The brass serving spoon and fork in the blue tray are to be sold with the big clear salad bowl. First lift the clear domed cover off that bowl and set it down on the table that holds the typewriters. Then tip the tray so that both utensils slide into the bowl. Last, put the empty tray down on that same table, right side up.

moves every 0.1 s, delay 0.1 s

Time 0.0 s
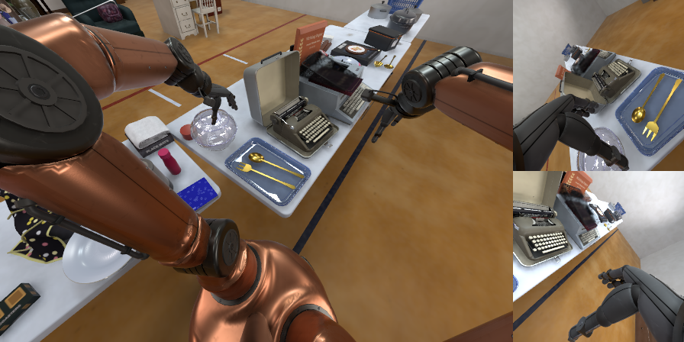C555 R590581343500600499562501578080t513490603i518589604m503590605r489590602e577526246 L475586369500600500439500421081t513510603i518411604m503411605r489410602e452517278

hold
R497509500502495500500
R492524501504488500500
R488533501506483500500
R487536501507482501500
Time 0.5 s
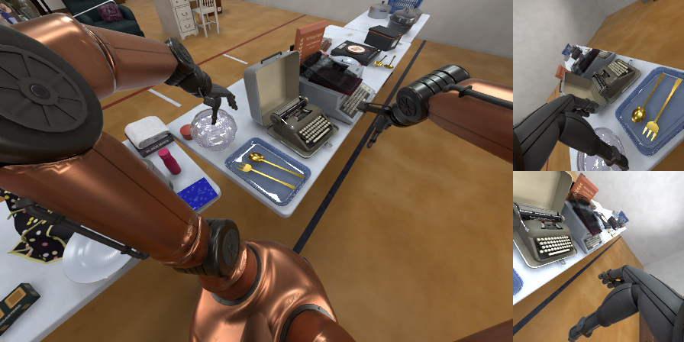C555 R587589344499600504550497587080t513490603i518589604m503590605r489590602e579526244 L475586369500600500439500421081t513510603i518411604m503411605r489410602e452517278

R487536501507482501500
R487536501506481501500
R487536501506481501500
R488536501507482501500
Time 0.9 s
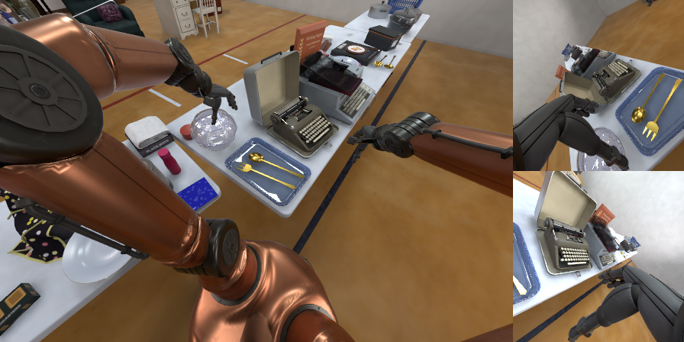C555 R581605345495599513524488596080t513490603i518589604m503590605r489590602e583529245 L475586369500600500439500421081t513510603i518411604m503411605r489410602e452517278

R488533501507483501500
R487531500505484501500
R489528501505486501500e486503521
R490529501506485500500e492508522
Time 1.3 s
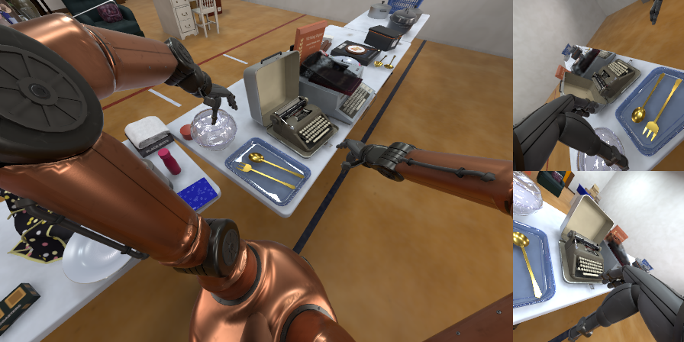C555 R576619345490597520501480598080t513490603i518589604m503590605r489590602e580531252 L475586369500600500439500421081t513510603i518411604m503411605r489410602e452517278

R490532502507483500500e503516522
R488536501507482501500
R488537502507482501500
R488536502506482501500
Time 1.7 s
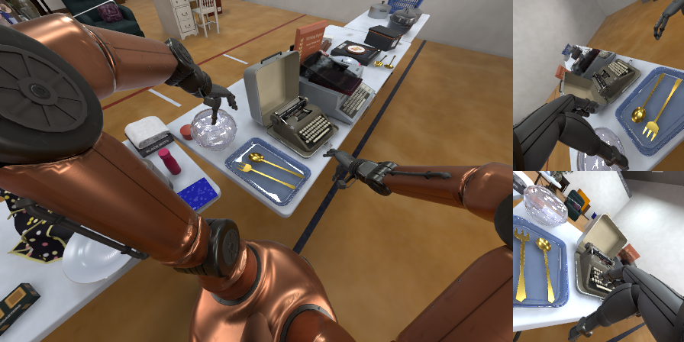C555 R571634346483595526476470592080t513490603i518589604m503590605r489590602e583539262 L475586369500600500439500421081t513510603i518411604m503411605r489410602e452517278

R487536501506482501500
R488536501507482501500
R488536502507481500500
R488536502507481500500
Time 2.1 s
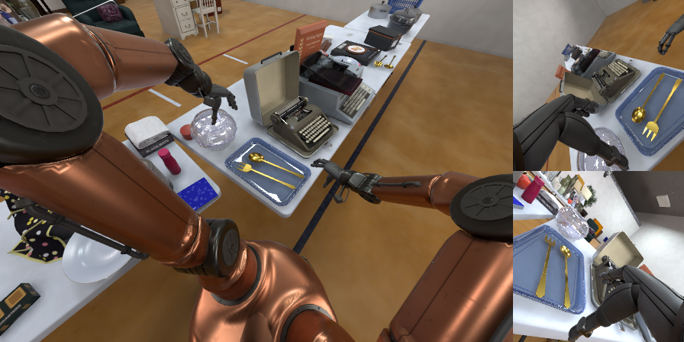C555 R565649347474592530452461579080t513490603i518589604m503590605r489590602e588554271 L475586369500600500439500421081t513510603i518411604m503411605r489410602e452517278

R488536502506482501500
R488536502506482501500
R488534501506483501500
R492522501504489500500
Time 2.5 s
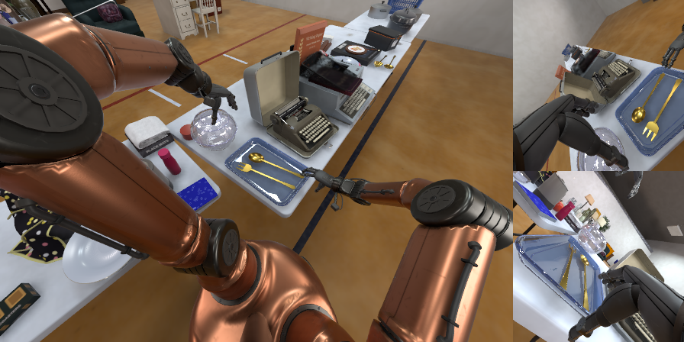C555 R559664347465589530434454559080t513490603i518589604m503590605r489590602e589572279 L475586369500600500439500421081t513510603i518411604m503411605r489410602e452517278

R497508500502496500500
hold
hold
R500511501
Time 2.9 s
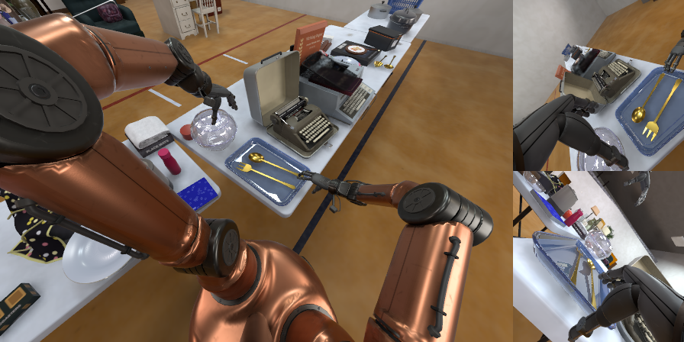C555 R559666347464588530432453556080t513490603i518589604m503590605r489590602e589575280 L475586369500600500439500421081t513510603i518411604m503411605r489410602e452517279

R499521501501501501500
R499526500501501502500
R500524499502500502500
R501519499
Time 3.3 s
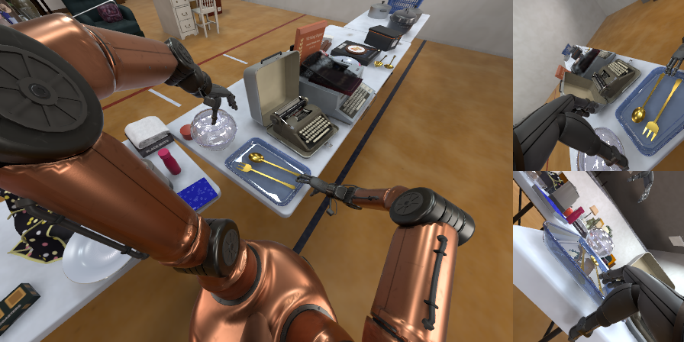C555 R558676348462587532433450556080t513490603i518589604m503590605r489590602e590585281 L475586369500600500439500421081t513510603i518411604m503411605r489410602e452517278

R502514498501500501500
R505510496502500502500
R508506493503500504500
R511504490504500505500
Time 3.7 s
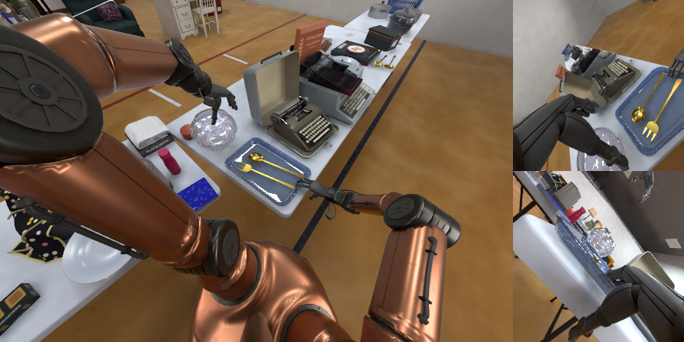C555 R560681346459584534435446554080t513490603i518591604m503590605r489590602e592591280 L475586369500600500439500421081t513510603i518411604m503411605r489410602e452517278

R514504488504500505500
R517504486505500505500i500497501
R519505484505500506500
R519506484505500507500i500495502
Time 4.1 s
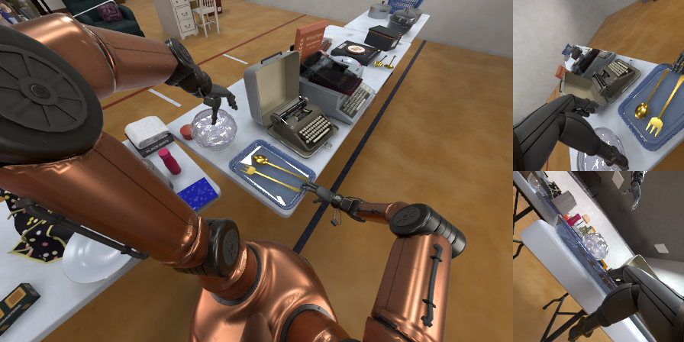C555 R566682341452578540440438550080t513490603i518592603m503590605r489590602e598596276 L475586369500600500439500421081t513510603i518411604m503411605r489410602e452517278

R519505484505500506500
R519506483505500506500i500493503
R520506483505500506500i500491504
R520507483505500506500i499490504
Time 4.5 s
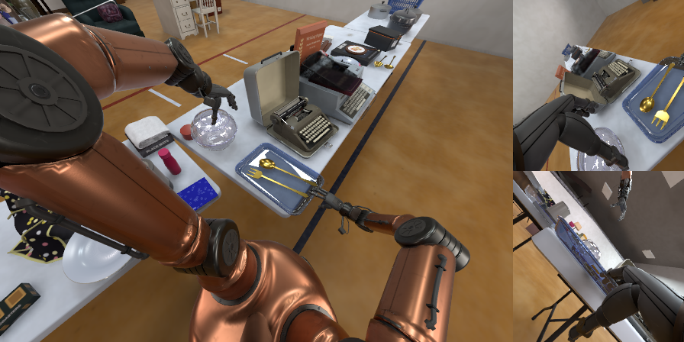C555 R574683335445569546447428544080t513490603i518594602m503590605r489590602e603603270 L475586369500600500439500421081t513510603i518411604m503411605r489410602e452517279

R518507484504500506500i499489504
R512506489502500503500i499488504
R506506494i500487505
Ri500486505
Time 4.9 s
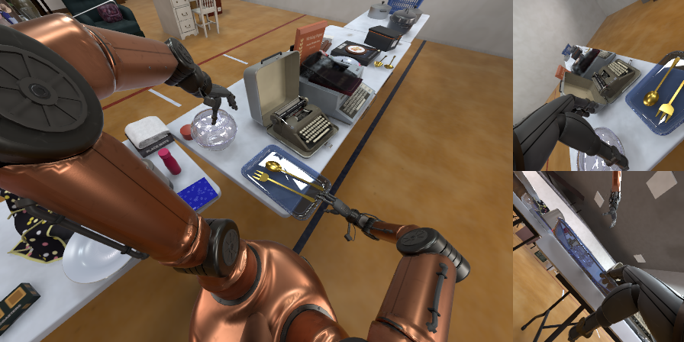C555 R578683331441564549451423541080t513490603i517593603m503590605r489590602e605608267 L475586369500600500439500421081t513510603i518411604m503411605r489410602e452517279

R501504498500500500500
Ri500488504
hold
hold
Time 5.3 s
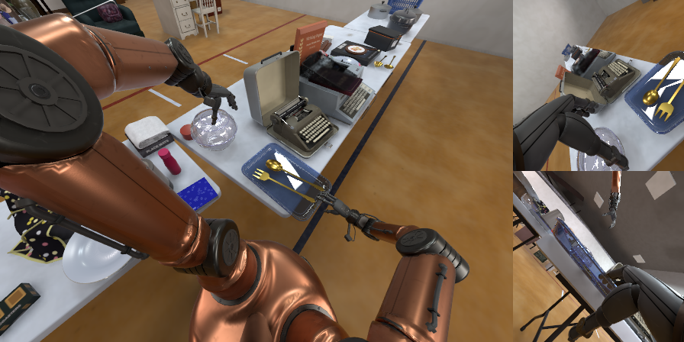C555 R578683331441564550451423541080t513490603i518588605m503590605r489590602e605608267 L475586369500600500439500421081t513510603i518411604m503411605r489410602e452517279

hold
hold
R500500499500500500500t500504501i500493502m500498500r500498500
R500496500t500509501i500499500m500495500r500495500
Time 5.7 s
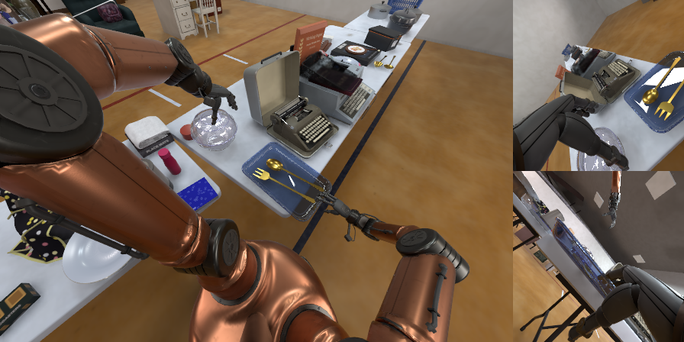C555 R578683331441563550451423541080t513490603i518586605m503589605r489589602e605608267 L475586369500600500439500421081t513510603i518411604m503411605r489410602e452517279

R499494501501500501500i500501500m500495500
R498494501502501502500t500506500m500495500r500495500
R495494503504501505500t500505500m500495500r500495500
R492492506507501508500t500506500i500501500m500495500r500495500
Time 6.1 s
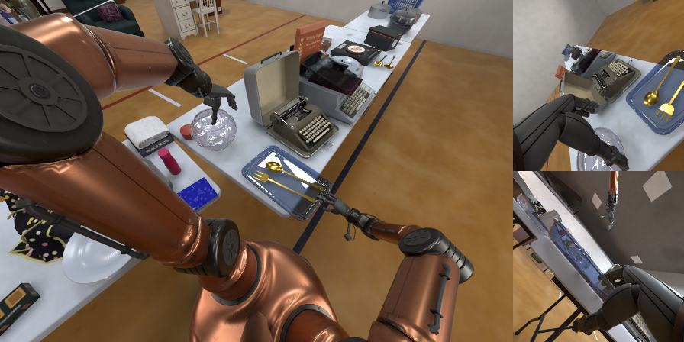C555 R577680332439560552455420539072t513500604i518586605m503583605r490583602e605607267 L475586369500600500439500421081t513510603i518411604m503411605r489410602e452517278

R489494508509501509500t500506500m500495500r500495500
R489496508509501510500t500507500m500495500r500495500
R489497507509501511500t500507500m500495500r500495500
R489498507509500511500t500507500m500495500r500495500
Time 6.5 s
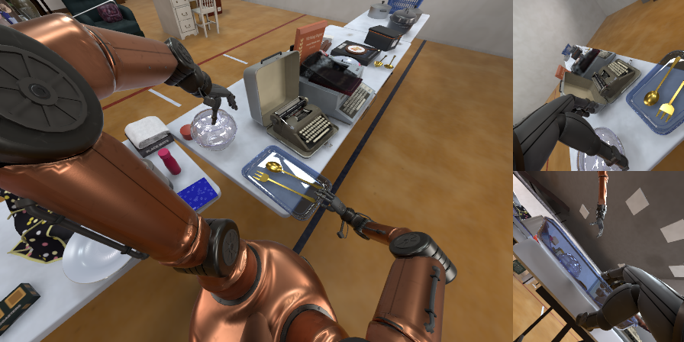C555 R572677336432542560468409528062t513507604i518587605m503577605r490577602e602616266 L475586369500600500439500421081t513510603i518411604m503411605r489410602e452517278

R489500507509500510500t500505500m500495500r500495500
R490501506509501510500t500504500m500495500r500495500
R494501503t500503500m500495500r500495500
R498500501502500502500t500503500m500495500r500495500
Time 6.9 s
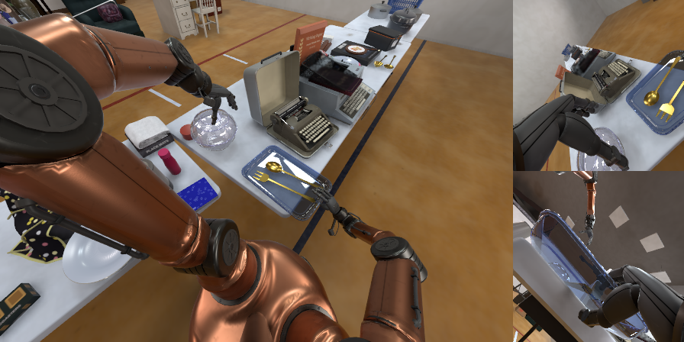C555 R568677338428527564480404518054t513512604i518587605m504571605r490571602e598626266 L475586369500600500439500421081t513510603i518411604m503411605r489410602e452517278

Rt500503500m500495500r500495500
Rm500495500r500495500
Rt500497500m500495500r500495500
Rm500495500r500495500
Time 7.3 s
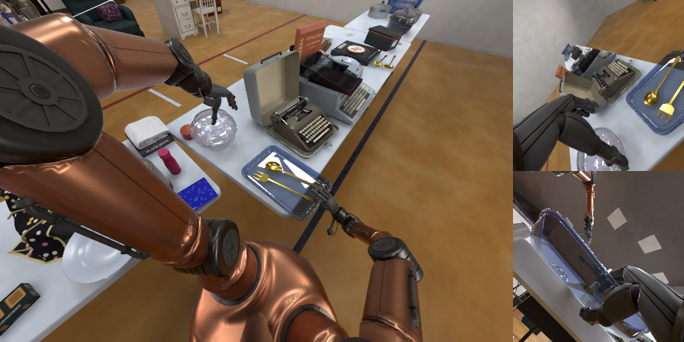C555 R568677338428526564481403517048t513515604i518587605m504565605r490565602e596628267 L475586369500600500439500421081t513510603i518411604m503411605r489410602e452517278

Rm500495500r500495500
Rm500495500r500495500
Rm500495500r500495500
Rm500495500r500495500
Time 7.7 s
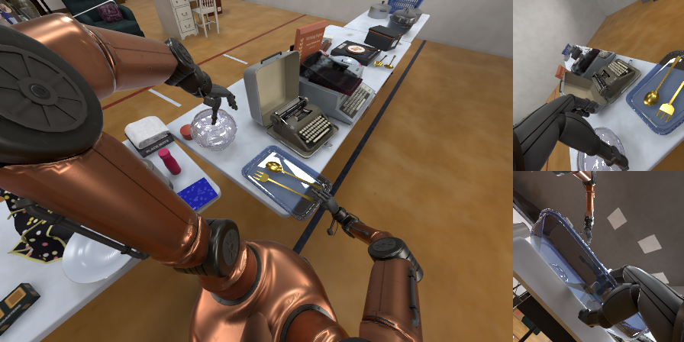C555 R568677338428526564481403517048t513512604i518587605m504558605r490558602e596628267 L475586369500600500439500421081t513510603i518411604m503411605r489410602e452517278

Rm500495500r500495500
Rm500495500r500495500
Rm500495500r500495500
Rm500495500r500495500
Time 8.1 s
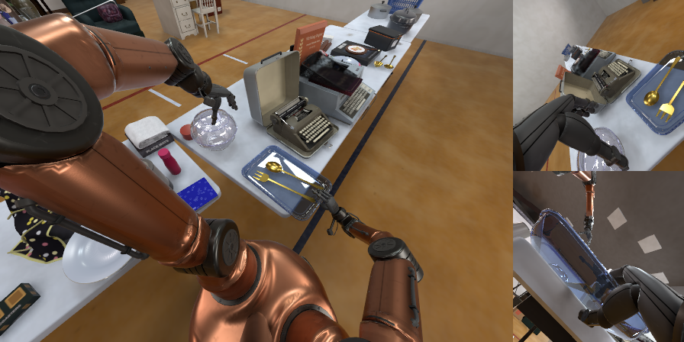C555 R568677338428526564481403517045t513512604i518587605m504552605r490552602e597628267 L475586369500600500439500421081t513510603i518411604m503411605r489410602e452517278

Rm500495500r500495500
Rm500495500r500495500
Rm500495500r500495500
Rm500495500r500495500
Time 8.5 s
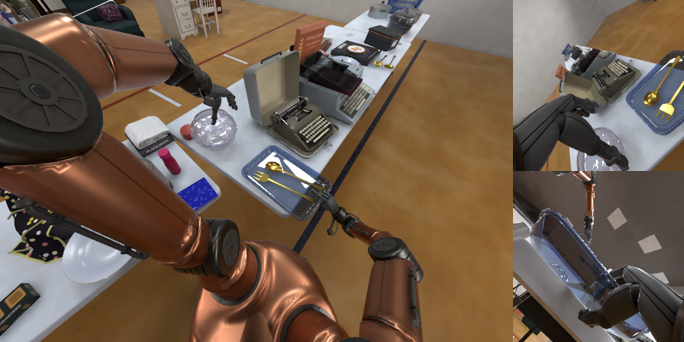C555 R568677338428526564481403517042t513512604i518587605m504546606r490546602e597628267 L475586369500600500439500421081t513510603i518411604m503411605r489410602e452517278

Rt500505500i500497501m500499499r499509500
Rt501519497i500489503m500497498r500516500
Rt500506500i500495500m500498500r500496500
Rt500504500i500499499r500494500
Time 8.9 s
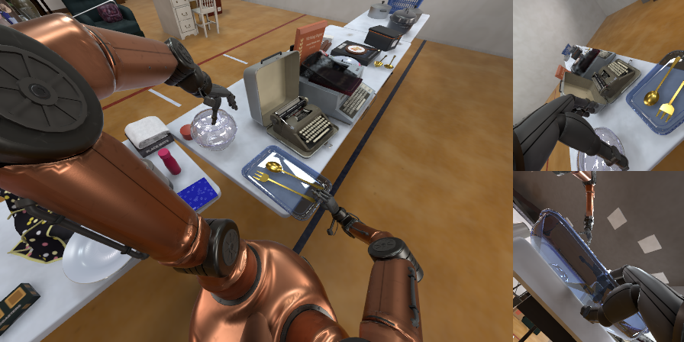C555 R568677338428526564480403517025t513523603i518580607m504543604r489554603e597628267 L475586369500600500439500421081t513510603i518411604m503411605r489410602e452517278

Rt499501501i500503498r500493499
Rr501494499
Rt500503500i500503498
Rt500504500i500505498r500496500
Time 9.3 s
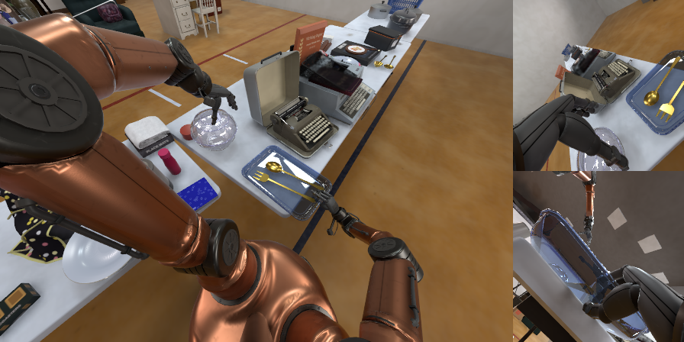C555 R568677338428526564481403517024t513524604i517579607m504542605r490543602e597628267 L475586369500600500439500421081t513510603i518411604m503411605r489410602e452517278

Rt500504500i500508498
Rt500504500
Rt500487500i500491500m499516501r500514501
Rt500483500i500483501m500529499r499523500
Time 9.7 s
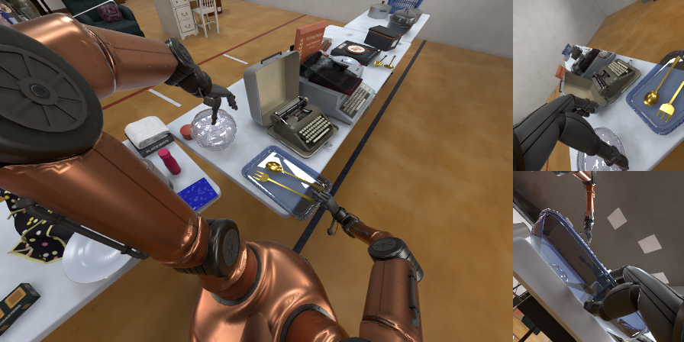C555 R568677338428526564480403517027t513525605i517583606m503545606r489545603e596628267 L475586369500600500439500421081t513510603i518411604m503411605r489410602e452517278

Rt500485500i500485500m500523499r500521500
Rt500495500i500491499m500511499
Ri500496499m500501500
Rt500502500
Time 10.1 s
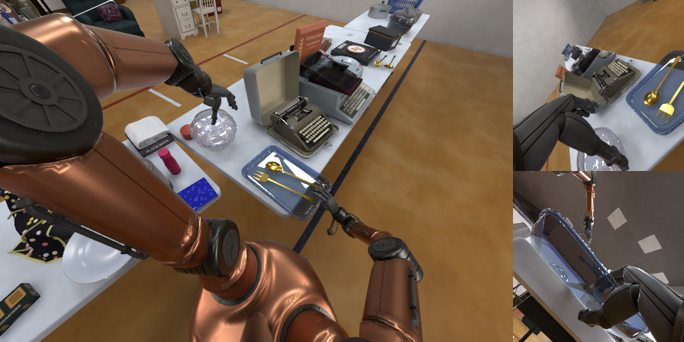C555 R568677338428526564481403517041t513512605i517565606m503567605r489565603e596628267 L475586369500600500439500421081t513510603i518411604m503411605r489410602e452517278

Rm500499500
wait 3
Rt500505500i500494500m500495500r500494499
hold
Rt500505500i500494500m500495500r500494500
Rt500505500i500494500m500495500r500495500
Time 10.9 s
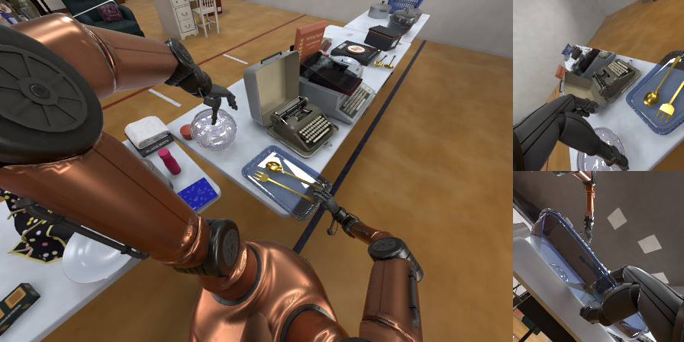C555 R568677338428526564481403517031t513517605i517560606m503561605r489560602e597628267 L475586369500600500439500421081t513510603i518411604m503411605r489410602e452517278

Rt500504500i500494500m500495500r500495500
Rt500505500i500493500m500495500r500495500
Rt500505500i500493500m500495500r500495500
Rt500505500i500493500m500495500r500495500
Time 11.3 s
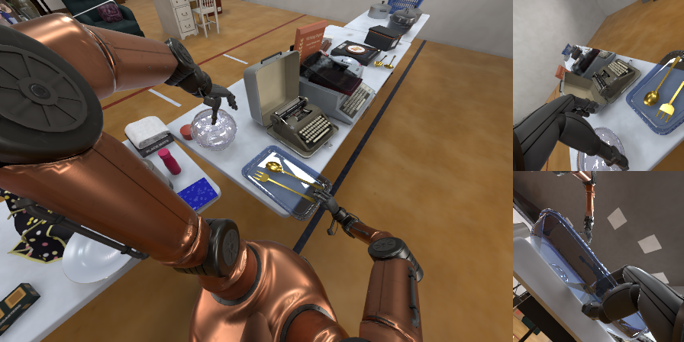C555 R568677338428526564481403517018t513523605i517552606m503555605r489554602e597628267 L475586369500600500439500421081t513510603i518411604m503411605r489410602e452517278

Rt500505500i500493500m500495500r500495500
Rt500505500i500493500m500495500r500495500
Rt500506500i500494499m500495500r500495500
Rt500501500m500495500r500495500
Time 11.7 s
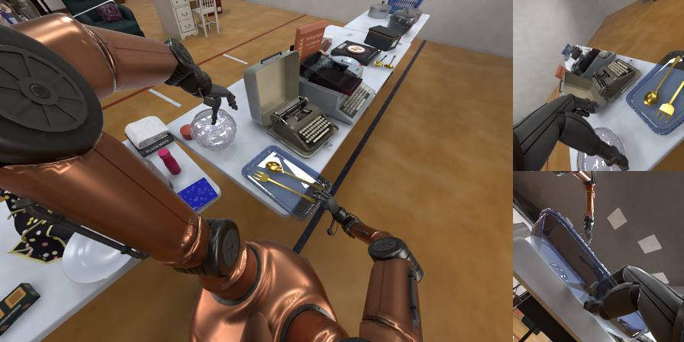C555 R568677338428526564480403517007t513527605i517544606m503549605r489548602e596628266 L475586369500600500439500421081t513510603i518411604m503411605r489410602e452517278

Rm500495500r500495500
Rm500495500
Rt500505499m500500499r500494500
Rt502521493i499491496m500497498
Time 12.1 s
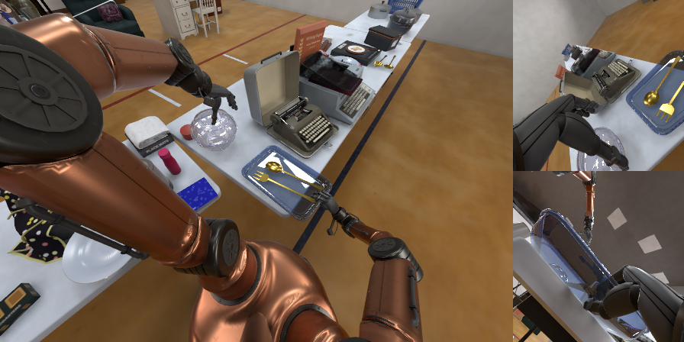C555 R568677338428526564481403517004t513527605i517542605m503544605r489542602e596628267 L475586369500600500439500421081t513510603i518411604m503411605r489410602e452517278

Rt504533484i499483492m501494496
Rt505539477i498479488m501491495r502493497
Rr502493497
Ri498478487r503491495
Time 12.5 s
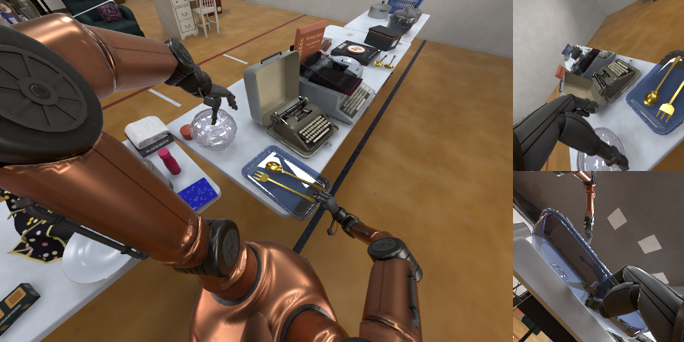C555 R568677338428526564481403517000t513530604i518541605m504542603r489541603e596628266 L475586369500600500439500421081t513510603i518411604m503411605r489410602e452517278

hold
hold
Rr501493496
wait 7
R507498492
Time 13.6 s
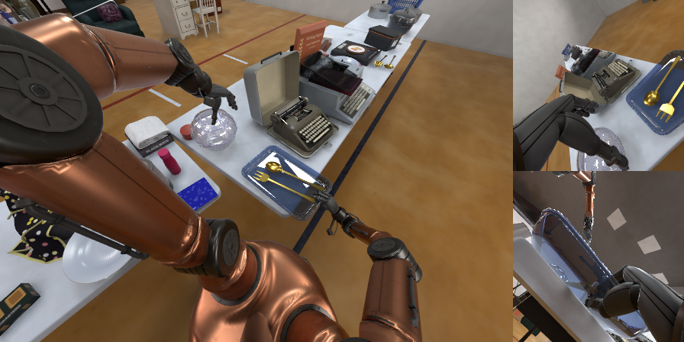C555 R568677338428525564481403516000t513530604i518541605m504542603r489541603e596628266 L475586369500600500439500421081t513510603i518411604m503411605r489410602e452517278

R515497485
R519496482500501500500 L500499499
R519497480
R522497476499501500500
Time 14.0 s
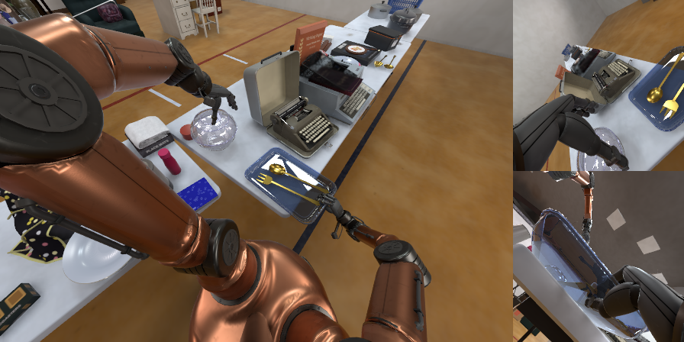C555 R574676332428525565481403516000t513530604i518541605m504542603r489541603e601626263 L475586369500600500439500421081t513510603i518411604m503411605r489410602e452517278

R526497472499501500500
R527498469500502500500
R527498469
R526498469500502500500
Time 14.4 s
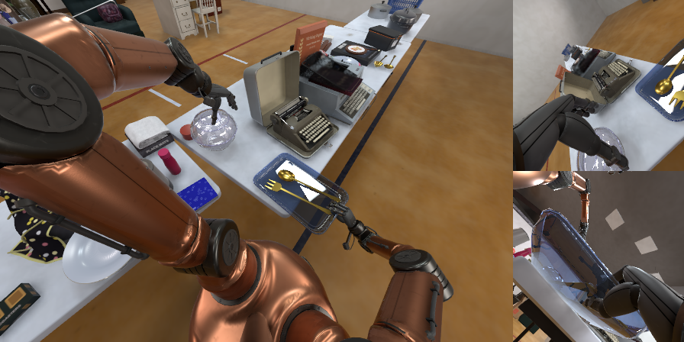C555 R585675320430525567482403517000t513530604i518541605m504542603r489541602e608623255 L475586369500600500439500421081t513510603i518411604m503411605r489410602e452517278

R526498469500502501500
R525499468500502501500m499495498r502492496e514501472
R523499470500502500500e513501471
R514499481
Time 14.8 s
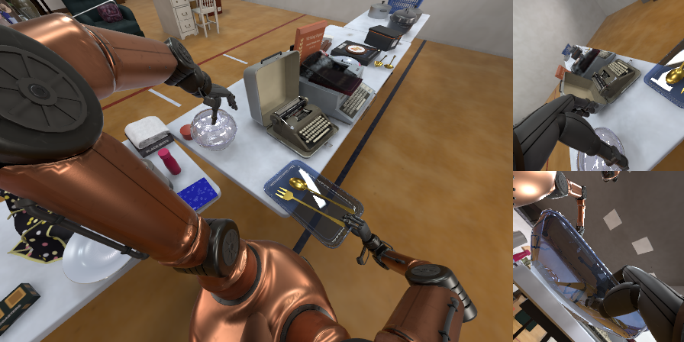C555 R596675307432524569483403517000t513530604i518541605m504541603r490541602e614622244 L475586369500600500439500421081t513510603i518411604m503411605r489410602e452516278

R505499494
hold
hold
hold
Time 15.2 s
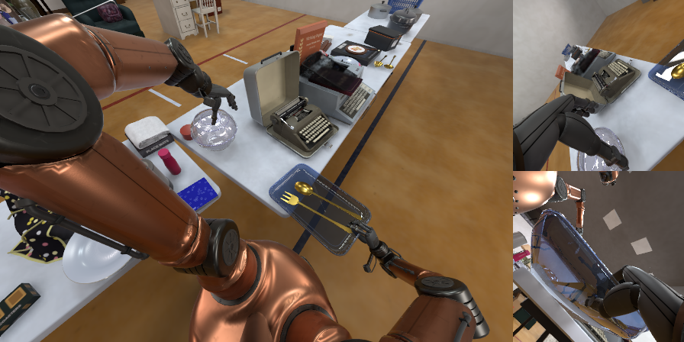C555 R599675304432524570483403517000t513530604i518541605m503541603r491541602e614623243 L475586369500600500439500421081t513510603i518411604m503411605r489410602e452517278

L499502501500500501500
L495509505501501503500
L491519509502501506500
L487529513504502509500
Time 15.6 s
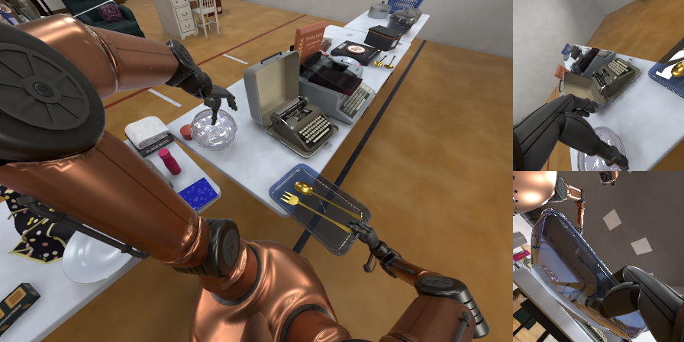C555 R598675304432524570483403517000t513530604i518541605m503541603r491541602e614623243 L473589371497600501438498422081t513510603i518411604m503411605r489410602e452517281

L482539515505504512500
L477547516505506516500
L474553516505507520500
L471556514506510523500
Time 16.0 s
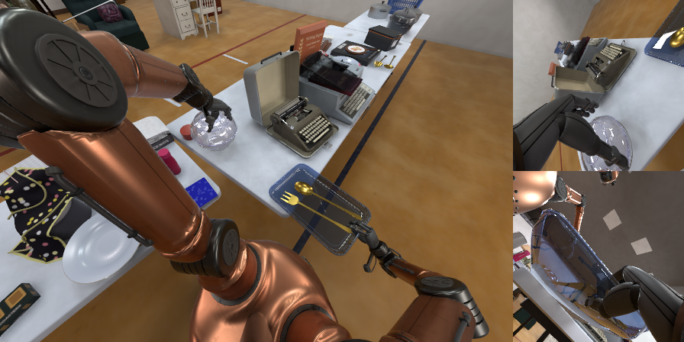C555 R599675304432524570483403517000t513530604i518541605m503541603r491541602e614623243 L466604376480598507435492425081t513510603i518411604m503411605r489410602e453518290

L469558510506513526500
L468558506506516528500
L470554503506520530500e518519542
L471548500506523531500e520522540
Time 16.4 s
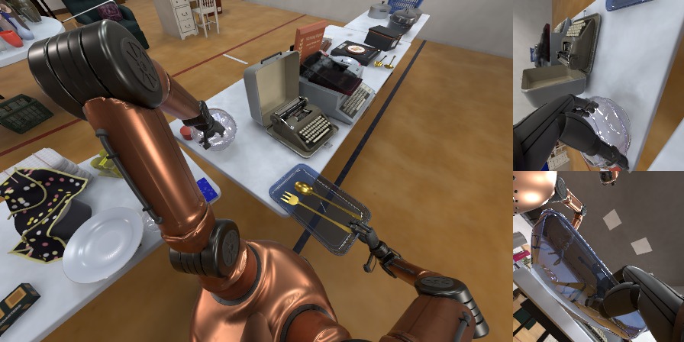C555 R599675304432524570483403517000t513530604i518541605m503541603r491541602e614623243 L450632381445580524427468439081t513510603i518411604m503411605r489410602e459526311

L472542496505525532500e521524539
L480534494505527531500
Rt505537478i497479488m501494497r500493496 L484527493504528531500
L489520492504528529500
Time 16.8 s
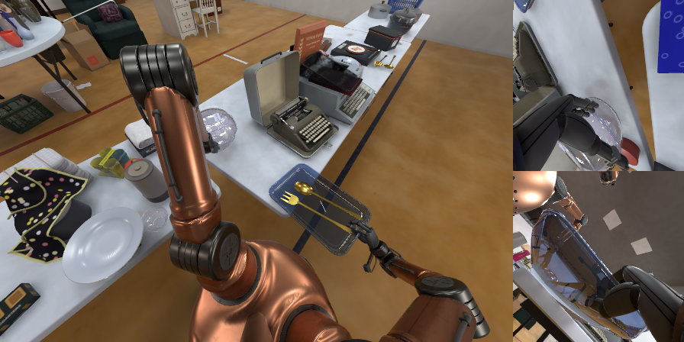C555 R599675304432524570483403517000t513530604i518541605m503541603r491541602e614622243 L439647381430547553431438464081t513510603i518411604m503411605r489410602e468537327

L495514492504527526500e525528525
L499509491503526523500e526527522
L502505491503524520500e524525518
L504503492503521517500e520523514
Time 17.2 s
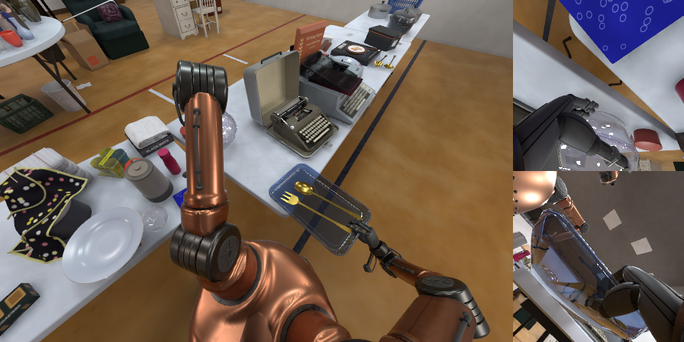C555 R598675304432524569483403517000t513530604i518541605m502541604r489540602e614622243 L438652378445520581449415485081t513510603i518411604m503411605r489410602e478549336

L505501493502518514500e516520510
L504500494502514511500e513515508
L504499496502510507500e509511506
L503500498501506504500
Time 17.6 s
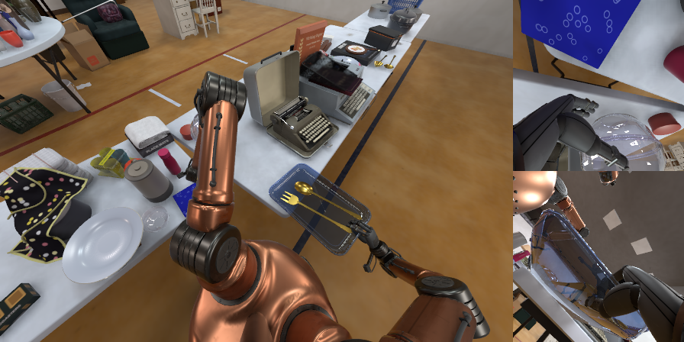C555 R598675304432524569483403517000t513530604i518541605m502541604r489540602e614622243 L441652376464508593463407494081t513510603i518411604m503411605r489410602e484555340

hold
hold
L499499499
hold
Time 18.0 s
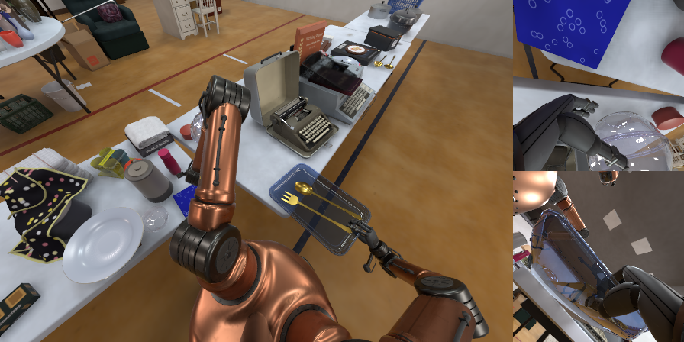C555 R598675304432524569483403517000t513530604i518541605m502541604r489540602e614623243 L441652376467507594465406495081t513510603i518411604m503411605r489410602e484556340

hold
Rm502494496
L500500502t500490501i500510501m500511500r500511500
L501501506500499500500t500489501i500512501m500512500r500512500
Rt504537478m500495498 L502501509500498500500t500487501i500513501m500512500r500511500
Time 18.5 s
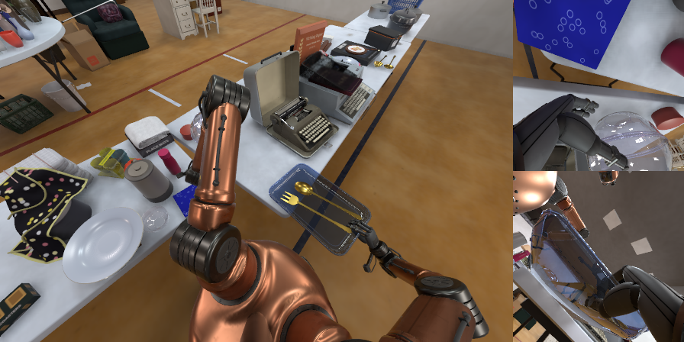C555 R598675304432524569483403517000t513530604i518541605m504541603r489540602e614623243 L441652376467507594465406495081t513508604i518414605m503413605r490412602e484556340

L503500510500497500500t500489500i500511500m500512500r500512500
L503500510500497500500t500497500i500501500m500501500r500506500
L502501510500498500500t500485500i500507500m500504500r500506500
L502501511500498500500t500496500i500503500m500505500r500504500
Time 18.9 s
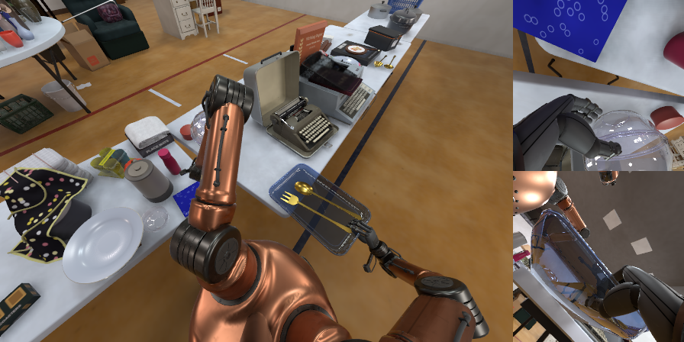C555 R598675304432524569483403517000t513530604i518541605m504541604r489540602e614623243 L442652381463507593466406493055t513494605i518427606m503426605r490428602e487556340

L502501510500497500500t500497500m500505500
L502501510t500495499i500503499
L503501510500498500500t501481496i500510498m500505499
L501500511500498500500t500501500i500500499m500501500
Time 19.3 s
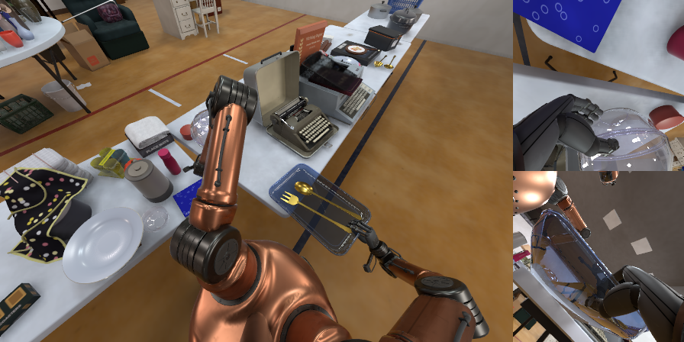C555 R598675304432524569483403517000t513530604i518541605m504541604r489540602e614623243 L443653385460507592466406492042t513486604i518433605m503431605r490432602e489556340

L499500512i500497500
L497499513i500495501
L496499514
L497497512
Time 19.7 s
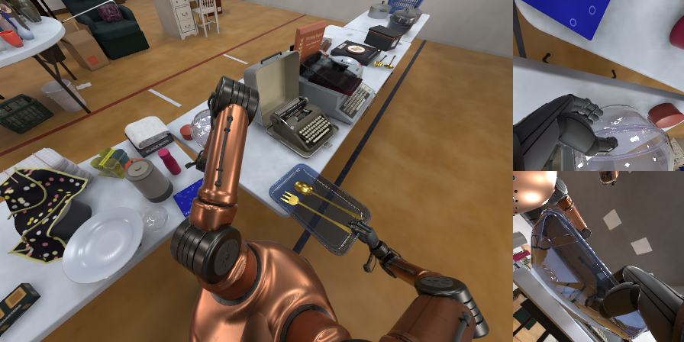C555 R598675304432524569483403517000t513530604i518541605m504541604r489540602e614623243 L443653391459507591466406492044t513488605i518432605m503432605r490432602e488557340

L499495507501500500500
L500493502502499501500
L500493500502499501500
L500494500503499501500
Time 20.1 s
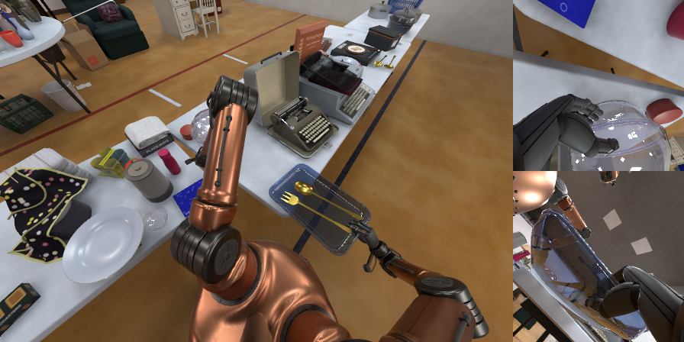C555 R598675304432524569483403517000t513530604i518541605m504541604r489540602e614623243 L442651393459505591467406490044t513489605i518432605m503432605r490431602e489556339

L500493499504498502500
L500493499505498503500
L501494499507497503500
L501496498509497504500
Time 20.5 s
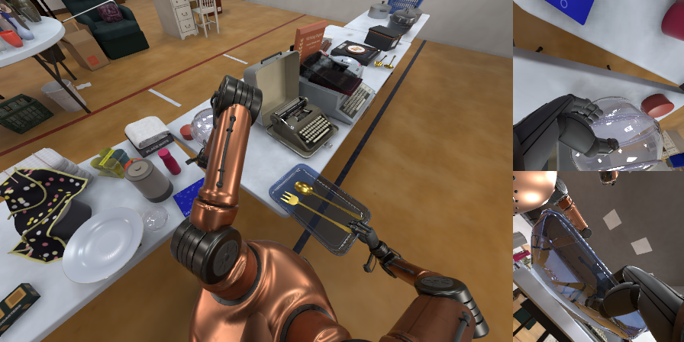C555 R598675304432524569483403517000t513530604i518541605m504541604r489540602e614623243 L442648393457499590470406485045t513489605i518432605m503432605r490430602e491556339

L501497498510497505500
L501498498511497505500
L501497499511498504500r500502499
L500494500510500504500
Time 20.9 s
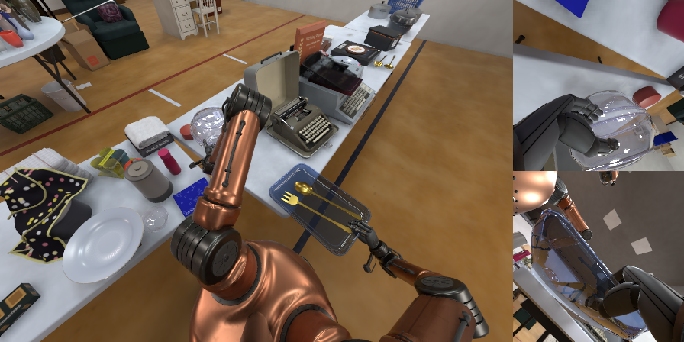C555 R598675304432524569483403517000t513530604i518541605m504541604r489540602e614623243 L443646392453481586478408468045t513489605i518432605m503432605r490430602e498564341

L499491500509502504500
L498488501508503503500
L498487502507504502500r500502500
L498490502505504502500
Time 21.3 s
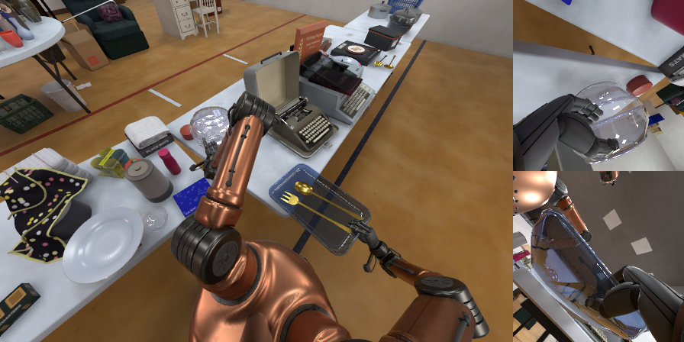C555 R598675304432524569483403517000t513530604i518541605m504541604r489540602e614623243 L443642393457468585481412457045t513489605i518432605m503432605r490431601e499567342

L499495501503502501500
Rm500494496r502493496 Lr499501501
hold
hold
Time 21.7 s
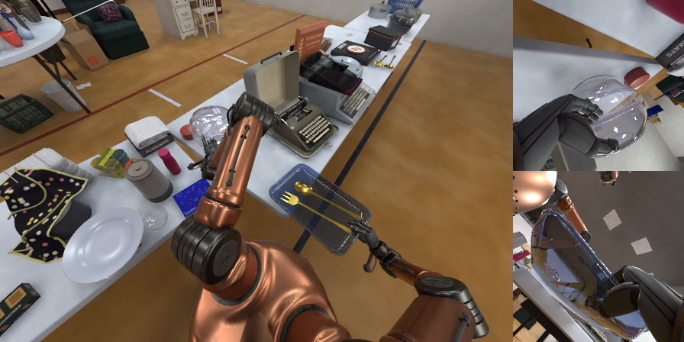C555 R598675304432524569483403517000t513530604i518540605m503541603r489540602e614623243 L443640393460465584481413455045t513489605i518432605m503432605r489432602e498568342

Lr500501500
L499499500501502501500
L498500501504507503500e492511506
L496500502506511504500
L496500502506513504500r501501500
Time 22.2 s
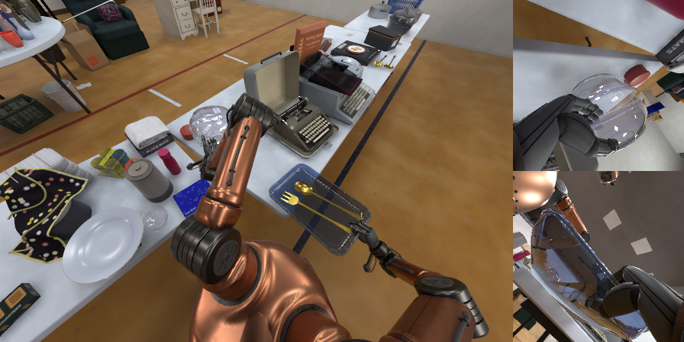C555 R598675304432524569483403517000t513530604i518540605m503541603r489540602e614623243 L442640394467460586481414453045t513489605i518432605m503432605r489432602e495572345

L496500502505513504500
L497500503504514503500
L496499503503514503500
L496499503501515502500
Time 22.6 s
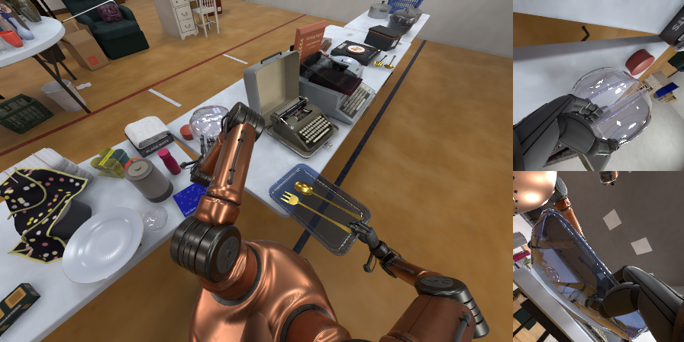C555 R598675304432524569483403517000t513530604i518540605m503541603r489540602e614623243 L442640395487454588475416452045t513489605i518432605m503432605r490432602e491581347

L497498503501514504500
L498498503500512507500
L499497502500509511500
L500495501500506514500r499501499
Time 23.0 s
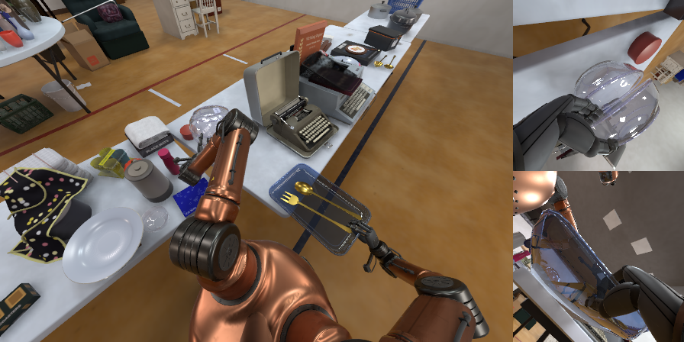C555 R598675304432524569483403517000t513530604i518540605m503541603r489540602e614623243 L441639396508453588473414457045t513489605i518432605m503432605r490432602e488586349

L501494501500503516500r499500500
L502495500499501517500r500499500
L503496500499498517500
L504498500499496516500
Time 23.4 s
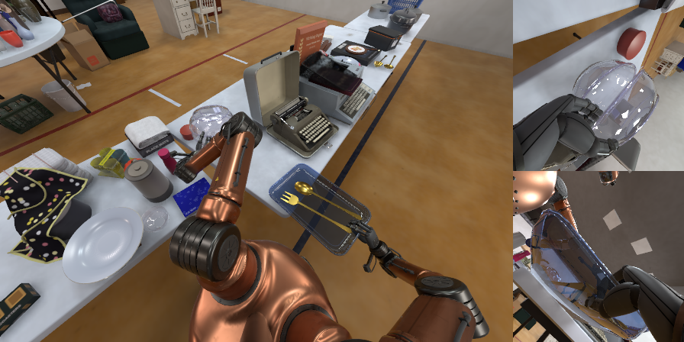C555 R598675304432524569483403517000t513530604i518540605m503541603r489540602e614623243 L443637396522458588493409458046t513489605i518431605m503431605r489432602e494587348

L504499500500493515500
L504500500500491514500
L503500499500492511500
L501500499500496506500
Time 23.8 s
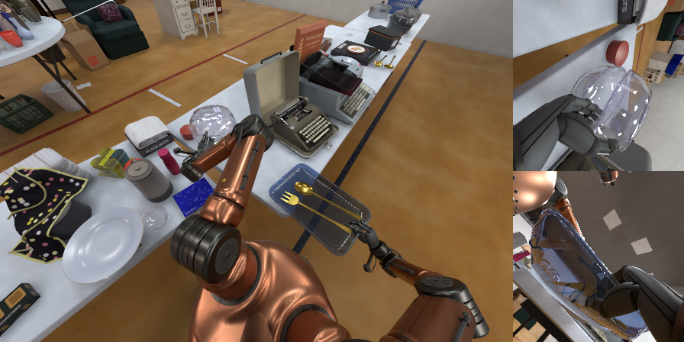C555 R598675304432524569483403517000t513530604i518540605m503541603r489540602e614623243 L444637397522463590515410459046t513489605i518431605m503432605r490432602e502587345

L500500500i500502500
Ri497479487
hold
Li500502500
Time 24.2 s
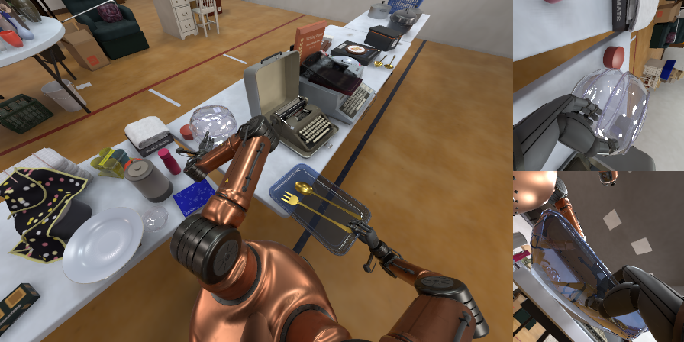C555 R598675304432524569483403517000t513530604i518540605m503541603r489540602e614623243 L445638397521464591521411460045t513489605i518431605m503432605r490432602e504587345

L500499500500499500500
L501500501499494502500
L503500501498488504500
L504499502498484505500
R500499499499501500500 L504499502498483504500
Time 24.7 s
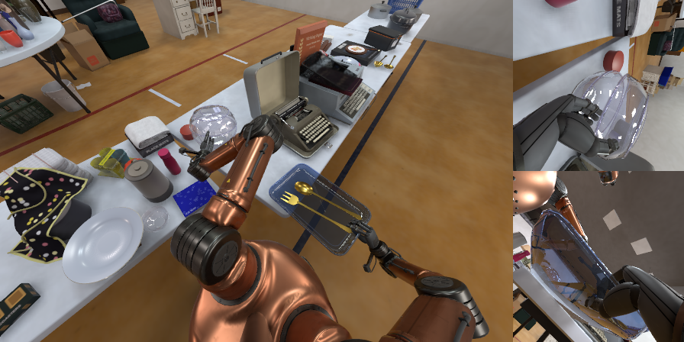C555 R598675304432524569483403517000t513530604i518540605m503541603r489540602e614623243 L445638398511466594529411465045t513489605i518432605m503432605r490432602e511584341

L503500501499484504500e522487487
L503500501499484503500
L503500502499483502500e525499484
L504500502500483501500e531510480
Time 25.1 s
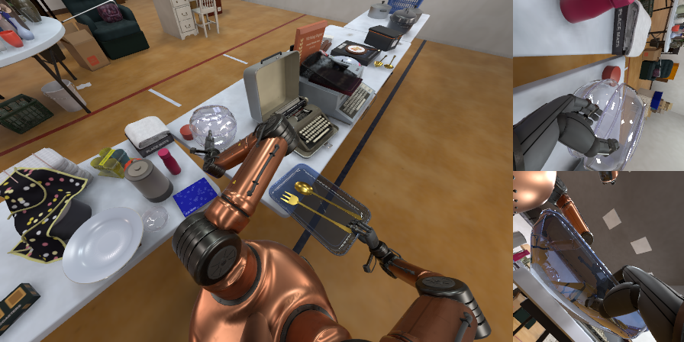C555 R598675304433524570483403518000t513530604i518540605m503541603r489540602e615622243 L446638399490468594541412475045t513489605i517432605m503432605r490432602e521581335

L504499502501483500500e529515480
R500499500 L503499501501483499500e526518480
R500499500 L502499501503483497500
L502501501505485495500e517519485
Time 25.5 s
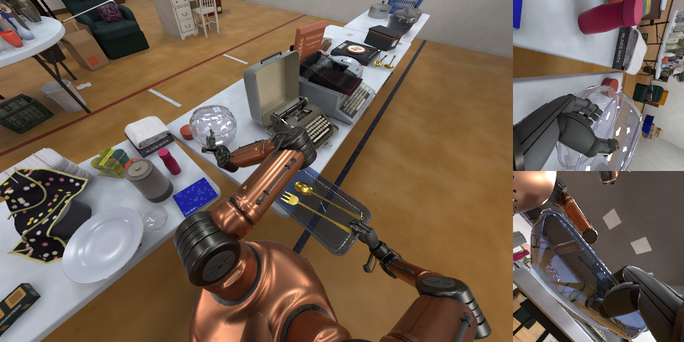C555 R598675304433524570483403518000t513530604i518540605m503541603r489540602e615622243 L447638399467467588546413484045t513489605i517432605m503432605r490432602e532587327

L502500501507488493500
L501500500510490490500e507512493
L499500499512493488500i501502499
L498499499512496488500
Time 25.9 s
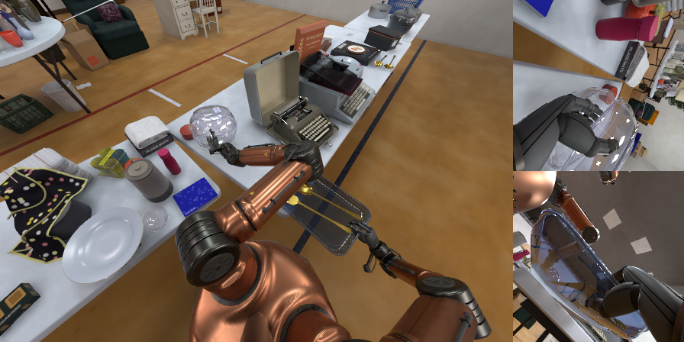C555 R598675304433524570483403517000t513530604i518540605m503541603r489540602e614622243 L447638399448462577537409480045t513489605i517432605m503432605r490432602e536592324

L497499498512498488500
L498499497513500487500
L498499497513501487500
L497498497512503488500i499499501
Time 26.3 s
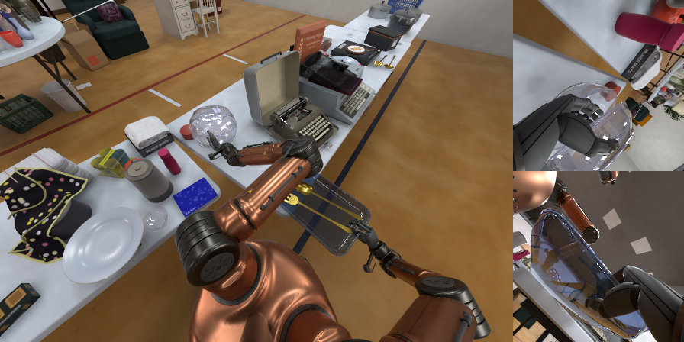C555 R598675304433524570483403517000t513530604i518540605m503541603r489540602e614622243 L446637398439459568521409464045t513489605i518433604m503431606r490432602e532586327

L495497497512505495500
L494495499512507503500
L495494500511508508500m500502499
L495493500510510509500e495523506
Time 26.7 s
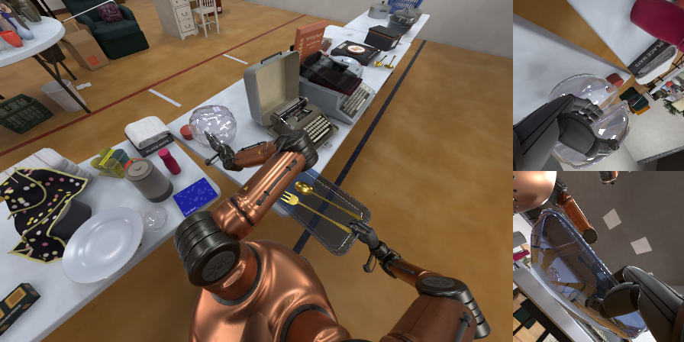C555 R598675304433524570483403518000t513530604i518540605m503541603r489540602e614622243 L444636397443450565513416447046t513489605i517432605m503431606r490431602e530591330

L495493500508511508500e490516509
L495493501507511508500m500502500e489516509
L497492502506512509500
L497493502504513510500
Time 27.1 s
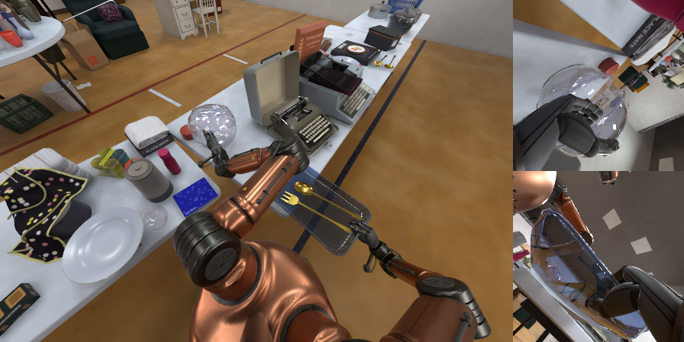C555 R598675304433524570483403517000t513530604i518540605m503541603r489540602e614622243 L443632398461436566514425436045t513489605i517432605m503432605r490431602e525599333

L497493502503512510500
L498493502502512509500
L502491504501508507500
L504488506
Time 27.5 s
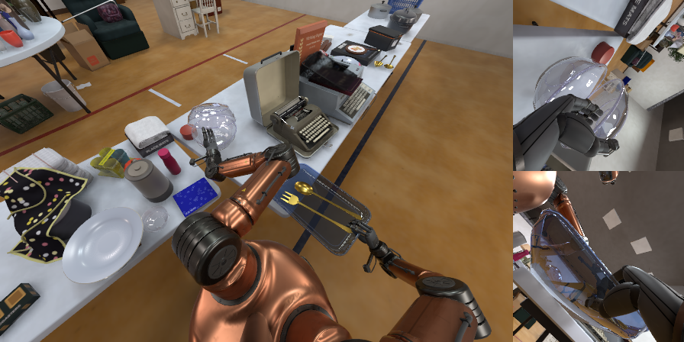C555 R598675304433524570483403518000t513530604i518540605m503541603r489540602e615622243 L443629399482430569512429431045t513489605i517432605m503432605r490431602e522607335

L507485507500500502500
L507485506
L506486507500500501500
L506487507500500501500
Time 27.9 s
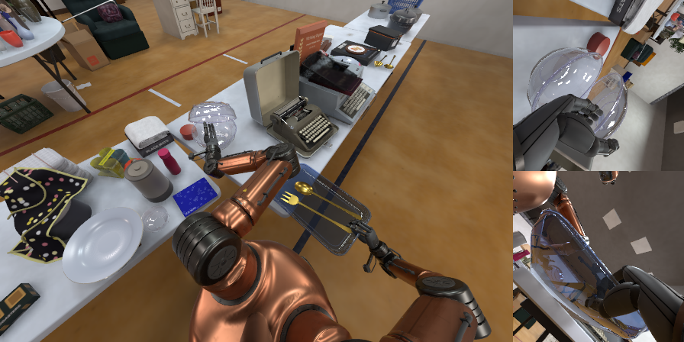C555 R598675304433524570483403517000t513530604i518540605m503541603r489540602e614622243 L446623402485429569513429431045t513489605i517432605m503432605r490431602e524602334

L504491504500500501500
L501496501m500499500
hold
Rt503537478i498478487r502492496
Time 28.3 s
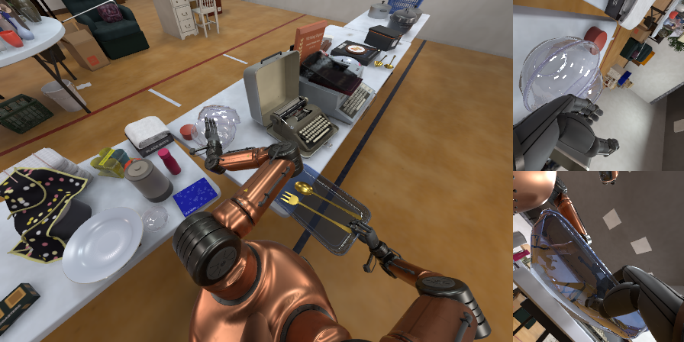C555 R598675304433524570483403517000t513530604i518540605m503541603r489540602e614622243 L447620404486429569514429431045t513489605i517432605m503433605r490431602e525601333

hold
hold
L498505504493503500500
L496510507487506499500
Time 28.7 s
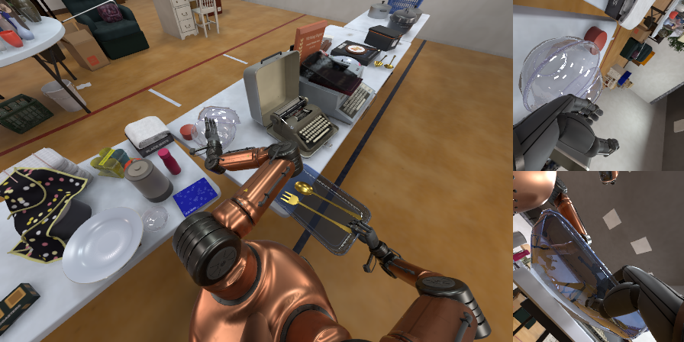C555 R598675304433524570483403518000t513530604i517540605m503541603r488540602e614622243 L447621404486430570514428432045t513489605i517432605m503432605r490431602e524601334

L495512508484507499500
L495511509483508499500
L495511509484508499500
L495511509484507499500
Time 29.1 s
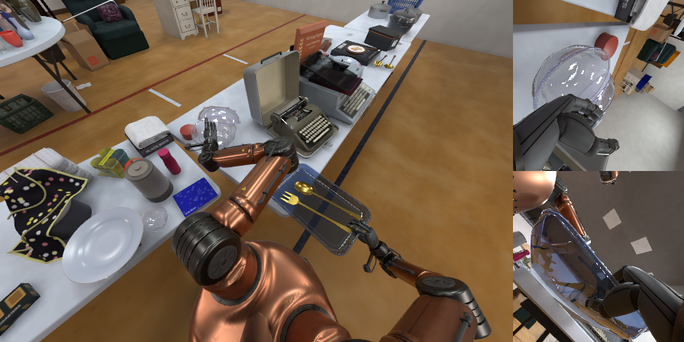C555 R598675304433524570483403518000t512530604i517540605m503541603r488540602e614622243 L446627408494449586506414449045t513489605i517432605m503432605r490431602e519598337

Rr503491495 L495511509483507499500
L495511509483507499500
Rr504492496 L495512509484508499500
L495510509485507499500
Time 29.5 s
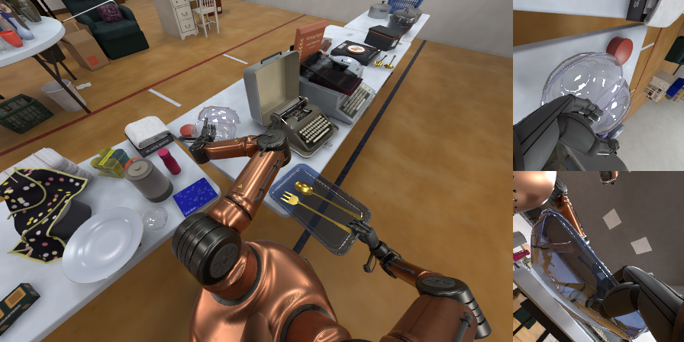C555 R598675304433524570483403517000t512530604i517540605m503541603r487540602e614622243 L444632412501469595501405469045t513489605i517432605m503432605r490431602e515596340

L497506505490504499500
hold
hold
hold
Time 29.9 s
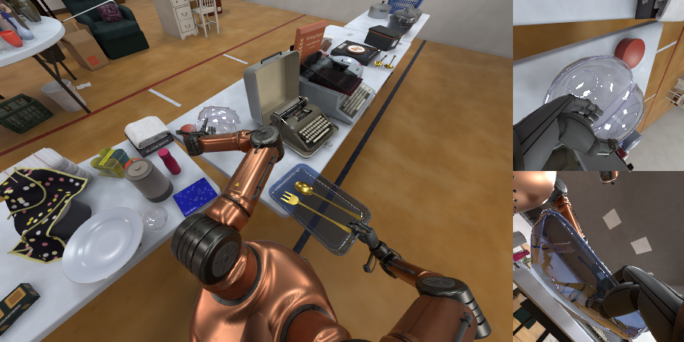C555 R598675304433524570483403518000t512530604i517540605m503541603r490540602e614622243 L443635415507483598498401483045t513489605i517432605m503432605r490431602e511595342

hold
hold
L499499500
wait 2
L500499499
hold
L500500501
L499505505497502501500
L499509509494504501500
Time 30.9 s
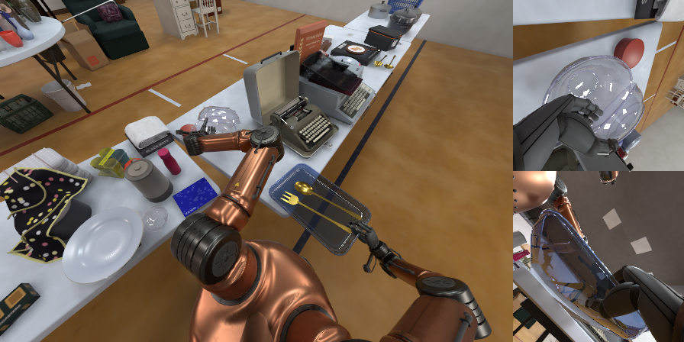C555 R598675304433524570483403518000t512530604i517540605m503541603r490540602e614622243 L443636415508484598499401485045t513489605i517432605m503432605r490431602e510595343

L499510512494504500500
L500508514496503500500
L500505516
L501501517
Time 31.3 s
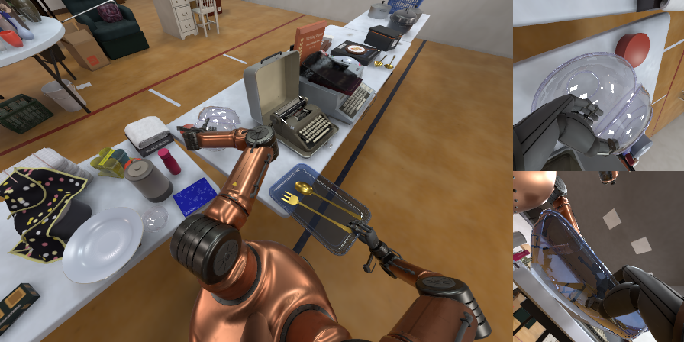C555 R598675304433524570483403518000t512530604i517540605m503541603r490540602e614622243 L443640422513491599499400491045t513489605i517432605m503432605r490431602e506596344

L502499516501500500500
L502498516502500500500
L502498516503500499500
Rt505537478i498479487m501495497r501492495 L503498515504500499500
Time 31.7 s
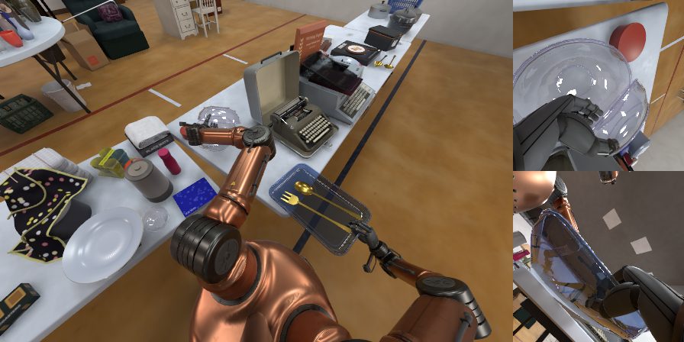C555 R598675304433524570483403518000t512530604i517540605m503541603r490540602e614622243 L444639429513488598498401488045t513489605i517432605m503432605r490431602e504597345

L502497510508500499500
L501496505512500499500
Rm500496498r503492496 L499495502514500498500
L500496500514500498500
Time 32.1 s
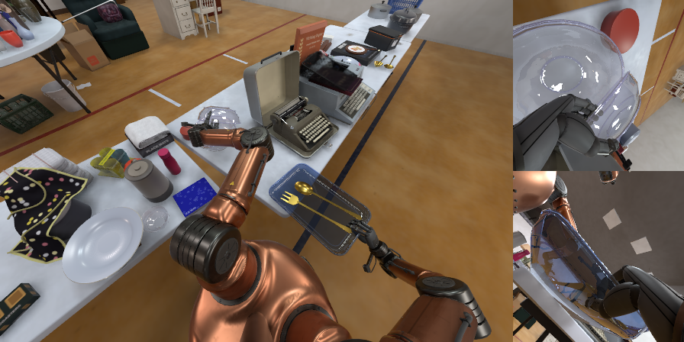C555 R598675304433524570483403518000t513530604i518540605m504541603r489540602e614622243 L444637432513473595496404473045t513489605i517432605m503432605r490431602e502599345

L500496500514500498500
L500496500513500498500
L499497500508499499500
Rm501495497r501492495
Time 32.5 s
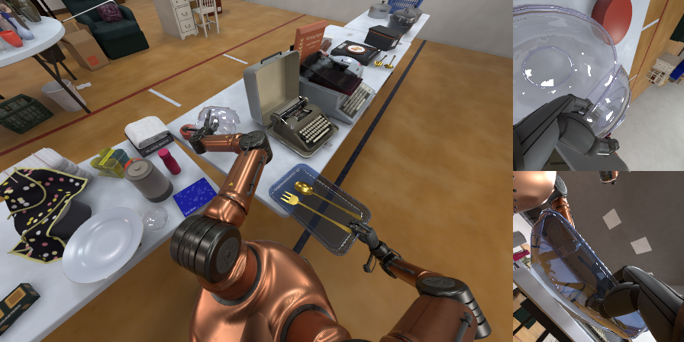C555 R598675304433524570483403518000t513530604i518540605m503541603r490540602e615622243 L444636432511457589494410457045t513489605i517432605m503432605r490431602e502603345

hold
hold
L500500500501500500500t500495500i500505500m500505500r500505500
L500500501
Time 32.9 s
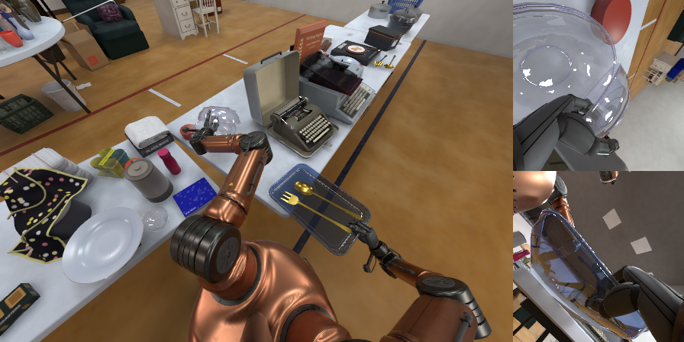C555 R598675304433524570483403518000t513530604i518540605m503541603r489540602e614622243 L444636432511456589495410456043t513489605i517433606m503433605r490432602e502603345

L500500502501500500500t500495500i500505500r500505500
L500500502502500500500t500495500i500506500m500505500r500505500
Lt500496500i500506500r500505500
L501500501501500500500t500495500i500506500m500504500r500505500
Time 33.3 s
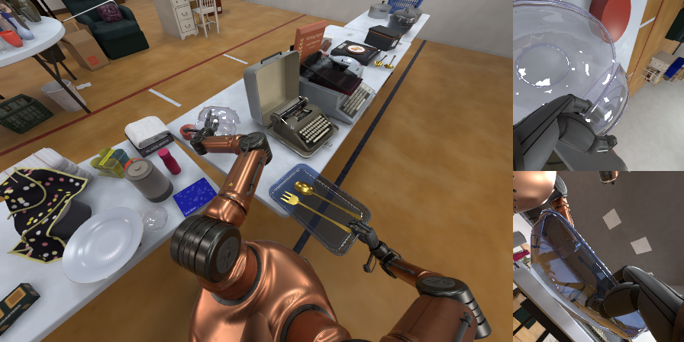C555 R598675304433524570483403518000t513530604i518540605m503541603r489540602e614622243 L445636433511454588495411454030t513482605i517441606m503439605r490439602e501604345

L501500501502500500500t500495500i500506500m500504500r500505500
L501500501t500495500i500501500m500504501r500505500
L500500502501500499500t500495500i500499500m500504501r500505500
L500499502502500499500t500495500m500505500r500505500
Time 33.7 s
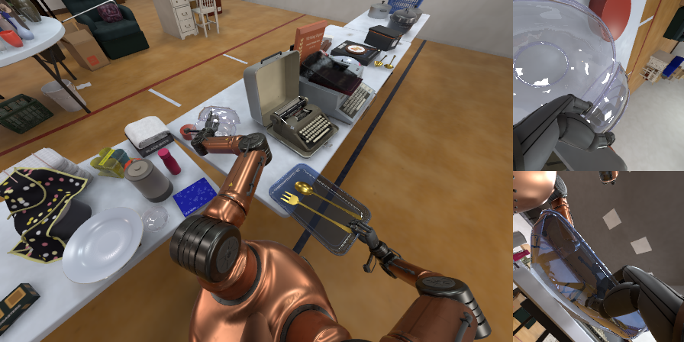C555 R598675304433524570483403518000t513530604i518540605m503541603r489540602e614622243 L445636433511452587494412453021t513477605i517444606m504444606r490445602e501604345

L500500501t500494500m500506500r500505500
L500500501501500500500t500494500m500506500r500505500
L500500501501500500500t500494500m500506500r500500499
L500500501502500500500t500494499m500501499r500498500
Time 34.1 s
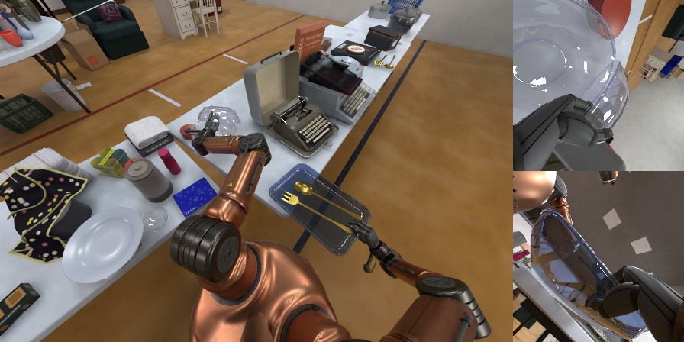C555 R598675304433524570483403518000t513530604i518540605m503541603r489540602e614622243 L445636434511450586494413451011t513470605i517443606m503450606r490450602e500605345

L501500501t500494500r500498500
L501500501501500500500t499495500
Lt500499500i500502500m500501500
Lt501490495i500508498m500504499r500502499
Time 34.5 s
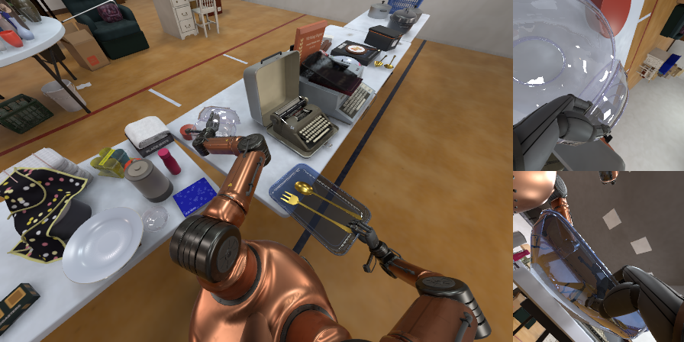C555 R598675304433524570483403518000t513530604i518540605m503541603r489540602e614622243 L445636434511449585494414449007t513465605i517443606m503450605r490448602e500606345

Lt503476487i500516495m500509497r500504499
Lt505466477i499521491m501512494r500505498
L500500500i499515493m501513493r500505498
Lm501514493
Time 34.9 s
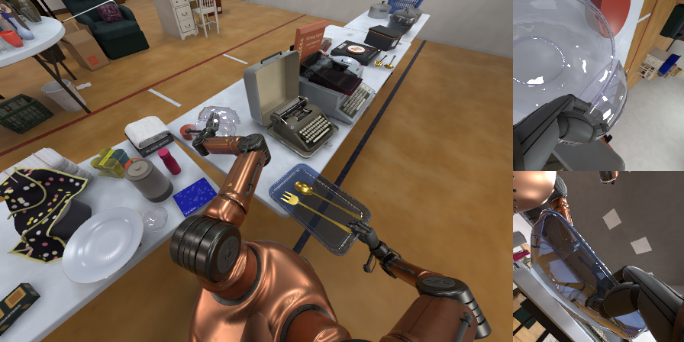C555 R598675304433524570483403518000t513530604i518540605m503541603r489540602e614622243 L445636434511449585494414449000t513462603i515453603m504451605r489450601e500606345

Rm501496498r502493496
Lt505469479
L500495501501501499500
L499485503503501499500
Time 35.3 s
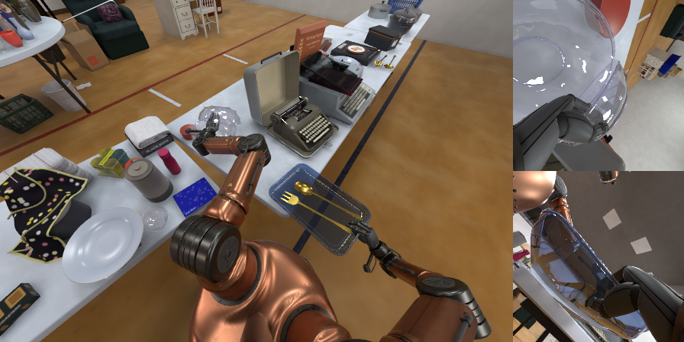C555 R598675304433524570483403518000t513530604i518540605m504541603r490540602e614622243 L446636435511449585494414449000t513462603i516453603m506451605r489450601e500605345

Ri498478487m500497499 L499477503504500499500
L500474503504500499500
L501474502504500499500
L500474502504500499500m498515493r501502500
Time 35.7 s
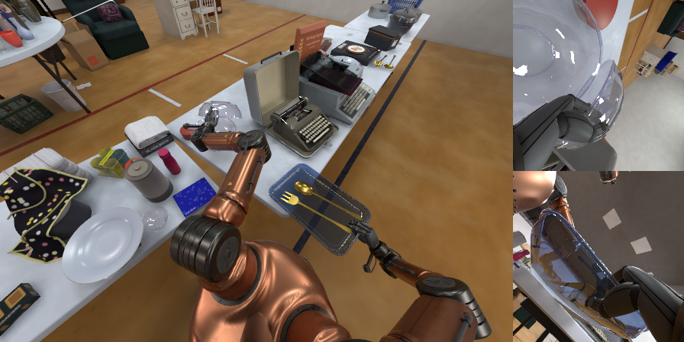C555 R598675304433524570483403518000t513530604i517540605m504541604r490540602e615622243 L446626436511445583493417445000t513462603i516453603m506451605r489452601e501601346

L501473500505499499500
L502469497505498499500
L504466494505498500500
L506466492505498500500i502515493m502512494r500502500
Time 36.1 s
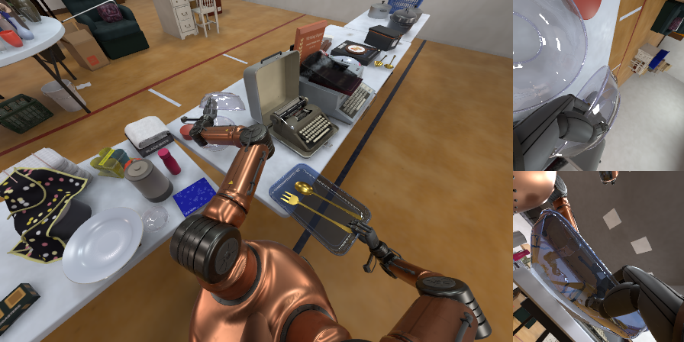C555 R598675304433525570483403518000t513530604i517540605m504542604r490540602e614622243 L447613435509440579494420440000t513462603i515452603m502452605r490454601e504594345

L509469489506497499500
L514473486506496499500
L521481482504495499500i497513495m501513494r500504499
L529491477503494499500t502469479i495511495m500513493r500506498
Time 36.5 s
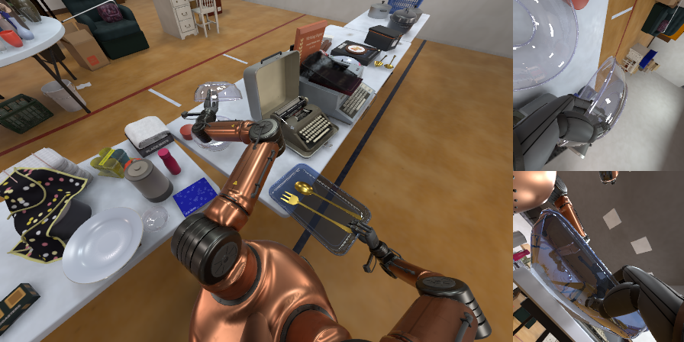C555 R598675304433525570483403518000t513530604i517540605m504541604r490540602e615622243 L453602429504435576496424435000t516463603i522453603m504452605r490452602e514587340

L534498474502493499500
L535500474502494500500t501469480i497514494
L535500474501495500500
L535501474501494500500i500517493m503511495
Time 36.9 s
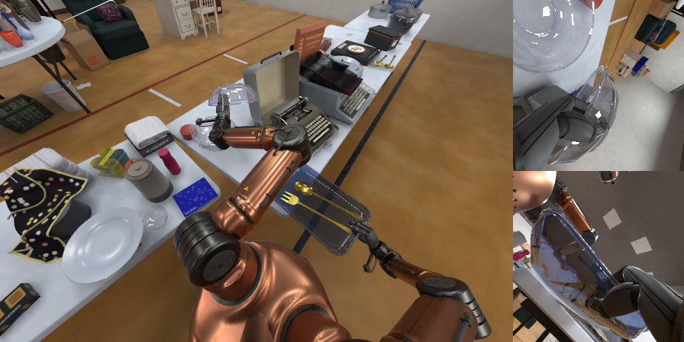C555 R598675304433524570483403518000t513530604i517540605m504541604r490540602e614622243 L467601418497433575502425434000t515462603i517451604m501453604r490457600e530584328

L535501475501494500500
L536501475501495500500
L535501476501496500500
L534502477501496500500t501470481m500513493r500502499
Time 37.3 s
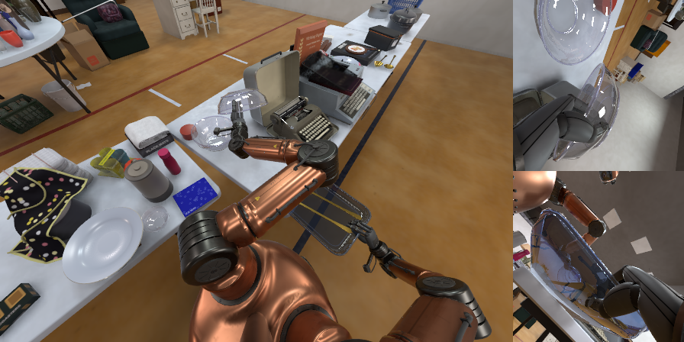C555 R598675304433524570483403518000t513530604i517540605m504541604r490540602e614622243 L483602407492433574508426433000t515462603i514452603m504452605r490457601e544583311

Rt505537479m500496498r500494496 L532506479500496500500
L530511482500496500500
L528516484501497500500
Rr502495498 L527520487501497500500
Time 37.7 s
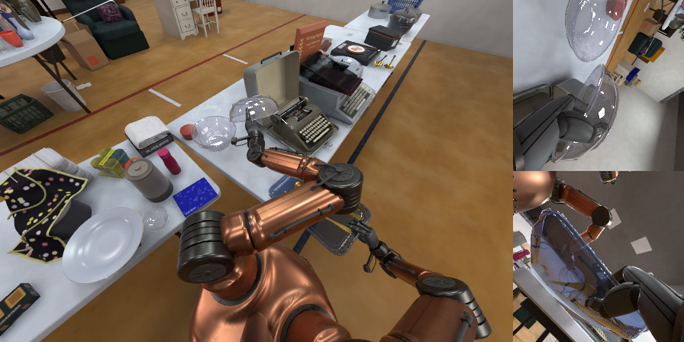C555 R598675304433524570483403518000t513530604i517540605m505541604r489540601e614622243 L496607399488433573511426434000t514462603i514452603m504452605r490457600e552588296

L527522488
L526523489501498500500t500470481i503516493r501502499
Ri498478487r501494497 L519518492
L509509496
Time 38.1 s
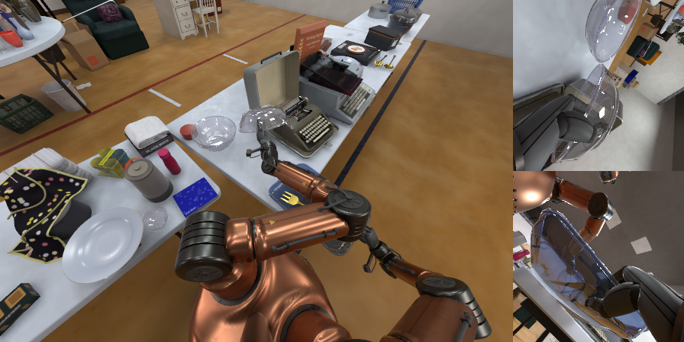C555 R598675304433524570483403518000t513530604i517541605m505541604r490541602e614622243 L506616395485433573514426434000t514463603i514453603m504453604r490457600e555598285

hold
hold
L500500502500500500500
hold
hold
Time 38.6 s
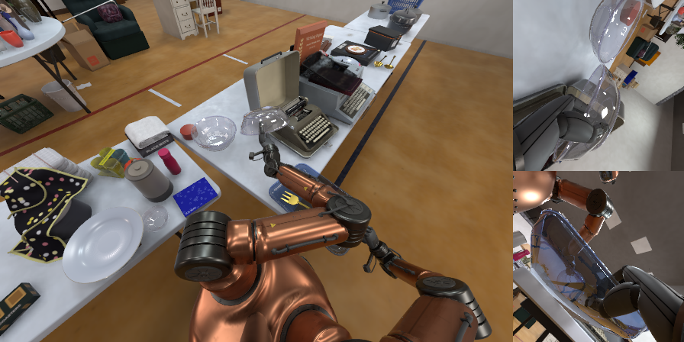C555 R598675304433525570483403518000t513530604i517541605m505541604r489541602e615622243 L506617394485433572514426434000t514463603i514453603m504454604r491458600e555599285

L496500495
L491500489
L487498485t499470480i503516492
L487498485
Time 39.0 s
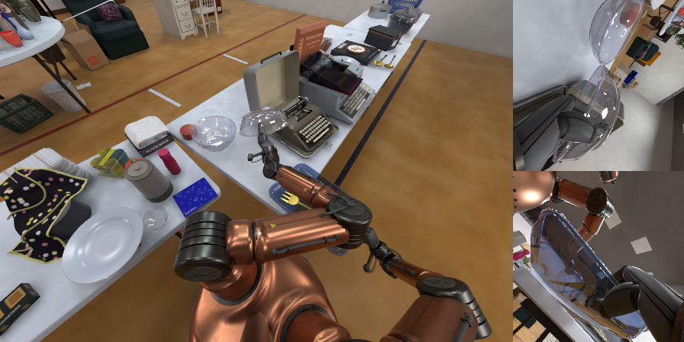C555 R598675304433525570483403518000t513530604i517541605m505541604r489541602e614622243 L504617391485433572514426434000t513463603i514453603m504453604r491458600e556598283

L491498490
hold
hold
hold
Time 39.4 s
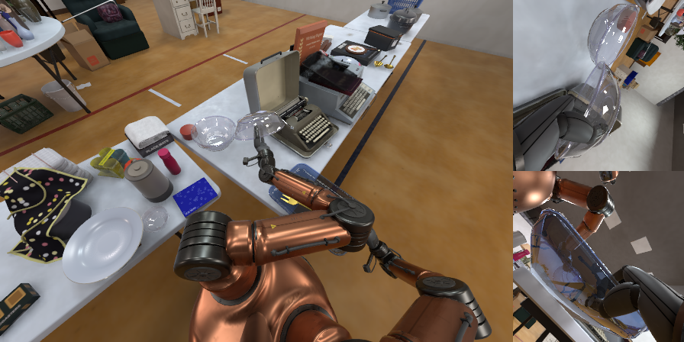C555 R598675304433525570483403518000t513530604i517541605m505541604r489541602e614622243 L501617388485433573514426434000t512463603i514453603m504453604r490457600e556598282

L504502501500499505500e500495503
L509505503499498510500e500498502
L510508504499498511500e500510498
L509512505500498511500e499520498
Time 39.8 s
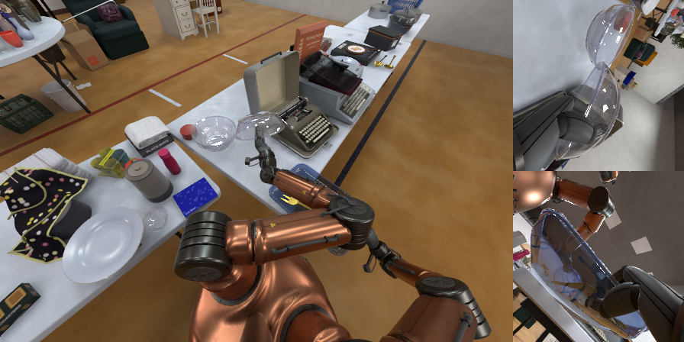C555 R598675304433525570483403518000t513530604i517541605m505541604r489541602e614622243 L504619389490433574522426436000t512463603i514453603m504453604r490457600e556598282

Rm499495497 L508516505500497510500e498516503
L506519505500497507500e498508508
L503520504500497503500t499470481e497503513
Rm501494497 L501520503501497501500e497501514
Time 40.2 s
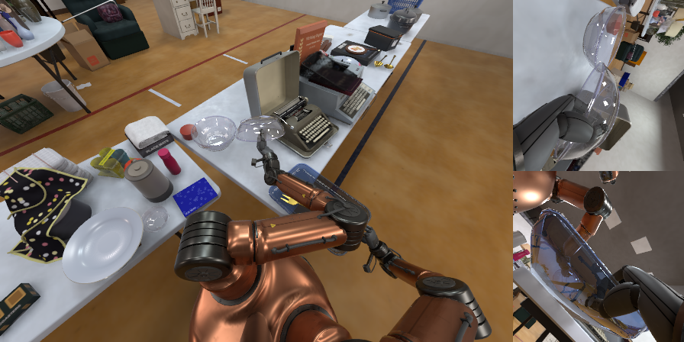C555 R598675304433525570483403518000t513530604i517540605m503541603r489540602e615622243 L507626391495433574533429438000t512463603i514453603m504453604r490457600e555602285

L499520503e496504515
L498519504501498500500e496504515
L498517505e495503517
L498515505501499500500e495504515
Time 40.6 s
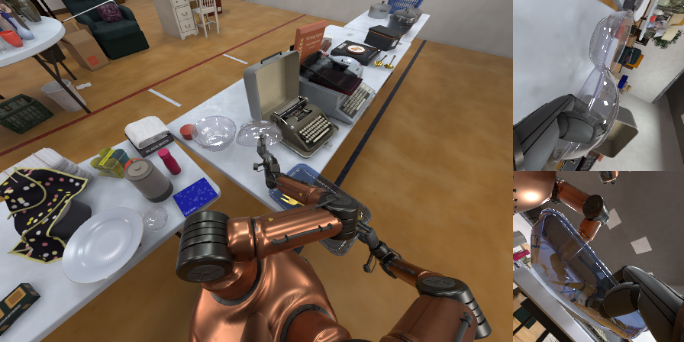C555 R598675304433524570483403518000t513530604i517540605m504541603r489540602e614622243 L507635392493432573536430439000t512463603i514453603m504453604r490457600e553603292

L497513506
L496512507501499500500
L496512508e493507516
L496511508e492501520
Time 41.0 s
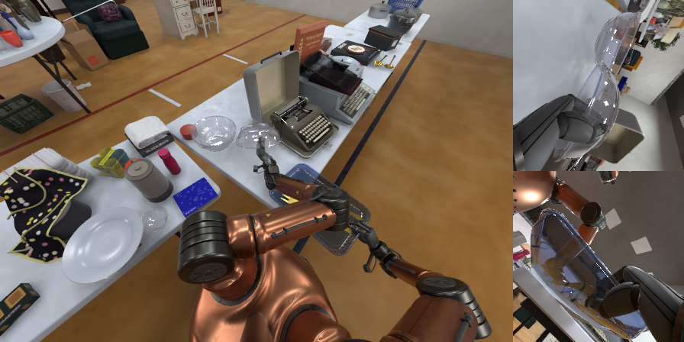C555 R598675304433524570483403518000t513530604i517540605m504541603r489540602e614622243 L505641395492432573537430439000t512463603i514453603m504453604r490457600e551606297

L497506505501500500500e495499513
L498501501
hold
hold
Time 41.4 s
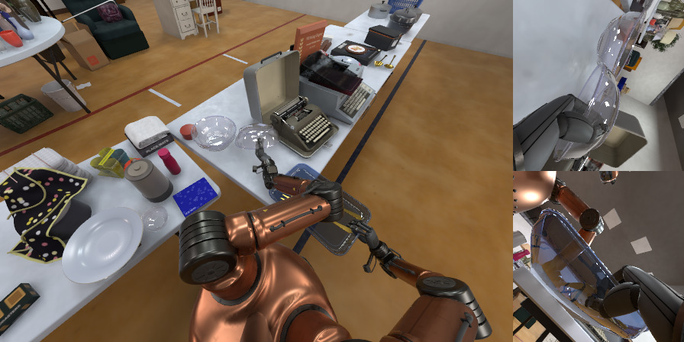C555 R598675304433524570483403518000t513530604i517540605m504541604r489540602e615622243 L504644397492432572537430438000t512463603i514453603m504453604r490457600e549606301

L500502500t499477488i503513494m500509495
L500505500t499492497i501504499m500503499r500501500
Lt500501500i499499500m500499500r500499500
L500501499499500499500t499503500i497497500m500495501r500496500
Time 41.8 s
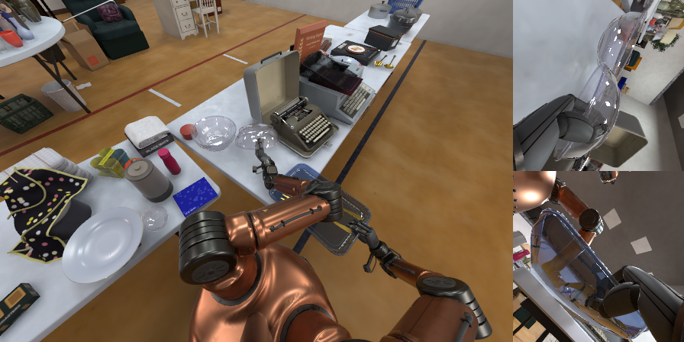C555 R598675304433524570483403518000t513530604i517540605m504541603r489540602e615622243 L505645397492431572537431438000t513465604i516453603m503454604r490458600e549607301

L500500498497503493500t499504499i498495500m500493500r500495500
L500500497496505487500t499521500i499479502m500488501r500485501
L500500496495506484500t500532500i501464500m500478501r500474503
L501499496494507484500t501537501i502456496m500465501r500465503
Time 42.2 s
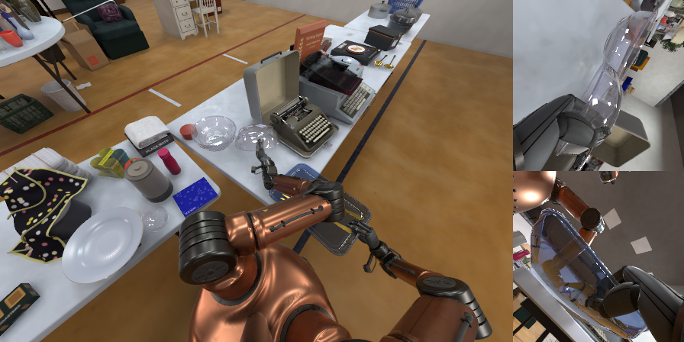C555 R598675304433524570483403518000t513530604i517540605m504541603r489540602e615622243 L505645396487436576524424440023t512476604i513440605m503443605r490447601e550602300

L500501496493504489500t501526500i505463491m501473500
L500502496492501495500t500515498i506479491m501482499r499483499
L500503496491500498500t500506498i507491494r499490498
L500503496491500499500i505499499
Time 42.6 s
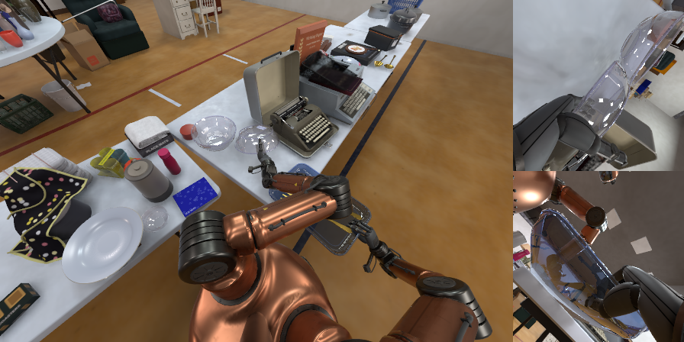C555 R598675304433524570483403518000t513530604i517540605m504541603r489540602e615622243 L505646395483447583511415448081t513508604i519397598m504412606r490415603e551595300

L499504497490500498500i503502501
L500506499489500498500i501505502
L499507500489500498500i499505502
L499509501488500497500i499505502
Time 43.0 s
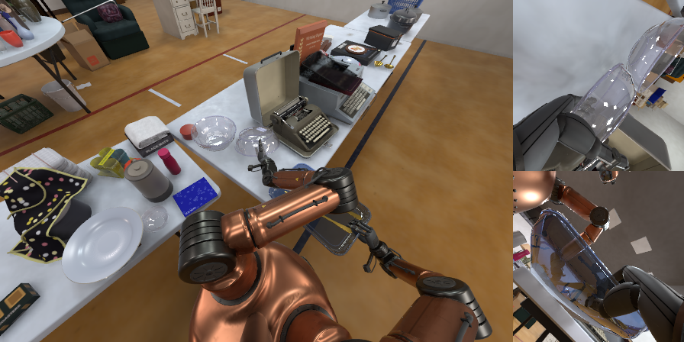C555 R598675304433524570483403518000t513530604i517540605m504541603r489540602e615622243 L505650394481460590508408461081t513510603i522403601m504410605r489410602e550588302

L499509501487500497500i498504501
L500509501487501498500i498502501
L500509501487501498500i498501500
L500508500487500497500i498500499
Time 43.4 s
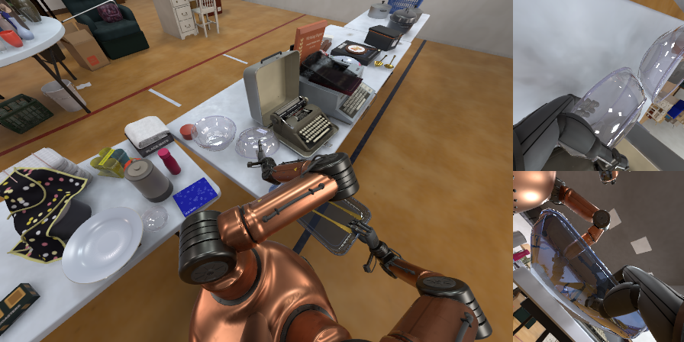C555 R598675304433524570483403518000t513530604i517540605m504541603r489540602e615622243 L504654395481478596505402479081t513510603i519410604m504410605r489410602e546579308

L500506500486500497500i498500500
L500505499486500497500
L501505498485500497500
L501504497485500497500i500502500
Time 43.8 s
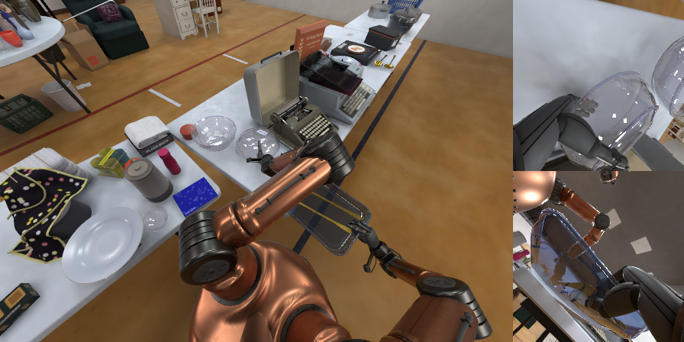C555 R598675304433524570483403518000t513530604i517540605m504541603r489540602e615622243 L504658395480499598500400499081t513510603i517409604m504410605r489410602e539569314

L501503497485500497500i500502500
L500503496485500497500i500502500
L501501493486500497500i500502500
L502500491487501497500i500503501
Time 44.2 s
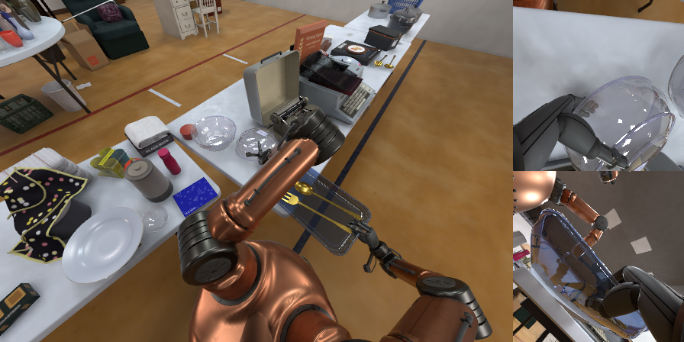C555 R598675304433524570483403518000t513530604i517540605m504541603r489540602e615622243 L505661393480522596496402521081t513510603i517412604m504410605r489410602e529559319

L502500489489500497500i500504501
L502500488492500498500i500505502
Rr501495498 L502501488494500499500i500506502
L502502489496500499500i500506502
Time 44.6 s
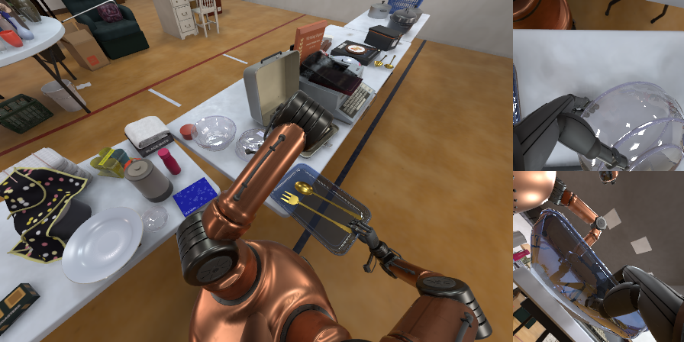C555 R598675304433524570483403518000t513530604i517540605m504541603r489540602e615622243 L506662388481536592493407535081t513510603i517415605m504410605r489410602e524553321

L502502490497500499500
L501503491
L501503491498500500500
L501503491
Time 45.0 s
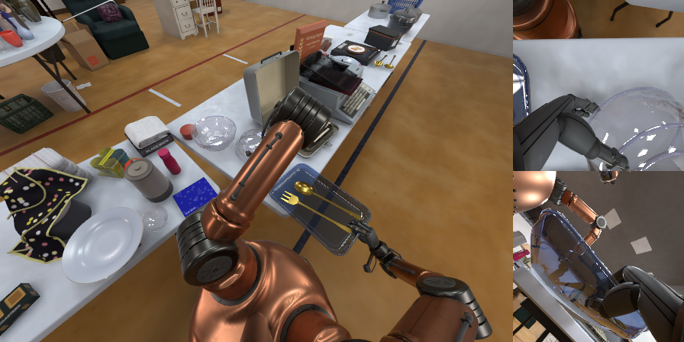C555 R598675304433524570483403518000t513530604i517540605m504541603r489541602e615622243 L506663384482540590492408539081t513510603i517419606m504410605r489410602e524552320

L501501495
Li500499500
Li500493498
Li501491498
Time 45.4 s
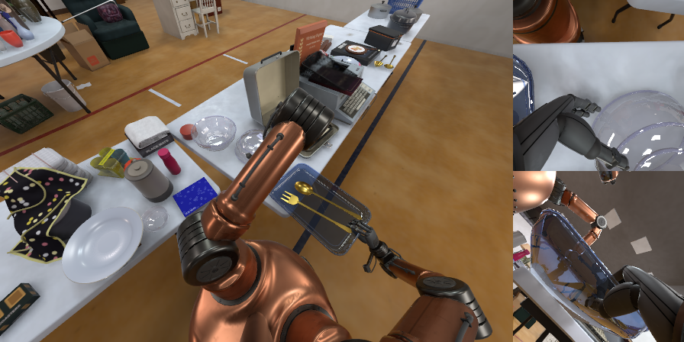C555 R598675304433524570483403518000t513530604i517540605m504541604r489541602e615622243 L507664382482540590492409540081t513510603i517419606m504410605r489410602e524553320

hold
hold
Li500499500
L500499500500499500500
L502498501500495500500
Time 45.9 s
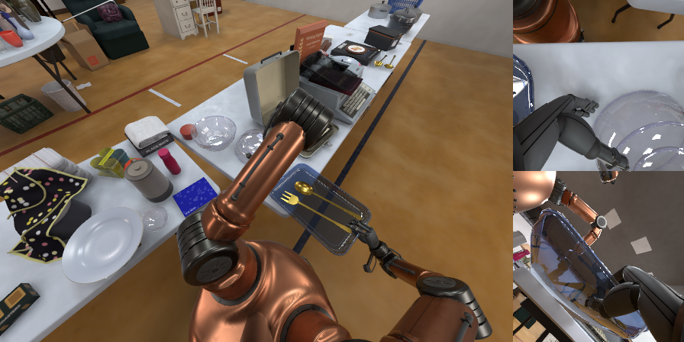C555 R598675304433524570483403518000t513530604i517540605m504541604r489541602e615622243 L507664382481540590492409540081t513510603i518411604m504410605r489410602e524553320

L503497504500490500500
L504497508500489500500
L504497510500490500500
L503498511500493500500
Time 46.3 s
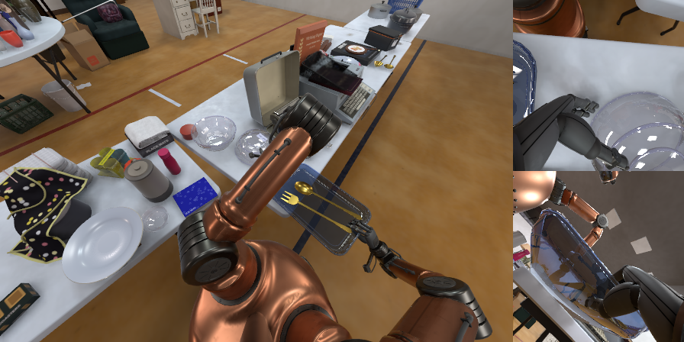C555 R598675304433524570483403518000t513530604i517540605m504541604r489541602e615622243 L508663385470540586487409538081t513510603i518412605m504410605r489410602e529556317

L500499512
L497499511
L496499510
L495500510
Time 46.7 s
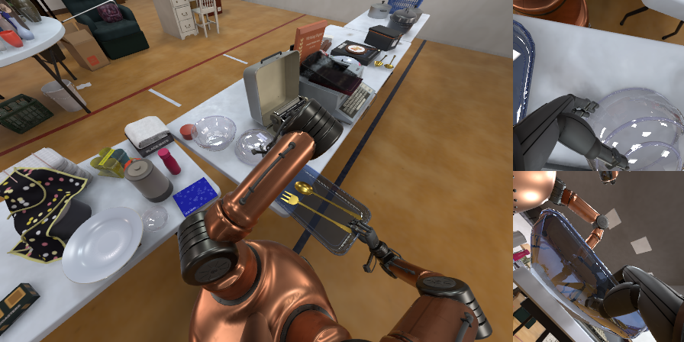C555 R598675304433524570483403518000t513530604i517540605m504541604r489541602e615622243 L508662390466540585485409538081t513510603i518412605m504410605r489410602e529557319

L495500510
L495500510
L495499510m499501500
L494499510
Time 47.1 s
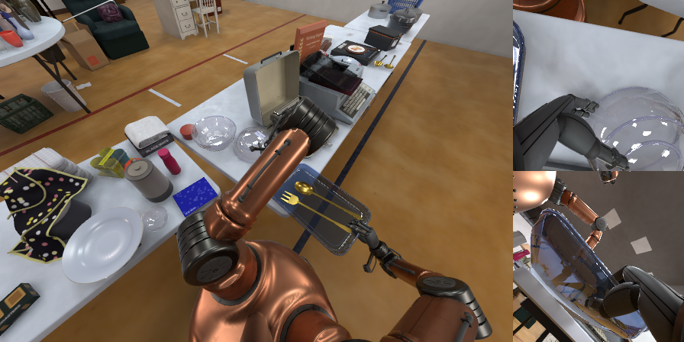C555 R598675304433524570483403518000t513530604i517540605m504541604r489541602e615622243 L506662394466540585485409538081t513510603i518412605m504410605r489410602e526558322

L496497507
L500491498
L503483490
L506476486
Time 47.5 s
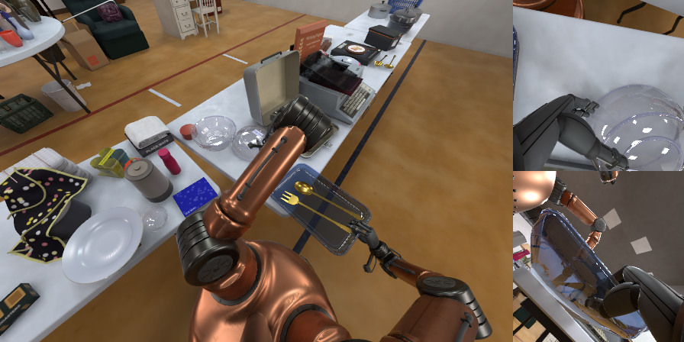C555 R598675304433524570483403518000t513530604i517540605m504541604r489541602e615622243 L505660395466541585485409538081t513510603i518412605m503411605r489410602e526555320

L505472486
L505466486499500500500
L505460486498499499500e498472473
L505457487497498499500e496472473
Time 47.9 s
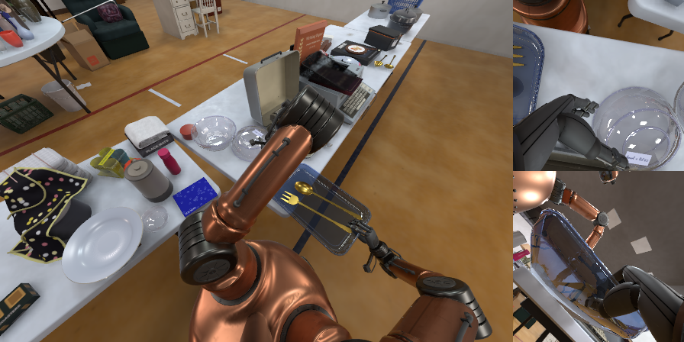C555 R598675304433524570483403518000t513530604i517540605m504541604r489541602e615622243 L507647389466541585485409538081t513510603i518412605m503411605r489410602e525544310

L504457490497498499500e492474475
L502456494497498499500e489477478
L501460496497498499500e489481482
L500475498e494489490
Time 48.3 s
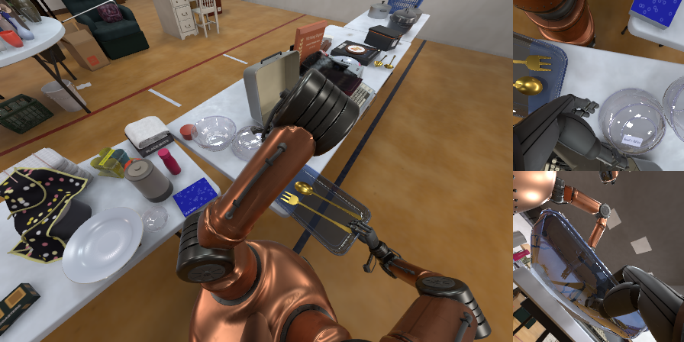C555 R598675304433524570483403518000t513530604i517540605m504541604r489541602e614622243 L509628385465546582482411542081t513510603i518412605m503411605r489410602e521534301

Le499497497
hold
hold
hold
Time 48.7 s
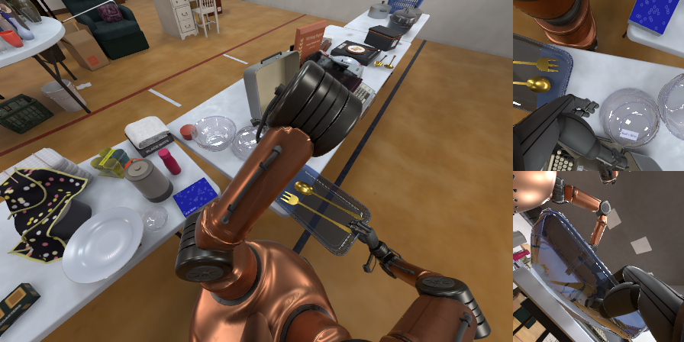C555 R598675304433524570483403518000t513530604i517540605m504541604r489541602e614622243 L509624385465547581481411543081t513510603i518412605m503411605r489410602e520533300

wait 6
L498498500499499499500
L493496501498497498500
L486493503498494496500
L479489505498491494500
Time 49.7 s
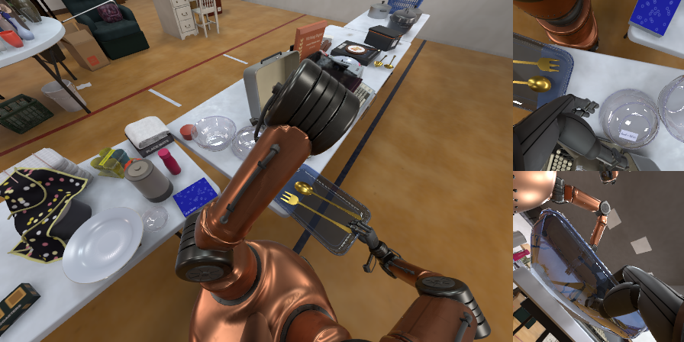C555 R598675304433524570483403518000t513530604i517540605m504541604r489541602e614622243 L507624385463549579478413544081t513510603i518412605m503411605r489410602e517532301

L472485506497489492500
L464482506496486490500
L456480505495483489500e457486511
L449477503495482488500
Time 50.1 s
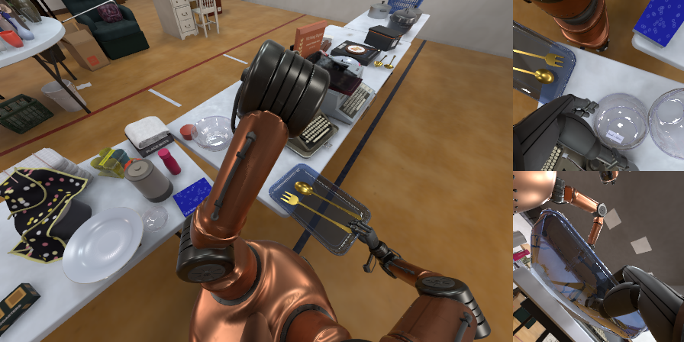C555 R598675304433524570483403518000t513530604i517540605m504541604r489541602e614622243 L493617387456558569459419542081t513510603i518412605m503411605r489410602e503526306

L442475500495480486500
L436475495495479485500e443489500
L431475490495478485500e440491495
L428474483495477484500e439493489
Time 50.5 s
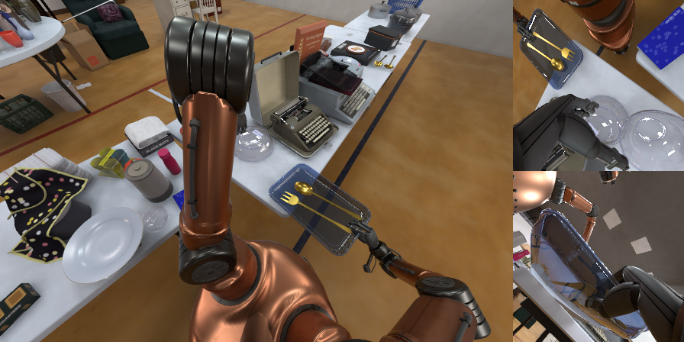C555 R598675304433524570483403518000t513530604i517540605m504541604r489541602e614622243 L468607385452572550432433531081t513510603i518412605m503411605r489410602e478521305

L427475476495478484500e441495483
L428477470496479484500e444498477
L431479465497479484500
L435481460498480484500
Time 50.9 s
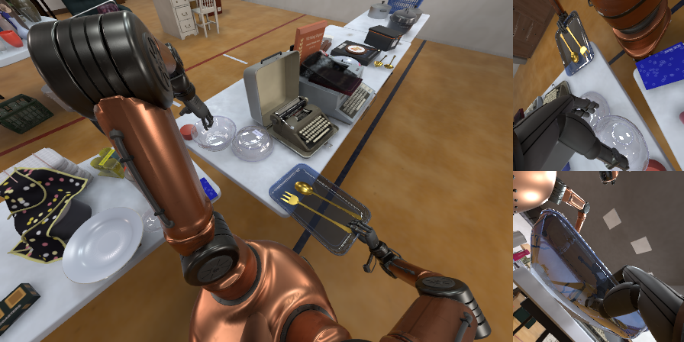C555 R598675304433524570483403518000t513530604i517540605m504541604r489541602e614622243 L437597374458586530412454508081t513510603i518412605m503411605r489410602e454520296

L441484457498481485500e458505466
L447486456499483487500e467506467
L456488458499486488500e474506468
L464491461499488490500e478506471
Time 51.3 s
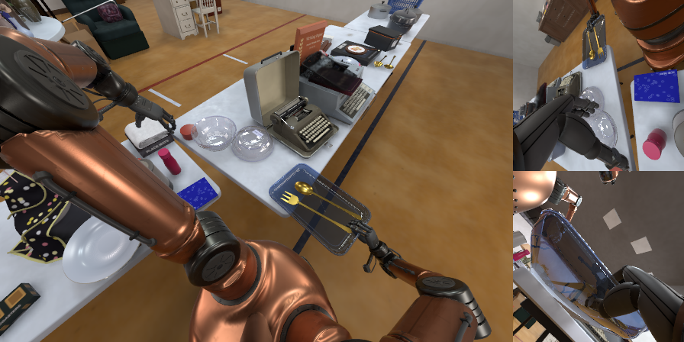C555 R598675304433524570483403518000t513530604i517540605m504541604r489540602e615622243 L413591355471594519405474484081t513510603i518412605m503411605r489410602e438523281

L471493466500490492500
L479495472500492493500
L486497481500494495500
Rt505536480m500494496r501494497 L492498490
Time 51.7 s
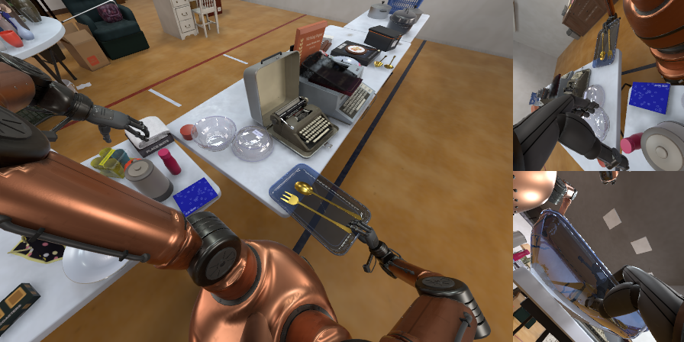C555 R598675304433524570483403518000t513530604i517540605m504541604r489540602e614622243 L402589341481597515405486471081t513510603i518412605m503411605r489410602e433525272

L497499496
hold
hold
hold
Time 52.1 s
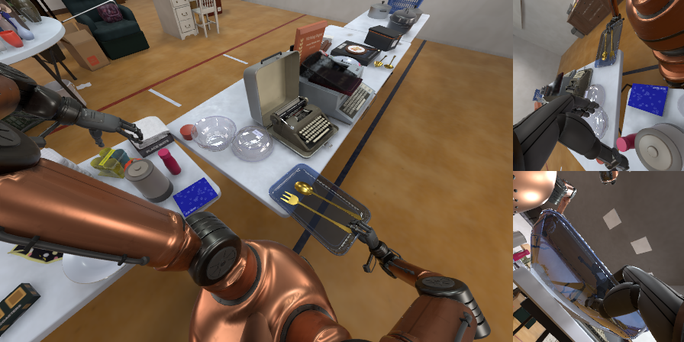C555 R598675304433524570483403518000t513530605i517540605m503541603r489540602e614622243 L401588339481597515406487469081t513510603i518412605m503411605r489410602e433525271

hold
hold
L501500500
hold
L500500500
hold
hold
L500500500
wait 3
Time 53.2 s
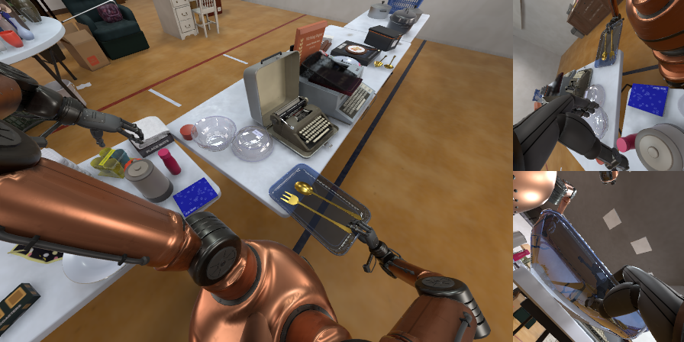C555 R598675304433524570483403518000t513530605i517540605m503541603r489540602e614622243 L401589339481597515406487469081t513510603i518412605m503411605r489410602e433525272

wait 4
R500490500499500501500
R499480501498500502500
R498476502497500502500t504537480m502493496
R497475502497500503500
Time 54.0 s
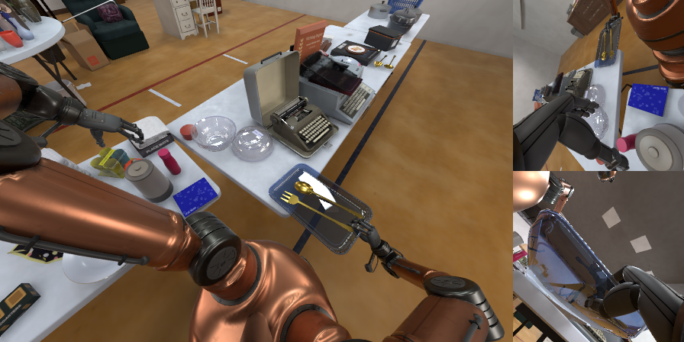C555 R598669304432526569484403521000t513528605i517539604m504540603r489540602e617615243 L401589339481597515406487469081t513510603i518412605m503411605r489410602e433525271

R496475502497501504500t504538479i498481489m500496498
R495474503497501505500t505539478i498482489m498501500
R494474504498502506500
R492474506498502506500t507540478i498484491m500498499
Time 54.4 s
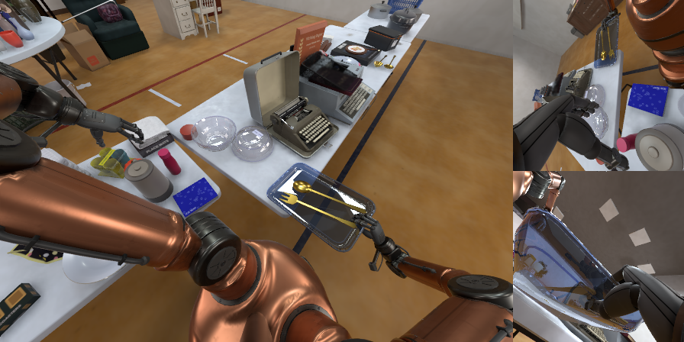C555 R596659306433528569489405528000t510526605i517536603m504540602r488541602e620602243 L401589339481597515406487469081t513510603i518412605m503411605r489410602e433525271

R489473508i498486492
R485473511501501503500t508541477i498487492m500495497r502494497
R481475514
R478477515501501502500
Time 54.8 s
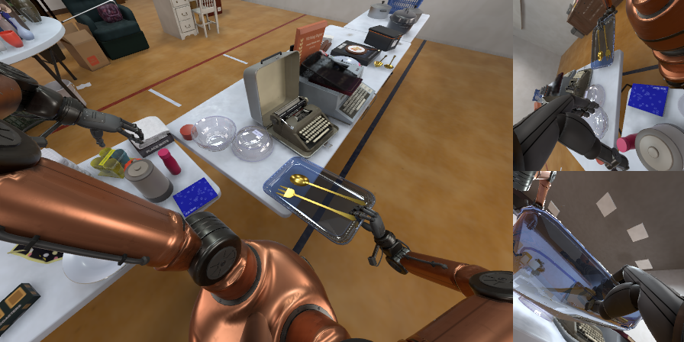C555 R590649311434529569491405531000t510526605i517536603m503539602r489541602e620591244 L401589339481597515406487469081t513510603i518412605m503411605r489410602e433525271

R476480516t509541477i498488493m501497498
R477483515
R486489509502500502500
hold
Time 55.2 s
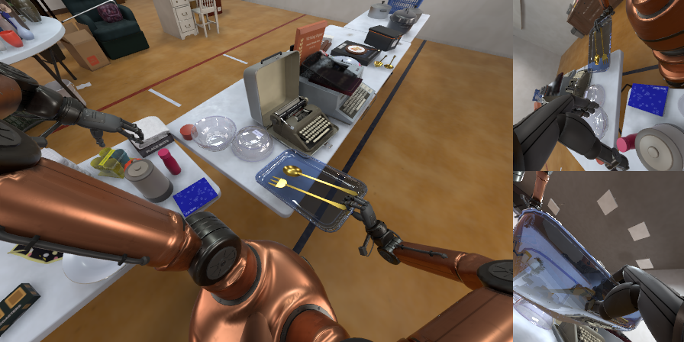C555 R581642317435530570490406532000t510526605i517536603m504539602r489541602e618585247 L401589339481597515406487469081t513510603i518412605m503411605r489410602e433525271

R500498499
R500498499503500503500t510542477i498489494
R499498500504500504500
R500498500504500504500
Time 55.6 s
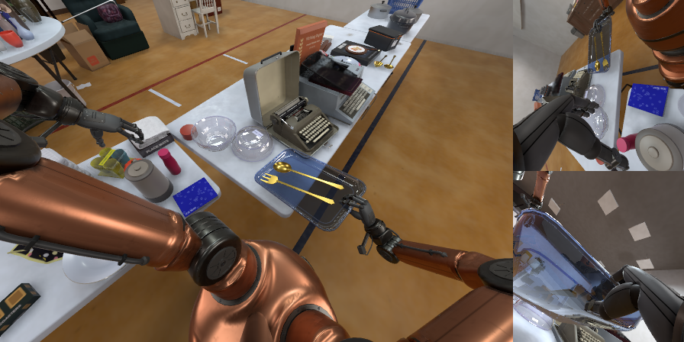C555 R581642317435529570490405531000t510526605i517536603m504538601r489540602e618585247 L401589339481597515406487469081t513510603i518412605m503411605r489410602e433525271

R500499499504500504500
R500499499503500504500
Rt511542476
hold
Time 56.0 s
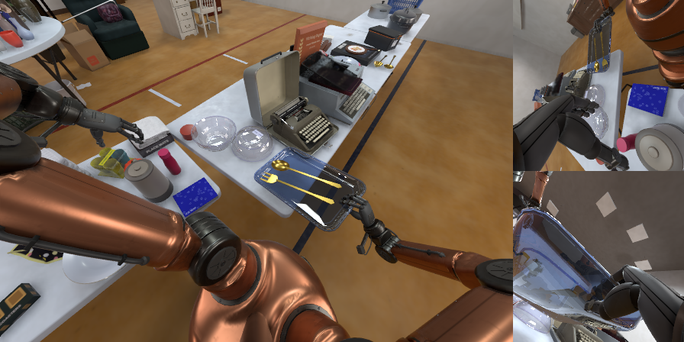C555 R581642317435528570492405530000t511526605i518536603m504538601r489540602e618586247 L401589339481597515406487469081t513510603i518412605m503411605r489410602e433525271

hold
hold
R500498499503500504500
hold
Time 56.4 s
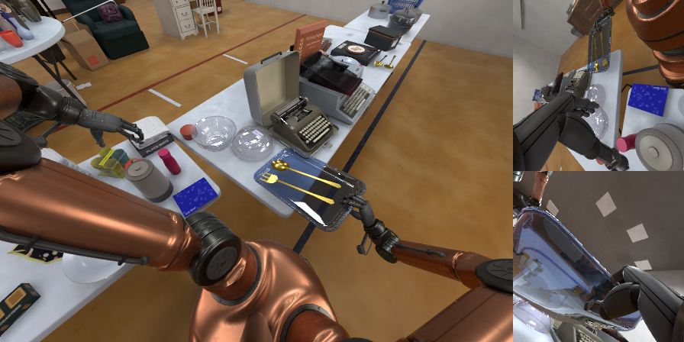C555 R581642317434527570492405530000t511526605i518536603m504538601r489540602e618586247 L401589339481597515406487469081t513510603i518412605m503411605r489410602e433525271

Rt511543476i498490495 L500499499
R499494499e501496498 L500496499e499497499
R499489499e501491498 L500491500e499492499
R500485500e501487498 L499486500e499487500
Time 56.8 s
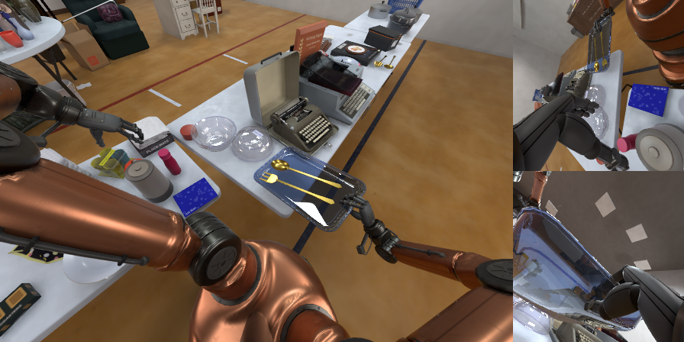C555 R581642317435527570492405530000t511526605i518537603m504538601r489540602e618586247 L401588339481597515406487469081t513510603i518412605m503411605r489410602e432525271

R500482500e501484498 L499482499e500482500
R500477500e501480498 L500478499e500479500
R499473499t512543475e501476497 L500474499e501478500
R499473499e501476497 L500474499e501479500
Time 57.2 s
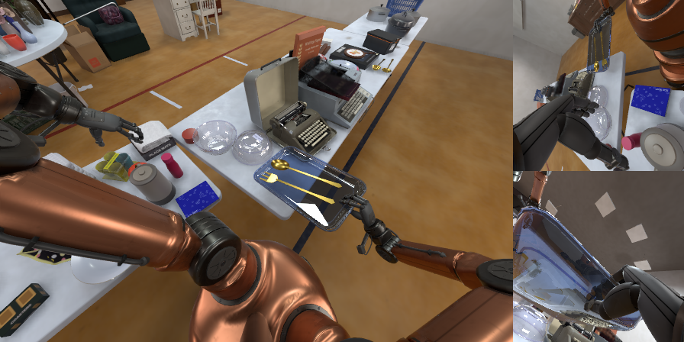C555 R581641317435527570492405530000t511526605i518537603m504538601r489540602e618585247 L401587339481597515406487469081t513510603i518412605m503411605r489410602e433525271

R500476500e501479497 L500477499e500480500
R500478500e501480498 L500479500e500480500
R500478500e501480498 L499479500e500480500
R500479500e501481498 L499480500e500480501
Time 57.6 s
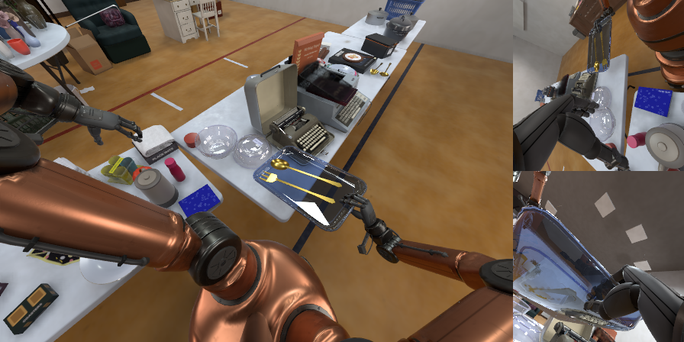C555 R581640317435527570492405530000t512526605i518537603m504538601r489540602e618584247 L401586339481597515406487469081t513510603i518412605m503411605r489410602e433525271

R500480499e501483498 L500481499e500480500
R500479499e501481497 L500480499e500480500
R500478500e501481497 L500479499e500480500
R500479500e501482498 L500480499e500480500
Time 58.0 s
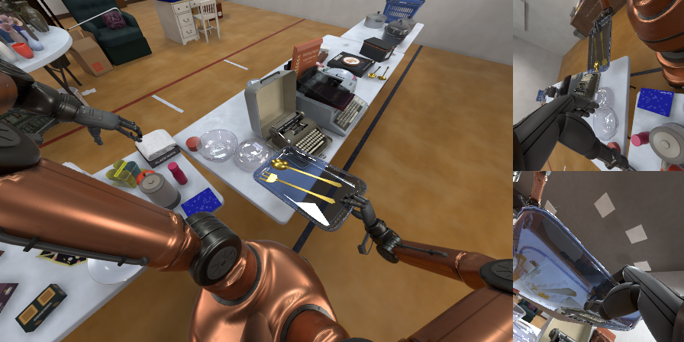C555 R581640317435527570492405530000t512526605i518537603m504538601r489540602e618584247 L401586339481597515406487469081t513510603i518412605m503411605r489410602e433525271

R500478499e501481498 L500480499e500480500
R500478499e501481498 L500480500e499480500
R500478500e501480498 L499478500e499479500
R499478500e501480498 L499478499e500478500
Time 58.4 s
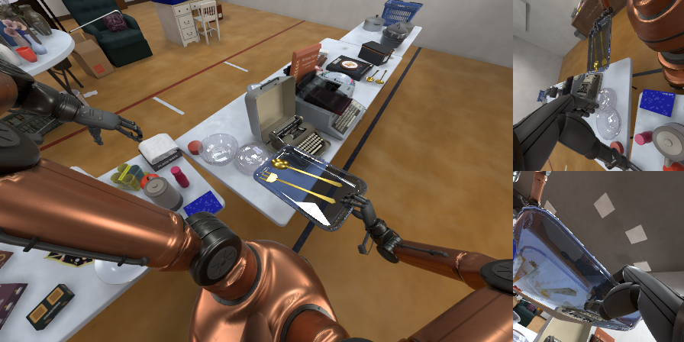C555 R581640317435527570492405530000t512526605i518537603m504538601r489540602e618584247 L401587339481597515406487469081t513510603i518412605m503411605r489410602e433525271

R499477500t512543474i498490495e501480498 L500478499e500478500
R500477499e501480498 L500479499e500479500
R500478499e501481498 L500480499e500480500
R500480499e501482498 L500480499e500480501
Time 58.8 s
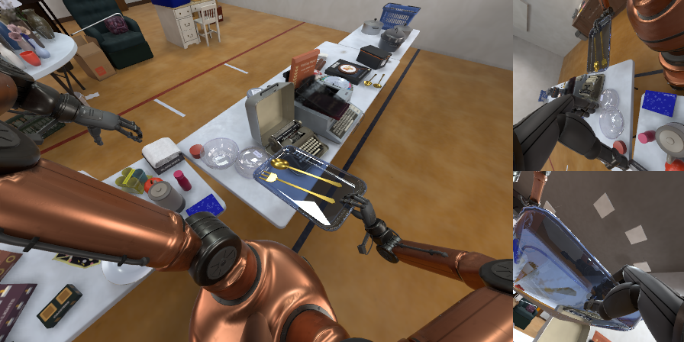C555 R581640317435527570492405530000t512526605i518537604m504538601r489540602e618584247 L401587339481597515406487469081t513510603i518412605m503411605r489410602e433525271

R500479500e501482498 L500480500e500480501
R500478500e501481497 L499479500e499480500
R499477500e501480497 L499479499e499480500
R499478499e501481498 L500479499e500479500
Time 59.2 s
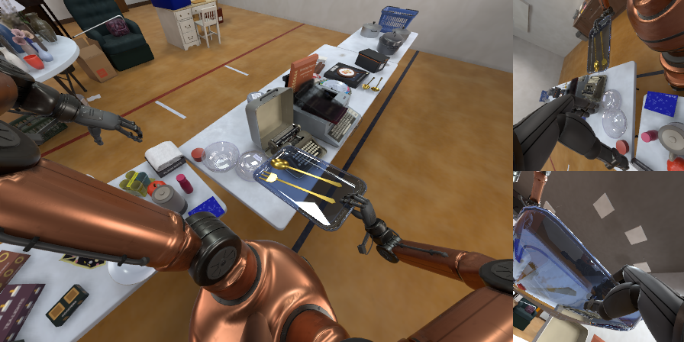C555 R581640317435527570492405530000t512526605i518537604m504538601r489540602e618584247 L401587339481597515406487469081t513510603i518412605m503411605r489410602e433525271

R500481499e501483499 L500482499e500479500
R500486500e501487499 L500486500e499481501
R500490500e501492499 L500491500e499487500
Re501499498
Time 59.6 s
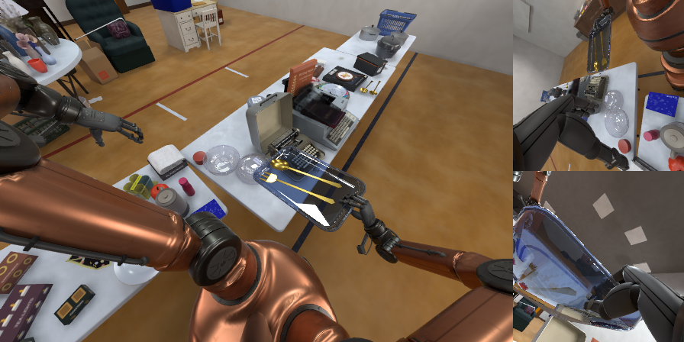C555 R581642317435527570492405530000t512526605i518537604m504538601r489540602e618586247 L401589339481597515406487469081t513510603i518412605m503411605r489410602e432525271

hold
hold
L500498499
Rt513543474i498490495
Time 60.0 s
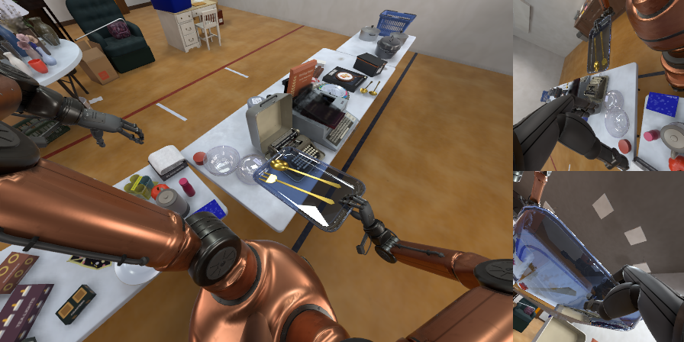C555 R581642317434527570492405529000t512526605i518537604m504538601r489540602e618587247 L401589339481597515406487469081t513510603i518412605m503411605r489410602e432525271

hold
hold
hold
hold
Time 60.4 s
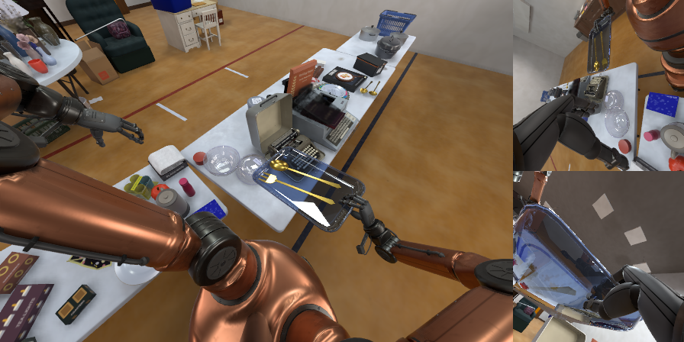C555 R581642317434527570492405529000t514526605i518537604m504538601r489540602e618586247 L401589339481597515406487469081t513510603i518412605m503411605r489410602e432525271

hold
hold
hold
hold
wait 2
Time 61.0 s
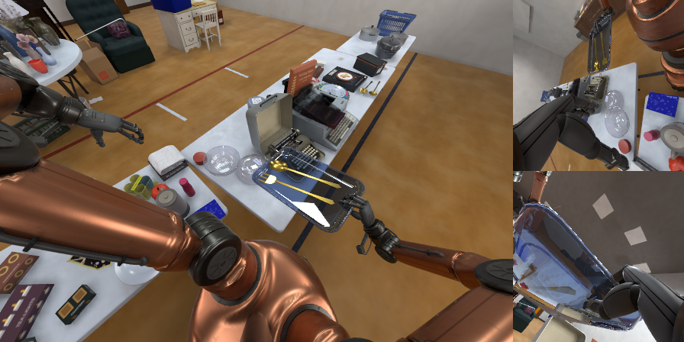C555 R581642317434527570492405529000t514526605i518537604m504538601r489540602e618586247 L401589339481597515406487469081t513510603i518412605m503411605r489410602e432525271

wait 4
Rt511544473i498491495
hold
hold
hold
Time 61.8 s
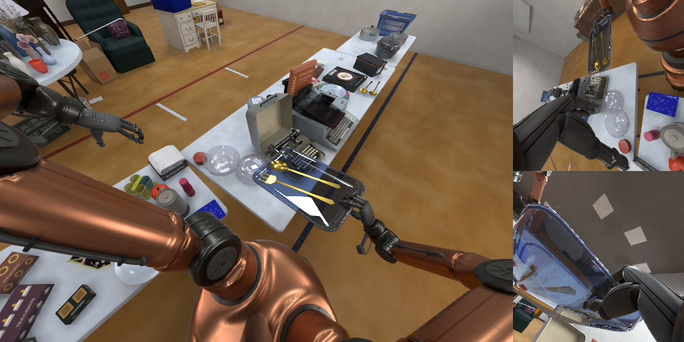C555 R581642317434527570492405529000t514526605i518537603m504538601r489540602e618586247 L401589339481597515406487469081t513510603i518412605m503411605r489410602e432525271

Rt510544473i498492496
hold
hold
Ri497493497
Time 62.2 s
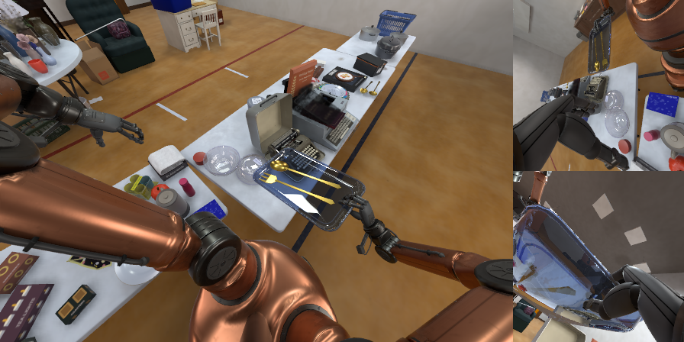C555 R581642317434527570492405529000t514526605i520537603m504538601r489540602e618586247 L401589339481597515406487469081t513510603i518412605m503411605r489410602e432525271

hold
hold
Ri495491495
hold
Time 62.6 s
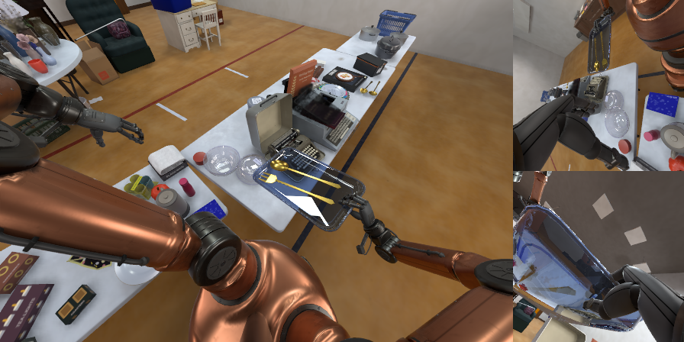C555 R581642317434527570492405529000t514526605i520538604m504538601r489540602e618586247 L401589339481597515406487469081t513510603i518412605m503411605r489410602e432525271

hold
Ri498492497
hold
hold
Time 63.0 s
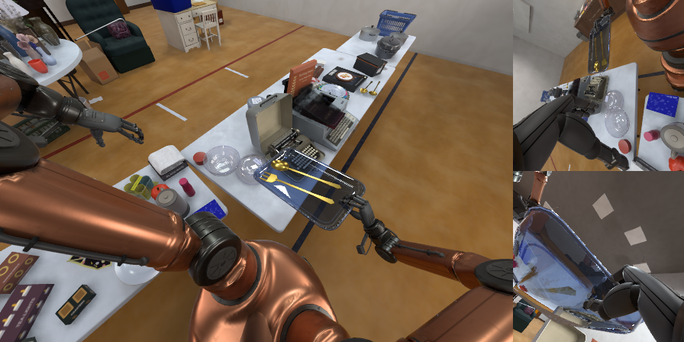C555 R581642317434527570492405529001t514526605i514540604m504538601r489539601e618586247 L401589339481597515406487469081t513510603i518412605m503411605r489410602e432525271

Ri502487494
hold
hold
Ri501492496
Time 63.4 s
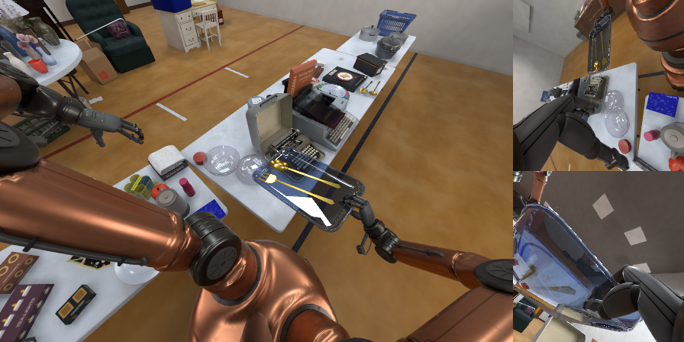C555 R581642317434527570492405529000t514526605i516538603m504538601r489540602e618586247 L401589339481597515406487469081t513510603i518412605m503411605r489410602e432525271

hold
hold
hold
hold
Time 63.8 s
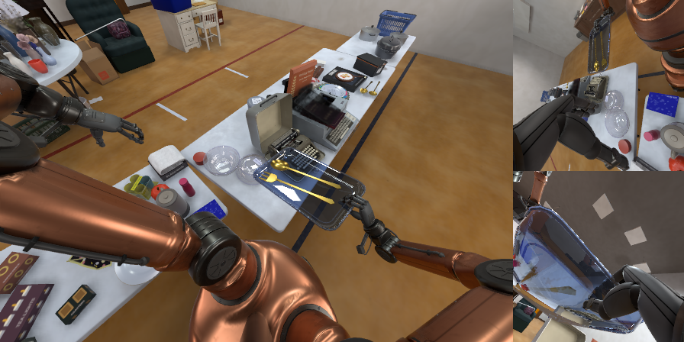C555 R581642317434527570492405529000t514526605i515538603m504538601r489539601e618586247 L401589339481597515406487469081t513510603i518412605m503411605r489410602e432525271

hold
Rt509544473
hold
hold
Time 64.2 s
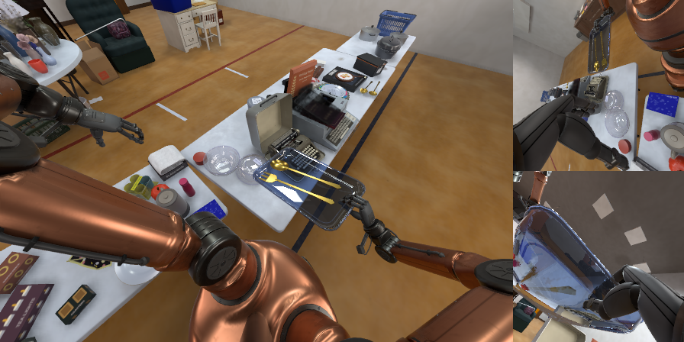C555 R581642317434527570492405529000t514526605i515538603m504538601r489539602e618586247 L401589339481597515406487469081t513510603i518412605m503411605r489410602e432525271

hold
hold
hold
hold
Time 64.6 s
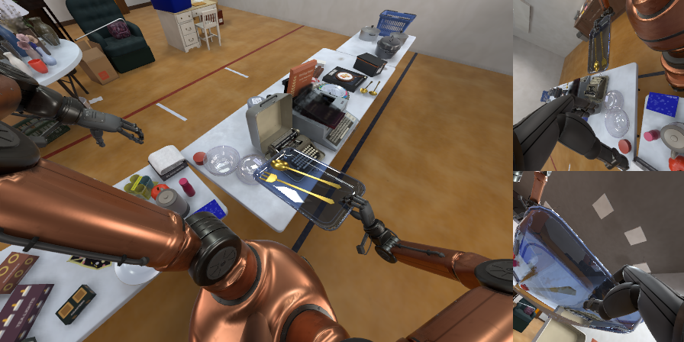C555 R581642317434527570492405529000t514526605i515538603m504538601r489539602e618586247 L401589339481597515406487469081t513510603i518412605m503411605r489410602e432525271

hold
R484501507502500502500t508544473i501490496
R469504515501500501500
R462505518500501501500
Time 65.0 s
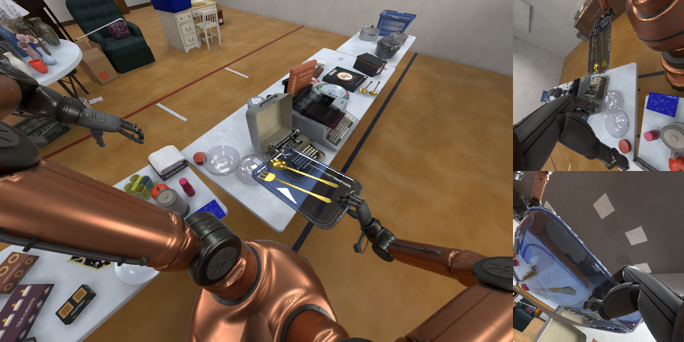C555 R575644320435529570491405530000t513526605i518539604m504538601r489540602e616587250 L401588339481597515406487469081t513510603i518412605m503411605r489410602e432525271

R462505518500501501500i499490495
R463505517500501501500i498492496
R463504517499501500500
R464504518499501500500i501491496
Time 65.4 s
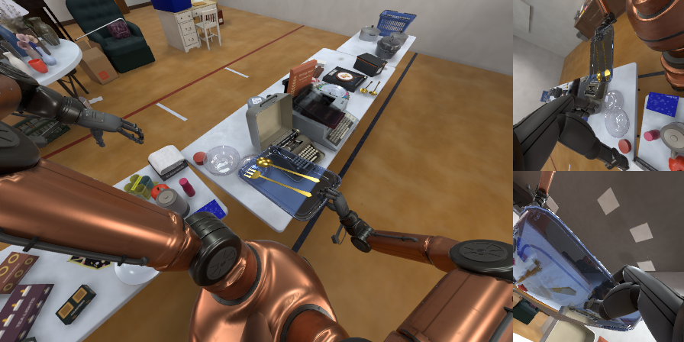C555 R559647328437534570488407534000t513526605i516539604m504539601r489540602e613589258 L401588339481597515406487469081t513510603i518412605m503411605r489410602e432525271

R463504518499501500500
R462503518499502499500
R461502519498502499500i501489495r501496498
R461502520497501499500
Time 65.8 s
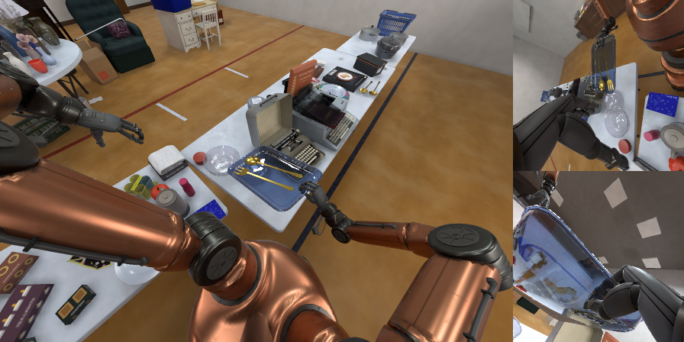C555 R543649336440541569484410540000t513526605i516539604m504539601r489540602e607591266 L401589339481597515406487469081t513510603i518412605m503411605r489410602e432525271

R461503520497502499500
R460503521497502498500i499493497
R460503521496502497500
R461501521496503497500
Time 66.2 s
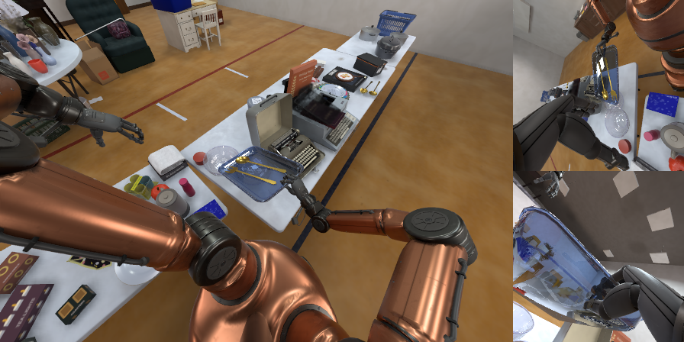C555 R526652346445551566479415548000t513526605i519539604m504539601r489540602e597592276 L401589339481597515406487469081t513510603i518412605m503411605r489410602e432525271

R461501519495504497500
R463500517495504497500
R465499515495503497500
R468496513495503497500
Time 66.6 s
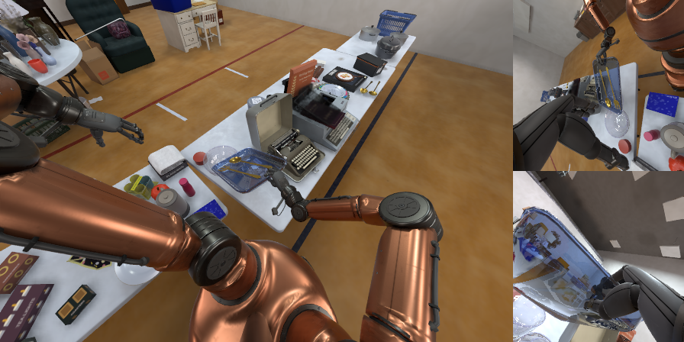C555 R510654353453562563475423558000t513526605i519539604m504539602r489540602e585590284 L401589339481597515406487469081t513510603i518412605m503411605r489410602e433525271

R471495510495504497500
R475493507496504498500
R478491506496504498500
R479488504496504498500
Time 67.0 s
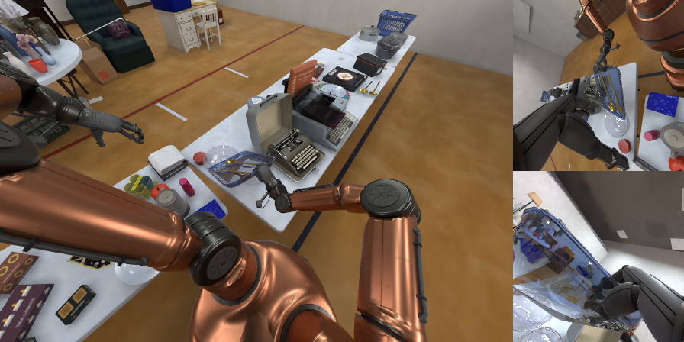C555 R498652357461572558473431567000t513527605i519539604m504539602r489540602e574584289 L401589339481597515406487469081t513510603i518412605m503411605r489410602e433525271

R480487502496504498500
R481487501496505499500
R482486501495505499500
R482485501495505498500
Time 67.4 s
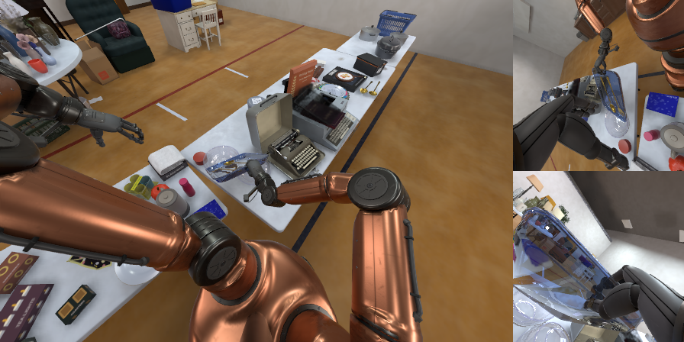C555 R491649358468578554474438574000t513527605i519539604m504539602r489540602e567578291 L401589339481597515406487469081t513510603i518412605m503411605r489410602e433525271

R483484500496505498500
R484485499496504498500
R485486499496504499500
R491490499498503500500
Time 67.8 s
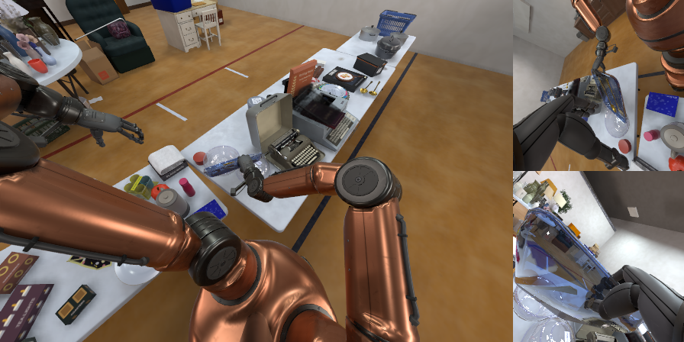C555 R483643358476585547476449582000t513527605i519539604m504539602r489540602e554567291 L401589339481597515406487469081t513510603i518412605m503411605r489410602e433525271

Rt510543473i498491496
R501497499502500501500
hold
hold
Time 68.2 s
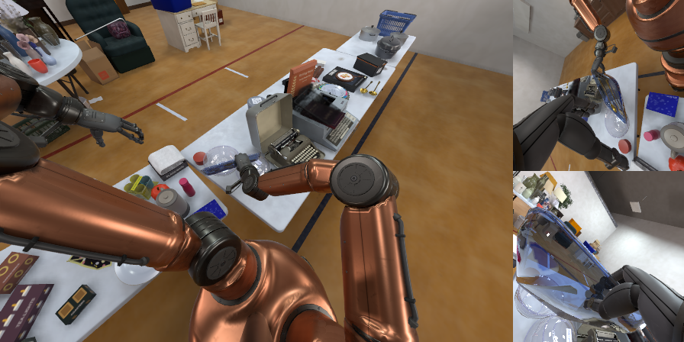C555 R483643358478586546477450583000t514527605i522539604m504539602r489540602e552565290 L401589339481597515406487469081t513510603i518412605m503411605r489410602e432525271

R500497499502500500500
hold
hold
Rt509543472i495491495r502495497
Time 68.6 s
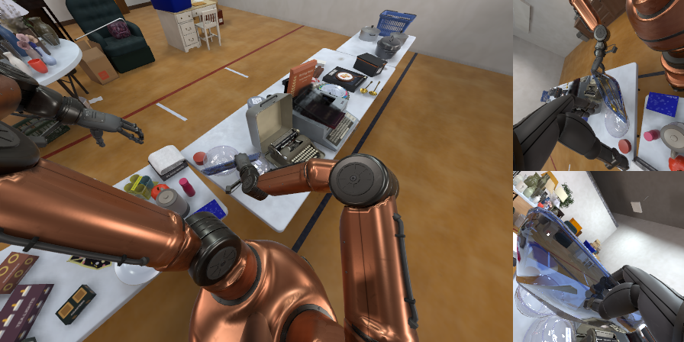C555 R483643358479587545476450583000t514527605i521539604m504539602r489540602e552565290 L401589339481597515406487469081t513510603i518412605m503411605r489410602e433525271

hold
R500497502501500501500
R500494508497501499500
R499491513495501498500
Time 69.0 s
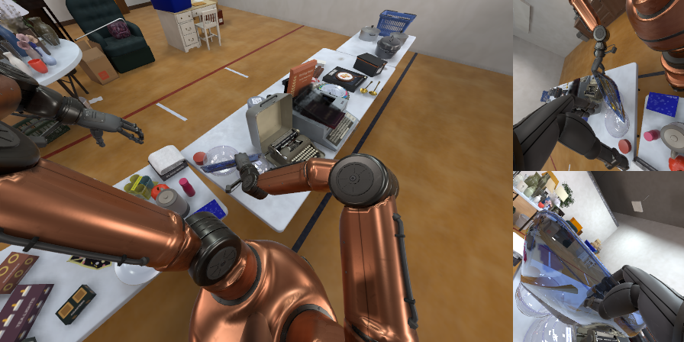C555 R483642360480588543476453585000t515529604i517540604m504539602r490539601e550564290 L401589339481597515406487469081t513510603i518412605m503411605r489410602e432525271

R498490515494501498500
R497490514494501498500i499488495m500495498r500497498
R496489513494500498500
R495490513495499498500
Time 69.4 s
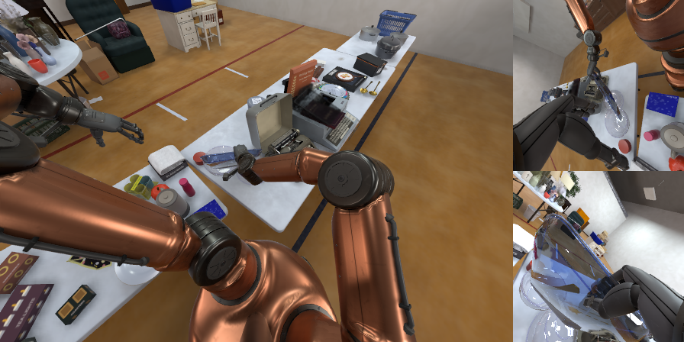C555 R482639366485594532475465590000t516529604i519540605m503539602r490538600e542558288 L401589339481597515406487469081t513510603i518412605m503411605r489410602e433525271

R495491513496499498500t506541473i497487494m501495497r500499500
R496492512496500498500
R496492510497500498500
R497495508497500499500
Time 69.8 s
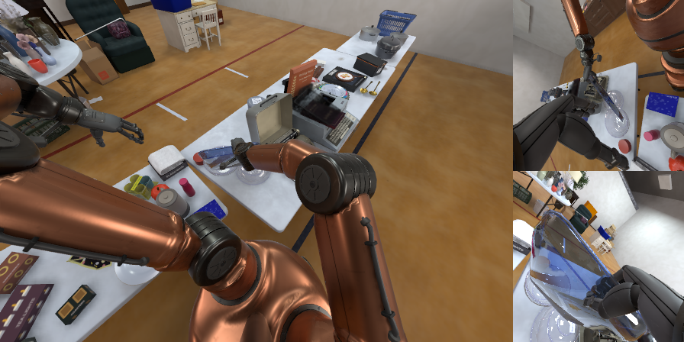C555 R480637371488596524473474593000t516529604i519540605m504539602r489539601e530556285 L401589339481597515406487469081t513510603i518412605m503411605r489410602e433525271

R496496509498500500500e440500483
R495495510499500501500e426509477
R494489509498500499500
R491480512500500500500t505540474i497485492m501493496r501499500
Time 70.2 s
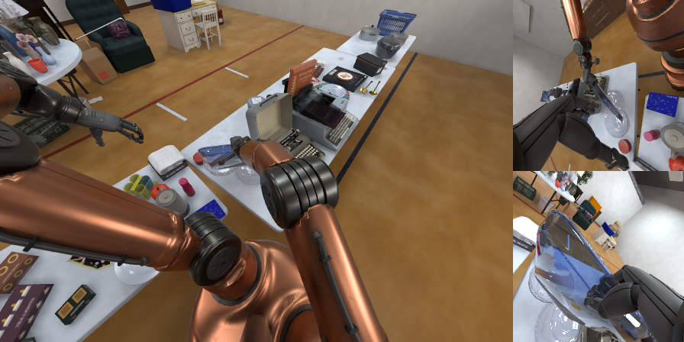C555 R480639373490598517473481594000t516529604i519540605m504539602r489539601e511557279 L401588339481597515406487469081t513510603i518412605m503411605r489410602e433525271

R487477513502499500500
hold
R502499504501500500500
hold
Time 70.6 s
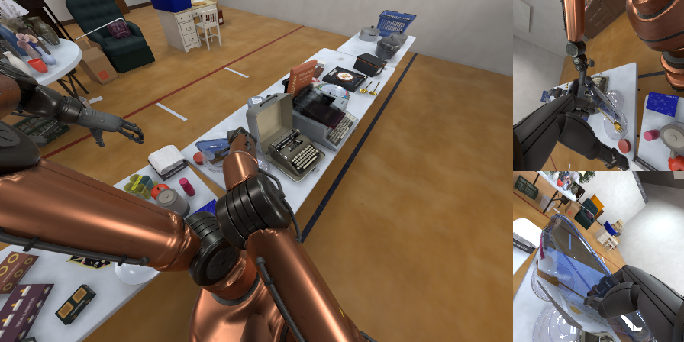C555 R477634376491598518472480594000t516530604i518541605m502540602r490539601e501562276 L401588339481597515406487469081t513510603i518412605m503411605r489410602e433525271

R501498500
R499498499t504540474m502492495r500498499
R499498500500501500500
hold
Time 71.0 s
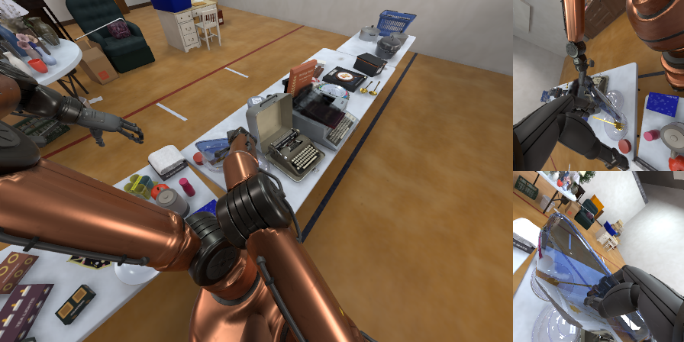C555 R477634377491598517472481594000t516530604i518541605m503540602r490539601e501562276 L401588339481597515406487469081t513510603i518412605m503411605r489410602e433525271

R501499500500500500500
hold
hold
hold
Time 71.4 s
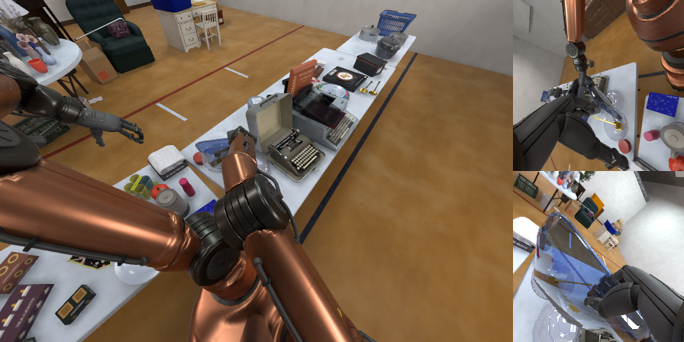C555 R477634376491598517472481594000t516530604i518541605m504540602r490539601e500563276 L401588339481597515406487469081t513510603i518412605m503411605r489410602e433525271

hold
Rt503540474m500492495r500499499
hold
hold
Rm499493496r500499500
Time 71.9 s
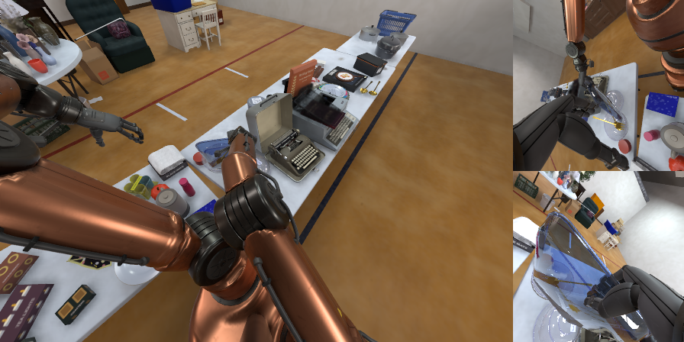C555 R477634376491598517472481594000t515530604i518541605m505541602r489539601e500563276 L401588339481597515406487469081t513510603i518412605m503411605r489410602e433525271

hold
hold
hold
hold
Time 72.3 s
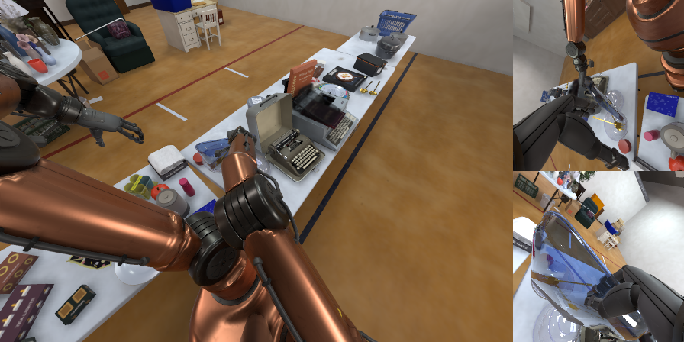C555 R477634376491598517472481594000t515530604i518541605m507541603r489540602e500563276 L401588339481597515406487469081t513510603i518412605m503411605r489410602e433525271

hold
hold
Rt503539475i498486493r501497499
hold
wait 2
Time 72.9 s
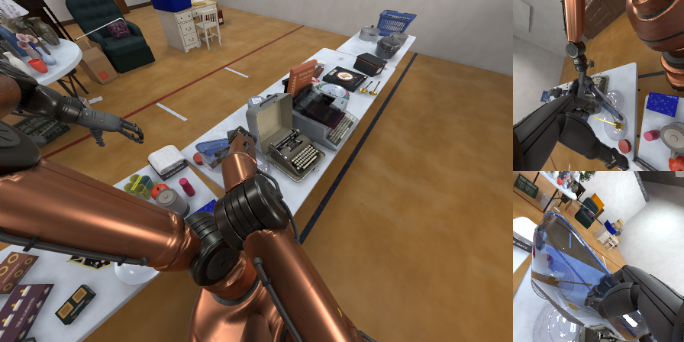C555 R477634376491598517472481594000t514530604i517541605m506541603r489540602e500563276 L401588339481597515406487469081t513510603i518412605m503411605r489410602e433525271

Ri499485493m498492495
hold
Rm499491494
Ri499484492m501490493r501496498
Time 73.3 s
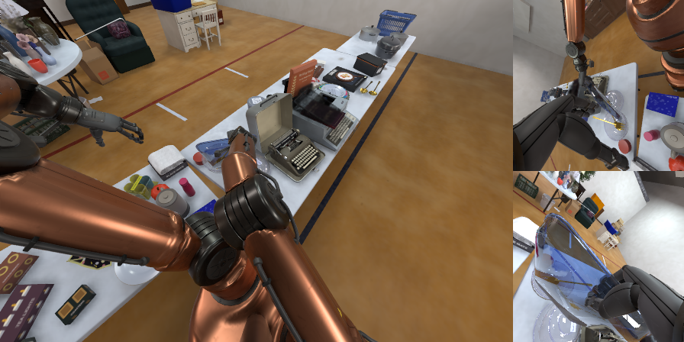C555 R477634376491598517472481594000t514530604i517542605m503541602r489540602e501563276 L401588339481597515406487469081t513510603i518412605m503411605r489410602e433525271

hold
hold
hold
hold
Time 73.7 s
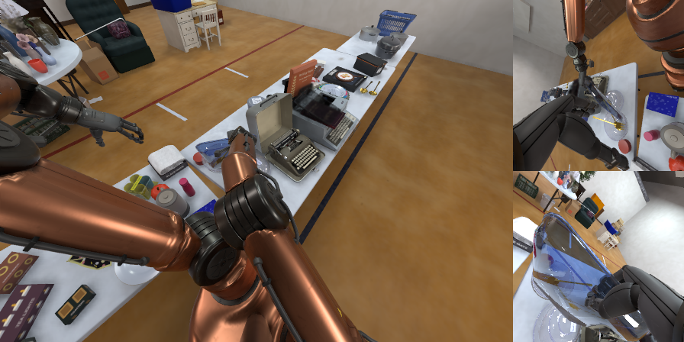C555 R477634376491598517472481594000t514530604i517541605m504541602r489540602e501563276 L401588339481597515406487469081t513510603i518412605m503411605r489410602e433525271

hold
hold
hold
hold
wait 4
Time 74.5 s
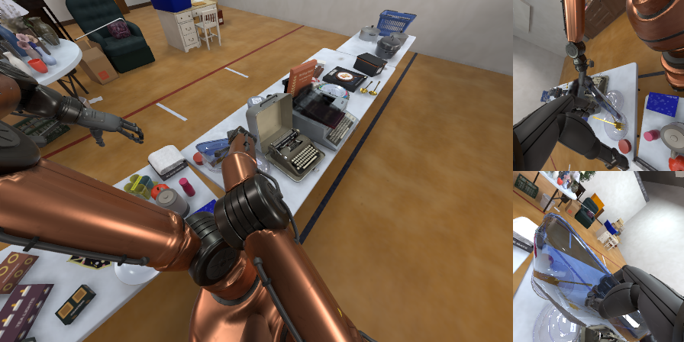C555 R477634376491598517472481594000t514530604i517541605m504541602r489540602e501563276 L401588339481597515406487469081t513510603i518412605m503411605r489410602e433525271

hold
hold
hold
hold
Rt503539476r501497499
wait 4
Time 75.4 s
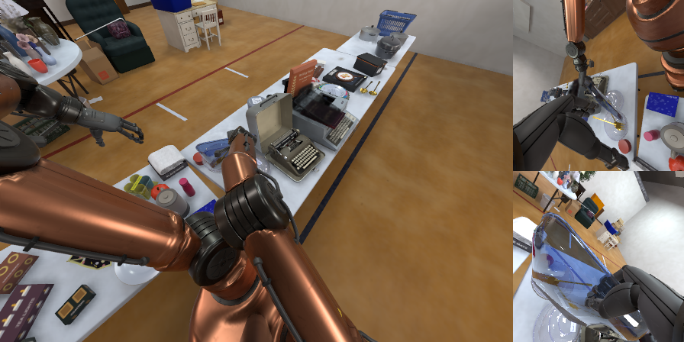C555 R477634376491598517472481594000t513530604i517541605m504541602r490540602e501563276 L401588339481597515406487469081t513510603i518412605m503411605r489410602e433525271

Re501499502
Re506496504
Re511494505
Re512494505
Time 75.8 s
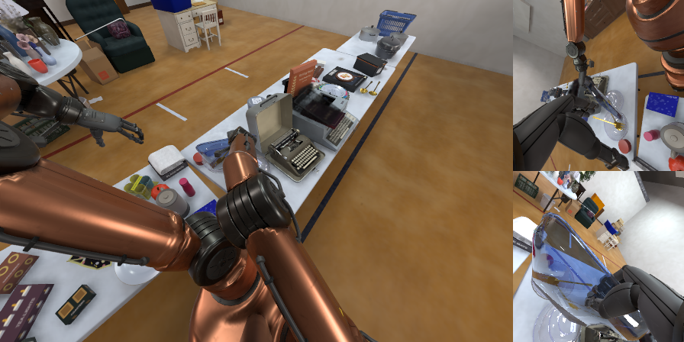C555 R477634376491598517472481594000t513530604i517541605m504541602r490540602e503562277 L401588339481597515406487469081t513510603i518412605m503411605r489410602e433525271

R503498494e515487503
R507499483502500501500e525474501
R510502474503500501500e542467504
R511503470503500501500e556473509
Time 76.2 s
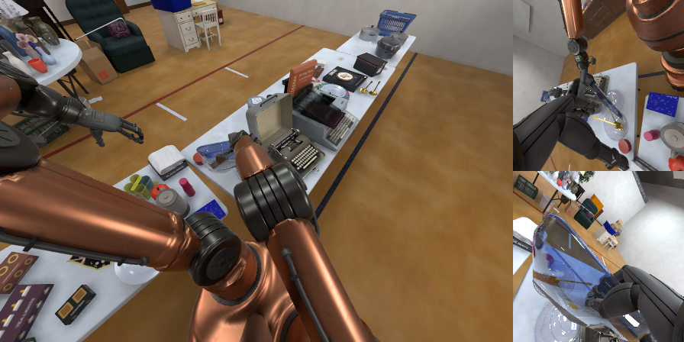C555 R480636370492598518472480594000t513530604i517541605m504541602r490540602e514553278 L401588339482597515406487469081t513510603i518412605m503411605r489410602e433525271

R511500471504500502500e559482510
R513500473504500502500e554490508
R515503471505500502500e550496506
R519505467507499503500e549499504
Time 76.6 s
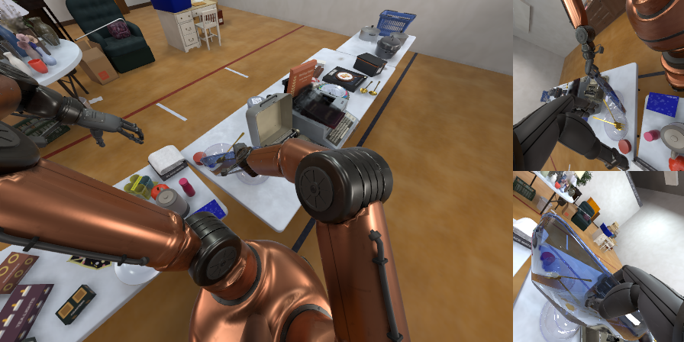C555 R485637358489597524473474593000t513530604i517541605m504541602r490540602e536547281 L401589339482597515406487469081t513510603i518412605m503411605r489410602e432525271

R523507464509499504500e549503503
R526509462511498505500i499486493r501496498
R528510462513498506500
R529510464514497507500
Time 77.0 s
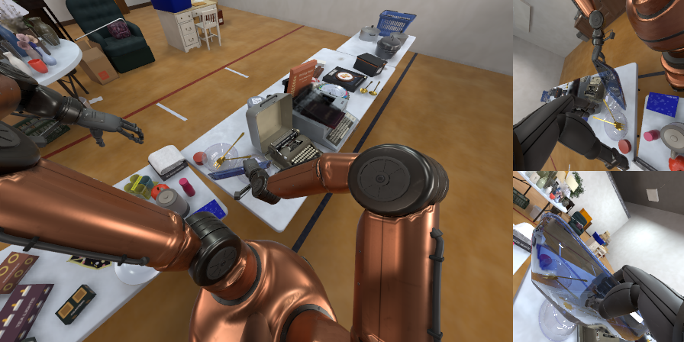C555 R496640343483591538473459587000t513530604i517541605m504540602r490540602e556550282 L401588339481597515406487469081t513510603i518412605m503411605r489410602e432525271

R531510467514497507500
R535510469514497507500
R539511474514496508500e547533498
R543510480514495508500e556538490
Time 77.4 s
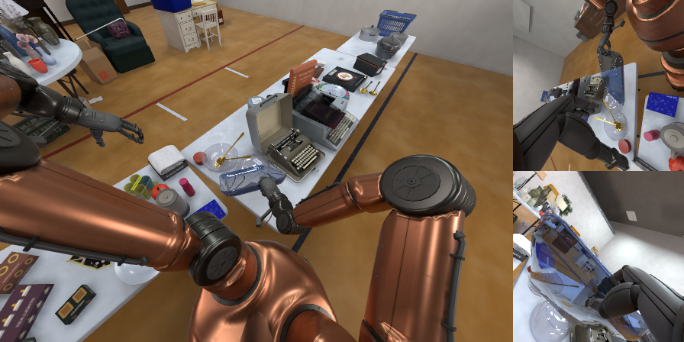C555 R510644330471580553474440576000t513530604i517541605m504540602r490540602e575561282 L401588339482597515406487469081t513510603i518412605m503411605r489410602e433525271

R545510485515496508500
R546509488515496508500
R546508490515495508500
R546507491515495508500
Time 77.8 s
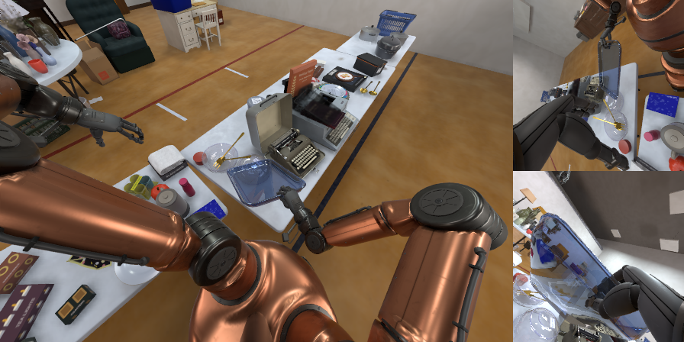C555 R529648325460564566478424561000t513530604i517540605m504540602r490540602e595574275 L401588339481597515406487469081t513510603i518412605m503411605r489410602e432525271

R545506492515495508500
R543504491514496509500
R541503491513496509500
R539501492513496509500
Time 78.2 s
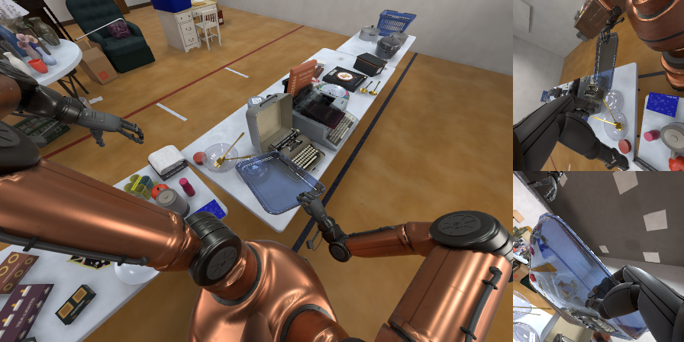C555 R548649322449545574485411544000t512529604i517540604m504540602r490540602e606583266 L401588339481597515406487469081t513510603i518412605m503411605r489410602e432525271

R538501494513496509500e511522489
R537501495513497510500
R528501496511497508500
R514500497
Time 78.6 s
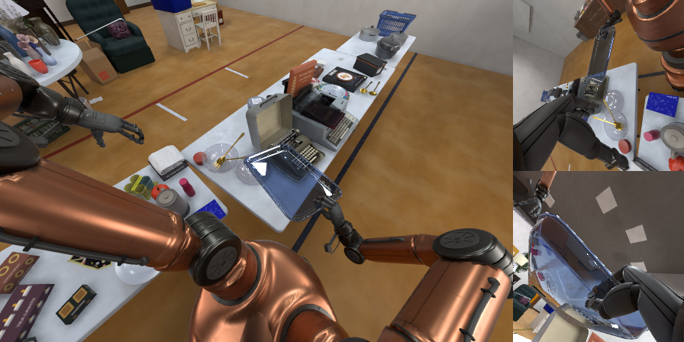C555 R562650320442528576493405530000t512529604i517540604m504540602r490540602e610590262 L401589339481597515406487469081t513510603i518412605m503411605r489410602e432525271

hold
hold
R499499501502501502500
hold
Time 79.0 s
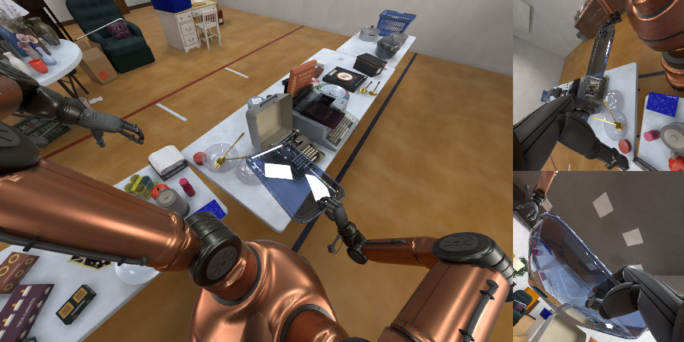C555 R564650320441525577495404527000t512529604i517540604m504540601r490540602e611593261 L401589339481597515406487469081t513510603i518412605m503411605r489410602e433525271

hold
hold
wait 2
Rt506540476r500496498
R500499499
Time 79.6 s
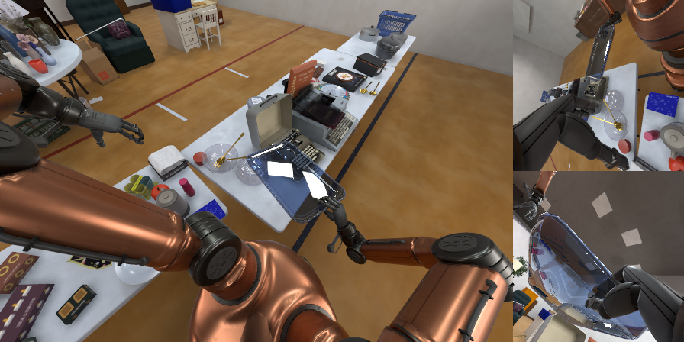C555 R564650320441525577495404527000t512529604i517540604m504540601r490540602e611593261 L401589339481597515406487469081t513510603i518412605m503411605r489410602e432525271

R500500499 L500500499
R500502499e500504500 L500503499e500506500
R500507500r500498499e500508500 L499508500e500511500
R500512500e501513499 L499513500e500514501
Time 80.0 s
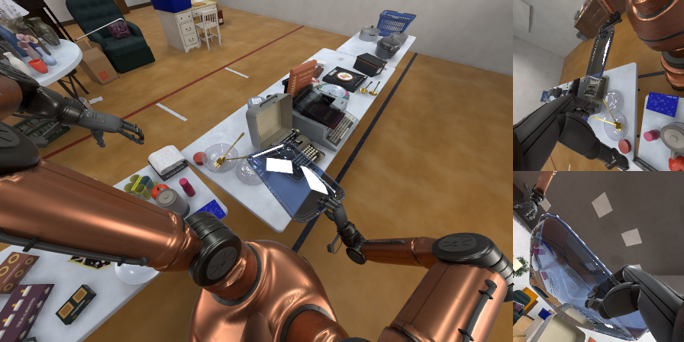C555 R564650320441525577495404527000t513529604i517540604m504540601r489540602e611593261 L401589339481597515406487469081t513510603i518412605m503411605r489410602e432526271

R500515500e501517499 L500517500e500517500
R500520499e501522499 L501521499e500520500
R500524499e500526500 L500524499e499522500
R500526499e500527500 L500526500e498522500
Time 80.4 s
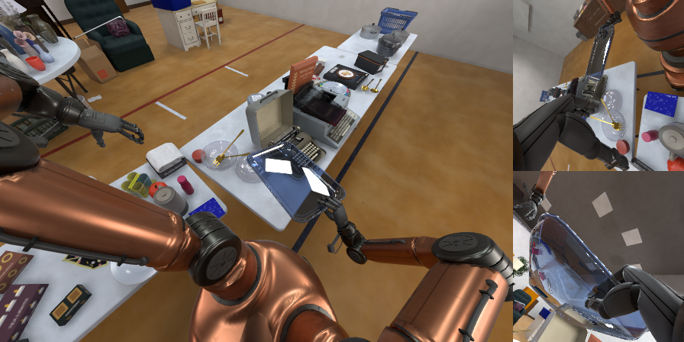C555 R564650320441525577495404527000t513529604i517540604m504540601r488540602e611594261 L401589339481597515406487469081t513510603i518412605m503411605r489410602e432526271

R499523500e500524500 L500523500e499521500
R499519500e501522499 L499520499e500520500
R500517500e501519499 L499518499e500520500
R500518499e501520499 L500519499e500520500
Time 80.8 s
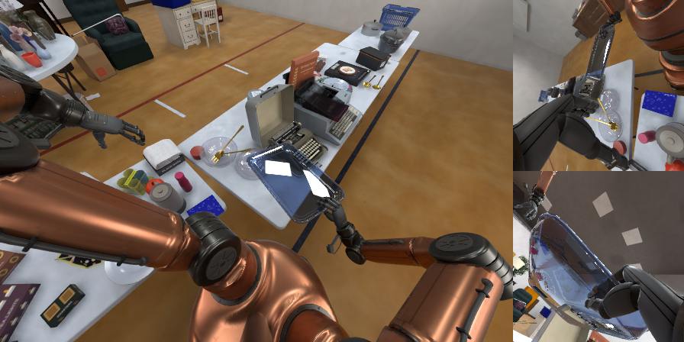C555 R564652320441525577495404527000t513529604i517540604m504540601r488540602e611595261 L401590339481597515406487469081t513510603i518412605m503411605r489410602e432526271

R500519499e501520499 L500519499e500520500
R500520500e500522499 L500520500e500520500
R500519500e500521499 L500520500e500520500
R499518500e500520499 L500519499e500520500
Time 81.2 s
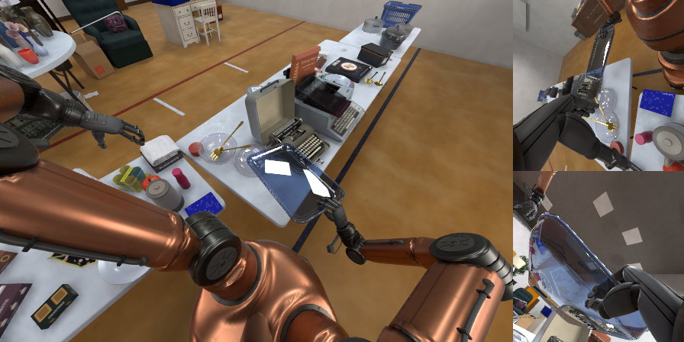C555 R564652320441525577495404527000t513529604i517540604m504540601r488540602e611595261 L401590339481597515406487469081t513510603i518412605m503411605r489410602e432527271

R499519499e500521499 L500520499e500520500
R500519499e500521499 L500520500e500520500
R500519500e501520499 L500519500e500520501
R500519500e500521499 L500519499e500520500
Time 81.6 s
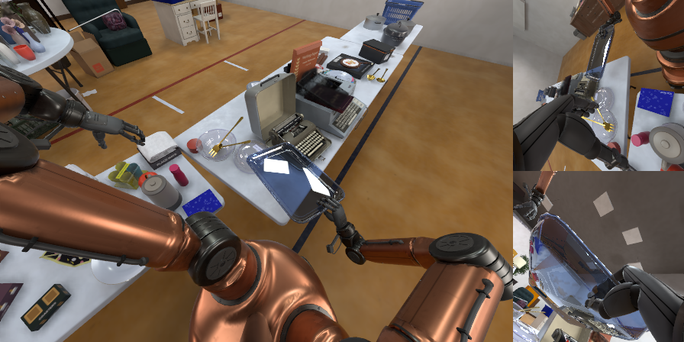C555 R564652320441525577495404527000t513529604i517540604m504540601r488540602e611595261 L401590339481597515406487469081t513510603i518412605m503411605r489410602e432526271

R500519499e500521499 L500519499e500520500
R500519499e500521499 L500520500e500521500
R500519500e501521499 L500520500e500521501
R500519500e501521499 L499520500e500521500
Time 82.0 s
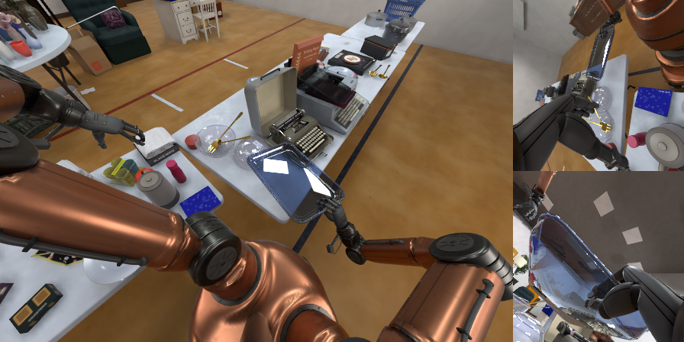C555 R564651320441525577495404527000t513529604i517540604m504540601r488540602e611595261 L401590339481597515406487469081t513510603i518412605m503411605r489410602e432526271

R500520500e500522499 L499520499e500521500
R500520499e500522500 L500521499e500521500
R500520499e500522499 L500521499e500521500
R500519500e501521499 L500520500e500521500
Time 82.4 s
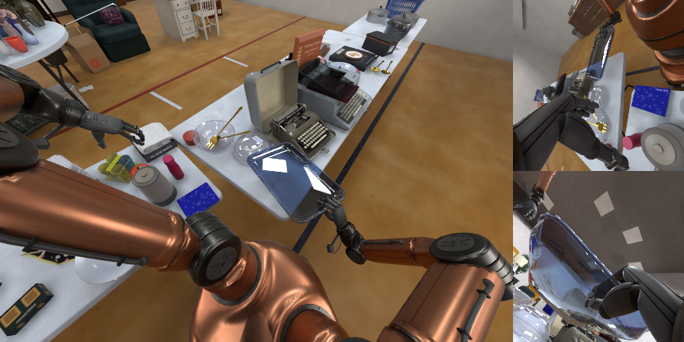C555 R564651320441525577495404527000t513529604i517540604m504540601r488540602e611595261 L401590339481597515406487469081t513510603i518412605m503411605r489410602e432526271

R500520500e501522499 L500520500e500521500
R500518500e501520499 L500518500e501520500
R499514499e501516499 L500514499e502519500
R499509499e501511499 L500509499e501514500
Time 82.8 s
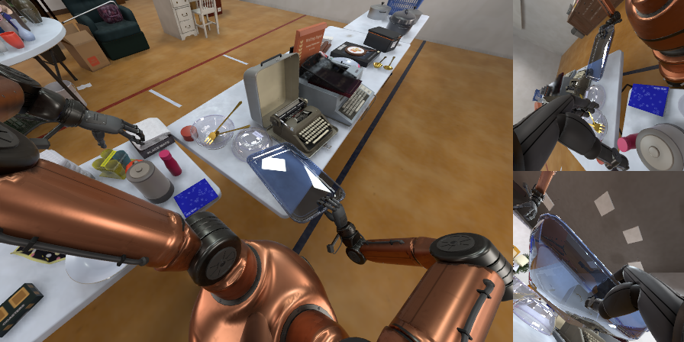C555 R564651320441525577495404527000t513529604i517540604m504540601r488540602e611594261 L401590339481597515406487469081t513510603i518412605m503411605r489410602e432525271

R500504500e500507499 L500505500e500507500
Rm500492495r501497499e500503499 Le499502501
hold
hold
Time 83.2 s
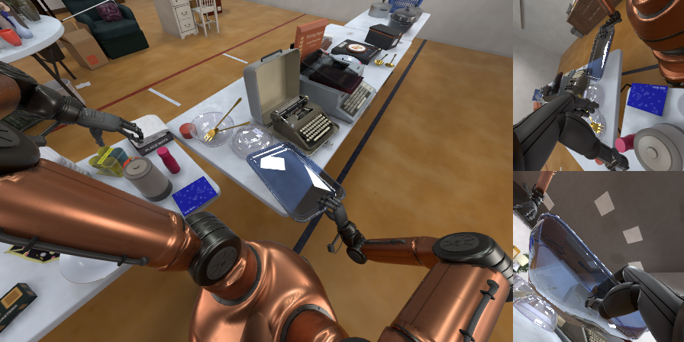C555 R564650320441525577495404527000t513529604i517540604m504540601r489540602e611592261 L401588339481597515406487469081t513510603i518412605m503411605r489410602e432525271

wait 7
Rr501496498
hold
hold
hold
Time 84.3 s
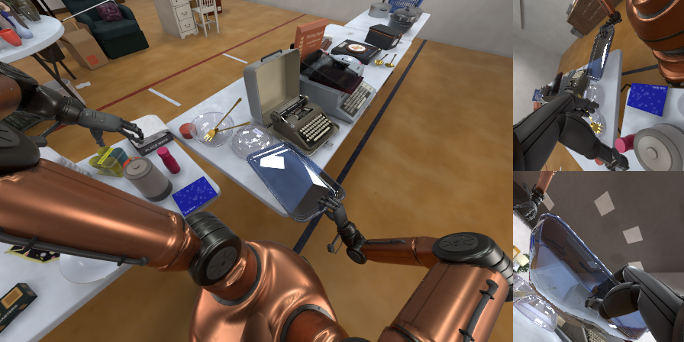C555 R564650320441525577495404527000t513529604i517540604m504540601r488540602e611592261 L401588339481597515406487469081t513510603i518412605m503411605r489410602e432525271

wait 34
Ri499486493m500493496r502496498
hold
hold
R499508501504499501500i498488494m499492495r501495497
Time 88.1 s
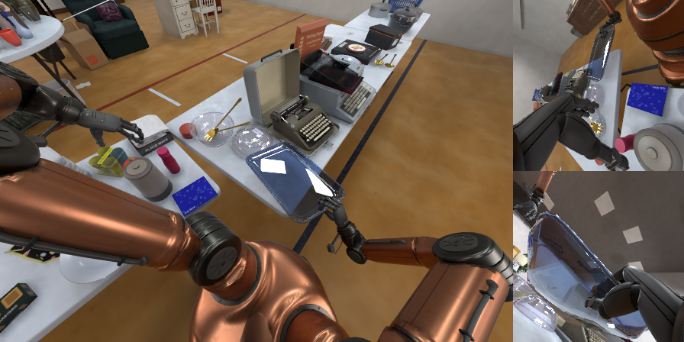C555 R564650320441525577495404527000t513529604i518540604m505540602r489540602e611592261 L401589339481597515406487469081t513510603i518412605m503411605r489410602e432525271

R498517503505498500500
R497523505505499499500i498489495
R496525505506500499500
R497525504506500500500
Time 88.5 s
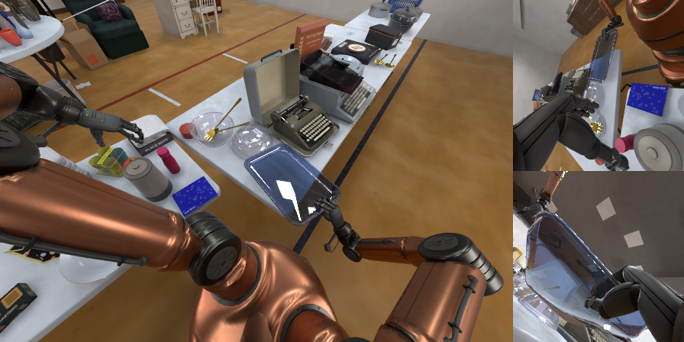C555 R562659322440521577492403521000t513529604i517540605m505540602r488540602e609603263 L401589339481597515406487469081t513510603i518412605m503411605r489410602e432525271

R498524503505500500500i499487493m499491494
R499521502504500500500
R499518500503500500500
R500515500501500499500i499486494m500493496r502496498
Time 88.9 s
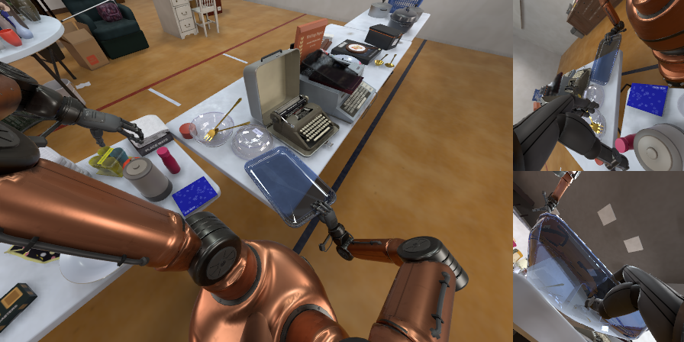C555 R562669323440519578491402517000t513529604i517540604m504540601r489540602e606614263 L401589339481597515406487469081t513510603i518412605m503411605r489410602e432525271

R500513500
R500510500500501500500
R500508499500500500500
R500504500501500500500i498488494m500492495r501494497
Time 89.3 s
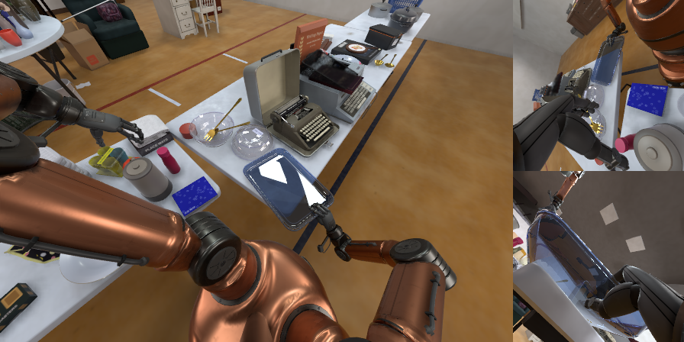C555 R562674323441522578488402518000t513529604i518540605m504540602r490540602e605618263 L401589339481597515406487469081t513510603i518412605m503411605r489410602e432525271

hold
hold
R500499499
hold
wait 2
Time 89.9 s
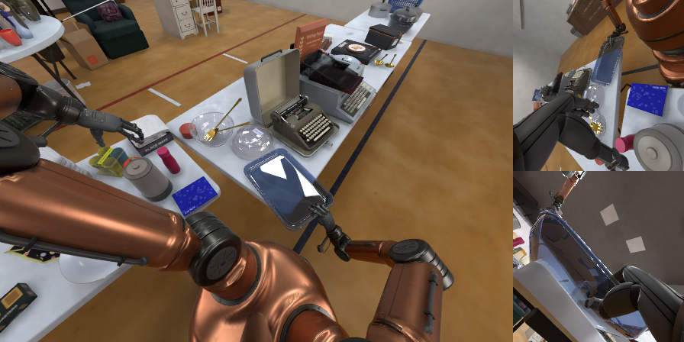C555 R562674323441521578489402517000t513529604i518540605m504540602r489540602e604618263 L401589339481597515406487469081t513510603i518412605m503411605r489410602e432525271

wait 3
R500500500
R500502500499500500500
R500504500498500500500
R500499500501500501500
R500498500501500501500
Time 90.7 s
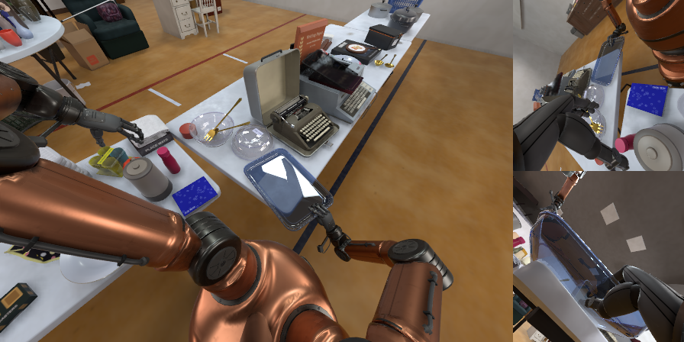C555 R562675323441521578489402518000t513530604i518541605m504541602r489541602e604619263 L401589339481597515406487469081t513510603i518412605m503411605r489410602e432525271

hold
hold
hold
R500499500500500500500
hold
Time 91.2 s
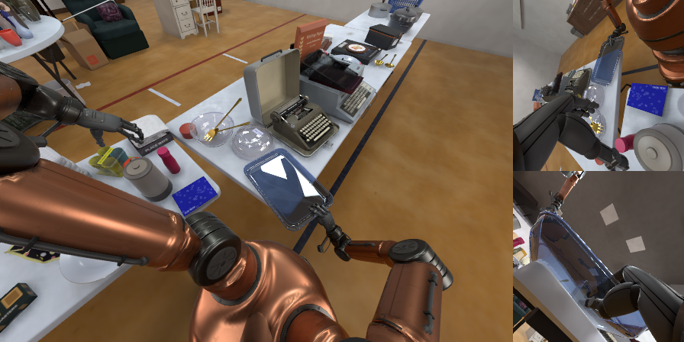C555 R562674323441521578489402518000t513530604i518541605m504541602r489541602e604618263 L401589339481597515406487469081t513510603i518412605m503411605r489410602e432525271

hold
R500500499
hold
hold
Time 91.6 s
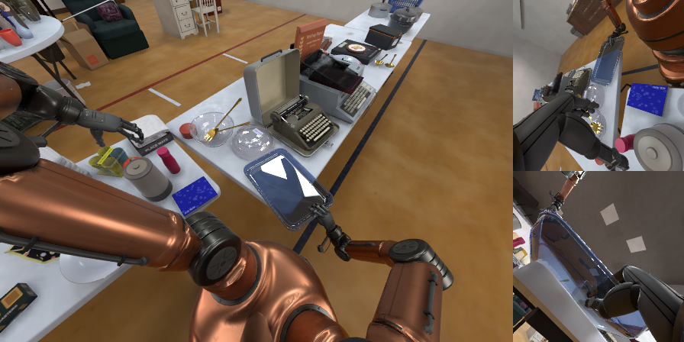C555 R562675323441521578488402518000t513530604i518541605m504541602r489541602e604618263 L401589339481597515406487469081t513510603i518412605m503411605r489410602e432525271

hold
Rt506538476m500490493
R500499500
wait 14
R500500500498501499500t504530485i498489495m500492495r502495498
Rt501511497i499496499m500497499r501498499
R500499500499500500500t500499500i500501500m500501500r500501500
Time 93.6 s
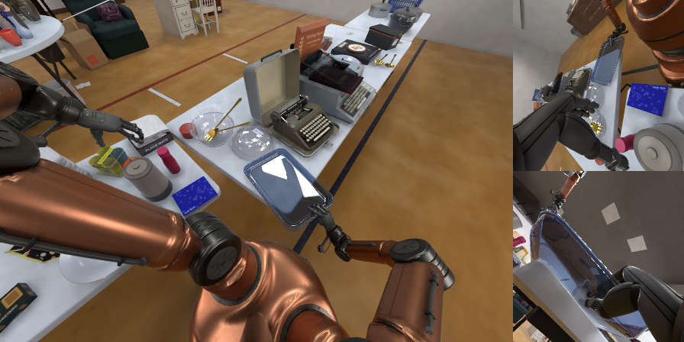C555 R562675323442523578487403519000t514529605i519541605m504541602r489541602e604618263 L401589339481597515406487469081t513510603i518412605m503411605r489410602e432525271

Rt500497499i500504500m500503500r499504500
Rt500496499i500506500m500506500r499505500
Rt500486499i502524500m500515502r499521501
R500500499t500474499i500536497m500530503r499528500
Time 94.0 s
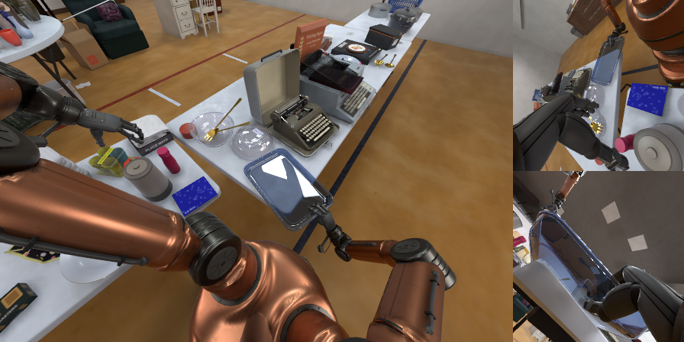C555 R562675323441523578487403520012t513523604i519548606m504548603r488549603e605617263 L401589339481597515406487469081t513510603i518412605m503411605r489410602e432525271

Rt499480500i499527499r501522500
Rt499489500m499517501
Rr502507499
hold
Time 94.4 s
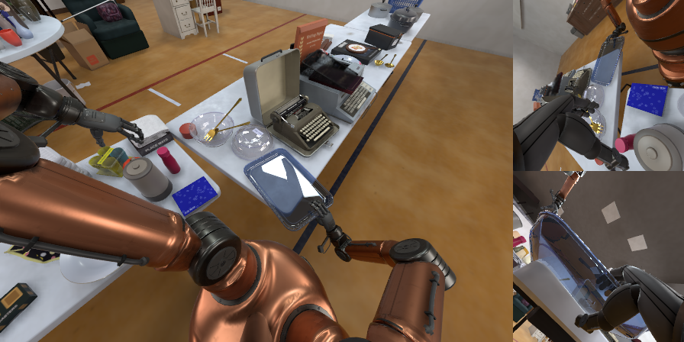C555 R562675323441523578488403520058t513504604i518575605m504573605r489570603e605617263 L401589339481597515406487469081t513510603i518412605m503411605r489410602e432525271

Rm500501500
hold
hold
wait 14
R508497488498501499500
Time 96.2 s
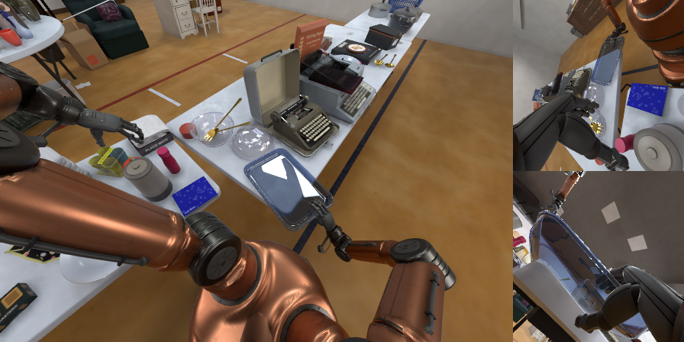C555 R562675323441523578488403520058t512504604i518575605m503574605r490575602e605617263 L401589339481597515406487469081t513510603i518412605m503411605r489410602e432525271

R517493476496501497500
R521493471496500496500
R520494471497500497500
R519495472499500498500
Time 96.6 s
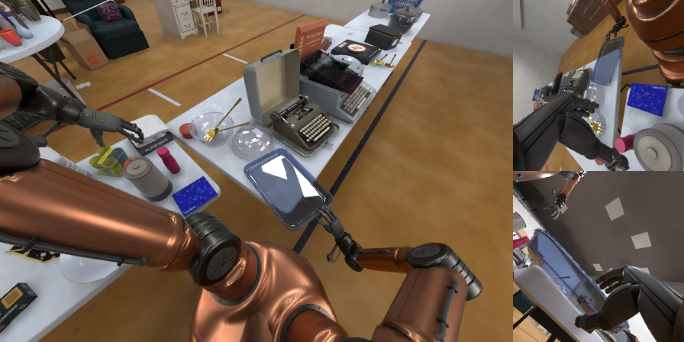C555 R570672312443530577483405525058t512504604i518575605m503574605r490575602e611610258 L401589339481597515406487469081t513510603i518412605m503411605r489410602e432525271

R519494472499500498500
R519490472498499498500
R519485474498499498500e513480481
R517481476498500498500e514476477
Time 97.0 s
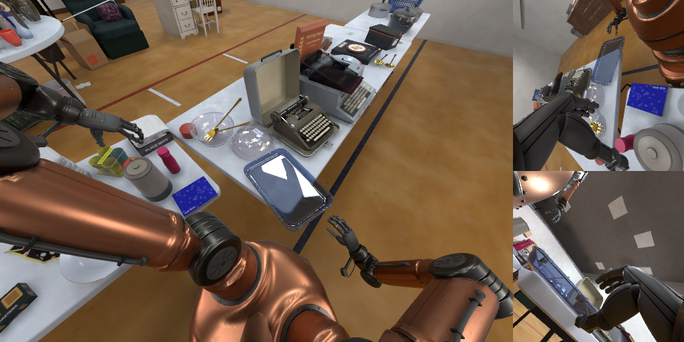C555 R578668300444533576480406527058t512504604i518575605m503574605r490575602e616602251 L401589339481597515406487469081t513510603i518412605m503411605r489410602e432525271

R515477478497500498500e512470478
R513473481497500498500e507465485
R512474484497500498500
R507484490498499499500
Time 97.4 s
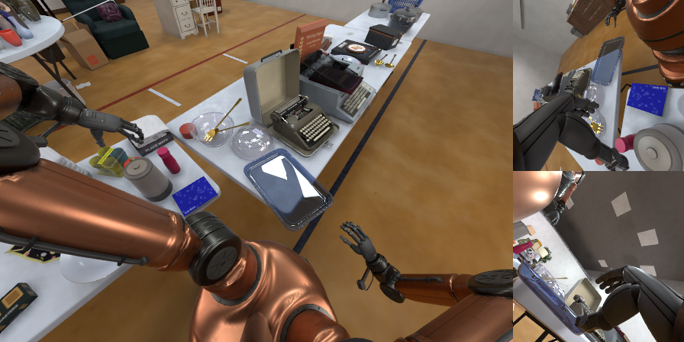C555 R584659291446539575477408531058t512504604i518575605m503574605r490575602e620590243 L401589339481597515406487469081t513510603i518412605m503411605r489410602e432525271

hold
R500499500500500500500
hold
hold
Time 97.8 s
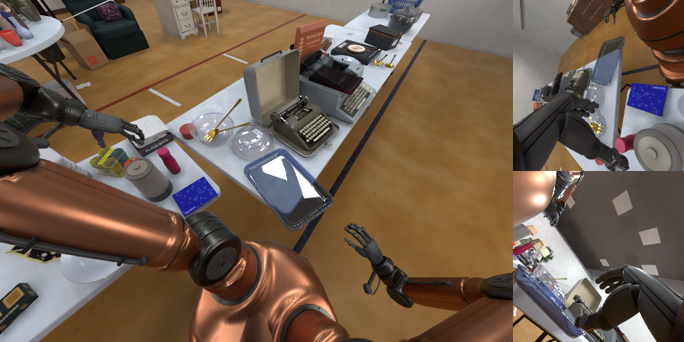C555 R585657290446539574477408532058t512504604i518575605m503574605r490575602e620588243 L401589339481597515406487469081t513510603i518412605m503411605r489410602e432525271

hold
hold
hold
hold
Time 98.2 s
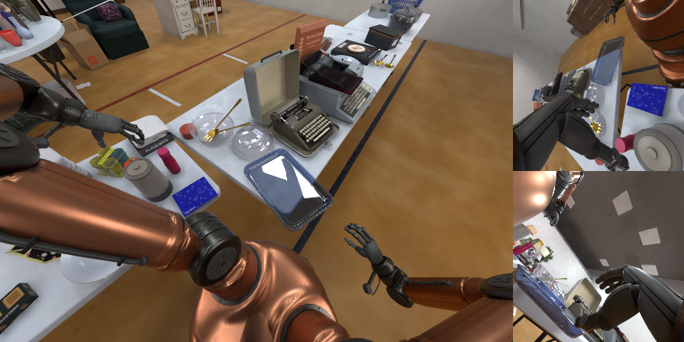C555 R585657290446539574477408532058t512504604i518575605m503574605r490575602e620588243 L401589339481597515406487469081t513510603i518412605m503411605r489410602e432525271

hold
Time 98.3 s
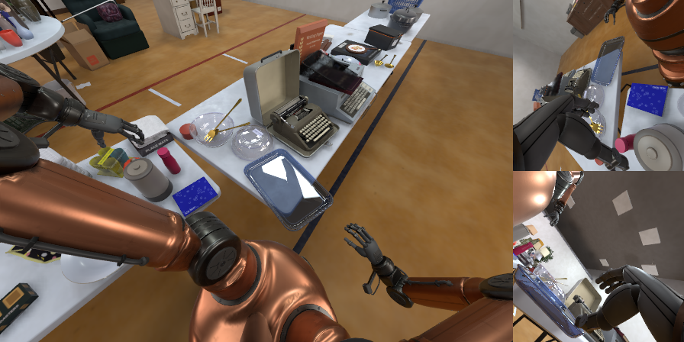C555 R585657290445539574477408532058t512504604i518575605m503574605r490575602e620588243 L401589339481597515406487469081t513510603i518412605m503411605r489410602e432525271

hold
hold
hold
hold
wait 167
done
